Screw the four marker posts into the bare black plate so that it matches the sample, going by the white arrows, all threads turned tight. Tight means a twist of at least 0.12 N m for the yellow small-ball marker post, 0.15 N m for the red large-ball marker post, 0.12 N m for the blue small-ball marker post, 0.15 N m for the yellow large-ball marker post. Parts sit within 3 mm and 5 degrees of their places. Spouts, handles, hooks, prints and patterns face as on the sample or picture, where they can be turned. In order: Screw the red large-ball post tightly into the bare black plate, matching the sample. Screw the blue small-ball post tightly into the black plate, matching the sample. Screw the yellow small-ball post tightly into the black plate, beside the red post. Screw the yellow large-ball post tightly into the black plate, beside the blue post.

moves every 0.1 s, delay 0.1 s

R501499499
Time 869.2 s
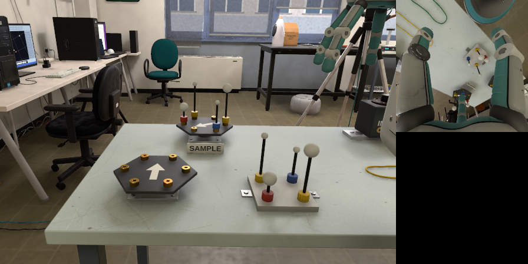C521 R574514374500600500403500526158t500410647i585472647m553573647r447573647l415472647e577392292

R498500498500496500500t500504500i496501500m498497500r502497500l504501500
R494502497500489500500t500507500i493502500m496494500r504494500l507502500
R488504497500485500500t500510500i491503500m494492500r506492500l509503500
R483507496500484500500t500510500i490503500m494491500r506491500l510503500
R477510495500484500500t500509500i490503500m494491500r506491500l510503500
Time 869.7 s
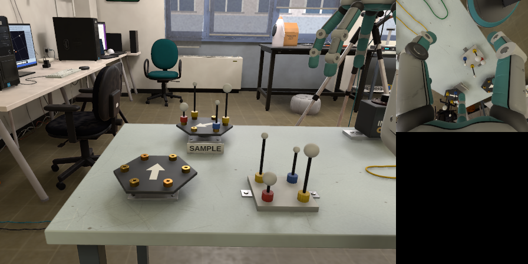C521 R569517373500600500400500506143t500420647i576475647m547564647r453564647l424475647e576392293

R473512495500484500500t500506500i490504500m494491500r506491500l510504500
R468514494500484501500t500505500i490504500m493491500r507491500l510504500
R465516494501484501500t500505500i490504500m493491500r507491500l510504500
R464519494501484500500t500507500i490503500m493491500r507491500l510503500
R465520494500484500500t500508500i489503500m493491500r507491500l511503500
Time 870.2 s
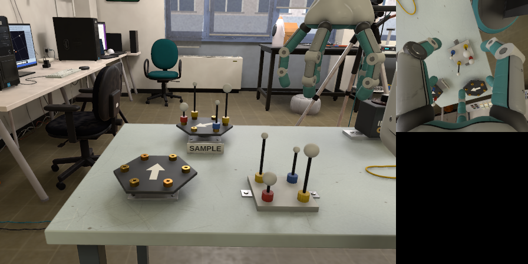C521 R552525370501600500403501476115t500430647i561480647m537551647r463551647l439480647e569394297

R468521494500484501500t500508500i489503500m493491500r507491500l511503500
R472521495500484501500t500508500i489503500m493491500r507491500l511503500
R477520495500484501500t500509500i489504500m493491500r507491500l511504500
R482518496500484501500t500509500i489504500m493490500r507490500l511504500
R488515497501484501500t500509500i489504500m493490500r507490500l511504500
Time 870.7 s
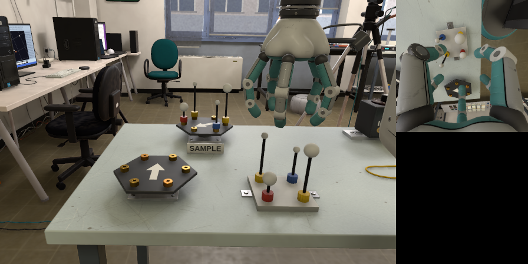C521 R537537368500600500414500448084t500444647i545485647m527538647r473538647l455485647e562399303

R494511498501484500500t500509500i488504500m493490500r507490500l512504500
R498506498500488500500t500510500i488504500m493490500r507490500l512504500
R500502498t500511500i489504500m496495500r504495500l511504500
Rt500512499i494502499m496495499r504495499l506502499
Rt500512499i495501499m497496499r503496499l505501499
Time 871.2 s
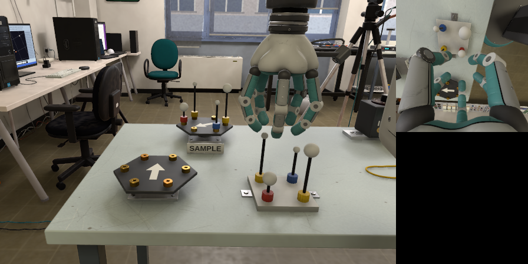C521 R536540367500600500424500435055t500459647i530491647m519527647r481527647l470491647e560400305

Rt500511500
Rt500502499i495502498m497496498r503496498l505502498
Rt500508497i486505494m491487494r509487494l514505494
R501498498t500502500i500500501m500500501r500500501l500500501
Rt500502500i499500500m500499500r500499500l501500500
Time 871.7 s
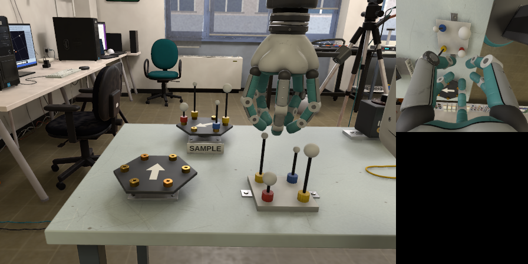C521 R536540367500600500424500435032t500471645i520494643m512517643r488517643l480494643e560400305

R501498498t500508497i492503496m495493496r505493496l508503496
Rt500500501i504499502m503504502r497504502l496499502
Rt500500501i506498502l494498502
R501500499t500496503
R501504499500499500500
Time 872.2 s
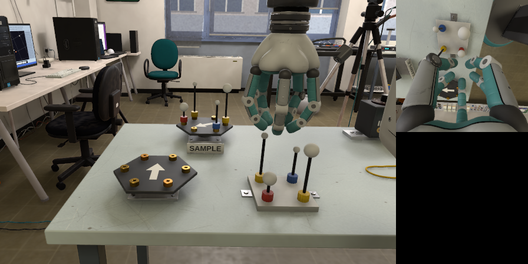C521 R536540367500600500424500435040t500472646i526492646m516522647r484522647l474492646e560400305

R501509499m501501500r499501500
R500518499
R500527499
R501536499
R501540499
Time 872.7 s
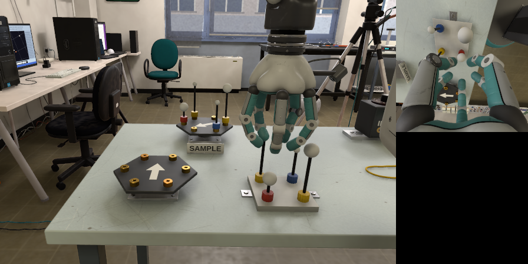C521 R536552367500600499425500434042t500471647i528491646m517523647r483523647l472491646e557406313

R501537499
R500530498
R501520498
R501511498
R501504499
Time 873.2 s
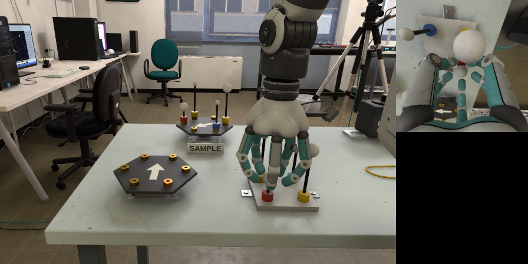C521 R536567367500600499425500434042t500471647i528491646m517523647r483523647l472491646e554415321

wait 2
Rt500501500
Rt500505500i497501500m498497500r502497500l503501500
R500499499t500506500i496501500m497496500r503496500l504501500
Rt500506500i496501500m497496500r503496500l504501500
Rt500506500i496501500m497496500r503496500l504501500
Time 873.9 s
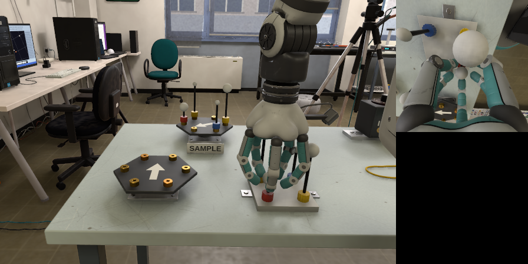C521 R536567367500600500425500434033t500476647i525492646m515520647r485520647l475492646e554415321

Rt500506500i496501500m497496500r503496500l504501500
Rt500506500i496501500m497496500r503496500l504501500
Rt500506500i496502500m497496500r503496500l504502500
Rt500501499i496502500r501499499l504502500
R501499499i495502500m500500499l505502500
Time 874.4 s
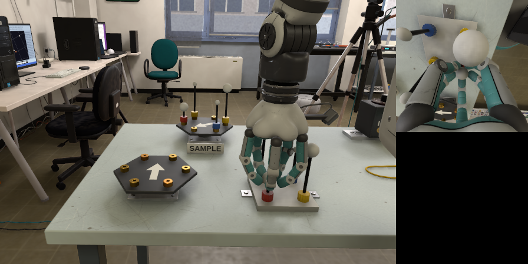C521 R536567367500600500425500434025t500481648i519494647m512517648r487517647l480494647e554415321

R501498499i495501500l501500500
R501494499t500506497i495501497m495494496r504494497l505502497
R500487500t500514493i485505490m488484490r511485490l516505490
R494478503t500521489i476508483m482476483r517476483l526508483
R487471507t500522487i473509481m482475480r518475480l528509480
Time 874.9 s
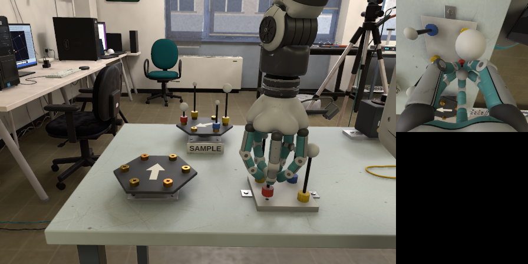C521 R535562368500600500425500434021t500483646i517495646m511515646r488516646l482494646e555412319

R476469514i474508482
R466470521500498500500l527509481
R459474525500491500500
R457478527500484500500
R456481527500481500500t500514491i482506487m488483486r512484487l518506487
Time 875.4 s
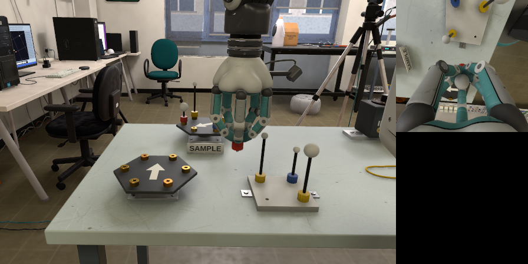C521 R516548379501600500433500425001t500492642i507498640m506506641r495507641l492497640e549412316

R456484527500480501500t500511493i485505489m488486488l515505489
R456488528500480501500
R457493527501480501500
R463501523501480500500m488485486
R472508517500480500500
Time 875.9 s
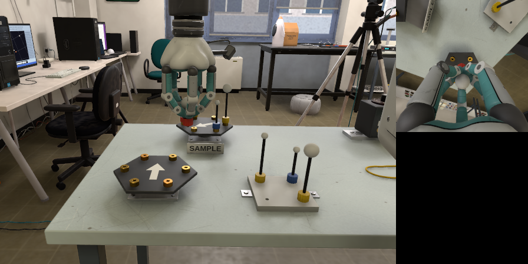C521 R492543393501600500465500406001t500492642i508498641m505507642r494507641l492497641e539424321

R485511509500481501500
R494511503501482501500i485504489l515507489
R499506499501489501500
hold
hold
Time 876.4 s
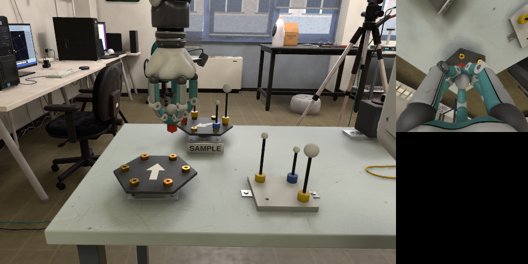C521 R488548396500600500489500401001t500492642i507498641m505507642r494507641l492497641e536430324

hold
R501510499499500500500
R502521499497499500500
R502527499496500500500i485503489l514508488
R501524500497500501500
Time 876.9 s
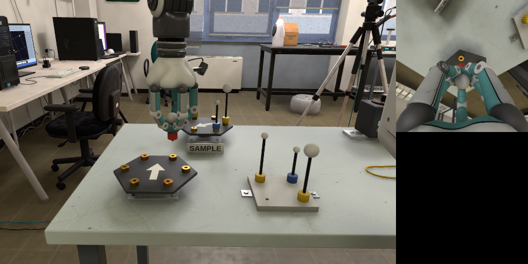C521 R488556396500600496489496401001t500492642i508498641m505507642r494507641l492497641e535436327

R501517499
R501510499
R501505499
R501504499
R501503499i485502489m489484485r512487487l514509489
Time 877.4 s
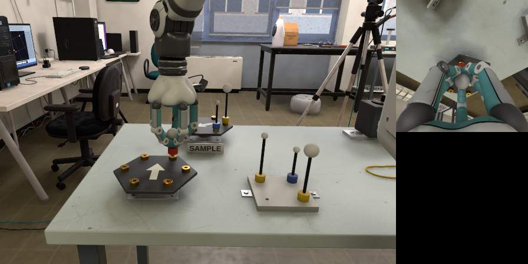C521 R488562396500600495490495401001t500492642i508498641m505507642r494507641l492497641e534440329

R501502498500502500500
R501501498500508500500
R501501498500515500500
R501501498500519500500
R501501498500519500500
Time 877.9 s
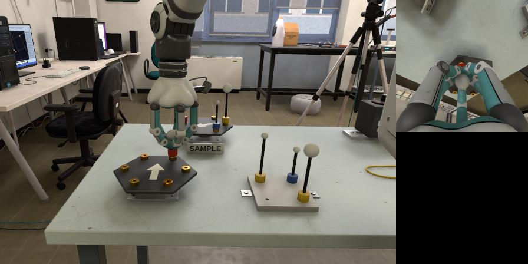C521 R488563396499600495471495404000t500492642i508498641m505507642r495507641l492498641e534441329

R501501498500519500500
R501501498500520500500
R501501498500520500500
R501500498500520500500
R501500498500520500500
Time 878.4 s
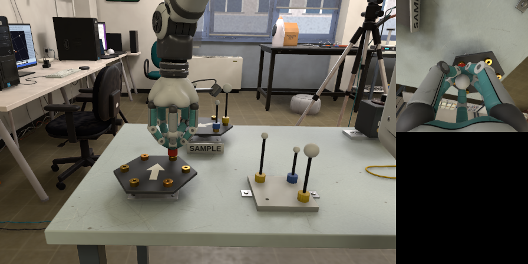C521 R488563396497600496440495420000t500492642i508498641m505506642r495507641l492498641e534440329

R501501498500519500500i485502490m487484485l513508490
R501500498500519500500
R501500498499520500500
R501501499499520500500
R501501499500518500500
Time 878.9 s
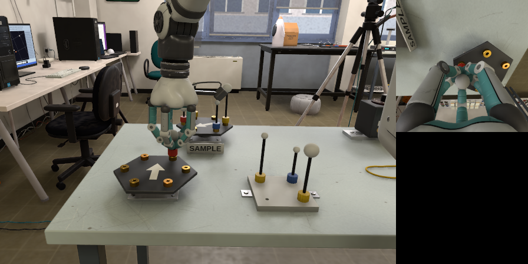C521 R488563396496600497416495446000t500492642i508498641m505506642r495507641l492498641e535439329

R501500498500511500500
R501500498500504500500
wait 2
Rt500506496i492501495m493492492r506493494l507504495
Rt500501500i499500500m500499500r500499500l501500500
Rt500499500i501500500m500501500r500501500l499500500
R501501499t500499500
Rt500499499i501500499m500500499r500500499l499500499
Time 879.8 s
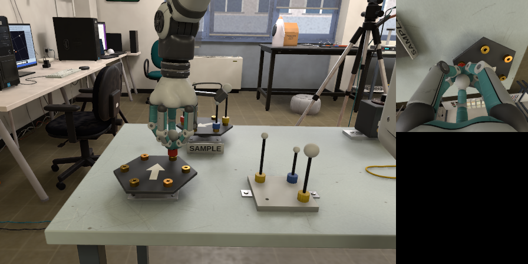C521 R488563396496600497411495455004t500491642i509497641m506508643r494509642l491497641e535439328

Rt500498500m501501500r499501500
Rt500493501i505498501m503504500r497504500l495499501
Rt500483504i513496504m507511503r491511503l485496504
Rt500478505i514495505m509515504r491512504l485496505
Rt500484504i513496505m508512504r493509504
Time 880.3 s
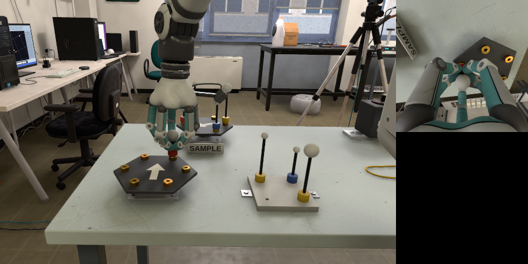C521 R488563396496600497411495455027t500477645i519494644m512516644r488517644l480494644e535439329

Rt500495501m504506502
Rt500502501i503499501m501501501l498498501
Rl499499501
Ri500499500
hold
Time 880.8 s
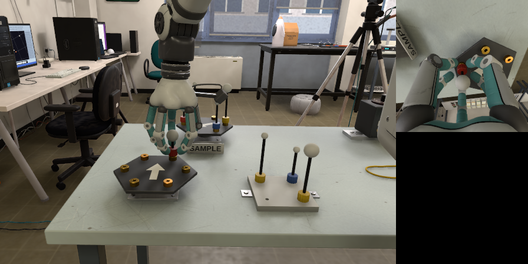C521 R488563396496600497411495455037t500473647i525492646m516522646r485521646l475492646e535439329

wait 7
R501495498
R500489498501501498500
R500485498502500497500
R500484498502500497500
R501487499501500498500
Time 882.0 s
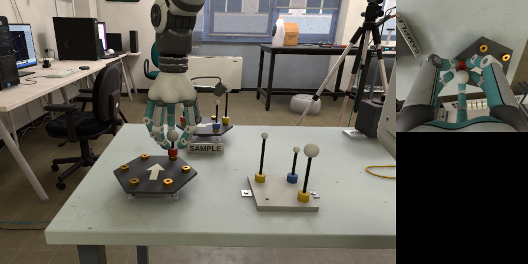C521 R488558396499600499411499455037t500473647i525492646m516522646r485521646l475492647e534436327

R500493499501500499500
hold
hold
hold
R501499499500490500500
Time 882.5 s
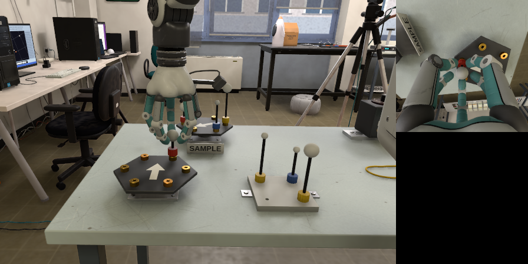C521 R488557396500600500411500455037t500473647i525492646m516522646r485521646l475492647e534435326

R501499499500478500500
R501498499500463500500
R501498499500452500500
R501498499500448500500
R501499498500447500500t500502500m500499500l501500500
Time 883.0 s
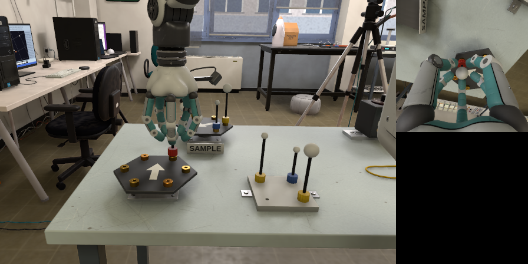C521 R488557396500600500460500408037t500473647i525492646m516522646r485521646l475492647e534435326

R500499498500456500500t500505500i496502500m498496500r502497501l504501500
R500499498500468500500t500505500m497496500l505501500
R501499499500482500500t500506500i496502500m497496500r502496500l505501500
Rt500505500i495501500m497496500r503495500l505502500
R501499499500512501500t500506500i496501500m497496500r503495500l505502500
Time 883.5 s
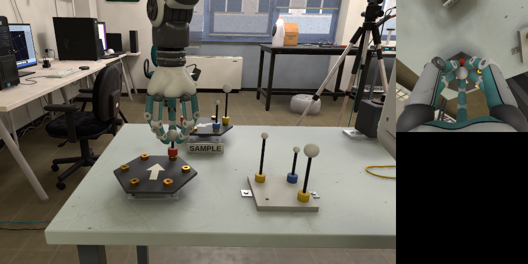C521 R488557396501600500510500400027t500480647i521493647m513517647r487518647l479493647e534435326

R501499498500529501500t500500499i495501500m497496500r503496500l505502500
R501499498500542500500i495502500m499500499r500500499l500500499
R501499498500550499500t500506497i496502498m497496497r504495497l506502497
R501499499500553500500t500515493i486505491m490487491r510486490l517505490
R500499499501554500500t500521489i477508483m484479484r516477483l527508483
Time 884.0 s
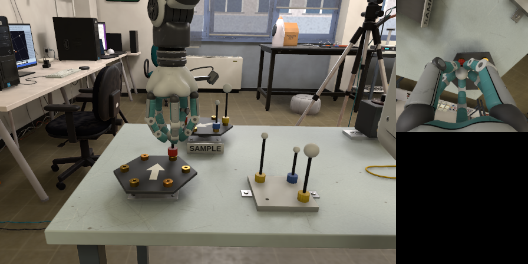C521 R488557396500600500438500421023t500482647i517494647m512515646r489517647l481495647e534435326

R501498499500554500500t500523487i473509480m482476480r518474479l530508479
R500498499500554500500i474509481l529507480
R500498499500554500500t500521487m482477481r517474480
R500497499500554500500
R501498499500554500500r516474480
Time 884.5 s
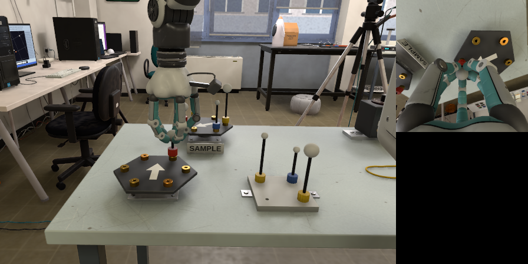C521 R488557396500600500400500509021t500483646i517494646m512514646r490516646l482495646e534435326

R501498499500554500500
R501497499500554500500
R501497499500554500500
R501497499501553500500
R501497499501553500500
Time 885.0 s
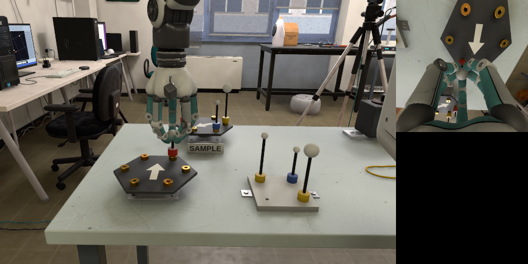C521 R488557396500600500453500589021t500483646i517494646m512514646r490516646l482495646e534435326

R501497499500554500500
R502497500500554500500
R502497499500554500500
R502497499500554500500m481478481r515474480
R502497499500554500500
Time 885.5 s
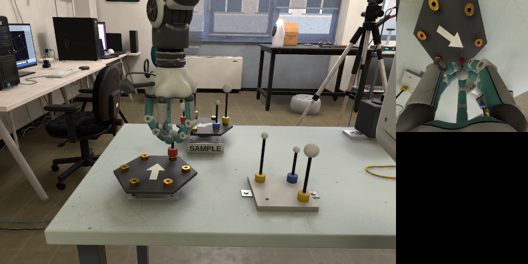C521 R487557396500600500557500582021t500483646i517494646m511514646r489516646l482495646e534435326

R502497499500554500500
R502497499501554500500
R502497498501554500500
R502497498500554500500
R502497498500554500500
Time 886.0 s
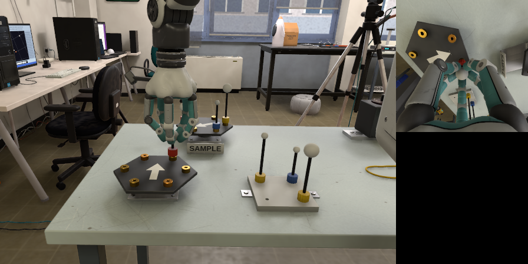C521 R487557396500600500600500506020t500483646i517494646m511514646r489516646l482495646e534435326

R502497498500554500500t500520488i475509482m482480482r515475481l528507481
R502497498500550500500t500510495i487505493m491490493r508487493l514503493
R502497498500544500500t500499500i499500500m500499500r501500500l501500500
R502497498500530499500i501500500m501500500r500501500l499500500
R501498498500513499500m500501499
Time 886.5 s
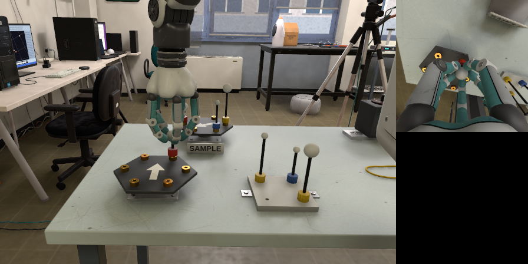C521 R488557396500600500572500431024t500480647i518493647m512515647r488517647l480494647e534435326

R501498498500503500500t500500499i500501499m500501499r500500499l500500499
Rt500500499i501500499m500501499r499501499l500500499
Rt500495499i505499499m503504500r497504499l496499499
Rt500493499i508498500m504506501r495505500l493498499
Rt500493499r496504500
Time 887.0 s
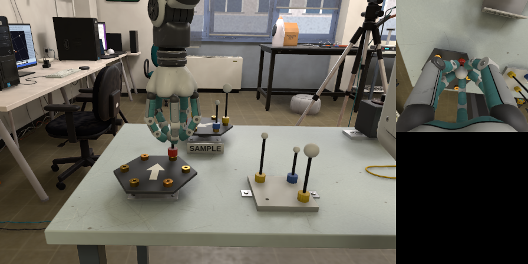C521 R488557396500600500570500429035t500474646i524492646m515520646r485521646l476493646e534435326

R500499499500499500500t500497501i504499501r498502501l497498501
R500499499500487500500m500501500
R501499499500471500500t500501500
R501499499500458500500t500501500l501500500
R501499499500451500500
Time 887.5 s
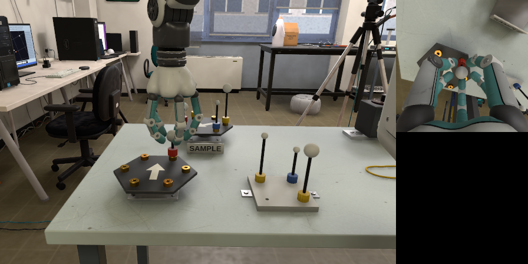C521 R488557396500600500591500460038t500473647i526491647m516522647r484522647l474491647e534435326

R500499498500448500500
R500498498500446500500
R501498499500446500500
R501499499500446500500
R501499499500446501500
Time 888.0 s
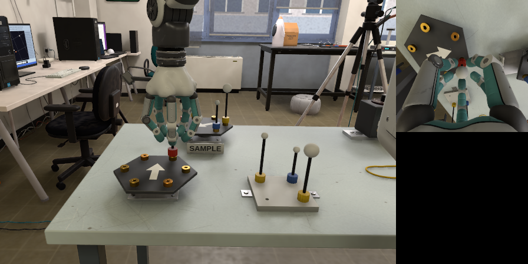C521 R488557396500600500584500554038t500473647i526491647m516522647r484522647l474491647e534435326

R501499499500446500500
R501498499500447500500
R500499498500447500500
R501498499500446500500
R501499499500446500500
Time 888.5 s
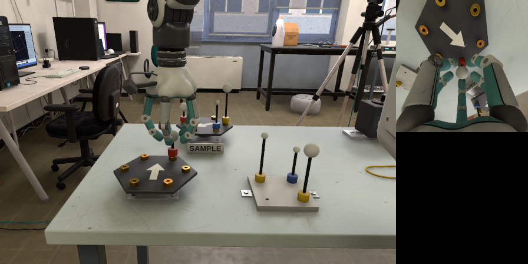C521 R488557396500600500501500600038t500473647i526491647m516522647r484522647l474491647e534435326

R501499499500446500500
R501499498500446500500
R500498498500446500500
R500498499500446500500
R501499499500446500500
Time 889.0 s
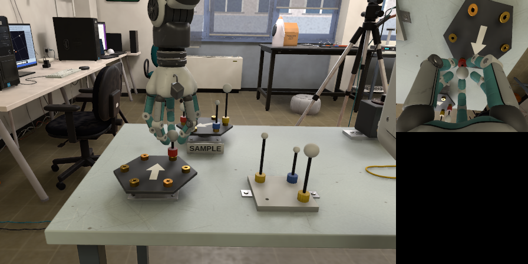C521 R488557396500600500416500554038t500473647i526491647m516522647r484522647l474491647e534435326

R501499499500447500500
R501499498500447500500
R501498498500446500500
R500498499500446500500
R500499499500446500500
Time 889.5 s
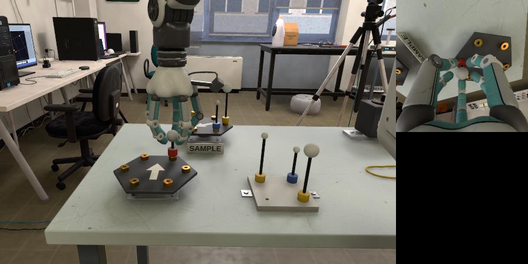C521 R488557396500600500409500460038t500473647i526491647m516522647r484522647l474491647e534435326

R501499498500446500500
R501499498500446500500
R501498499500446500500t500501500r501499500
R501499499500450501500t500505500i496501500m498497500r503496500l504502500
R501499499500456501500t500506500i495502500m497496500r504495500l505502500
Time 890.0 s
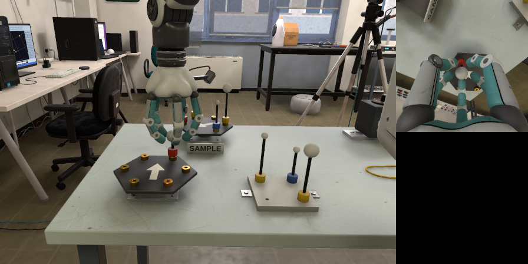C521 R488557396500600499483500402036t500475647i526492647m516521647r485521647l474492647e534435326

R501499499501470500500t500506500r504495500l505502500
R500498498501487500500t500506500i495502500m497496500r504495500l506502500
R500499498500507500500t500506500i495502500m497496500r504495500l506502500
R501499499500526500500t500501499i495502500m497496500r501498499l506502499
R501499499500540500500i495502500m497496500l501500499
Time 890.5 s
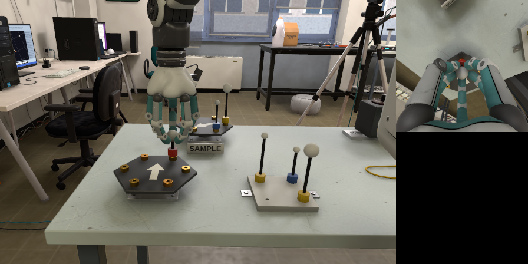C521 R488557396500600500492500400024t500481648i519494647m512516647r489517648l481494648e534435326

R501499498500549500500t500508496i493502496m495494496r506491494l509502495
R501499498500553500500t500517492i483505489m489485489r513481488l520506488
R501499499500553500500t500523487i474508481m484478481r518474480l529509480
R501498499500553500500t500523486i473509480m483477480r519473478l530509479
R501498499500554500500i474509481r518473479
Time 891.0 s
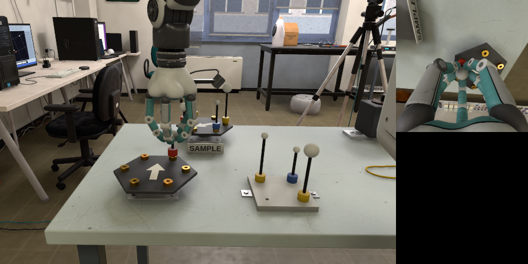C521 R488557396500600500415500448020t500482647i517494646m511515646r490516647l482495646e534435326

R501497499500554500500l529508480
R501497499500554500500t500522487r517473479
R501497499500554500500
R501497499500554500500
R501497499500554500500
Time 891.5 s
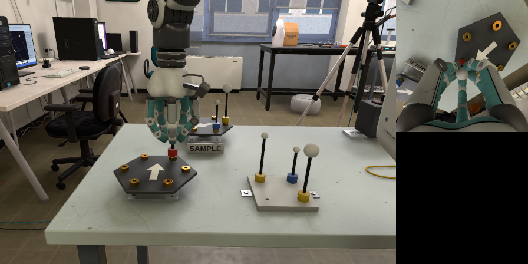C521 R488557396500600500410500543020t500482647i517495646m511515646r490516647l482495646e534435326

R501497499500554500500
R501497499500554500500
R501497499500554500500
R501497499500554500500
R501497499500554500500
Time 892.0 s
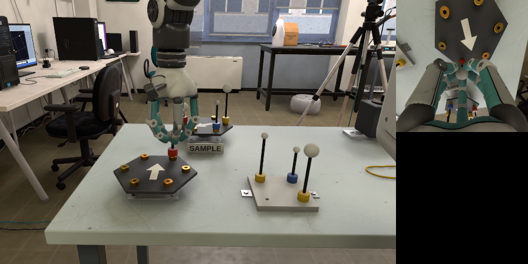C521 R488558396500600500488500599020t500482647i517495646m511514646r490516647l482495646e534435326

R502497499500554500500
R502497499501554500500
R502497498501554500500m481478480r516473479l529507480
R501497498500554500500
R501497499500554500500
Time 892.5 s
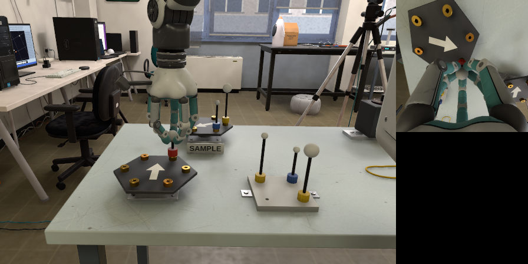C521 R488558396500600500577500564020t500482647i517495646m511514646r490515647l482495646e534435326

R502497498500553500500
R502497498500553500500
R501497498500554500500
R501497498500554500500
R501497498500551500500t500513494i484505491m489487491r509484491l517505491
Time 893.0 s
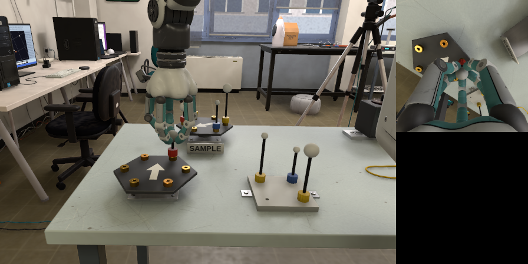C521 R488558396500600500596500471020t500482647i517495646m511514646r490515647l482495646e534435326

R501497498500546500500t500501499i498501499m499499499r501498499l502500499
R501497498500534499500t500499500i501500500m500501500r500501500l499500500
R501497498500517499500
Rt500500499i500500499m500500499r500500499l500500499
Rt500500499i500500499m500501499r499500499l500500499
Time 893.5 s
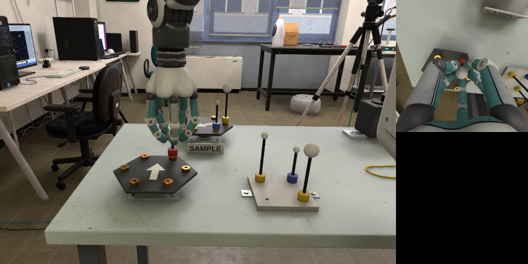C521 R488557396500600500570500428025t500479648i519493647m512516647r489517647l480494647e534435326

Rt500497499i503499499m502503499r497503499l497499499
Rt500493499i508498499m505507500r495506499l493497499
R501499499t500493499i508498500m504506501r496505500
Rt500496500i504499501m502503501l496498500
hold
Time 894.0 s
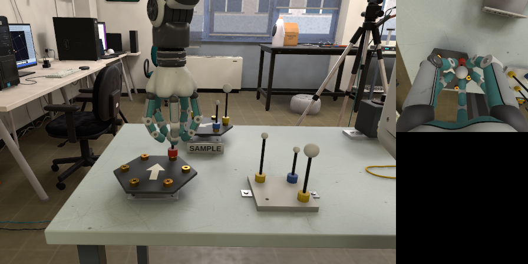C521 R488557396500600500570499429039t500472646i526492646m516522646r485522646l474491646e534435326

R501499499500488500500t500501500
R500498499500473501500t500501500l501500501
R500498498500459501500
R501499498500451500500
R501499499500447500500
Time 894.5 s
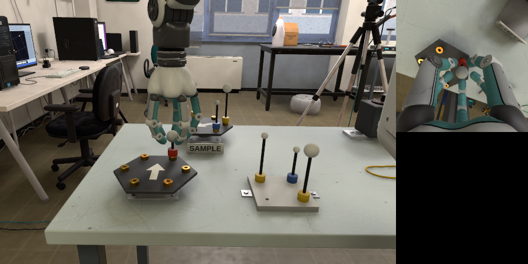C521 R488557396500600500597500476038t500473646i526492647m516522647r484522647l474491647e534435326

R501499499500446500500
R501498499500447500500
R501498498500447500500
R500498499500446501500
R500499499500446501500
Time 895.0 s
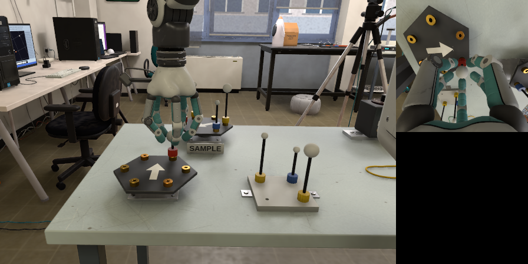C521 R488557396500600500573500568038t500473646i526492647m516521647r484522647l474491647e534435326

R501499499500446500500
R501499498500446500500
R501499498500446500500
R501499499500446500500
R501498499500446500500
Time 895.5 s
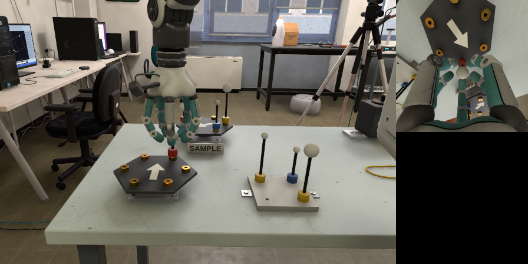C521 R488557396500600500482500598038t500473646i526492647m516522647r484522647l474491647e534435326

R500498499500447500500
R500499499500447500500
R501499498500446500500
R501499498500446500500
R501498499500446501500
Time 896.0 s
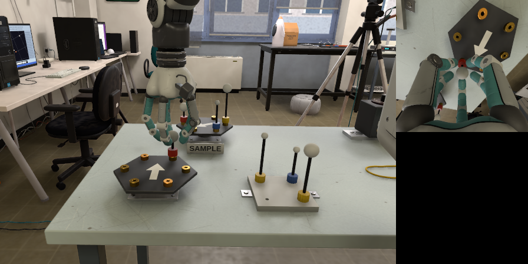C521 R488557396500600500408500539038t500473646i526492647m516521647r484522647l474491647e534435326

R501499499500446500500
R501499499500446500500
R500499498500446500500
R500498499500447500500
R501498499500447500500
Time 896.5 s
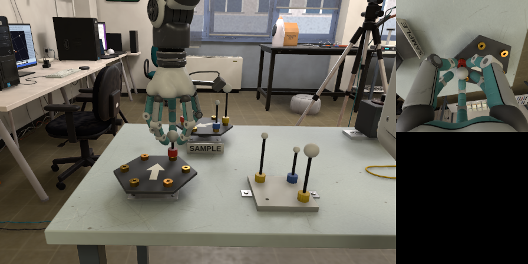C521 R488557396500600500417500444038t500473646i526492647m516521647r484522647l475491647e534435326

R501499499500446500500
R501499498500446500500
R501498498500449501500t500503500i497501500m498497500r502497500l504502500
R501498499500455501500t500505500i495501500m497496500r503496500l505502500
R501499499500468500500m497496500r503496500l506502500
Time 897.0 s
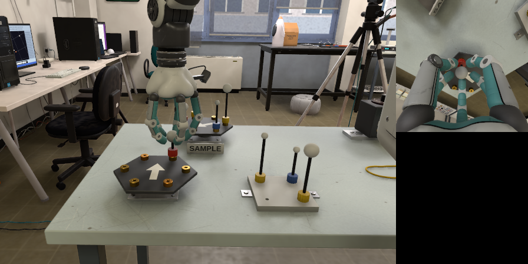C521 R488557396500600500496500400033t500475647i524492647m514520647r486520647l477492647e534435326

R500500499500485500500t500505500i495502500m497496500r503496500l506502499
R500499499501505500500t500505500i495502500m497496500r503496500l506502499
R501499499501524500500t500505500i495502500m497496500r503495500l506502499
R501499498500539500500t500503500i495502500m500499500r500499500l501500500
R501499498500548500500t500504498i494502497m496494497r503494497l507502497
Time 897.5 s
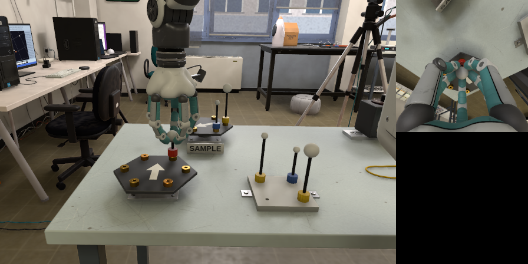C521 R488557396500600500478500402024t500480647i519494648m512516648r488517648l481494648e534435326

R501499499500552500500t500512493i483506489m489485489r510485489l518506489
R501499499500554500500t500519488i474508482m483477482r517477482l528509481
R501499499500554500500t500521487i472509480m482476480r518475480l530509479
R501498499500554500500t500520488i473509481
R501497498500554500500t500519488r516476481
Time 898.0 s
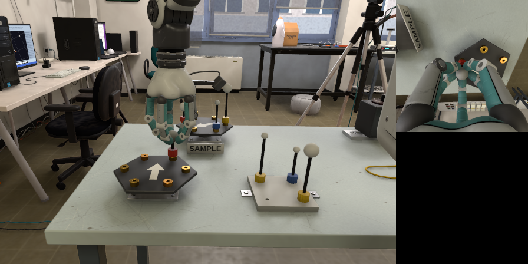C521 R488558396500600500407500464021t500482646i517494646m511515646r490516646l483495646e534436326

R501497499501554500500
R501497499501554500500m481477480
R501497499500554500500
R501497499500554500500
R501497499500554500500
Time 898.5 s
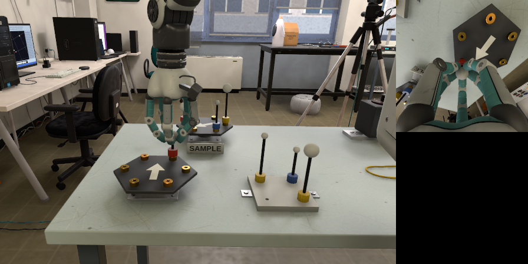C521 R488558396500600500419500559021t500482646i517494646m511515646r490516646l483495646e534435326

R501497499500553500500
R501497499500554500500
R501497499500554500500
R501497499501554500500
R501497499501554500500
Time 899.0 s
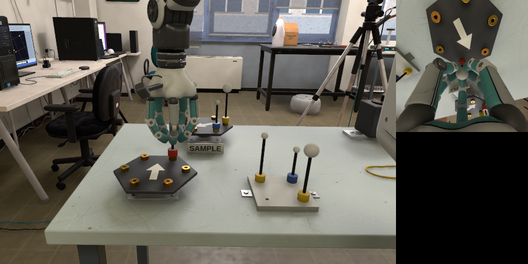C521 R488558396500600500506500600021t500482646i517494646m511515646r490516646l483495646e534435326

R501497499500554500500
R501497499500554500500m481478480l529507480
R502497499500554500500
R502497499500553500500
R502497499500553500500
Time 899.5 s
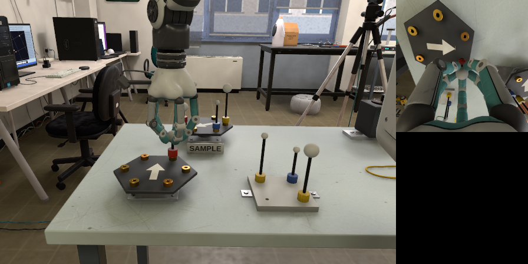C521 R488558396500600500587500550021t500482646i517494646m511514646r490515646l483494646e534435326

R501497498500554500500
R501497498500554500500
R501497498500554500500
R501497498500552499500t500512493i483506489m488486490r510485490l518505489
R501497498500546499500t500502499i497501499m498497499r502497499l503501499
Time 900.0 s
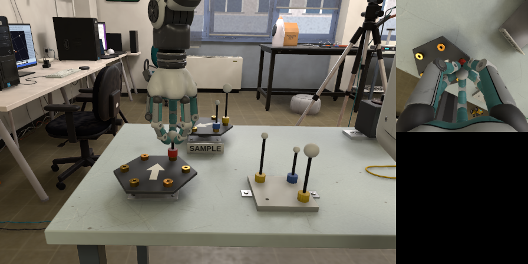C521 R488558396500600500589500455021t500482646i517494646m511514646r490515646l483494646e534435326

R501497498500535500500t500499500i501500500m500501500r500501500l499500500
R501497499501518500500m500501500
R501498499500506500500t500500499i500500499m500501499r500500499l500500499
R501498498500501500500t500500499i500500499r500500499l500500499
Rt500497499i503499499m502503499r498503499l497499499
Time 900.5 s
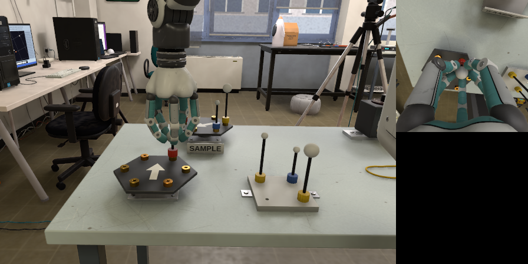C521 R488557396500600500570500428026t500479646i519493647m512516646r488517647l480494647e534435326

Rt500493500i507498500m504505500r495505500l494497499
Rt500493500i507498500m503505500r496505500l494497499
Rt500496501i505499501r497503501l496498501
R500499499500495500500i502500500
R500499499500489500500t500501500
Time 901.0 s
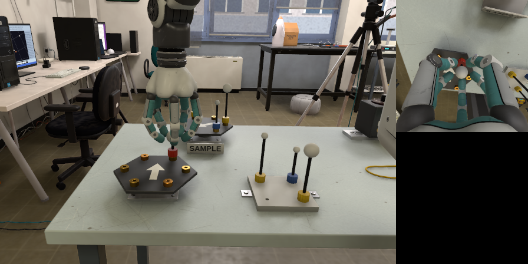C521 R488557396500600500572500431038t500472647i526491647m516521646r484522647l474491647e534435326

R501499499500475500500l501501500
R501499499500459500500
R501499499500450500500
R501499498500447500500
R501498498500446501500
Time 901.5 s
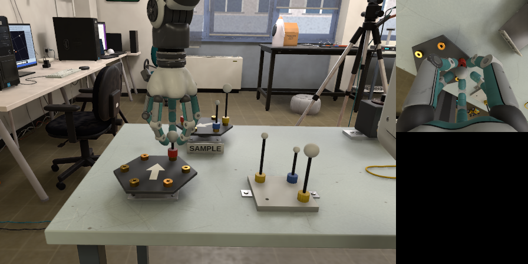C521 R488557396501600500600499496038t500473646i526492646m516521646r484522647l474492647e534435326

R501498499500446501500
R501498499500446500500
R500499499500446500500
R500499499500446500500
R501499499500446500500
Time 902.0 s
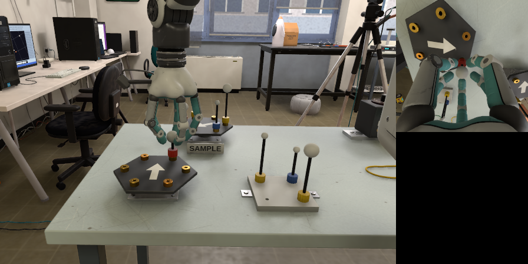C521 R488557396500600500557500582038t500473646i526492646m516521646r484522647l474492647e534435326

R501499498500450500500t500501500i499500500m499499500r502498499l503501499
R501498498500463500500t500504500i496501500m498497500r503495499l506502499
R501498499500478500500r503495500l505502500
R500499499500490500500t500504500i496502500m498497500l504501500
R500500499t500504500i496502500m498497500r503497500l504501500
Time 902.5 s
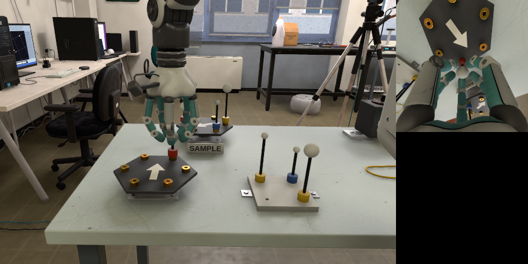C521 R488557396500600500502500600030t500477646i522493646m514519646r487518647l479493647e534435326

R501500498500499500500t500504500i496502500m498497500r503496500l505501500
R501499498500504500500t500504500i496501500m497497500r503496500
R501499499500523501500t500505500i495501500m497497500r500499500l499500500
R500499499500543500500t500504498i493502497m496495497r504494496l507502496
R501499499500553500500t500512493i483506490m490486490r511484489l519506489
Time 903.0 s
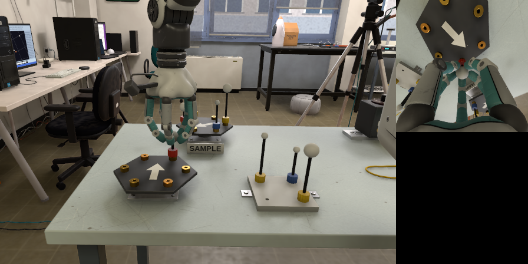C521 R488557396500600499533500594024t500481647i519494647m512516647r488516647l481494647e534436326

R501499499501554500500t500519488i474509482m484478482r517476481l528509481
R501498499501554500500t500520488i473509481m484478482r517476480l529509480
R501498499500554500500t500519488
R501498499500554500500l527509481
R501497499501553500500r516477481l527508481
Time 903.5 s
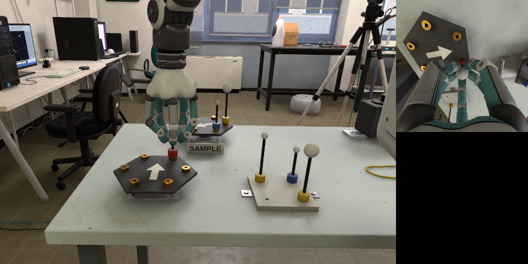C521 R488558396500600499597500523021t500482646i518494646m512514645r490515646l483495646e534436326

R501497499501550500500i474510481m483479482
R501497499500545500500
R501497500500537500500i474512480m481481482r513475481l527505481
R501497500500530500500i475515481m478483482r510474482l528501482
R502497499500519500500i477518482m477485483r508472482l529497482
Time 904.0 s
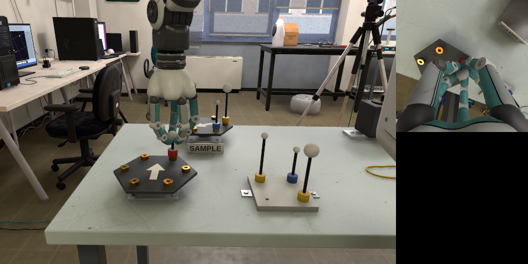C521 R487558396500600499587500450021t500482646i515489645m516511645r496518645l483501645e534436326

Ri479520482m475486483r506471482l529494482
R501496499501502500500i480522482m474488484r504470482l530491482
hold
Rt500517490i480520483m477487485r506472483l529493483
Rt500508496i490507494m491493495r504489494l513499494
Rt500499500i499500500m500499500r501500500l500501500
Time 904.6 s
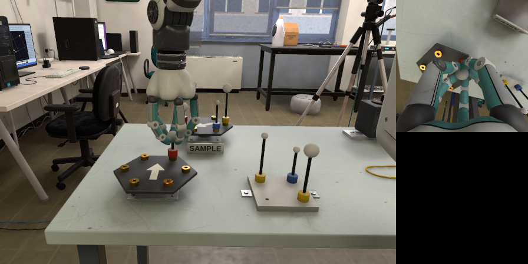C521 R487558396500600500584500445021t500482646i514488645m516510645r496518645l482501645e534436326

Ri501500500m500501500r499500500l499500500
Rr499500500
R501498499t500500499i501501499m500501499r499500499l500499499
Rt500499499i502500499m501502499r499500499l500498499
Rt500495499i506500500m502506500r495504499l495495499
Rt500492500i509502501m501509501r491505500l493493500
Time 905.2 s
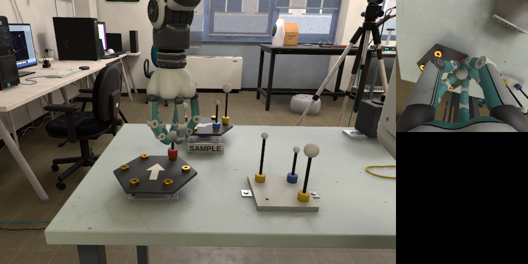C521 R488558396500600500583500444026t500479646i517487645m518512644r494520645l479501646e534435326

R501498498t500494501i508503502m499508502r490504501l493491501
R501494498m499506501r493501501l497494501
R502488498i503502501m499504501
R505483498
R512481496t500501500i499502500m499500501r499499501
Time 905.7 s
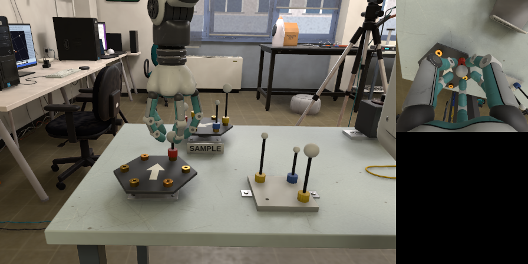C521 R488554396500600500583500444040t500472646i526491647m517522646r484523646l473492646e535432325

R525482493500497500500t500504500i497502500m497497501r501497501l504501501
R539485491500494500500t500504500m497497500r502496500
R549488490500492500500l504501500
R552491488500492500500t500504498i493502497m495494497r504494497l506502497
R553493487499492499500t500501500i499500500m499499500r501499500l501500500
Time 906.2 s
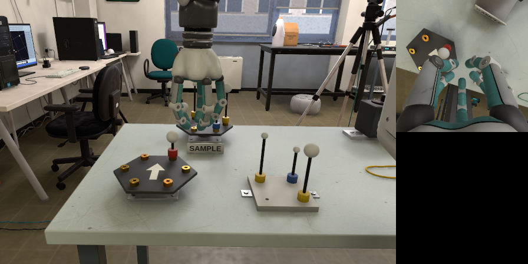C521 R506547393499600500588501452032t500476646i523492647m514519647r486520646l477493647e546419322

R554495488499493499500
R554497488500493500500t500499501
R555499487500493500500
R554501488500495499500m501501500
R552505489
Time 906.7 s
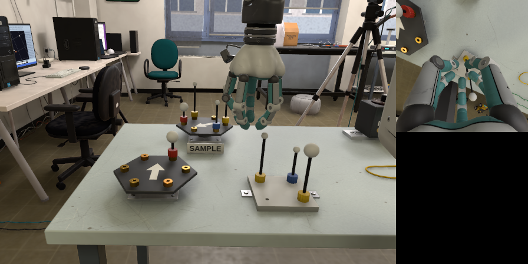C521 R535546388499600500593501464030t500477646i522493646m513518647r487519646l477493647e560410319

R545510490
R535515491
R520521494
R508524497
R502520499
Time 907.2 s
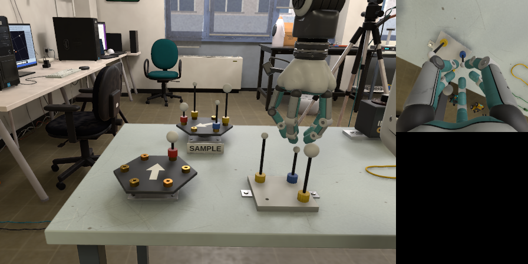C521 R553554385500600500594500465031t500477646i522493647m514519646r487519646l477493647e566413323

R501514499
R501506499
R501501499
hold
hold
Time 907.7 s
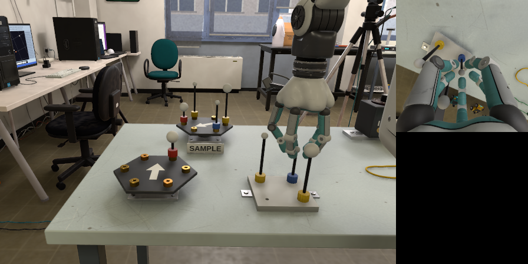C521 R554560385500600500594500465031t500477646i522493647m514519646r487519646l477493647e565415325

R500499499t500503500i497501500m498498500r502497500l504501500
R499499499t500505500i496502500m497496500r503496500l505502500
Ri495502500l506502500
Rt500505500i495502500m497496500r503496500l506502500
Rt500505500i495502500m497496500r503496500l506502499
Rt500505500i495502500m497496500r503496500l506502499
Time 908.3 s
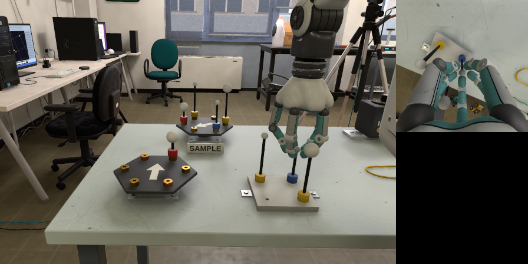C521 R553560385500600500594500465020t500483647i517495647m511515647r490515647l483495647e565415325

Rt500505500i495502500m497496500r503496500l506502500
Rt500505500i495502500m497496500r503496500
Rt500505500i499500500m497495500r503495500l501500500
Rt500504497i492502495m495494496r504494496l508502495
Rt500512492i481506487m489485487r511485487l519506487
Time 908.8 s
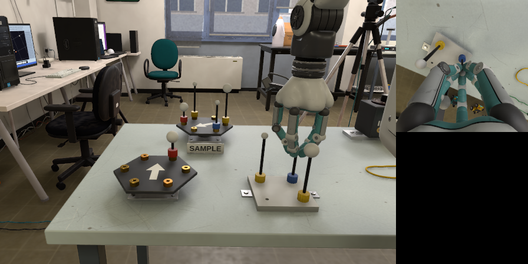C521 R553559385500600500594500465011t500488648i513496648m508511648r492511648l487496648e565415325

R501499499t500519485i472509478m483477478r516477478l528509478
R501493499t500520486i472509478m483477478r517477478l528509478
R500487498500499500500m484478480r516478480
R495482495500492500500i473508480
R487479491500484500500
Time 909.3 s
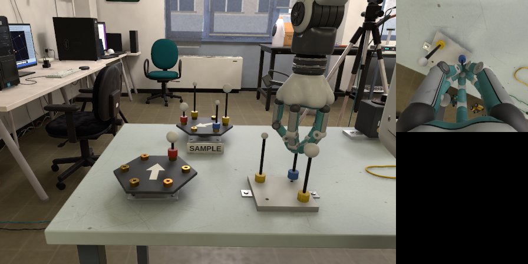C521 R553556385500600500594499466007t500489645i511497646m507510646r493509646l490497646e565412322

R474477485500480500500
R462479480500480500500
R454481480500480501500
R451483482500480501500
R450485487500480500500
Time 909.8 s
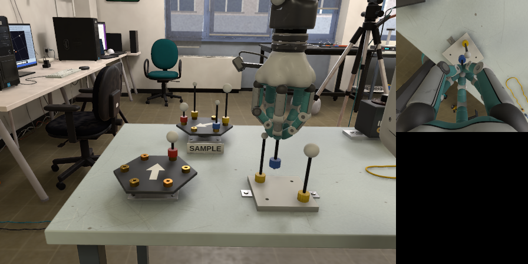C521 R535546376500600500600500502007t500489645i511496646m507510646r493509646l490497646e557406312

R448487489499481500500
R447488493499481501500
R447489495500480501500
R447490499500480501500
R446490503500480500500
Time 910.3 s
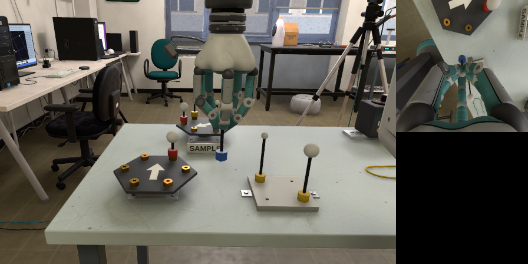C521 R506540371500600500592500538007t500489645i511496646m507510646r493509646l490497646e546408308

R446491507500480500500
R447493510500480501500
R448495514500481501500
R450496517500481501500
R456499517500480501500
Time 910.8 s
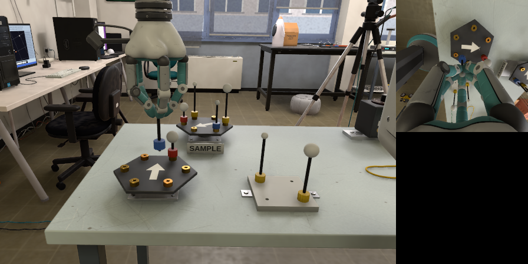C521 R477536376501600500572500569007t500489645i511496646m507510646r493509646l490497646e532419312

R465501516500480501500
R479504511500480501500
R490506506501478501500
R498504501501467501500
R500500499501454501500
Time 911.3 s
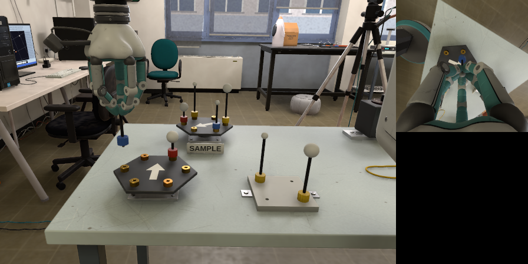C521 R463539382500600500539500592007t500489645i511496646m507510646r493509646l490497646e526429316

R501499499500448500500
R501499499500446500500
R501499499500446500500
R501499498500446500500
R501499498500450500500
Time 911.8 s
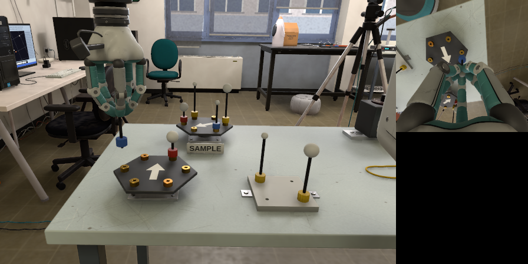C521 R463539382500600500446500584007t500489645i511496646m507510646r493509646l490497646e526429316

R501499498500454500500
R501498499500469500500
R501498499500487500500
hold
hold
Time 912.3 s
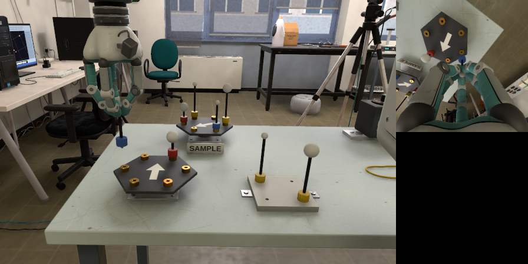C521 R463539382500600500410500543007t500489645i511496646m507510646r493509646l490497646e526429316

R501505499
R502511499
R502517499
R501518499i474508481m485477480r517479480
R501515498
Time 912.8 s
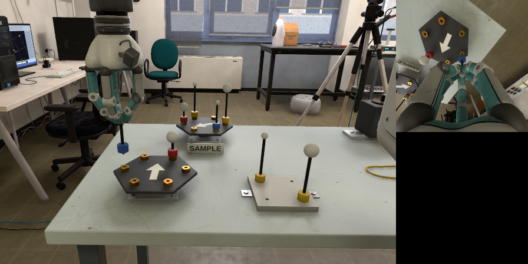C521 R464544382500600499410501543007t500489645i511496646m507510646r493509646l490497646e525433317

R501509498
R501506498
R501504499
R501502499
R501501498501501500500
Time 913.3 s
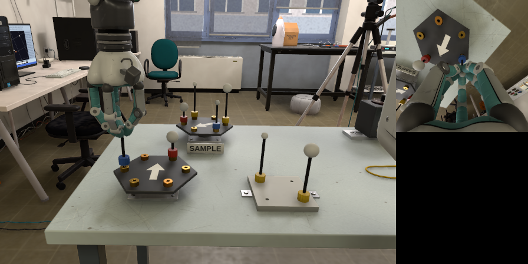C521 R464549382500600499410500543007t500489645i511496646m507509646r494509646l490497646e524435318

R501500498501510500500
R500499498500523500500
R501498498500537500500
R501498498500548500500
R501498498500553500500
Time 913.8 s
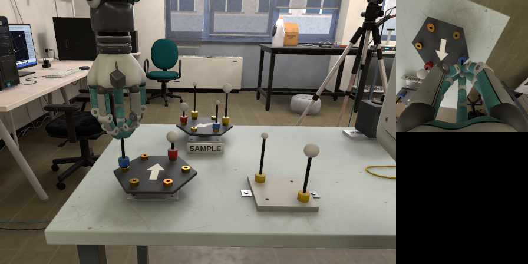C521 R464550382500600500434500575007t500489645i511496646m508509646r494510646l490497646e524435318

R501498498500554500500
R501498498500554500500
R501498499500554500500
R501498499501554500500
R501498499501554500500
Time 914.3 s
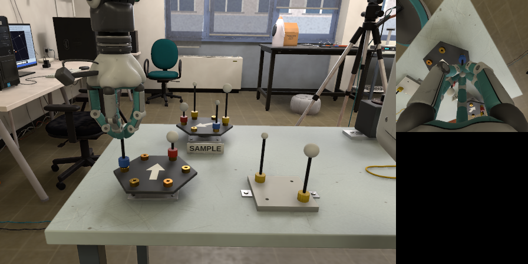C521 R464550382500600499528500596007t500489645i511496646m508509646r494509645l490497646e524435318

R501498499500554500500
R501498499500554500500i474509480m483478479r515478480
R501498499501554500500
R501498499501554500500
R501498499500554500500
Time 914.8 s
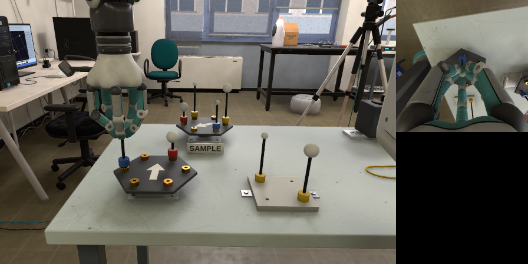C521 R463550382500600500596500529007t500489645i511496646m507509646r494509645l490497646e524435318

R502498499500554500500
R502498498500549500500
R502498498500539500500
R502498498500527500500
R502498498501513500500
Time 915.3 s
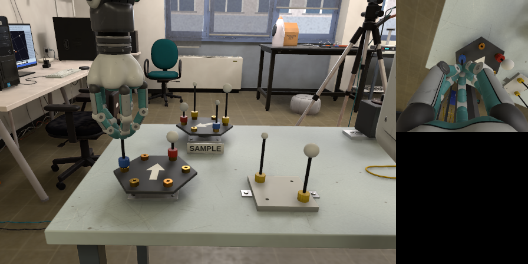C521 R463550382500600500585500447007t500489645i511496646m507509646r493509645l490497646e524435318

hold
R502498498500500500500
hold
Rt500512493i484506490m489486489r510486490l517505489
Rt500502499i497501499m498497499r502497499l503501499
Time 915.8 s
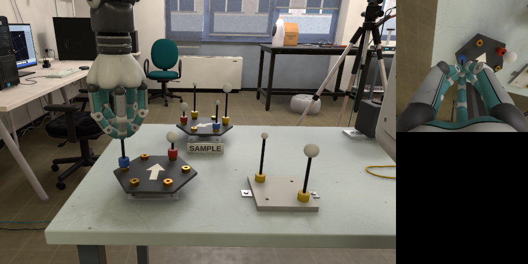C521 R463550382500600500581500441007t500489645i511496646m507509646r493509645l490497646e524434318

Rt500499500i501500500m500501500r500501500l499500500
hold
R501499499t500500499i500500499m500500499r500501499l500500499
Rt500500499i500500499m500501499l500500499
R501499498500495500500t500497499i503499499m502503499r498503499l497499499
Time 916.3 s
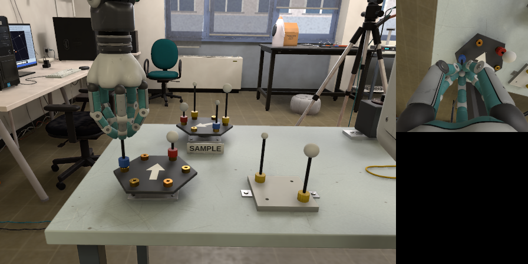C521 R464550382500600500581500441012t500486646i513495646m508511646r492511646l487495647e524435318

R501499498500483500500t500494500i506499500m504505500r497505500l494498500
R501499499500470500500t500494500m503504500l493498499
R501499499500457500500t500497501m502503501l496499501
R501499498500449500500
R501498498500447500500
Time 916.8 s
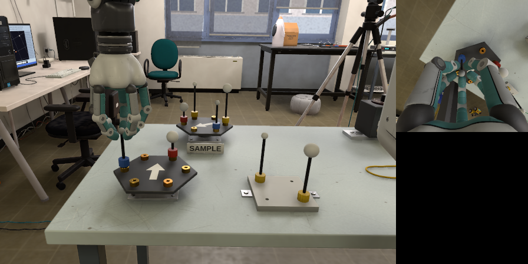C521 R464550382500600500600500498023t500480646i519494646m512515646r489516646l481493646e524435318

R500498499500447500500
R500498499500446500500
R501499498500446500500
R501499498500446500500
R501499499500446501500
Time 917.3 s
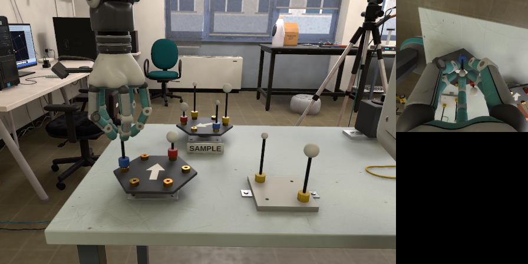C521 R464550382500600500556500583023t500480647i519494646m512516646r489516646l481494647e524435318

R501499499500446501500
R501498499500446500500
R501498499500446500500
R501499498500447500500
R501499498500447500500
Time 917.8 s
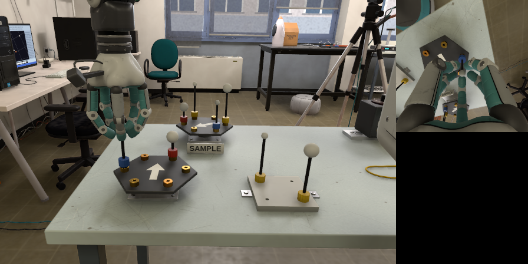C521 R464550382500600500461500592023t500480647i519494646m512516646r489516646l481494647e524435318

R500499499500446500500
R500499499500446500500
R501499499500446500500
R501498498500446500500
R501498498500446500500
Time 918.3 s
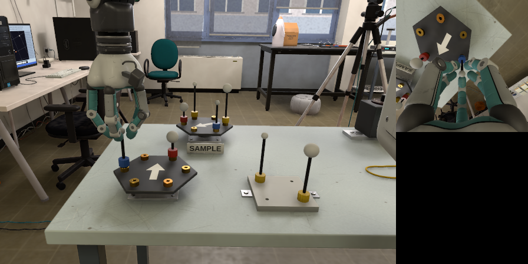C521 R464550382500600500402500517023t500480647i519494646m512516646r489516646l481494647e524435318

R501499498500446500500
R501499499500446501500
R501499499500447501500
R501498499501447500500
R501498499501446500500
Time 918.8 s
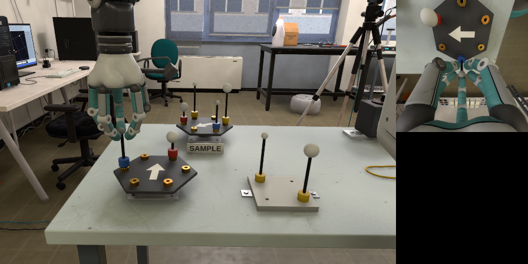C521 R464550382500600500432500427023t500480647i519494646m512516646r489516646l481494647e524435318

R500498498500446500500
R501499499500446500500
R501499499500446500500
R501499498500448500500t500502500i499500500m499499500r500499500l502501500
R501499498500456500500t500505500i496501500m497497500r502497500l505502500
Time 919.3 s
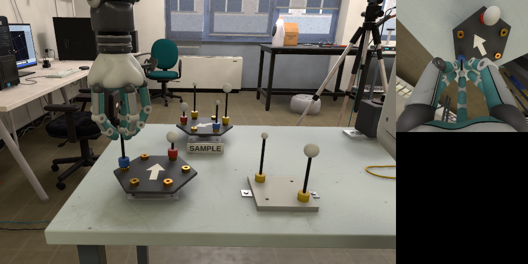C521 R464550382500600500524500403023t500481647i519494646m512516646r489516646l481494647e524435318

R501499499500466500500t500505500l505502500
R501498499500481500500t500505500i496501500m497496500r502497500l506502499
R501498499500495500500t500505500i495502500m497496500r502496500l506502499
R501498498500512500500t500505500m498496500r502497500l505502500
R501498498500526500500t500500499i495502500m497496500r503496500l500500499
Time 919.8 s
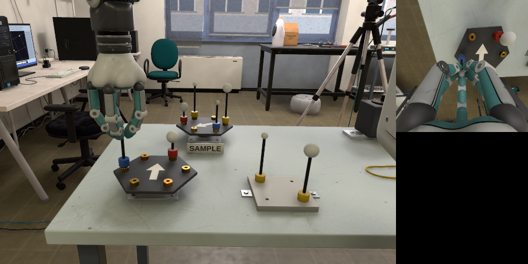C521 R464550382500600500547499412012t500487648i513496647m508511647r491512646l487496647e524435318

R501498498500540500500t500499499i495502500m500499500r503496500
R501499498501549500500t500502498i499500499m499499499r501499499l502500498
R501499499501553500500t500511495i490504493m493491493r505492494l514504493
R501498499500554500500t500519491i480507485m487482486r511483486l525507486
R501498499500554500500t500523486i472510478m482476478r516476479l531509478
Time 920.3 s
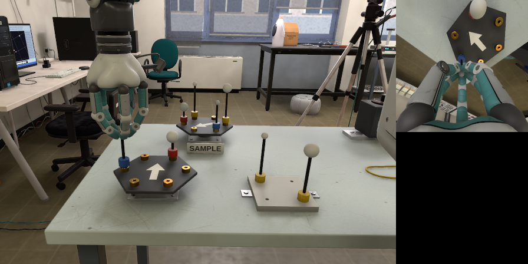C521 R464550382500600500463500407008t500488647i511497646m507509646r494511646l488497647e524435318

R501497499500554500500i473509479r515476479
R501497498500554500500l529506478
R501496498501554500500i474508480
R501496499501554500500
R501496499500554500500
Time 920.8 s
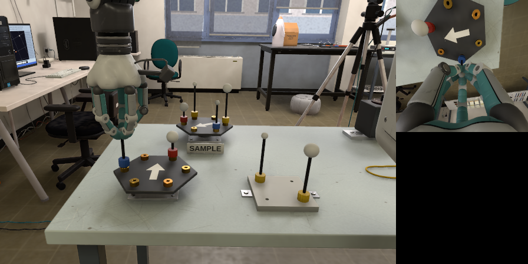C521 R464550382500600500402500481006t500489646i510497646m507509646r494510646l489498646e524435318

R501496499500554500500
R501496499500553500500
R501496499500553500500r513475479
R501496499500554500500
R502496499501554500500
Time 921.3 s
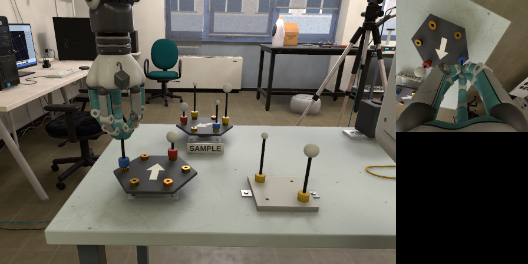C521 R463550382501600500430501572006t500489646i510497646m507509646r494510646l489498646e524435318

R502496499501554500500
R502496498500554501500
R502496498500554501500
R502496498500554500500
R502496498500554500500
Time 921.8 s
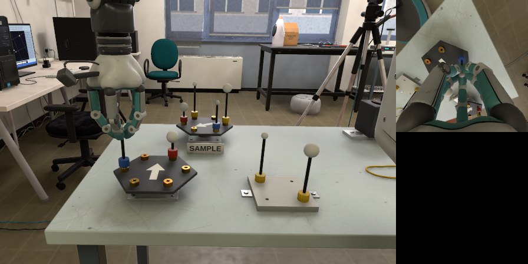C521 R463550382500600500523500597006t500489646i510497646m507508646r494510646l489498646e524435318

R502496498500554500500
R502496498500554500500
R502496498500554500500i474509480m482478479r512475479l529505479
R502496498500554500500
R502496498500554499500
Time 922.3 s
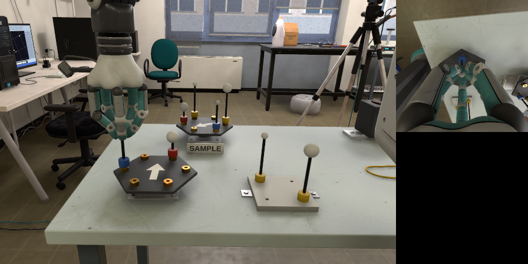C521 R463550382500600500594501534006t500489646i510497646m507508646r494510645l489497646e524435318

R501496498500554499500
R501496498501553500500t500519488i477508482m483480481r512478482l526506481
R501495498501547500500t500509495i489504493m492490493r505489493l513503493
R501495498500538500500t500499500i500500501m500499500r500499500l501500500
R501496498500523500500i501500500m501500500r500501500l500499500
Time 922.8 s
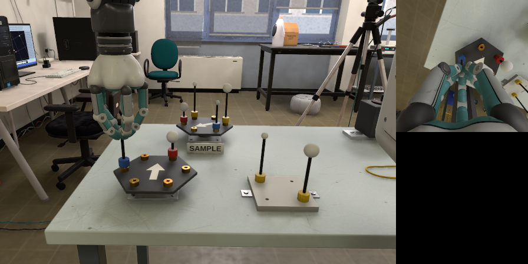C521 R464550382500600500586500448008t500488647i511496647m507509646r493510646l488497647e524435318

R501497498500509500500t500500499m500500499r500500499l500500499
R501498498500502500500t500500499i500500499m500501499r500500499l500500499
Rt500500499i501500499m500501499r499501499l499500499
Rt500495499i504499499m502505499r496504500l495498499
Rt500494499i506498499m504507500r495506500l494497499
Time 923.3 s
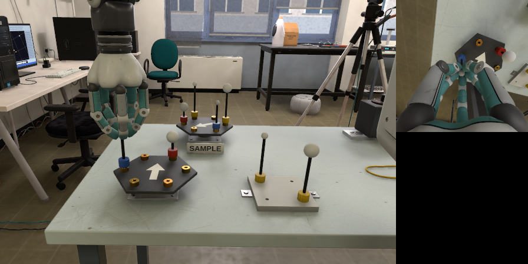C521 R464550382500600500581500441014t500484647i514495646m509511646r492512645l485496647e524434318

Rm503505501r496504501l495498500
R500499499500498500500t500498500l498499500
R500499499500488500500i501500501
R501499498500476500500
R501499498500462500500
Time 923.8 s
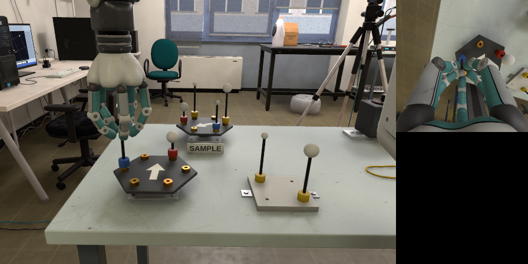C521 R464550382500600500590500457024t500480646i519494647m512516647r488517646l481494646e524435318

R501498499500452500500
R501498499500448500500
R501499499500446500500
R501499498500446500500
R501499498500446501500
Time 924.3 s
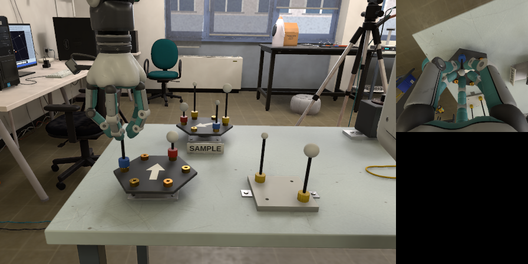C521 R464550382501600500588500548024t500480646i519494647m512516647r488517646l481494646e524435318

R501498499500446501500
R501498499500446500500
R501499499500447500500
R501499498500447500500
R501499498500446500500
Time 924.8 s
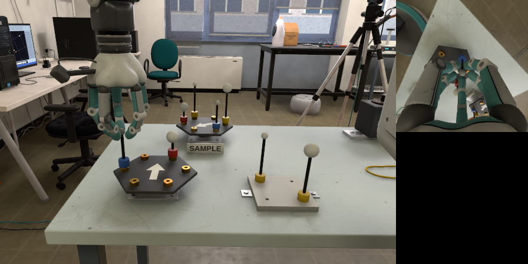C521 R464550382500600500508500600024t500480646i519494647m512516647r488517646l481494646e524435318

R500498499500446500500
R500499499500446500500
R501499499500446500500
R501499498500446500500
R501498498500446500500
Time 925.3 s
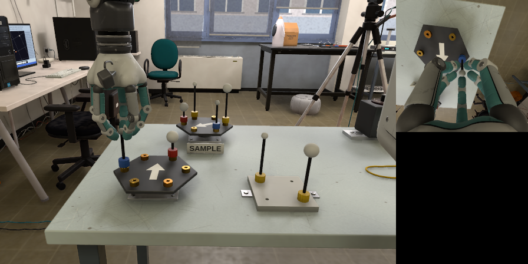C521 R464550382500600500421500561024t500480646i519494647m512516647r488517646l481494646e524435318

R501498499500446500500
R501498499500446500500
R501499499500447500500
R501499498500447500500
R501499498500446500500
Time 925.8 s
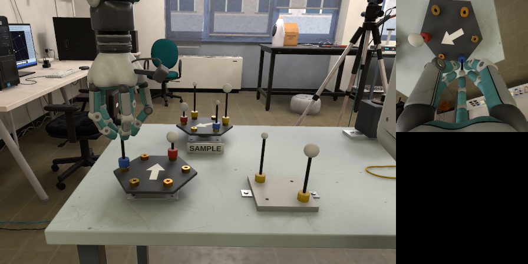C521 R464550382500600500406500467024t500480646i519494647m512516647r488517646l481494646e524435318

R500498499500446501500
R500498499500446501500
R501499499500446500500
R501499498500446500500
R501499498500446500500
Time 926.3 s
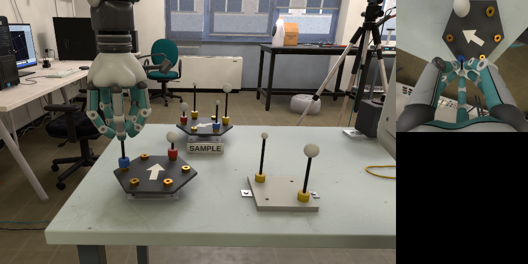C521 R464550382500600499477499403024t500480646i519494647m512516647r488517646l481494646e524435318

R501498499501446500500
R501499499501452500500t500503500i496501500m497497500r502497500l503501500
R501499498500462500500t500505500i495502500m497496500r503496500l504501500
R501499498500475500500i495502500m497496500l504501500
Rt500505500i495502500m497495500r503496500l505501500
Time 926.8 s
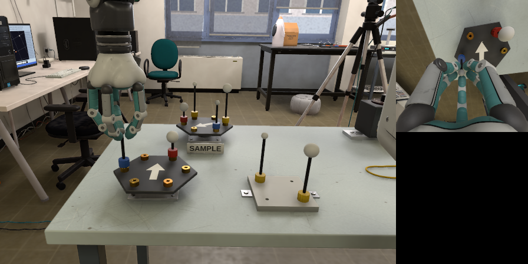C521 R464550382500600500552500414017t500484646i515495647m509513647r490514647l484495646e524435318

R500498499500506500500t500505500i495502500m497495500r503496500l504501500
R500498499500520500500t500505500i494502500m496495500r503496500l505501500
R501499498500534500500t500499500i499500499m499498499r503495500l505502500
R501499498500546501500t500505497i491503495m494493495r504493496l507502496
R501500499500552500500t500514491i480507486m488484486r511485487l517505487
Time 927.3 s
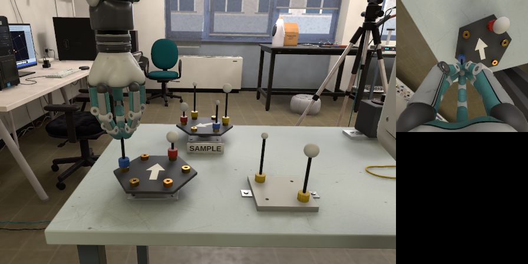C521 R463550382500600500510500400010t500486647i513495648m508510648r493510648l487496648e524435318

R501499499500554500500t500521486i471510478m482477478r516478479l526508479
R501498499500554500500t500521486i471510477m482476477r516477478l528508478
R501497499500554500500m482477479l527507480
R501497499501554500500
R501496499501554500500
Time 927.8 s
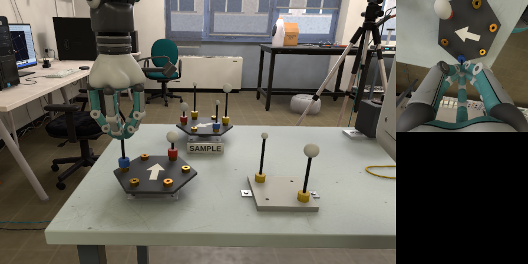C521 R463550382500600500422500438007t500488646i510496646m507508646r494510646l488497646e524435318

R501496499500554500500
R501497499500554500500
R501496499500554500500
R501496498500554500500
R501497499500554500500
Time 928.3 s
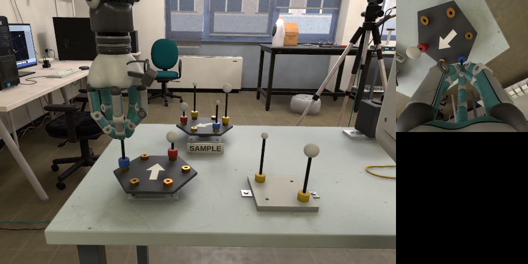C521 R463550382500600500405500532007t500488646i510496646m507508646r494510646l488497646e524435318

R502496498501554500500
R502496498501554500500
R502496498500553500500
R502496498500553500500i473510478r514476479l527506480
R502496498500554500500
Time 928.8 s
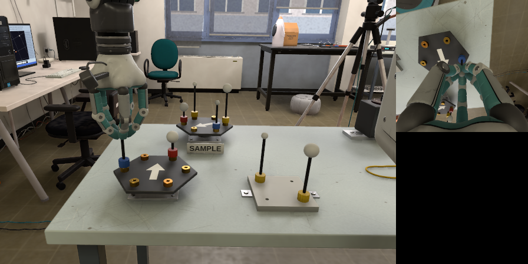C521 R463550382500600500475500597007t500488646i511497646m507509646r494510646l488497646e524435318

R501496498500554500500
R501496498500554500500
R501496498500554500500
R501496498500554500500
R501496498500554500500
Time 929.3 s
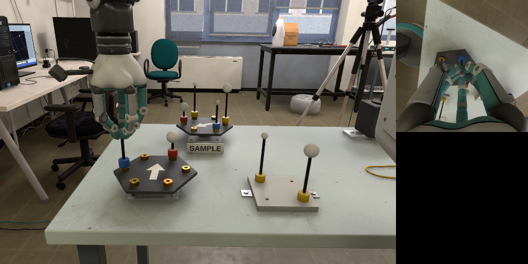C521 R463550382500600500568500573007t500488646i511497646m507508646r494510646l488497646e524435318

R501496498500554500500
R501496498500554500500
R501496498500554500500
R501496498500554500500
R501496498500550500500t500512493i482507488m488486489r509485489l517503489
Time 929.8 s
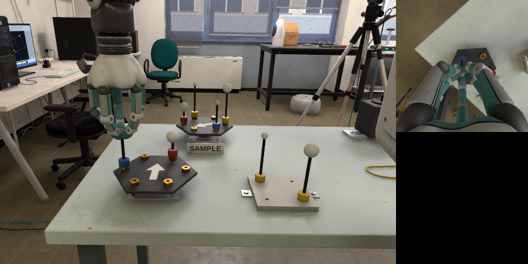C521 R464550382500600500598500483007t500488646i511497646m507508646r493509646l488496646e524435318

R501496498500542500500t500502499i497501498m498497498r502497498l503501498
R501496498500530500500t500499500i501500500m501500500r500501500l499500500
R501497498500515500500m500501500
Rt500500499i500500499m500500499r500500499l500500499
Rt500500499i500500499m500501499r499500499l500500499
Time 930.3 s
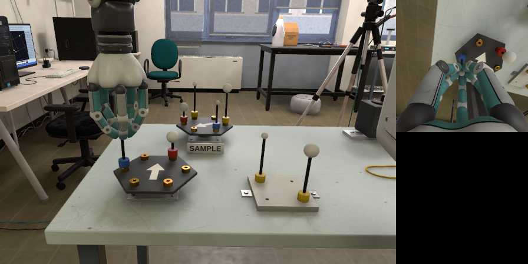C521 R464550382500600500581500441012t500485646i513495647m509510647r493512646l486496646e524435318

Rt500497499i503500499m501503499r497503499l497499499
Rt500494500i506498499m504506499r496505500l494498500
Ri506498499
Rt500497500i504499500m502504500r498503501l497499501
R500499499501492500500
R500499498501480500500m500500501
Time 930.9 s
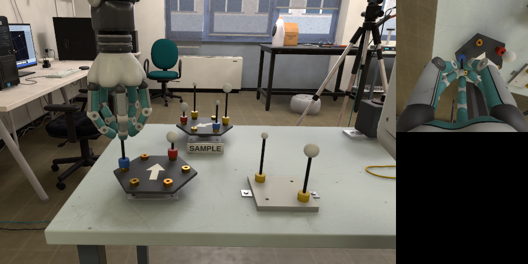C521 R464550382500600500582500442024t500480646i519494646m512516646r489516646l481494646e524435318

R501498498500467500500
R501498499500455500500t500500501
R501499499500449500500
R501499498500447500500
R501499498500446500500
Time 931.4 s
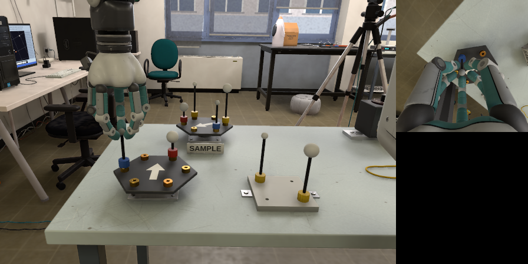C521 R463550382500600500599500512024t500480647i519494646m512516647r489516647l481494646e524435318

R501498499500446500500
R501499499500446500500
R501499499500446500500
R501499499500446500500
R501498499500446500500
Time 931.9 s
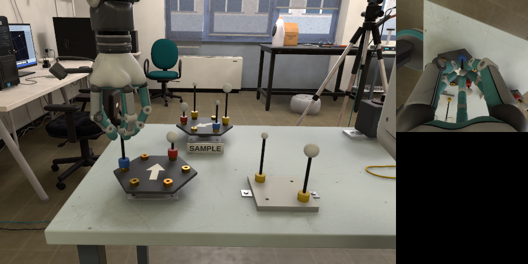C521 R464550382500600500543500590024t500480647i519494646m512516647r489516647l481494646e524435318

R501498498500446500500
R501498498500446500500
R500499499500446500500
R500499499500447500500
R501499498500447500500
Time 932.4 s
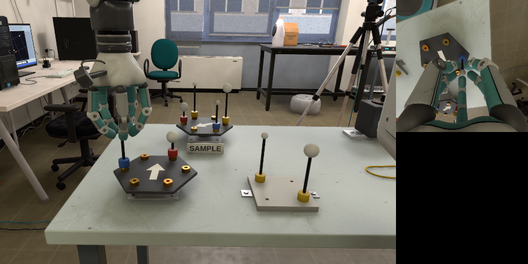C521 R463550382500600500448500585024t500480647i519494646m512516647r489516647l481494646e524435318

R501498498500446500500
R501498499500446500500
R501499499500446500500
R501499499500446500500
R501499498500446500500
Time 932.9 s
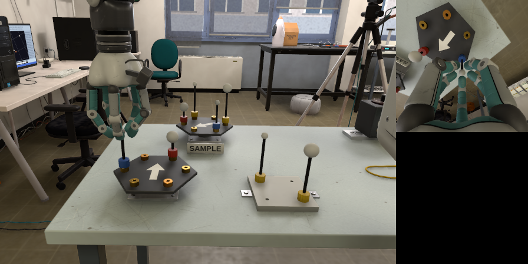C521 R464550382500600500400500502024t500480647i519494646m512516647r489516647l481494646e524435318

R501499498500446500500
R501499499500446500500
R500498499500447500500
R501498499500447500500
R501499498500446500500
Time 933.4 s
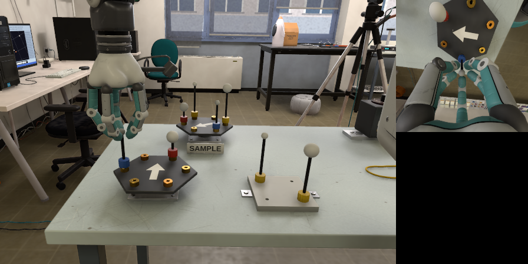C521 R463550382500600500443500418024t500480647i519494646m512516647r489516647l481494646e524435318

R501499498500450500500t500504500i498500500m498497500r501497500l503500500
R500499498500460501500t500505500i496501500m497496500r502496500l504501500
R501499499500473501500t500506500m496496500r503496500l504501500
R501499499500487500500t500506500i496501500m496495500r503496500l505501500
R501500499500501500500t500506500i496501500m496495500r503496500l505501500
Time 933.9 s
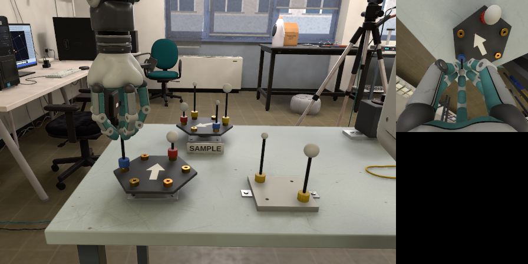C521 R464550382500600500512500401015t500485647i516495646m509512647r491513647l484495647e524435318

R500500498501514500500t500501499i496501500m496495499r503496500l505501500
R501499498501527500500t500500499i495502500m499499499l505502500
R501499498500541500500i495502500r500500499l500500499
R501499499500550500500t500509496i492503495m493491494r505492494l509503494
R501499499500553500500t500517491i483506487m486482486r511483487l520506486
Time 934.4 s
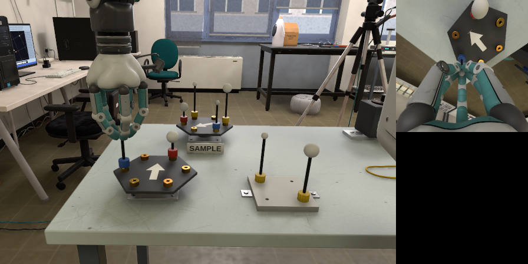C521 R463550382500600500466500406011t500486647i512496648m508510647r493511647l487496648e524435318

R501498499500554500500t500523486i474509479m481475478r517475479l529508478
R501497499500554500500t500522486i475509480m482475478r517475479l529507478
R501496499500554500500m482476478r516476479
R501496499500554500500
R501496499500554500500
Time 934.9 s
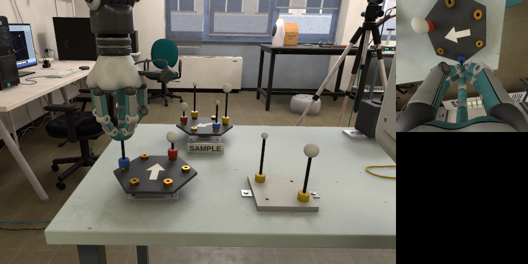C521 R463551382500600500403500478006t500489646i510496645m506508646r494509646l489497646e524435318

R501496499501554500500l528506479
R501496498501554500500
R501496498500554500500
R502496498500554500500
R502496498500554500500
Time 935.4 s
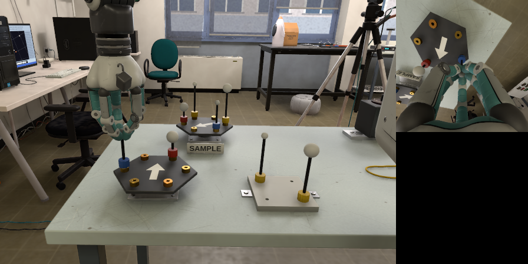C521 R463551382500600500428500570006t500489646i510496645m506508646r494509646l489497646e524435318

R501496498500554500500
R501496498500554500500i475508480m481477478r514475479l528505479
R502496498500554500500
R502496498500554500500
R501496498500554500500
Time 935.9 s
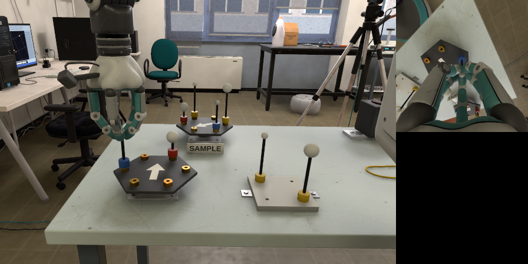C521 R463551382500600500520500598006t500489646i510496645m506508646r494509646l489497646e524435318

R501496498500554500500
R501495498500553500500
R501495498501553500500
R501496497501554500500
R501495497500552500500
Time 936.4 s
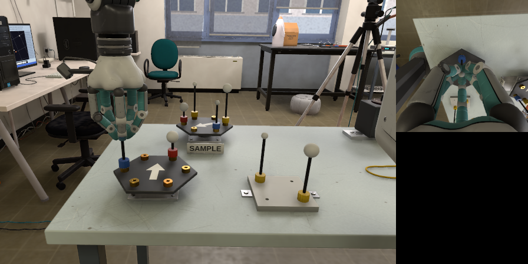C521 R464551382500600500593500537005t500489647i510496645m506508646r494509646l489497646e524435318

R501495498500547500500
R500495498500540500500
R500495498500532500500i476510480m481479479r513476480l529504479
R500495498500523500500
R500495498501512500500t500521485i476512479m479480479r511475480l529501479
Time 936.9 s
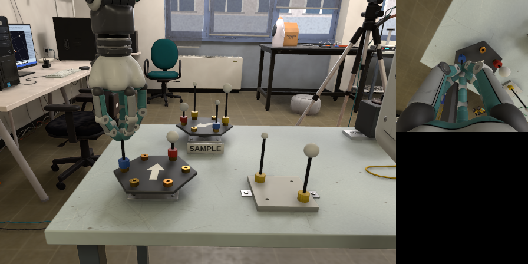C521 R464551382500600499594499465005t500489647i510494645m508506646r496509646l489498646e524435318

hold
Ri476513479m478481479r510474480
hold
R501495499500504501500r509474480l529500479
R501495499500513501500
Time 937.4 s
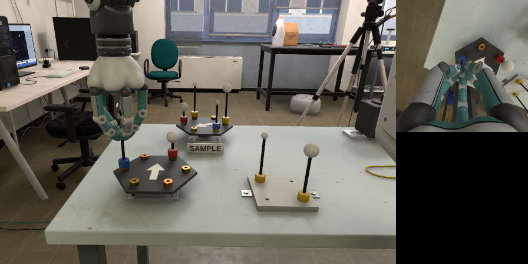C521 R464551382501600500591500459005t500489646i510495645m508507646r496509646l489498646e524435318

R500495499500516500500i476514479m478481479l530499479
R500495499500510500500
hold
Ri477515480m477482480r508473481l530497479
hold
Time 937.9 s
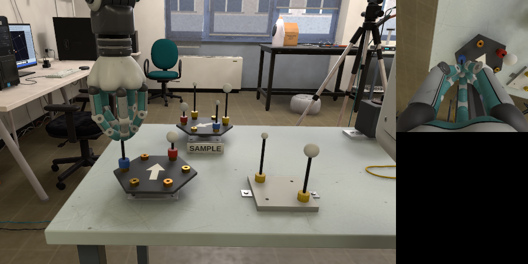C521 R464551382500600499583500445005t500489646i510495645m508506646r496509646l489498646e524435318

Rt500513492i485508489m485489489r505483489l519499488
Rt500502499i497502499m497498499r501497499l504500499
Rt500499500i501500500m501500500r500501500l499500500
hold
Rt500500499i500500499m500500499r499499499l500499499
Rt500500499i500500499m499500498r499499498l500499499
R501498498500496500500t500496499i503499499m501502498r498501498l498498499
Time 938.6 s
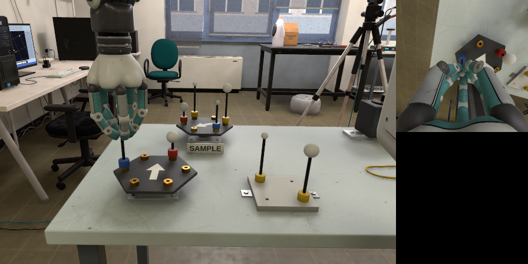C521 R463550382500600500583500444012t500486647i513494646m510509648r495513647l486497647e524435318

R501498498500484500500t500493500i507499500m503507498r495503499l494497499
R501498498500470500500t500494500i508499501m502508499r493504500l494497500
R502499498500458500500t500497500i505500501r495503501l496498501
R502499498500453500500t500503500i499502501m497499501r499498501l502500501
R501499498500458500500t500505501i496502501m498498501
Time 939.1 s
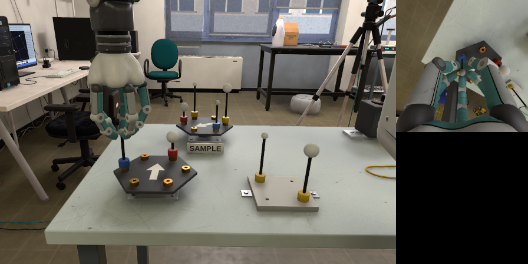C521 R463550382500600500600500490024t500480646i520493646m512516646r489516646l481494646e524435318

R501499499500469500500t500505500i496502500m498497500r502497500l505501500
R501499499500484500500t500505500i495502500m497496500r503496500l505501500
Rt500506500i494502500m497496500r503496500l505501500
Rt500505500m497496500r503496500l505502500
Rt500500499i494502500m497495500r503496500l505502500
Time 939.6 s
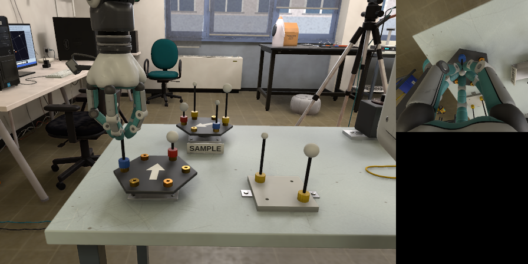C521 R463550382500600500596500527012t500487648i514496648m509512647r491511647l487495647e524435318

Rt500509495i489503493m494491494r506491494l510503494
R501500498500504500500t500520487i475508481m485479482r515480482l524508481
R501500498500516500500t500529479i464512466m478471468r521471468l535512467
R501498498500529500500t500529478i463512465m478470467r522470467l536512466
R501497499501535500500t500528479i464512467r520470469l535510469
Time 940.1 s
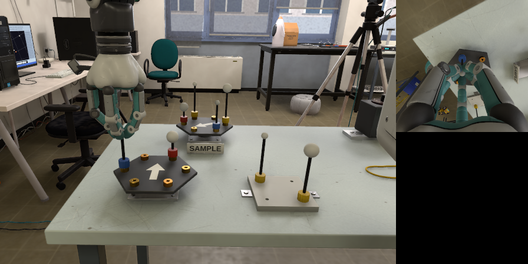C521 R463550382500600499599500512007t500489646i511496646m508509646r494510645l489498646e524435318

R501497499501535500500i465514467m476472468l535507469
R501497499500530500500r517469470l535505470
R501496499500523500500i465517466m473475468r515468470l534503470
R502496499500513500500i466518467m471476468r513468471l534501471
Ri466519466r512467471l535499471
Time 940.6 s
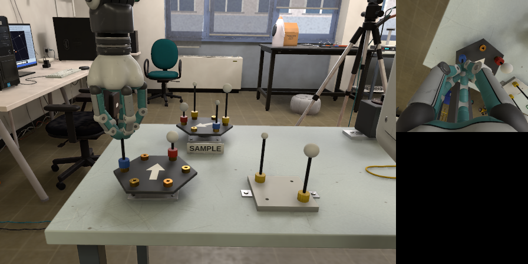C521 R463550382500600500592500460008t500489646i510492646m512505645r499511645l490501645e524435318

hold
Rt501528479i466520466m470478469r511467471l535497471
R501496500501501500500t501526481i468520469m470480472r509468474l533495474
R501496500500506500500t501524483i471520472m471483475r506470477l531493477
R502496500500510500500t501522484i473520474m471485477r505471479l530492479
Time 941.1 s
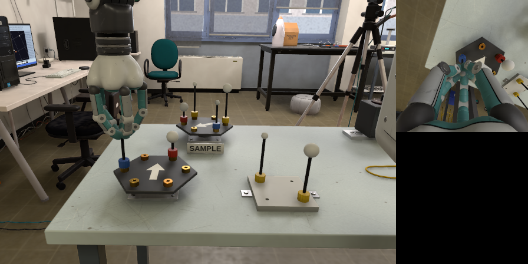C521 R463550382500600500590500455008t500489646i510493646m512505645r499511645l490500645e524435318

Rt501522486i474521476m472486479r503471481l529491481
Rt502521486i475521477m472488480r502472482l528489481
Rt502521486i476522477m472489480r501472482l528488481
R501496499t502521486i477522478m472490481r501472483l528487481
Rt501514492i482515486m481492488r502481489l520495488
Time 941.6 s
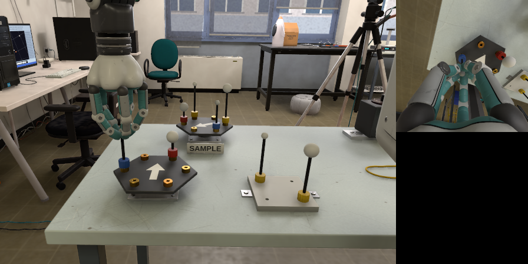C521 R464551383500600500587500451006t500488647i509496646m508506644r496511645l491490646e524435318

Rt500503498i497501498m498498498r502495497l504507497
Rt500500499i503495502m506499501r504501499l500508499
Rt500500499i503496502m505499501r503501499
Ri501496500m503499500r503501499l501505498
Rt500500499m503498500r502500499l501504499
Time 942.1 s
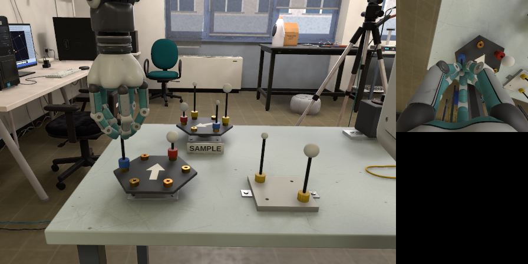C521 R464550382500600500587500450012t500485647i514495648m509510646r495513646l488494647e524435318

Rt500497499i502495499m505500499r500502499l497503499
Rt500493499i506496499m506505500r495505500l492502499
Rt500493500i508497499m504509500r492506500l490500499
R501496499500496500500i506501500m500507501r493504501l494498501
R501491499500488500500t500499500l497497501
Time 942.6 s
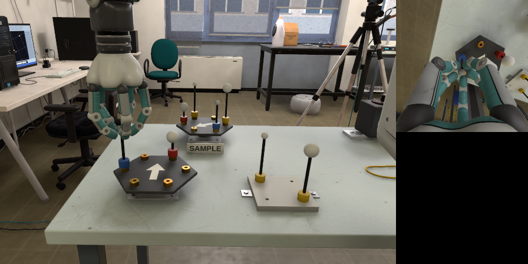C521 R463549382500600500588500452026t500478646i520491646m515516646r490518645l480496645e524435318

R504485499500482500500i501502501r498500501
R509482498500480500500
R519483499500480500500m499501500
R532488499500480500500
R544492499500480500500
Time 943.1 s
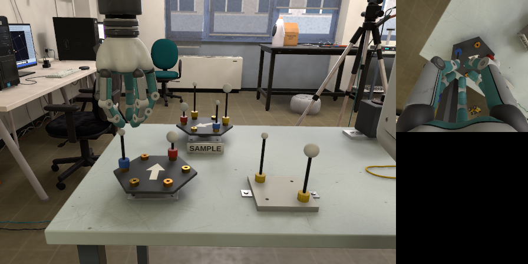C521 R471542382500600500599500486027t500479646i521493647m513517646r488518646l479494646e529427316

R552495499500480500500
R555497499500480500500
R556499499500480500500
R556500499500480500500
R555501498500480500500
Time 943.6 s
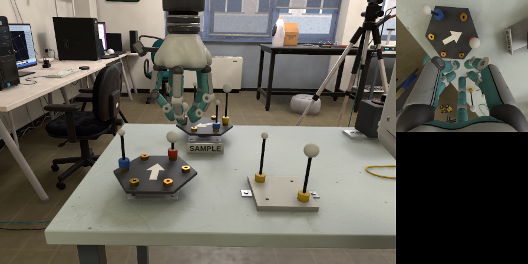C521 R500542384500600500597500523027t500479646i521493647m513518646r488518646l479494646e543415316

R555502498500480500500
R555503499500480499500
R553504500500480499500
R550507499500480499500
R540510499500480500500
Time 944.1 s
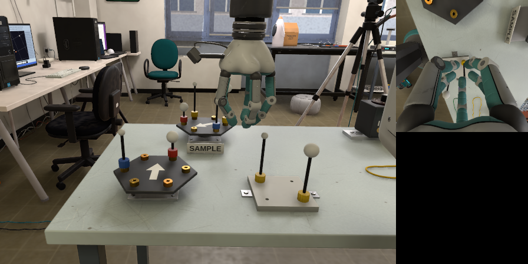C521 R528544385500600500582500557027t500479646i521493647m513518646r488518646l479494646e556410317

R527513499500480500500
R514515498500480499500
R505514499501480499500
R501509499500485500500
R501503499500493500500
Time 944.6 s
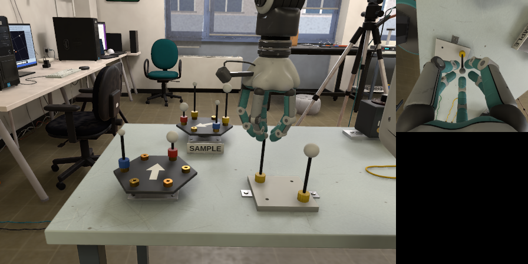C521 R536552385500600500558500581027t500479646i521493647m513518646r488518646l479494646e558413320

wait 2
R500499498
Rt500503500i496502499m498498500r501497500l502500500
R500499499t500504500i495502499m498497500r502496500l504501500
Rt500504500i495502500m498496500r503496500
R500499499t500504500i496501500m498496500r503496500l504501500
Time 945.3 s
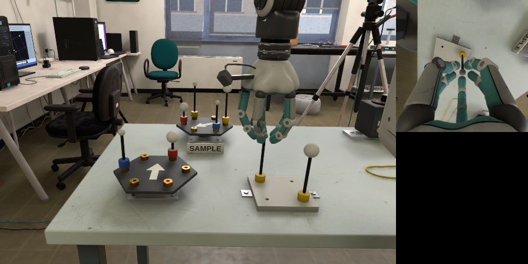C521 R536552385500600500557500582022t500482646i518494646m511516646r489515647l481494646e558413320

Rt500504500i496501500m497496500r503496500l504501500
Rt500504500i495502500m497496500r503496500l504501500
Rt500504500m497496500r503496500l504501500
Rt500504500i495502500m497496500r503495500l504501500
Rt500499500i500500499m500500499r500499499l504501500
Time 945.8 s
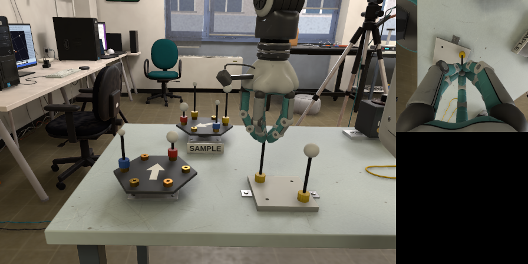C521 R536552385500600500557500582011t500487647i513496648m508511648r492511648l487496647e558413320

Rt500501499i497501498m498498498r502497498l501500499
R501497499500495500500t500507496i489504494m493491494r507490493l509503495
R501492499500487500500t500514492i481506488m489484489r512484488l516506489
R498485499500482500500t500515492i480507487m488483488r513482487l518506488
R492479498500481500500r513483487l518506488
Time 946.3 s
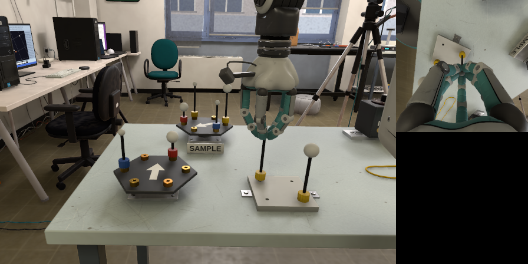C521 R535549385500600500543500590008t500488646i511496646m507510646r492510647l488496646e558411319

R481475497500480500500t500514492i480507487r514483486l518506488
R469473497500480501500m488484488
R461472497500480500500t500514491i480507486m488483487r514482485l519506487
R456472497500481500500t500515491i479507486
R454474496500481500500l519507487
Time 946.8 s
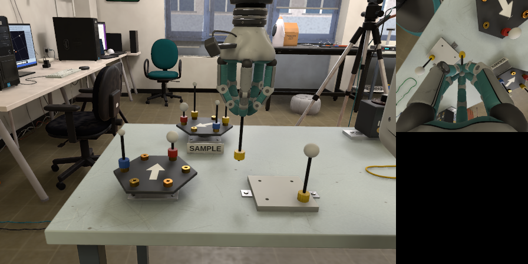C521 R518535384500600500508500600008t500488646i511496646m507510646r493510647l488496646e553407312

R453477496500480500500i479507485m488482486r515481484l520507486
R457482497500480501500i478507485
R463488497500480501500
R474495497500481500500
R485502498500481500500
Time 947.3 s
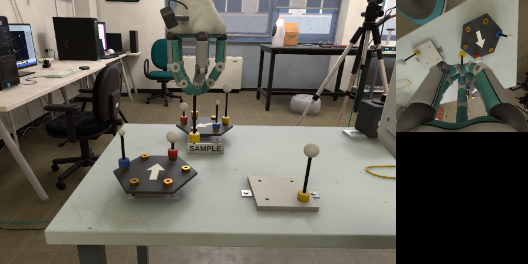C521 R497527382501600500471500596008t500488646i511496646m507510646r493510647l488496646e545409310

R495505498500475501500
R500503499500466501500
R501500499500470500500
R501499499500484500500
hold
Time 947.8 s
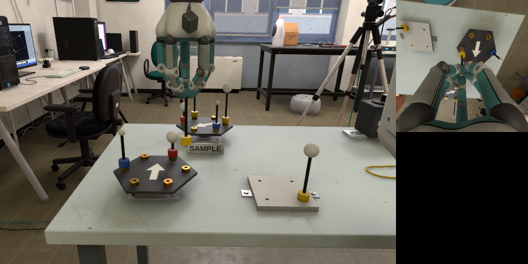C521 R495529382500600500432500573008t500488646i511496646m507510646r493510647l488496646e544410311

hold
hold
R501505499
R501513499
R501521500
R501523499
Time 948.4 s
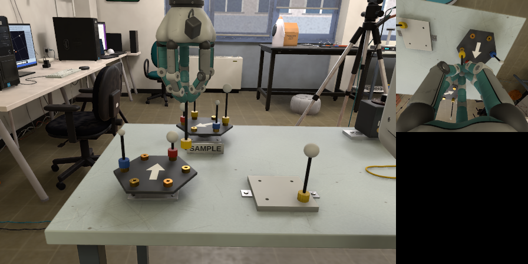C521 R495533382500600500432500573008t500488646i511496646m507510646r493510647l488496646e543413313

R500518499
R501512498
R501506499
R501504498
R501503498
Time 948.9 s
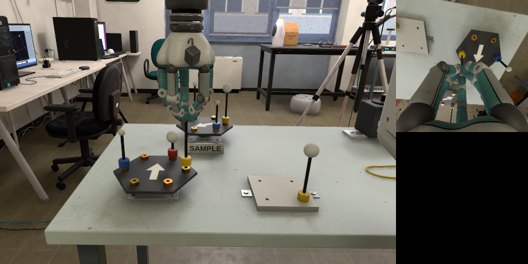C521 R495541382500600500432500573008t500488646i511496646m507510646r493510647l488496646e541416315

hold
R501500498500505500500
R501500498500512500500
R501500498500529500500
R501500498500545500500
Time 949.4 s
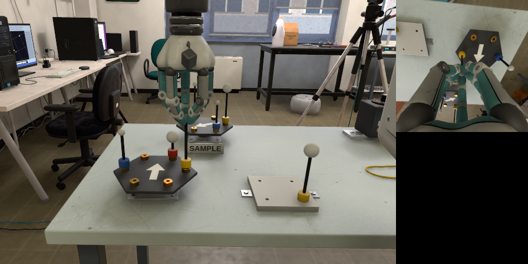C521 R495542382500600500442500582008t500488646i511496646m507510646r493510647l488496646e541416315

R501500498500552500500
R501500498500554500500t500516490m487482486l520506486
R501500498500555500500
R501500498500555500500
R501500498500554500500
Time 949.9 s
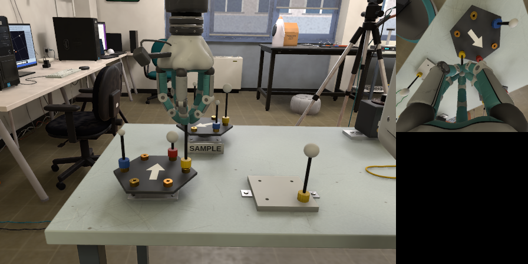C521 R495542382500600500534500594008t500488646i511496646m507510646r493510647l488496646e541416315

R501500498500554500500
R501500498500555500500
R501500498500555500500
R501500498500554500500
R501500498500554500500
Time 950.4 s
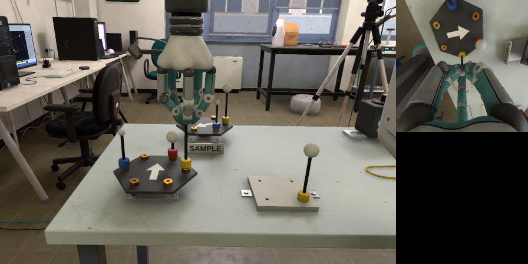C521 R495542382500600500597500523008t500488646i511496646m507510646r493510647l489496646e541416315

R501500498500555500500
R501500498500555500500
R501500498500548500500
R501500498500532500500
R501500498500517500500
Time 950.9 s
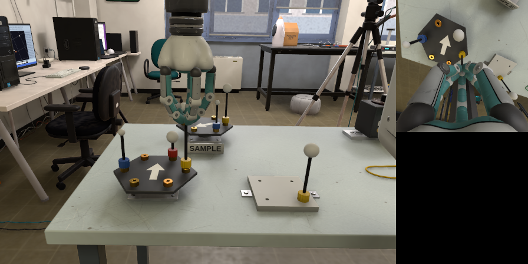C521 R495542382500600500577500437008t500488646i511496646m507510646r493510647l489496646e541416315

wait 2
Rt500514492i482507488m489485489r513483487l517505489
Rt500506497i492503496m495493496r506493495l508502496
Rt500499500i500499500m500500501r500501500l499500500
Rm500501500
Ri500500499m500501499r500500499
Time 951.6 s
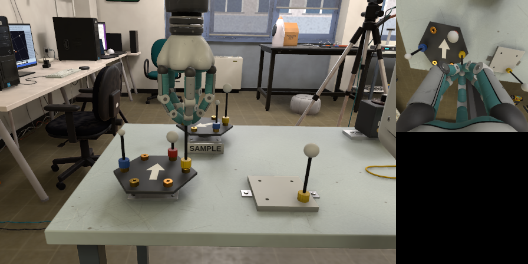C521 R495542382500600500571500430011t500486647i513495647m508511647r492511647l487496646e541416315

R501500498500498500500t500500499i501500499m500501498r500500499l500500499
R501499498500488500500t500498499i502500499m501502499r499502499l498499499
R501499498500475500500t500494500i506498500m504505500r496506500l494498500
R501499499500461500500t500493500i507498500l493498501
R501499499500451500500t500496500i504499500r497504500l496499501
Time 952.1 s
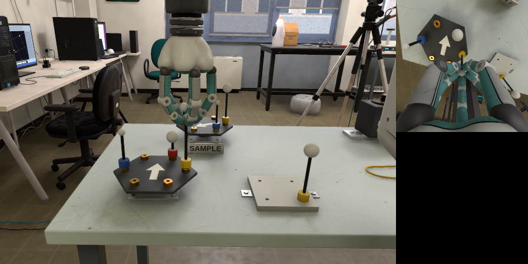C521 R496542382500600500591500458021t500481646i517494646m511515646r490515646l483494646e541416315

R501498499500447500500t500499500m501501500r499501500
R501498499500446500500
R500499499500446500500
R500499499500446501500
R501499498500446501500
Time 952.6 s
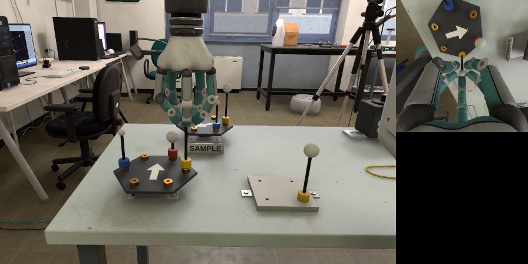C521 R495542382500600500585500553024t500480646i519494646m512516646r489516646l481494646e541416315

R501498499500446500500
R501499499500446500500
R501499499500447500500
R501499498500447500500
R500498498500446500500
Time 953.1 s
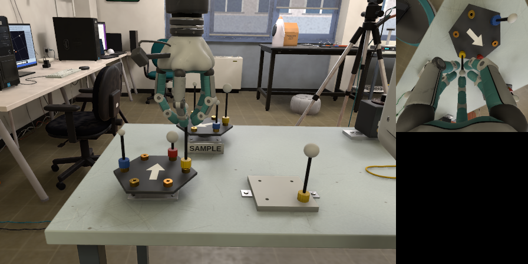C521 R496542382500600500502500600024t500480646i519494646m512516646r489516646l481494646e541416315

R500499499500446500500
R501499499500446500500
R501499499500446500500
R501499499500446500500
R501499499500446500500
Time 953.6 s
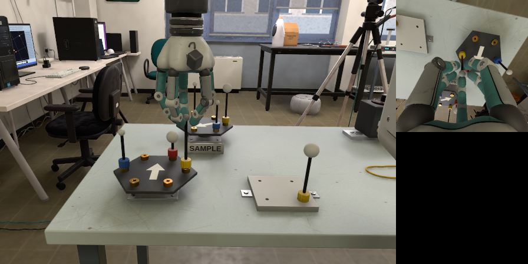C521 R496542382500600500417500555024t500480646i519494646m512516646r489516646l481494646e541416315

R501499498500446500500
R501498498500447500500
R500498498500447500500
R500499499500446500500
R501499499500446500500
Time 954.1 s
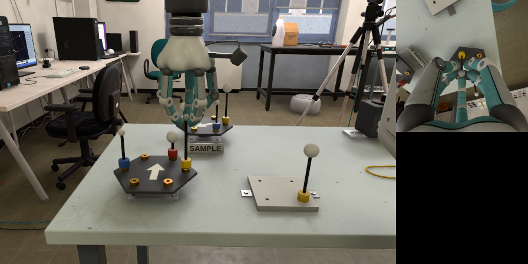C521 R495542382500600500408500460024t500480646i519494646m512516646r489516646l481494646e541416315

R501499499500446500500
R501499499500446501500
R501499498500446501500
R501499498500446500500
R500498499500447500500
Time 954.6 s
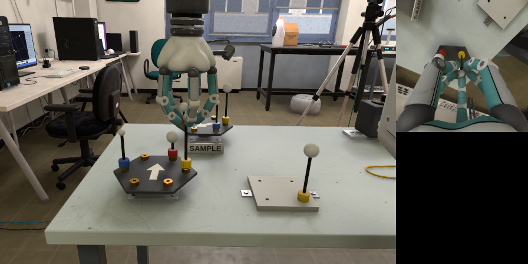C521 R496542382500600500484500401024t500480646i519494646m512516646r489516646l481494646e541416315

R500499499500453500500t500504500i497501500m498497500r502497500l503501500
R501499499500462500500i496502500m497497500r503496500l504501500
R501498498501476500500t500504500i496502500m497497500
Rt500504500i495502500m497496500r503496500l504502500
R501498499500508500500t500504500i495501500m497496500r503496500l504502500
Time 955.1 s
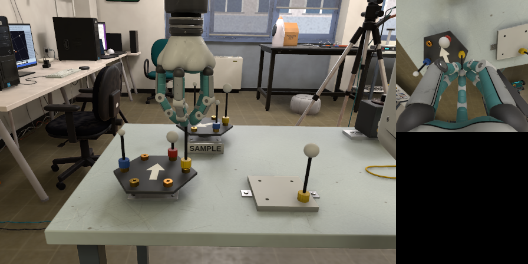C521 R495542382500600500540500408015t500485646i515495647m509513646r491512647l485495646e541416315

R501499499500522500500t500504500i495501500m497496500r503496500l504502500
R501499499500536500500t500499500i497501500m497496500r503495500l505501500
R501499498500547500500t500504498i494502497m497495497r504494496l506501497
R501499498500552500500t500510494i486505491m491489491r508487490l514503491
R501499499500553500500t500517490i479508485m487483485r513482484l521506485
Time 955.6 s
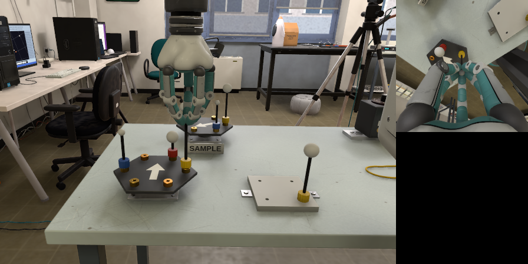C521 R495542382500600500473500404009t500486647i512495647m507509647r493510647l487496647e541416315

R501499499500554500500i479508484m487483485r513481484l522506484
R501498499501554500500l521506485
R501497499501554500500i480508486
R501497499500554500500l521505486
R501497499500554500500
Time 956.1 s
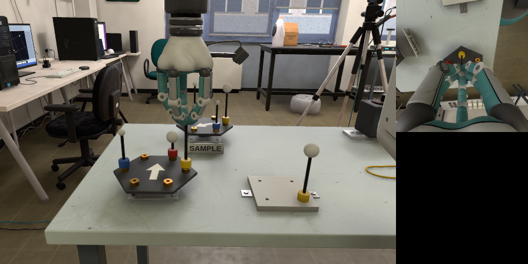C521 R495542382500600500404500471008t500487646i511496646m507509646r494510646l488497646e541416315

R501497498500554500500
R501497498500554500500
R502497498500554500500
R502497498500554500500
R502497498500554500500
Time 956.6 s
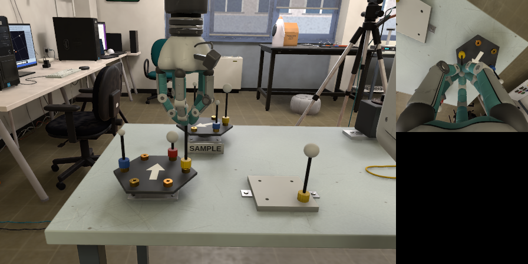C521 R495542382500600500423500564008t500488646i511496646m507509646r494510646l488497646e541416315

R501497498500554500500
R501497498500554500500
R501497498500554500500
R501497498500554500500m487484486r511480485l521504486
R501497498500553500500
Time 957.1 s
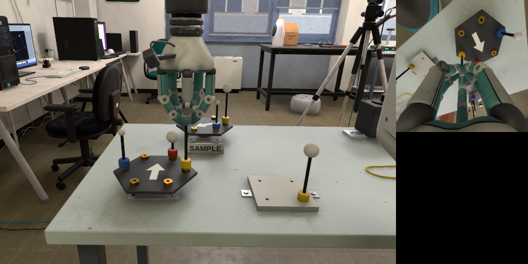C521 R495542382500600500513500599008t500488646i511496646m507509646r494510646l488497646e541416315

R501497498500553500500
R501497498500554500500
R501497498500554500500
R501497498500554500500
R501497498500554500500
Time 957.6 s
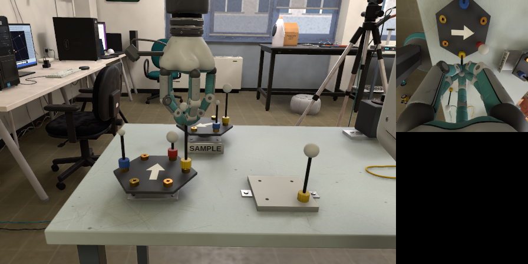C521 R496542382500600500590500544008t500487646i511496646m507509646r494509646l488497646e541416315

R501497498500554500500
R501497498500554500500
R500497498500554499500
R500497498500550499500t500508495i488504493m492491493r507489492l512502493
R500497498501541500500t500501499i499500499m499499499r501499499l501500499
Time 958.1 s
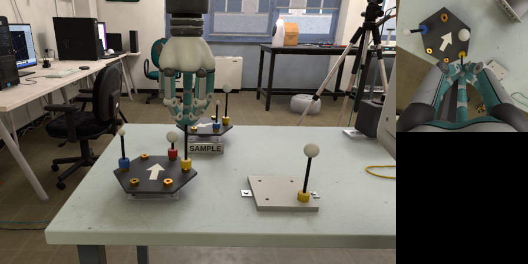C521 R496542382500600499586499450008t500487646i511496646m507509646r493509646l488497646e541416315

R501497498501528500500t500499500i501500500m500501500r500501500l499500500
R501497498500513500500
Rt500500499i500500499m500500499r499500499l500500499
Rt500500499i500500499m500501499r499500499l499500499
Rt500496499i503499499m502503499r497503499l496498499
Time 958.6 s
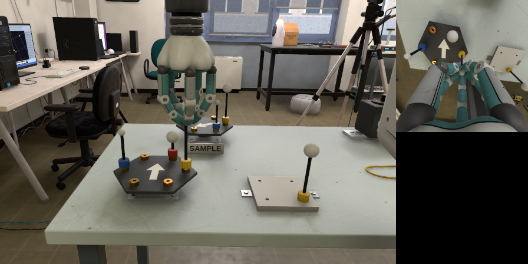C521 R496542382500600500571500430012t500485646i514495647m508511646r492511646l486496646e541416315

Rt500494500i506499499m504506500r496505500l495498500
Ri505499500m503504501
Rt500498501m502503501
R500499499500491500500
R500499499500478500500
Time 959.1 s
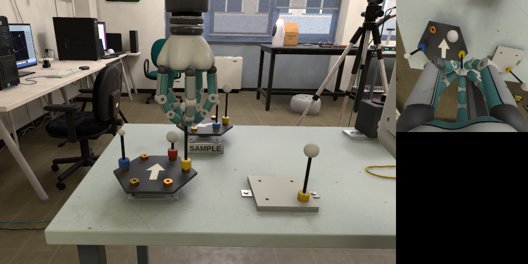C521 R496542382500600500574500433024t500480647i519494646m511515646r489516646l481494646e541416315

R501499499500464500500t500501500
R501499499500454500500
R501499498500448501500
R501499498500446501500
R501498499500446500500
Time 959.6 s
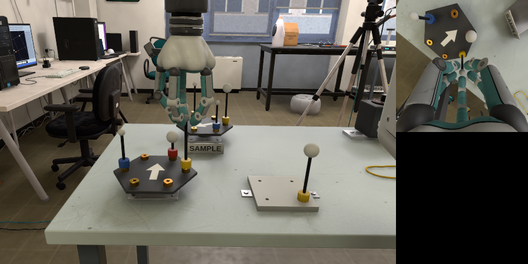C521 R496542382500600500599500510023t500480647i519494646m511516646r488516646l481494646e541416315

R501498499500447500500
R501499499500447500500
R501499499500446500500
R500499499500446500500
R500499498500446500500
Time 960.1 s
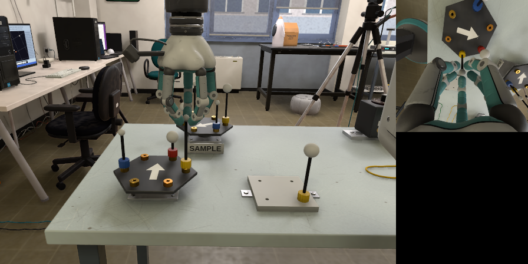C521 R496542382500600500546500589023t500480647i519494646m511516646r488516646l481494646e541416315

R501499498500446501500
R501498499500446501500
R501498499500446500500
R501499499500446500500
R501499498500446500500
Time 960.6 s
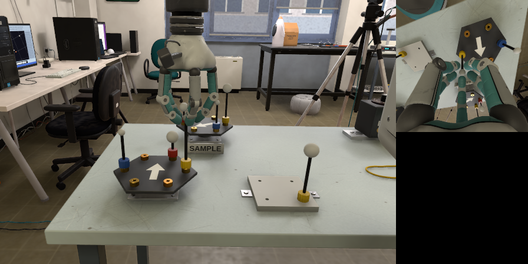C521 R496542382500600500450500586023t500480647i519494646m511516646r488516646l481494646e541416315

R501499499500447500500
R500499499500447500500
R500499499500446500500
R501499498500446500500
R501498498500446500500
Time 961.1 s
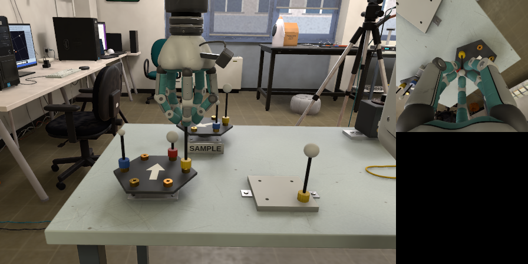C521 R496542382500600499400500505023t500480647i519494646m511516646r488516646l481494646e541416315

R501498498500446500500
R501499499500446501500
R501499499500446501500
R501499499501446500500
R500499498501446500500
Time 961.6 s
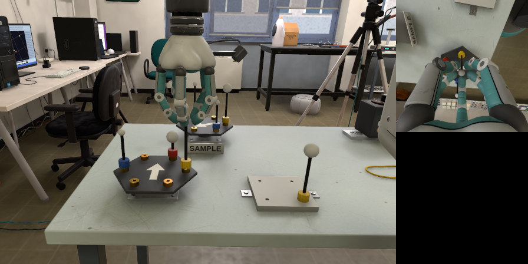C521 R496542382500600500442500419023t500480647i519494646m511516646r488516646l481494646e541416315

R500499498500447500500
R501499499500447500500
R501499499500450500500t500503500i498501500m498498500r502498500l502500500
R501498499500459500500t500505500i496501500m497496500r503496500l504501500
R501498499500472500500t500505500
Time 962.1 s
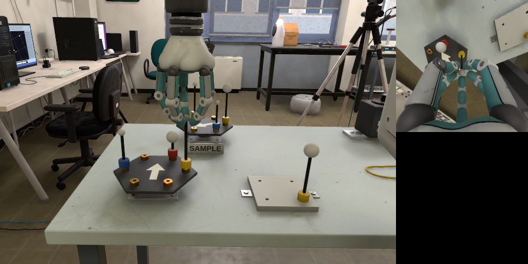C521 R496542382500600500528500404020t500483647i518494646m510514647r489515647l482494646e541416315

R501499499500487500500t500505500i496501500m497496500r503496500l504501500
R501500499500502500500t500505500i496501500m497496500r503496500l504501500
R501500499500517500500t500501500i496501500m497496500r503496500l504501500
R501499498500532500500t500499499i496502500m499499499r500499499l504501500
R501499498501544500500t500499499i495502500m500500499r500500499l500500499
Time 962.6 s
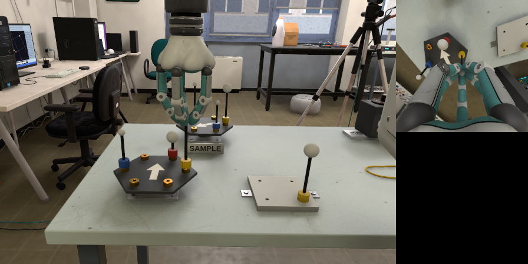C521 R496542382500600499516499401012t500486647i513495647m508510647r492511647l486496647e541416315

R500499499501551500500t500507497i495502497m495494496r504493496l506502497
R500499499500554500500t500513494i487505491m490486491r510486491l515504491
R500499499500554500500t500518490i480507484m485480485r514479485l522507485
R501498499500554500500i479507484m485481484r514480484l522506485
R501498499501554500500i480507485
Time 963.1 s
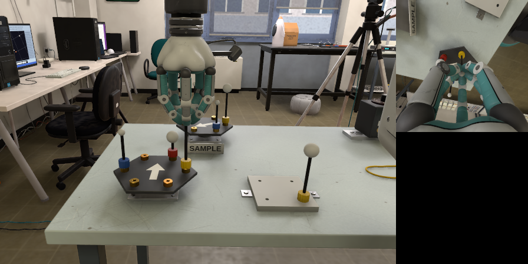C521 R495542382500600500427500431008t500488646i511496646m507509646r494510646l488497646e541416315

R501498499501554500500i481507486r513480485
R501498499500554500500r512480485
R501498499500554500500
R501498499500554500500
R501498499500554500500
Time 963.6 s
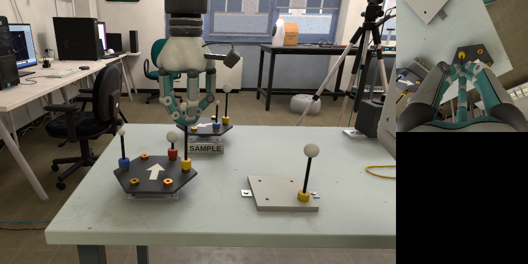C521 R495542382500600500403500524008t500488646i511496646m507509646r494510646l488497646e541416315

R501498499500554500500
R501497499500553500500
R501497498501553500500
R502498498501554500500
R502498498500554500500
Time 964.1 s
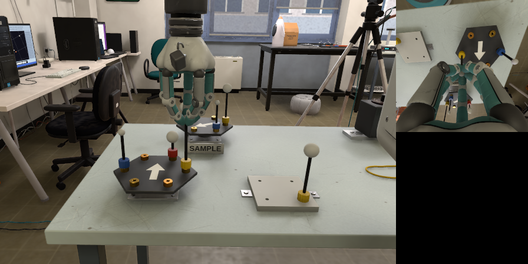C521 R495542382500600500467500594008t500488646i511496646m507509646r494510646l488497646e541416315

R502497498500554500500
R501497498500554500500t500517490i482507487r512480484l521505486
R501497498500554500500
R501497498500554500500
R501497498500554500500
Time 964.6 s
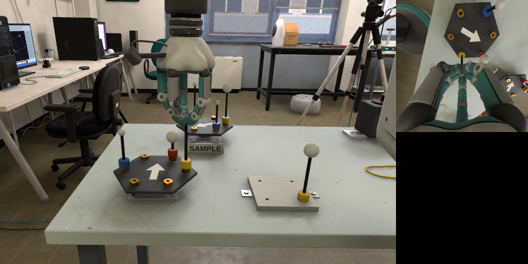C521 R495542382500600500562500579008t500488647i511496646m507509646r494510646l488497646e541416315

R501497498500554500500
R501497498500554500500
R501497498500554500500
R501497498501554500500
R501497498501554500500
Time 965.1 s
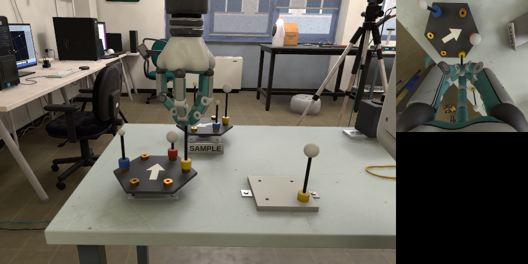C521 R496542382500600500600500491008t500488647i511496646m507509646r494510646l488497646e541416315

R501497498500551500500t500513493i487505492m489487489r509485490l515503491
R501497498500543500500t500504498i496502498m496496497r503495497l505501498
R500497498500533500500t500499500i501500500m500501500r500501500l499500500
R500498498500518500500
Rt500500499i500500499m500500499r499500499l499500499
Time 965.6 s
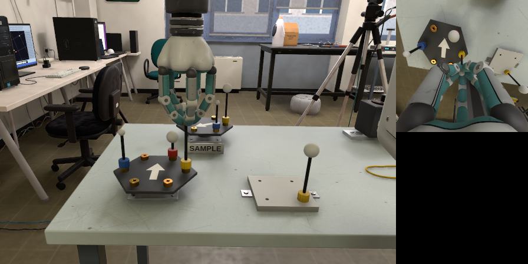C521 R496542382500600500571500430012t500486647i513495647m509510647r493512647l486496647e541416315

Rt500500499i500500499m500500499r499500499
Rt500497499i502499499m501502499r498502499l497499499
R501498499t500494499i506499499m503506499r495505500l495498500
Ri507499500m503507500
Rt500497500i504499501m502504501r497503501
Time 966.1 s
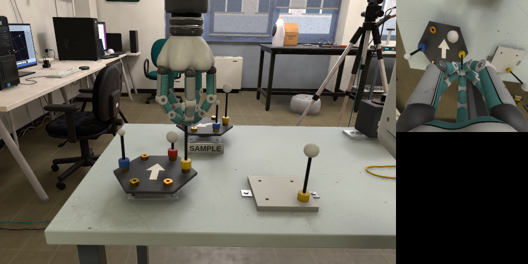C521 R495542382500600500571500430021t500481646i517494645m511514646r490515646l482495646e541416315

R501499499500495500500l499499501
R501499499500483500500
R501499498500468500500
R501499498500456500500
R500499498500449501500
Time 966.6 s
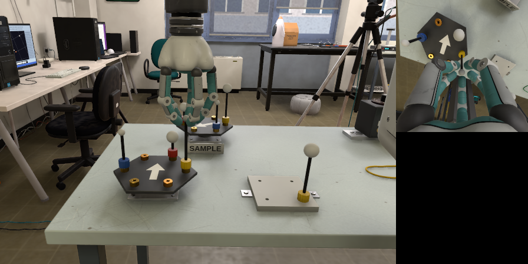C521 R496542382501600500594499465024t500480646i519494647m512516647r488517647l481494647e541416315

R500499499500447501500
R501499499500446500500
R501498499500446500500
R501498499500446500500
R501499499500446500500
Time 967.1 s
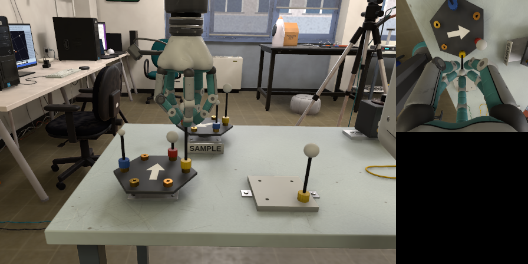C521 R495542382500600500580500560024t500480646i519493647m512516647r489517647l481494647e541416315

R501499498500446500500
R501499498500447501500
R501499499500447501500
R501499499500446500500
R500499499500446500500
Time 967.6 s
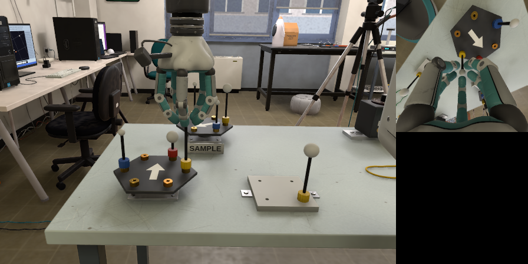C521 R496542382500600500494500600024t500480646i519493647m512516647r489517647l481494647e541416315

R500498499500446500500
R501498499500446500500
R501499498500446500500
R501499498500446500500
R500499499500446500500
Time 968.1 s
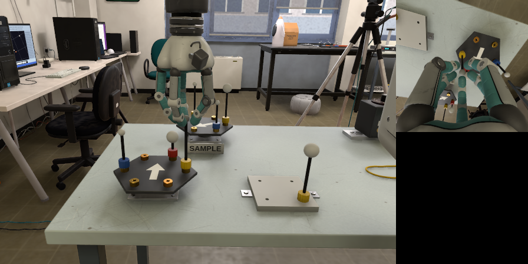C521 R496542382500600500413500549024t500480646i519493647m512516647r489517647l481494647e541416315

R500499499500446500500
R501499498500446500500
R501498498500447500500
R501498499500447501500
R501499499500446501500
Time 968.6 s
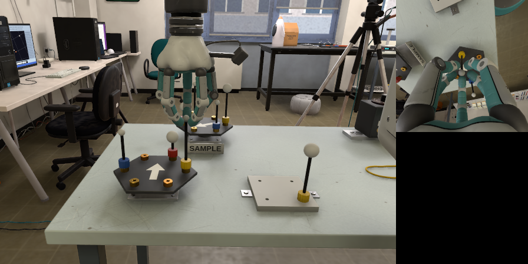C521 R495542382500600500412500453024t500480646i519493647m512516647r489517647l481494647e541416315

R501499499500446500500
R501499499501446500500
R500499498501446500500
R501499498500446500500
R501499499500448500500t500501501i498501500m498498500r501498500l502501500
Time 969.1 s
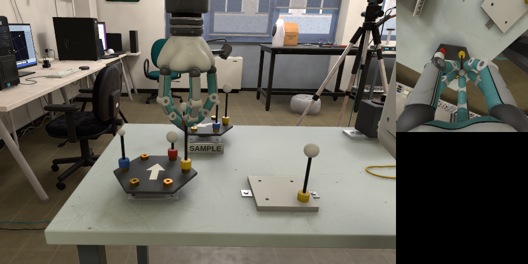C521 R495542382500600500492500400024t500480646i519493647m512516647r489517647l481494647e541416315

R501499499500457500500t500504501i495502500m497495500r503495500l505502500
R501499499500468500500t500505500m497495500
R500499499500482500500t500506500i495502500m496495500r503495500l505502500
R501499499500493500500t500506500i495502500m496495500r504495500l506502500
R501499498500495500500t500505500i495502500m496495500r504495500l506502500
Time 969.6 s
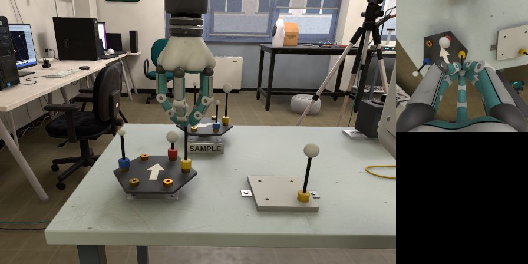C521 R495542382500600500541500409012t500486647i514496647m508511648r492511647l486496647e541416315

R501499498500499500500t500501499i494502499m499499499r501499499l501500499
R501500498500520500500t500507496i492503495m494491494r506492494l509503494
R501500499500542500500t500516490i480506486m486481484r513482485l521507485
R501499499500552500500t500523484i471510476m480474475r519474476l531510476
R501498499501553500500t500524484i470510475m480473474r519473475l532510475
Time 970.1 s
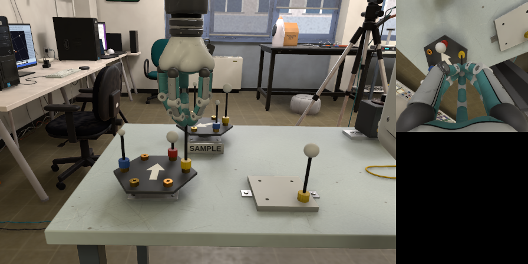C521 R496543382500600499495499400007t500488646i511496646m507509647r493510647l488497646e541416316

R501498498501554500500i471510476l531509475
R500497498500554500500t500522485
R501497499500554500500
R501497499500554500500
R501497499501554500500
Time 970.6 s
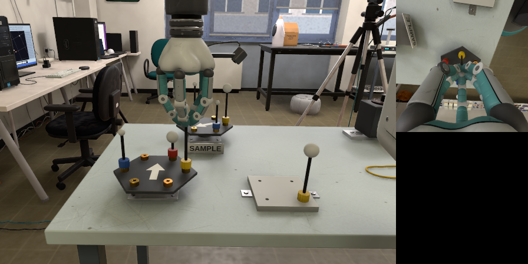C521 R495543382500600500413500450007t500489646i511496646m507508647r494510647l489497646e541416315

R501497499501554500500
R501497499500554500500
R501497499500554500500
R501497499500554500500
R501497499500553500500
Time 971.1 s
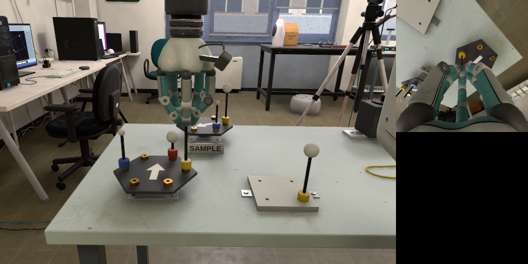C521 R495543382500600500411500546007t500489646i511496646m507508647r494510647l489497646e541416315

R501497499500554500500m479475474
R501497498500554500500
R501497498500554500500
R501497499500554500500r517473475l531508476
R501497499500554500500
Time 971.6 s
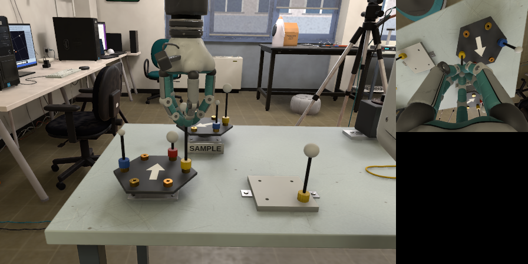C521 R495543382500600500490500600007t500489646i511496646m507509647r494510646l489497646e541416316

R501497498500554500500
R501497498500554500500
R501497498500554500500
R501497498500553500500
R501497498501553500500
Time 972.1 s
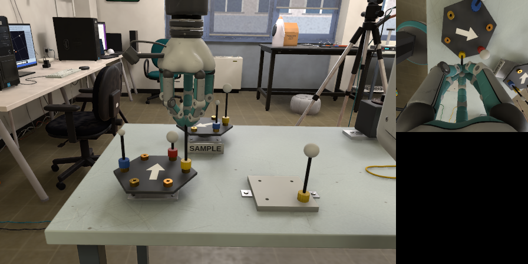C521 R495543382500600499578500562007t500488646i511496646m507509647r493509646l489497646e541416316

R501496498500554500500
R501496498500554500500
R501497499500554500500i472513476m477476475r515472476l531505477
R501496499500550500500t500520487i475514479m477480478r511473480l528502480
R501496499500544500500i475515479m475482478r509472480l528499480
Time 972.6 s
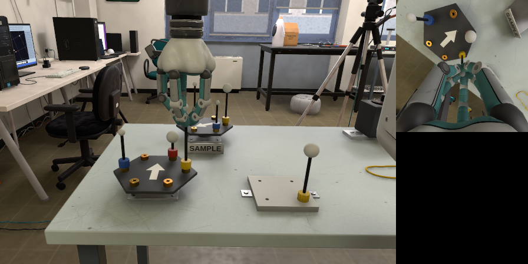C521 R495543382500600499596500471007t500488646i509493646m511505646r499511646l489501646e541416316

R501496499501536500500i476517478r507472480l529496480
R501496499501529500500t500523484i474518476m472483476r507469477l532495477
R500495499500518500500i474519476m472484477l533493477
R500495499t501523484m472485477r505469478l533491477
Rt501523483i474520475m471485477r503469478l533489476
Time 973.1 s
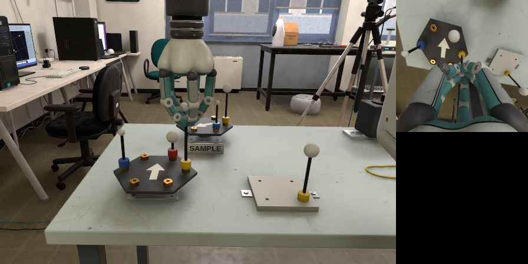C521 R496543382500600499575500434006t500488647i509493646m510503646r501510645l489502645e541416316

Rt501524483i474521475m471486477l533488476
Rt501520486i477519479m476484479r507473480l531493478
Rt500509495i489507493m488494493r501488494l513499493
Rt500499500i500499500m499500500r500499500l500501500
Rm500501500r499500500l499499500
Ri500500499r499500499
Rt500500499i500500499m499500499l500498499
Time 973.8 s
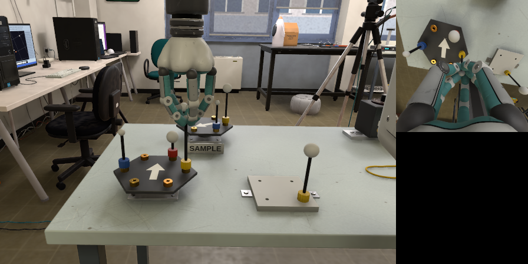C521 R495542382500600500575500434012t500485647i512491647m513506647r499514646l486503646e541416315

Rt500499499i501500499m500501498r499500498l500498499
Rt500495499i505500499m502506498r494503499l496496499
Rt500493500i507500500m503511499r490506500l492493500
R501498498500498500500t500499500i502502500m499507500r492502501l497493501
R502494498500491500500t500498500i503501500m499506501r493502501l497495501
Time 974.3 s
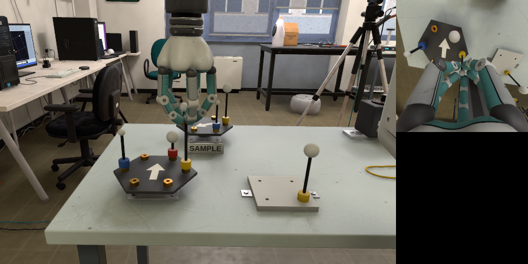C521 R495542382500600500576500434023t500480647i517492646m514514645r492517645l481496645e541416315

R503488498500484500500t500496500i505500500m500505501r495502501l496497501
R506484497500481500500t500492500i509499500m503507501r494505501l493497500
R513483495500480500500t500491501i510498501m504508501r494506501l492497501
R526488491500480500500t500494500
R539495487500480500500
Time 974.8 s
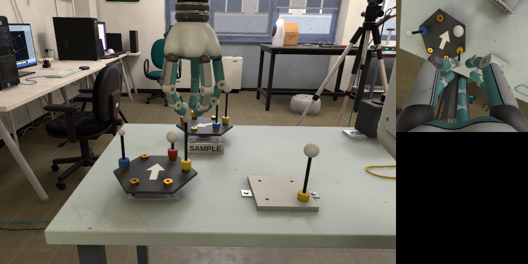C521 R501536380500600500593500463039t500472647i526491647m516522647r484522647l474492647e545410312

R548501485500480500500l498499500
R551504484500480500500
R552506484500480500500
R553508483500480499500
R553510483500480499500
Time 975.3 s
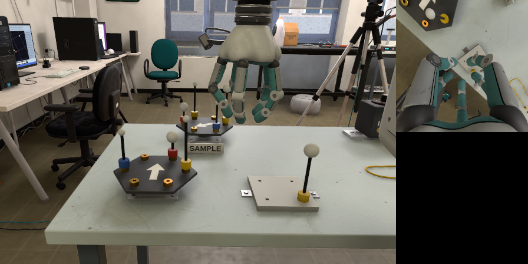C521 R528538374500600500600500500042t500471646i528491647m517524647r483523647l472491647e557403308

R551511484500480500500
R548513485500480500500
R542514487500480499500
R529516490500480499500
R517518494500480500500
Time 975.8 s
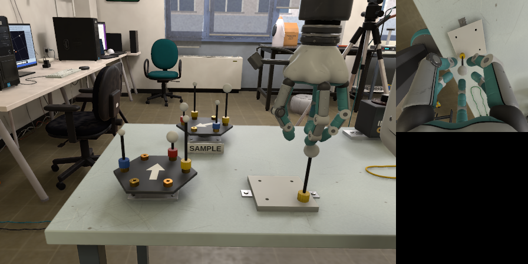C521 R551546368500600500593500536042t500471646i528491647m517524647r483523647l472491647e566401309

R508516497500480500500
R503512498500482499500
R500506498500489499500
hold
hold
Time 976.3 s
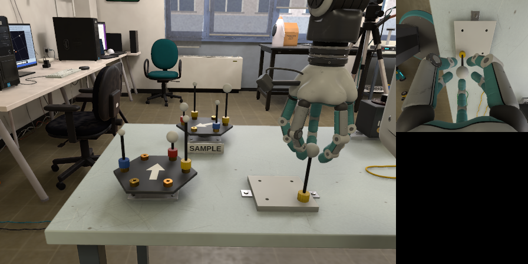C521 R553552367501600500581500558042t500471646i528491647m517524647r483523647l472491647e566404313

R501499499i499501500m500499500l501500500
Rt500504500i496502500m498496500r503497500l504501500
R501499499t500505500i494502500m497495500r503496500l505502500
Rr503496500l505502500
Rt500505500i494502500m496495500r503495500l505502500
Rt500505500i494502500m496496500r503495500l505502500
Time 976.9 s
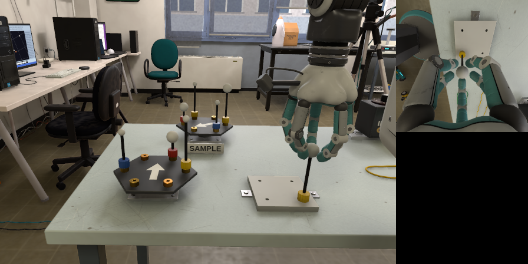C521 R553552367501600500582500558033t500476646i523492647m514519647r486520647l477493647e566404313

Ri494502500m496495500r503495500l505502500
Rt500505500i494502499m496495499r504495499l506502499
Rt500501500i497501499m499498499r502498499l502500499
Rt500507496i489504493m494491494r506492494l510503494
R501498499500499501500t500512493i481506488m489485489r511485489l518506489
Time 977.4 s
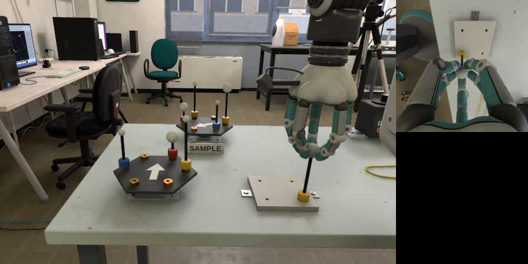C521 R553552367501600500582500558024t500480647i518494648m511516647r488516647l480494647e566404313

R501494499500492501500t500516491i477508485m486481486r514481486l523507486
R500488499500484500500i478507486
R494481499501481500500t500514492
R485476499501480500500l521507487
R471475500500480500500
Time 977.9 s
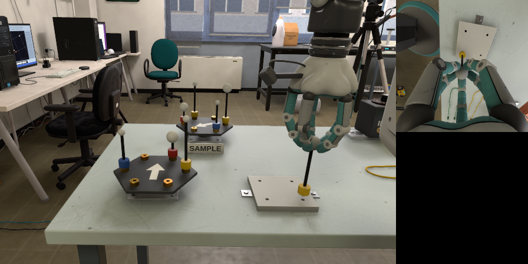C521 R551546367500600500567500575021t500481646i517494646m510515646r489515646l482494646e566400307

R459476501499480500500
R451479501500480500500
R449481501500480500500
R448483501500480500500
R448485501500480501500
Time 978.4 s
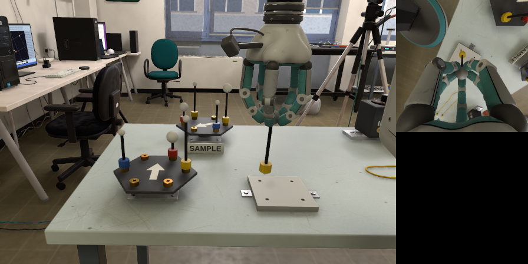C521 R527535367501600500534500594021t500481646i517494646m510515646r489515646l482494646e557399302

R447487501500481501500
R447487502500481501500
R446489502500480501500
R446490501500480501500
R446492501500480500500
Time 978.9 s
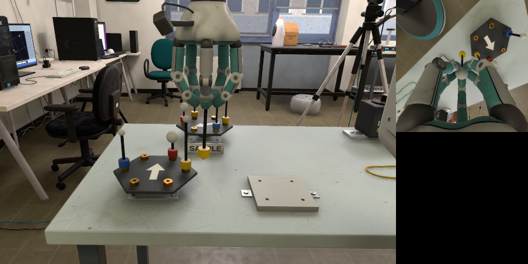C521 R498529368500600500498500600021t500481646i517494646m510515646r489515646l482494646e545404303

R447493501500480500500
R453497501500480501500
R461500501500481501500
R476504500500481501500
R489506499500482501500
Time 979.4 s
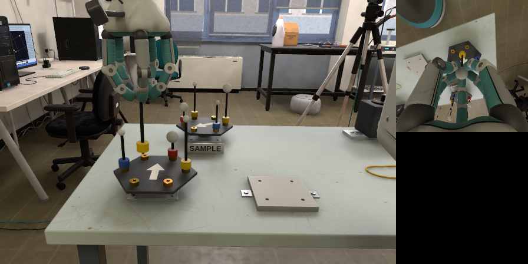C521 R473527368501600500462501593021t500481646i517494646m510515646r489515646l482494646e534412305

R498504499500488501500
hold
R501499499
hold
R501500499
R501506499
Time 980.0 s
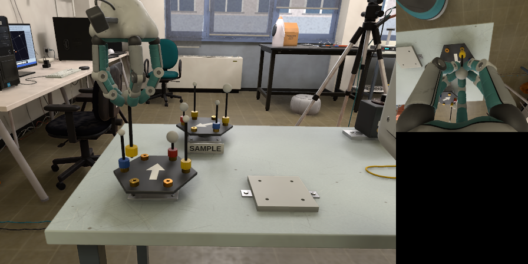C521 R471529368500600500449500586021t500481646i517494646m510515646r489515646l482494646e533413306

R501513500
R501520500
R501522500
R502518499
R501511499
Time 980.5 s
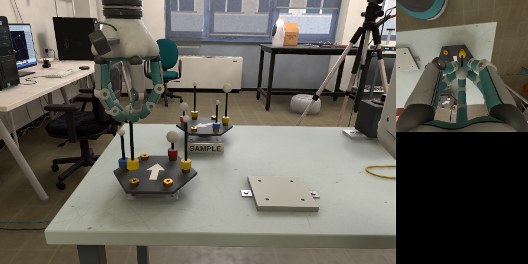C521 R471538369500600499449501586021t500481646i517494646m510515646r489515646l482494646e531418309

R501507499
R501504499
R500502498
R500501497501501500500t500515491r512482487
R500500497501505500500
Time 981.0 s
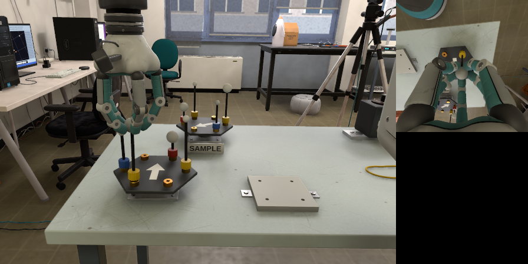C521 R471542368500600500450500586021t500481646i517494647m511514646r489515646l482494646e530419309

R501499498500513500500
R501499498500529500500
R501499498500545500500
R501499498500552500500
R501499499500554500500
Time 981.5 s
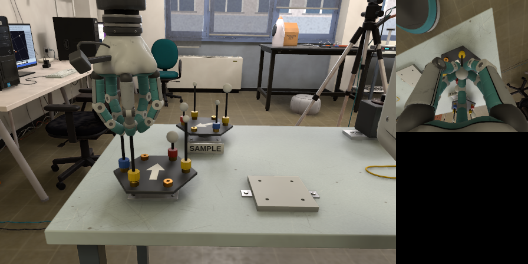C521 R471542368500600500498500600021t500482646i517494647m511515646r489515646l482495646e530419309

R501499498500554500500
R501499498500554501500
R501499498500554501500
R501499498500554500500
R501499498500554500500
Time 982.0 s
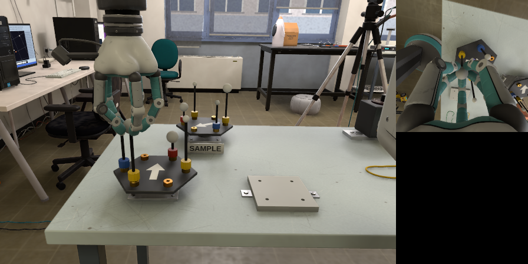C521 R471542368500600500583500556021t500481646i517494647m511515646r489515646l482495646e530419309

R501499498500553500500r511482488l521505488
R501499498500553500500
R501499498500554500500
R501499498500547500500
R501499498500531500500
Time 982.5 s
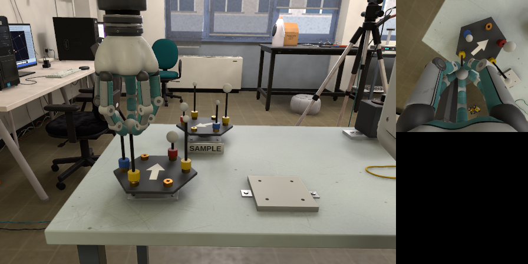C521 R471542368500600500593500462021t500481646i517494647m511514646r489515646l482494646e530419309

R500499498501515500500
R500499498501506500500
R501499498500501500500
hold
hold
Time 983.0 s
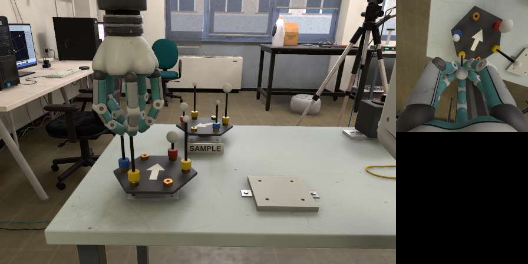C521 R471542368500600500582500443021t500481646i517494647m511514646r489515646l482494646e530419309

Rt500508496i487504493m492490493r507490494l512504494
Rt500501500i499500500m499499500r501499500l501500500
Rt500499500i501500500m500501500r500501500l499500500
Rm500501500r500501500
Rt500500499i500500499m500500499r499501499l500500499
R500500499500498500500t500499499i500500499m500501499l499500499
R500499499500487500500t500496499i504499499m503503499r497503499l496499499
R501499499500474500500t500494500i507498499m504506499r497504500l494498500
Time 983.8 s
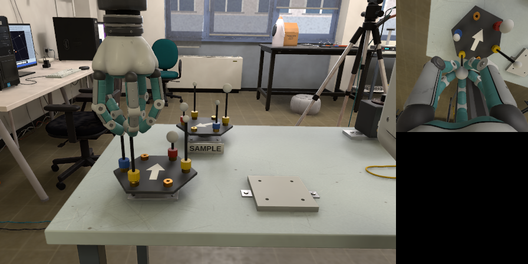C521 R471542368500600500584500446026t500478646i520493647m512517646r488517646l480493646e530419309

R501498499500461500500m504505500l495499501
R501499499500452500500t500498501i503499501m502503501
R500499499500447500500i501500501r499502501l499500501
R500499499500446501500
R501498499500446501500
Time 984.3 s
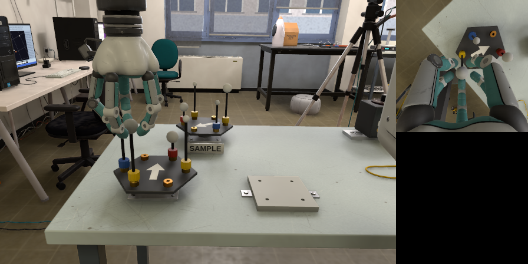C521 R471542368500600500594500534037t500473646i526492647m516521647r485521646l475492647e530419309

R502498499500446500500
R501499499500446500500
R500499498500447500500
R501499499500447500500
R501499499500446500500
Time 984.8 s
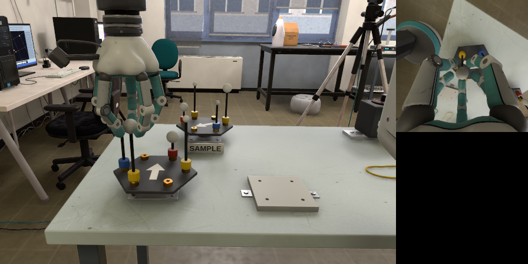C521 R471542368500600500533500595037t500474646i526492647m516521647r484521647l475492647e530419309

R501499499500446501500
R501499498500446501500
R501499499500446500500
R501499499500446500500
R500499499500446500500
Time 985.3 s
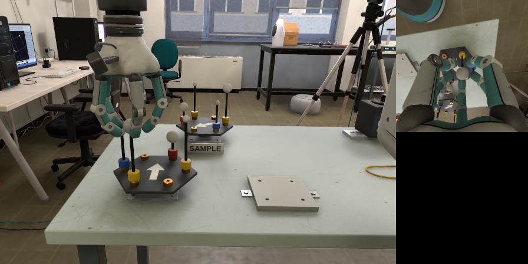C521 R471542368500600500438500578037t500474646i526492647m516521647r484521647l475492647e530419309

R501498499500447500500
R501498498500446500500
R501499498500446500500
R500499499500446500500
R500499499500446500500
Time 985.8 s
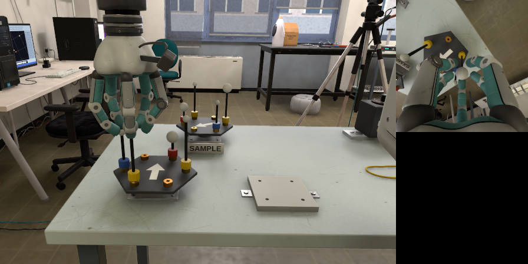C521 R471542368500600500400500491037t500474646i526492647m516521647r484521647l475492647e530419309

R501499499500446500500
R501499499500447501500
R501499499500447501500
R501499499501446500500
R501499498501446500500
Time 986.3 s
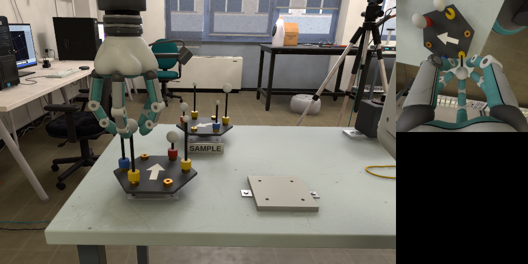C521 R471542368500600500453500412037t500474646i526492647m516521647r484521647l475492647e530419309

R501498498500446500500
R501498499500447500500i499500500r501499500l501500500
R501499499500453500500t500504500i496501500m497497500r503496500l505501500
R501499499500462500500i495502500m497496500
R501499499500476500500t500505500i495502500m497496500r503496500l506502500
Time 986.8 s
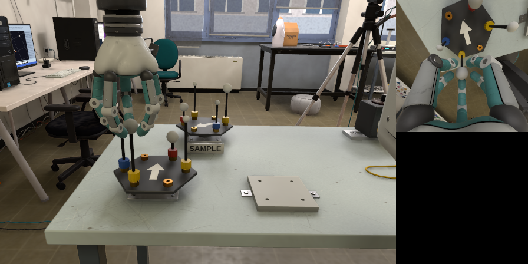C521 R471542368500600500543500410033t500475646i524492647m515520647r486520647l477492647e530419309

R501498499t500505501i495502500m497495500r503496500l506502500
R501498498500508500500t500504501i494502500m497496500r503496500l506502500
R501498498500522500500t500505500i494502500m497495500r503495500l501501499
R501499499500536500500t500503499i497501499m498498499r502498499l504501498
R501499499500547500500t500509495i489504493m493491494r506491494l513504493
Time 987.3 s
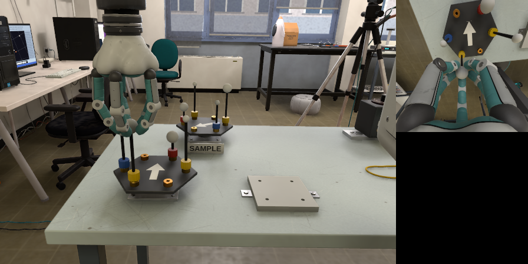C521 R471542368500600500537500407024t500480648i519494648m512516648r489516648l480494648e530419309

R501499498500552500500t500515492i481506488m488485489r511484488l521506488
R501499498501554500500t500518489i477508484m486481485r514480484l525508484
R501498499501554500500t500517490i478507486r513481485l524507485
R501497499500554500500m487482486r513481486
R501497499500554500500
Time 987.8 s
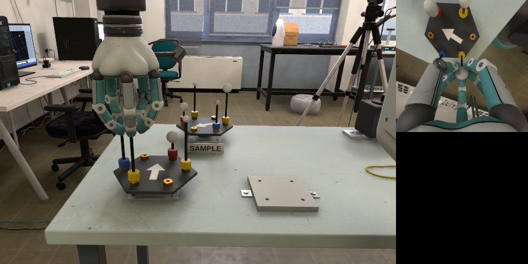C521 R471542368500600500444500417021t500482647i517494646m511515646r489515646l482495647e530419309

R501497499500554500500
R501497498500554500500
R501497498500554500500
R501497499500553500500
R501497499500553500500
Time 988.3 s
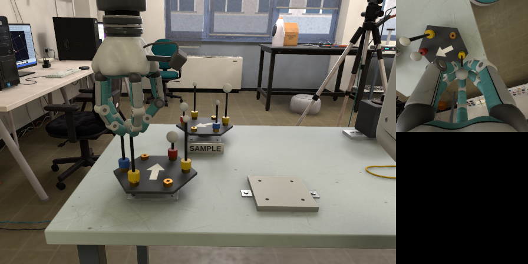C521 R471542368500600500400500502021t500482647i517494646m511515646r490515646l482495647e530419309

R501497498501554500500
R501497498501554500500
R501497498500554500500
R501497499500554500500
R501497499500554500500
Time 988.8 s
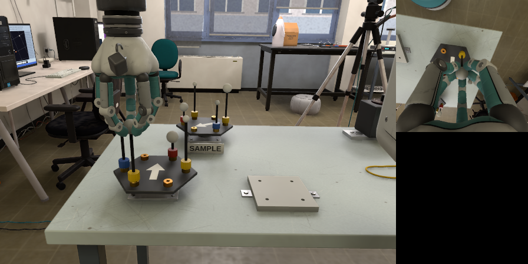C521 R471542368500600500447500585021t500482647i517494646m511515646r490515646l482495647e530419309

R501497498500554500500
R501497498500554500500
R501497498500554500500
R501497498500554500500
R501497498501554500500i479508486m486482486r512480486l524505486
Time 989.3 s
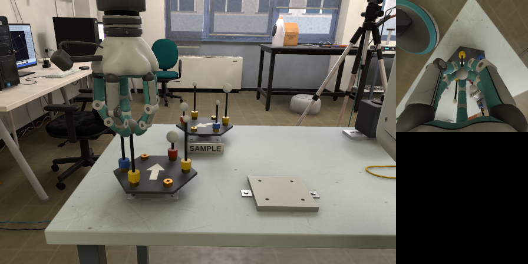C521 R471542368500600500543500590021t500482647i517494646m511515646r490515646l482495647e530419309

R501497498501554500500
R501497498500554500500
R501497498500554500500
R501497498500554500500
R501497498500554500500
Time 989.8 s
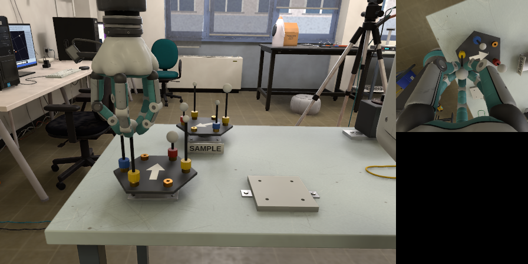C521 R471542368500600500599500513021t500482647i517495646m511515646r489515646l482494647e530419309

R501497498500549500500t500509495i487504493m492490493r507489493l514504493
R501497498500540500500t500501500i499500500m499499500r501499500l501500500
R501497498501528500500t500499500i501500500m500501500r500501500l499500500
R501497498501514500500m500501500
R500498499500504500500t500500499i500500499r499500499l500500499
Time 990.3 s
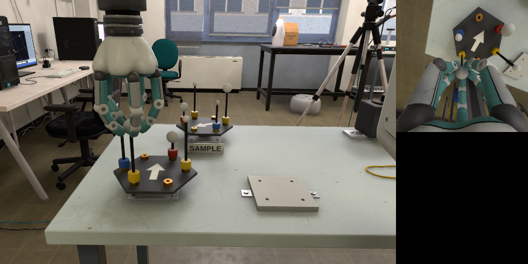C521 R471542368500600500583500444025t500479648i519494647m512516647r489517647l481494648e530419309

Rt500500499i500500499m500501499r499500499l500500499
Rt500496499i503499499m502503499r497503499l496498499
Rt500493499i506498499m504505499r495505499l493497499
Rt500495500r496505500l494498500
R501499498i503499500r498503500l497499500
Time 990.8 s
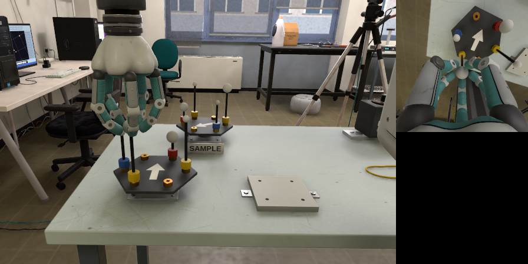C521 R471542368500600500582500443033t500474646i523493646m514520646r486520646l477492646e530419309

R501499498500492500500m501501501r500501501
R501499499500479500500
R501499499500466500500
R501499499500455500500
R501498498500448500500
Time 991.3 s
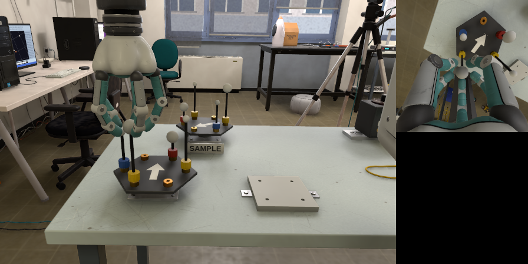C521 R471542368500600500597500477038t500473647i525492646m516522647r485522647l475492647e530419309

R501498499500446500500
R501499499500446500500
R501499499500446500500
R501499499500446501500
R501499499500447501500
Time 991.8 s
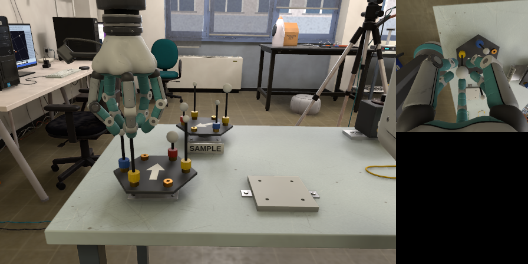C521 R471542368500600500572500569037t500473647i525492646m516521647r485522647l475492647e530419309

R501499499500447500500
R501499498500446500500
R500499498500446500500
R501498499500446500500
R501498499500446500500
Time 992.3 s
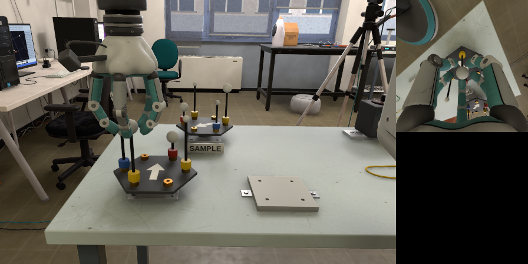C521 R471542368500600500481500598037t500473647i525492646m516521647r485522647l475492647e530419309

R501499499500446500500
R501499499500446500500
R501499499500446500500
R501499499500447500500
R500499498500447500500
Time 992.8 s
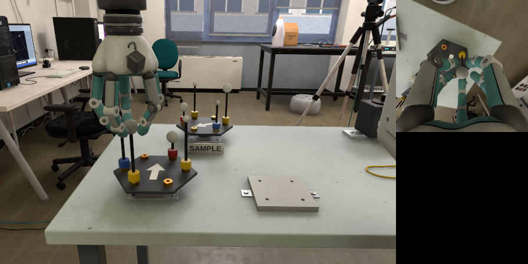C521 R471542368500600500407500537037t500473647i525492646m516521647r485522647l475492647e530419309

R500499498500446500500
R501499499500446500500
R501499499500446500500
R501498499500446500500
R501498499500446501500
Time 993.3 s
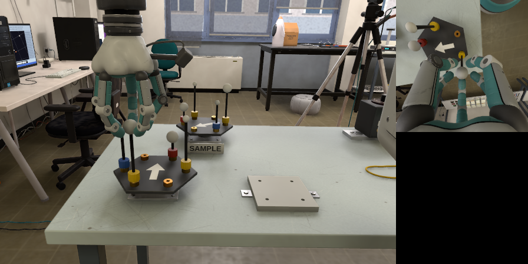C521 R471542368501600500418500443037t500473647i525492646m516521647r485522647l475492647e530419309

R501499499500446501500
R501499499501446500500
R500499498501447500500
R500499498500447500500
R501499499500450500500t500503500i498500501m498497500r502497500l502501500
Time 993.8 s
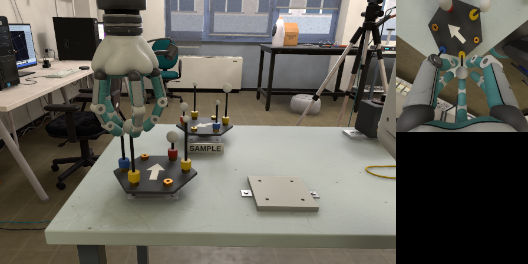C521 R471542368500600500503500400037t500473647i525492646m516521647r485522647l475492647e530419309

R501499499500458500500t500505500i496501501m496495500r503496500l504502500
R501498499500470500500t500505500i496501500r503495500l504502500
R501499499500485500500t500505500i494502500m496495500r503495500l505502500
R502499499500501500500t500505500i494502500m496495500r503495500l505501500
R501499499500516500500t500505500i495502500m496495500r503495500l505501500
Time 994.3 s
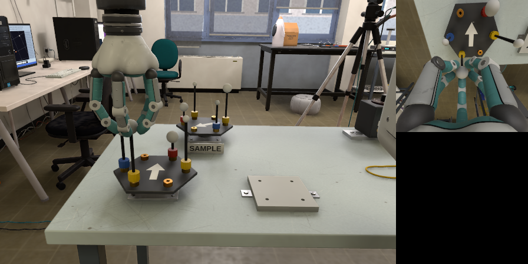C521 R471542368500600500555500417025t500479647i520493647m512517647r488517647l479494647e530419309

R501499498500530500500t500500499m499499499r501499499l503501500
R501500498500543500500t500506497i492503496m494492495r506492495l508502496
R501500499500551500500t500512493i484506490m489485489r511486489l516505490
R501499499500554500500t500518490i477508484m485480484r514480485l522507485
R501499499501554500500i478508485m486481485
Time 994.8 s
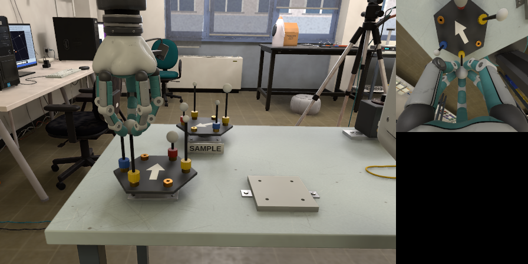C521 R471542368500600499489499401022t500481646i518494647m511515647r489515647l481494646e530419309

R501498499501554500500t500516491i479507486l521506487
R501498499500554500500
R501498499500554500500
R501498499500554500500
R501498499500553500500
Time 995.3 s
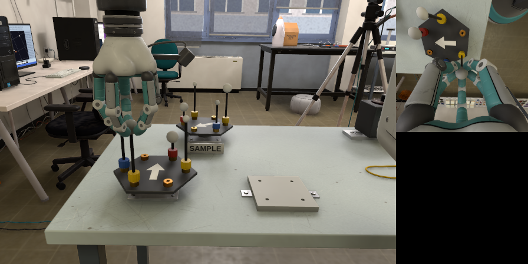C521 R471542368500600500410500456021t500481646i517494646m510514647r489515646l482495646e530419309

R501498499500553500500
R502498499500554500500
R502498499500554500500
R502498498500554500500
R502498498500554500500
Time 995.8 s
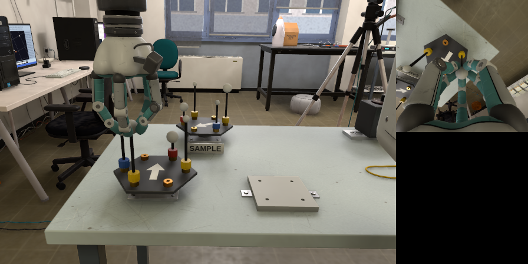C521 R471542368500600500414500551021t500481646i517494646m511514647r489515646l482495646e530419309

R502498498500554499500
R502498498500554499500
R502498498500554500500
R502498498500554500500
R502497498500554500500
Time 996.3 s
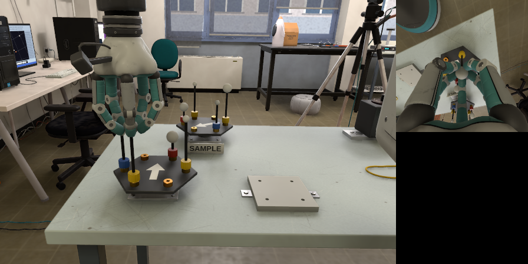C521 R471542368500600500496500600021t500481646i517494646m511514647r489515646l482495646e530419309

R501497498500554500500
R501498498500554500500
R501497498500554500500
R501497498500553500500
R501497498500553500500
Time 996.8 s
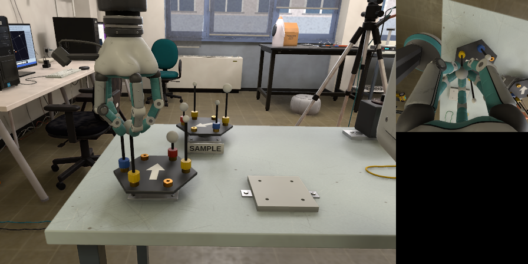C521 R471542368500600500582500557021t500481646i517494646m511514647r489515646l482495646e530419309

R501497498500554500500
R501497498500554500500
R501497498500552500500t500512494i484506490m489486490r509485490l516504491
R501497498500545500500t500504498i494502497m496495497r503495497l506502497
R501497498500534500500t500499500i501500500m500501500r500501500l499500500
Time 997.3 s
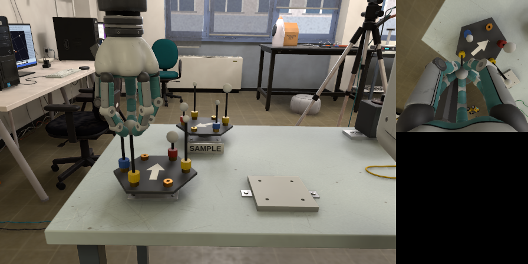C521 R471542368500600500594500465021t500481646i518494646m511514647r489515646l482494646e530419309

R501498498500519500500
Rm500501500r500501500
Rt500500499i500500499m500500499r499500499l500500499
Rt500498499i502500499m501502499r498502499l498499499
R501498499t500494499i506498499m504506499r496504499l494498499
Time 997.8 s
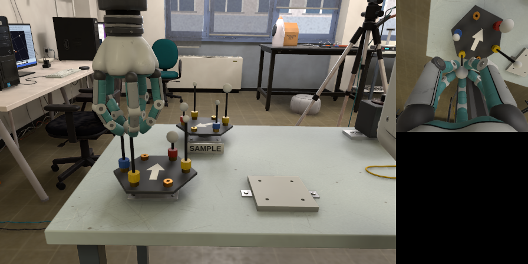C521 R471542368500600500583500444026t500478647i520493647m512516647r488517646l480494646e530419309

Rt500494500i507498500r497504501l494498501
Rt500497501i504499501r497503501l497499501
R500499499501498500500m501502501l499499501
R500499499501492500500t500501500
R501499498500481500500r500501500
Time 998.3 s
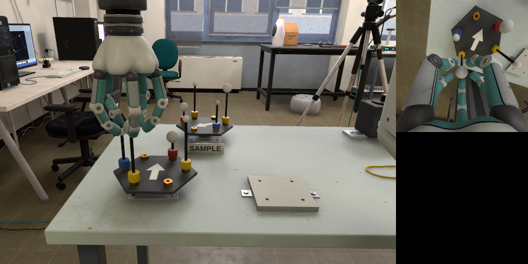C521 R471542368500600500584500446037t500473647i526491647m516522647r485521647l475492647e530419309

R501499498500465500500
R501499499500452500500
R501499499500447500500
R501499499500446500500
R501499499500446500500
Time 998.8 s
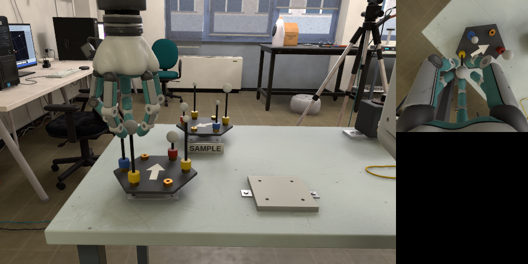C521 R471542368500600500598500519037t500474646i525492647m516522647r485521647l475492647e530419309

R501499499500446500500
R501499499500446500500
R501499499500446500500
R501498498500446500500
R501498498500447500500
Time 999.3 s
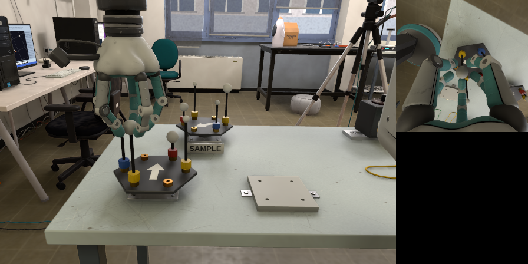C521 R472542368500600500528500596037t500474646i525492647m516522647r485521647l475492647e530419309

R500499499500447500500
R500499499500446500500
R501499499500446500500
R501499499500446500500
R501499499500446500500
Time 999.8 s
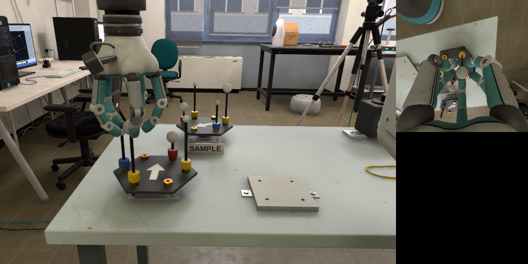C521 R471542368500600500443500582037t500474646i525492647m516522647r485521647l475492647e530419309

R501499499500446500500
R501498499500446500500
R501498498500447500500
R500499498500447500500
R500499499500446500500
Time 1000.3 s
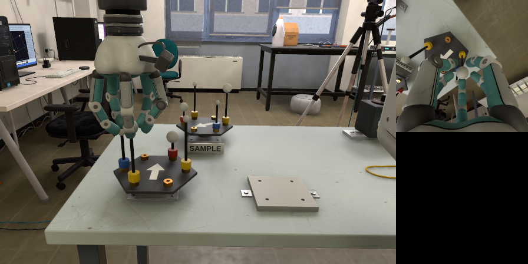C521 R472542368500600500400500497037t500474646i525492647m516522647r485521647l475492647e530419309

R501499499500446500500
R501499499500446500500
R501499499500446500500
R501499499500446500500
R501499498500450500500t500501501i497501500m498497500r501498500l502501500
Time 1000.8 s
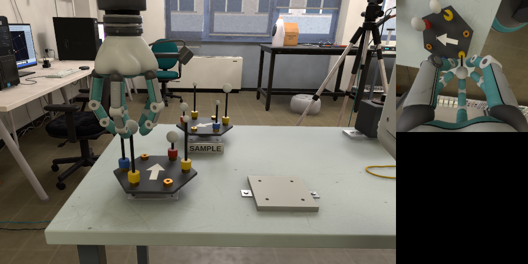C521 R471542368500600499449500414037t500474646i525492647m516522647r485521647l475492647e530419309

R501499498500464500500t500504501i494502500m497495500r503496500l505502500
R501499499501479501500t500505500m497495499r503496500
R500499499501490501500t500506500i494502500m496495500r503495500l505502500
R500500499t500506500i494502500m496495500r503495500l505502500
R500500499500498500500t500506500i494502499m497496500r503495500l505502500
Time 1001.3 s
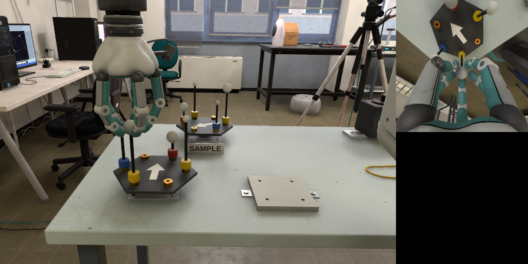C521 R471542368500600500495500400026t500479647i519494648m512517647r488517647l480494647e530419309

R501500499500502500500t500502499i496501498m498498499r502498499l502501499
R501500498500522500500t500510494i485505491m491488491r508488492l513504492
R501500498500543500500t500517489i475508483m485479483r515480483l523507484
R501499499500553500500t500522486i470510478m482475479r518475479l529508480
R501498499500554500500t500521487i471510479m483476480r517476480l528508481
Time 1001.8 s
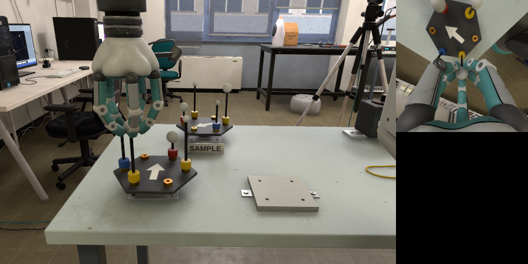C521 R471543368500600500456500410021t500482646i517494647m511514646r489515646l482495646e530419309

R501498499500554500500
R501497499500554500500i472510480
R501497499500554500500
R501497499500554500500
R501497498500554500500
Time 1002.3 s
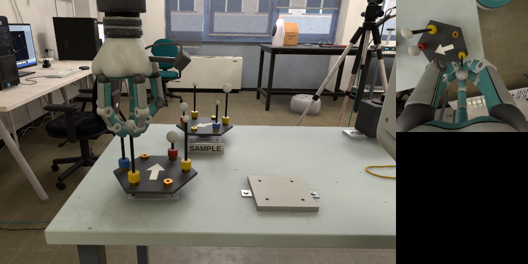C521 R471543368500600500401500489020t500482646i517494647m511514646r490515646l482495646e530419309

R501497499500554500500
R501497499500554500500
R501497498500554500500
R501497498501554500500
R501497499501553500500
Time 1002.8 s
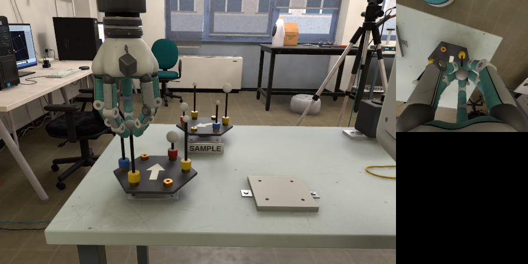C521 R471543368500600500437500578020t500482646i517494647m511514646r490515646l482495646e530419309

R501497499500553500500
R501497499500554500500
R501497498500554500500
R501497498500554500500
R501497498500554500500
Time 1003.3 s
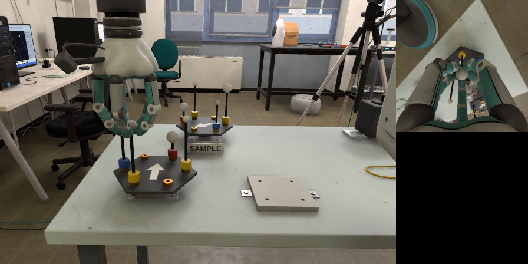C521 R471543368500600500530500595020t500482646i517494647m511514646r490515646l482495646e530419310

R501497498500554500500
R501497498501554500500
R501497498501554500500l527507482
R501497498500553500500
R501497499500548500500m481477480r515476480l527506482
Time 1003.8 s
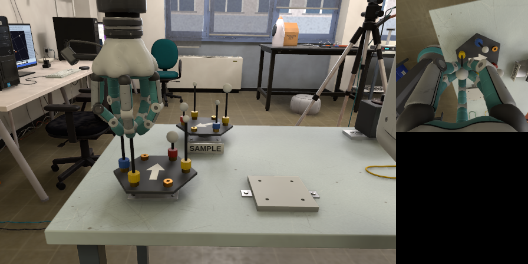C521 R471543368500600500596500526020t500482646i517494647m512514646r491515646l482495646e530419309

R501497499500543500500
R501497499500535500500i473513480m480479480r513475481l527504482
R501497499500527500500i474516479m477481480r510473481l527500482
R501496499500515500500i475519480r508472482l528496483
R501496498i477520481m474484481r506471482l529493483
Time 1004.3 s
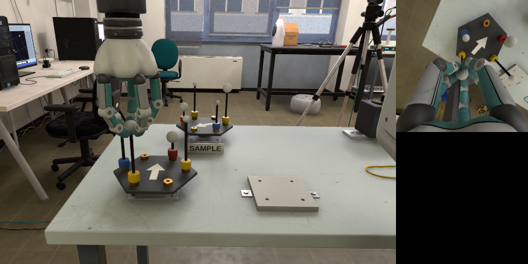C521 R471543368500600500593500463020t500482646i514489646m515510645r495518645l482501645e529419310

Ri477522481m474485481l529491483
Ri478523481m473486482r504470482l530490483
Rt500516491i480516485m480486486r507477486l524495487
Rt500506497i493506496m493496496r502492496l508499496
Rt500499500i500499500m500501500r500501500l500501500
Ri501500500m500501500l499500500
R501496499t500501500i499501500m499500500r500499500l501499500
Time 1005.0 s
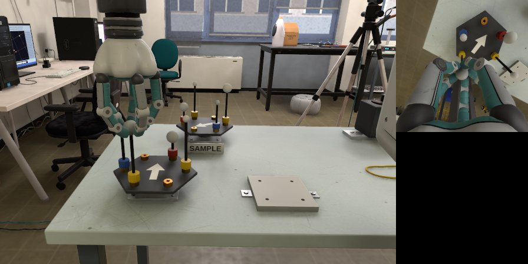C521 R471543368500600500593500462024t500480647i515487646m517511646r495519646l480501646e530419309

R501492499500501500500t500501499i499501499r500499499l501499499
R501486499t500499499i501501499m500501499r498500499l499499499
R501475498t500495499i506500499m502505499r495503499l495497499
R501466498t500491500i511501500m503510500r491506501l491493501
R501460498t500489500i514501501m504513501r489508501l489492501
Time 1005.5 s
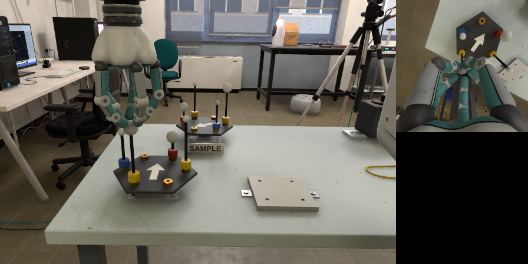C521 R471535368500600500592500461028t500477646i518488646m517513645r492520645l478499645e532415307

R501461499t500489500i514500501m504513501r489508501l489492501
R501471499t500490500i512499501m504511501r491507501l491494501
R500482499
R500491499
Rm501502500
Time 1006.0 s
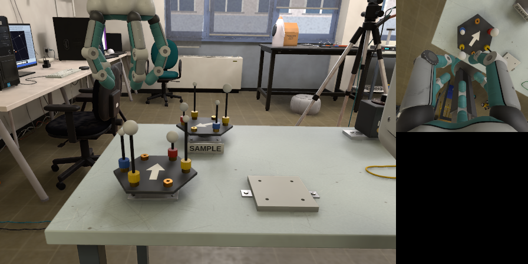C521 R471520368500600500592500461058t500462646i535488647m522529647r479530647l465489647e535410304

Rr499501500
Rm500501500
hold
hold
hold
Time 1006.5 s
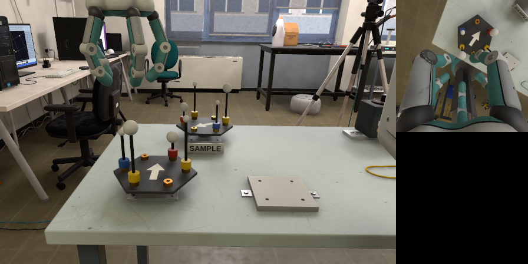C521 R471520368500600500592500461060t500462646i536488647m522531647r478531647l464489647e535410304

hold
hold
hold
hold
hold
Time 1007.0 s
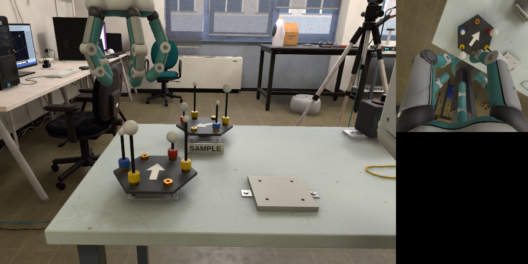C521 R471520368500600500592500461060t500462646i536488647m522531647r478531647l464489647e535410304

done
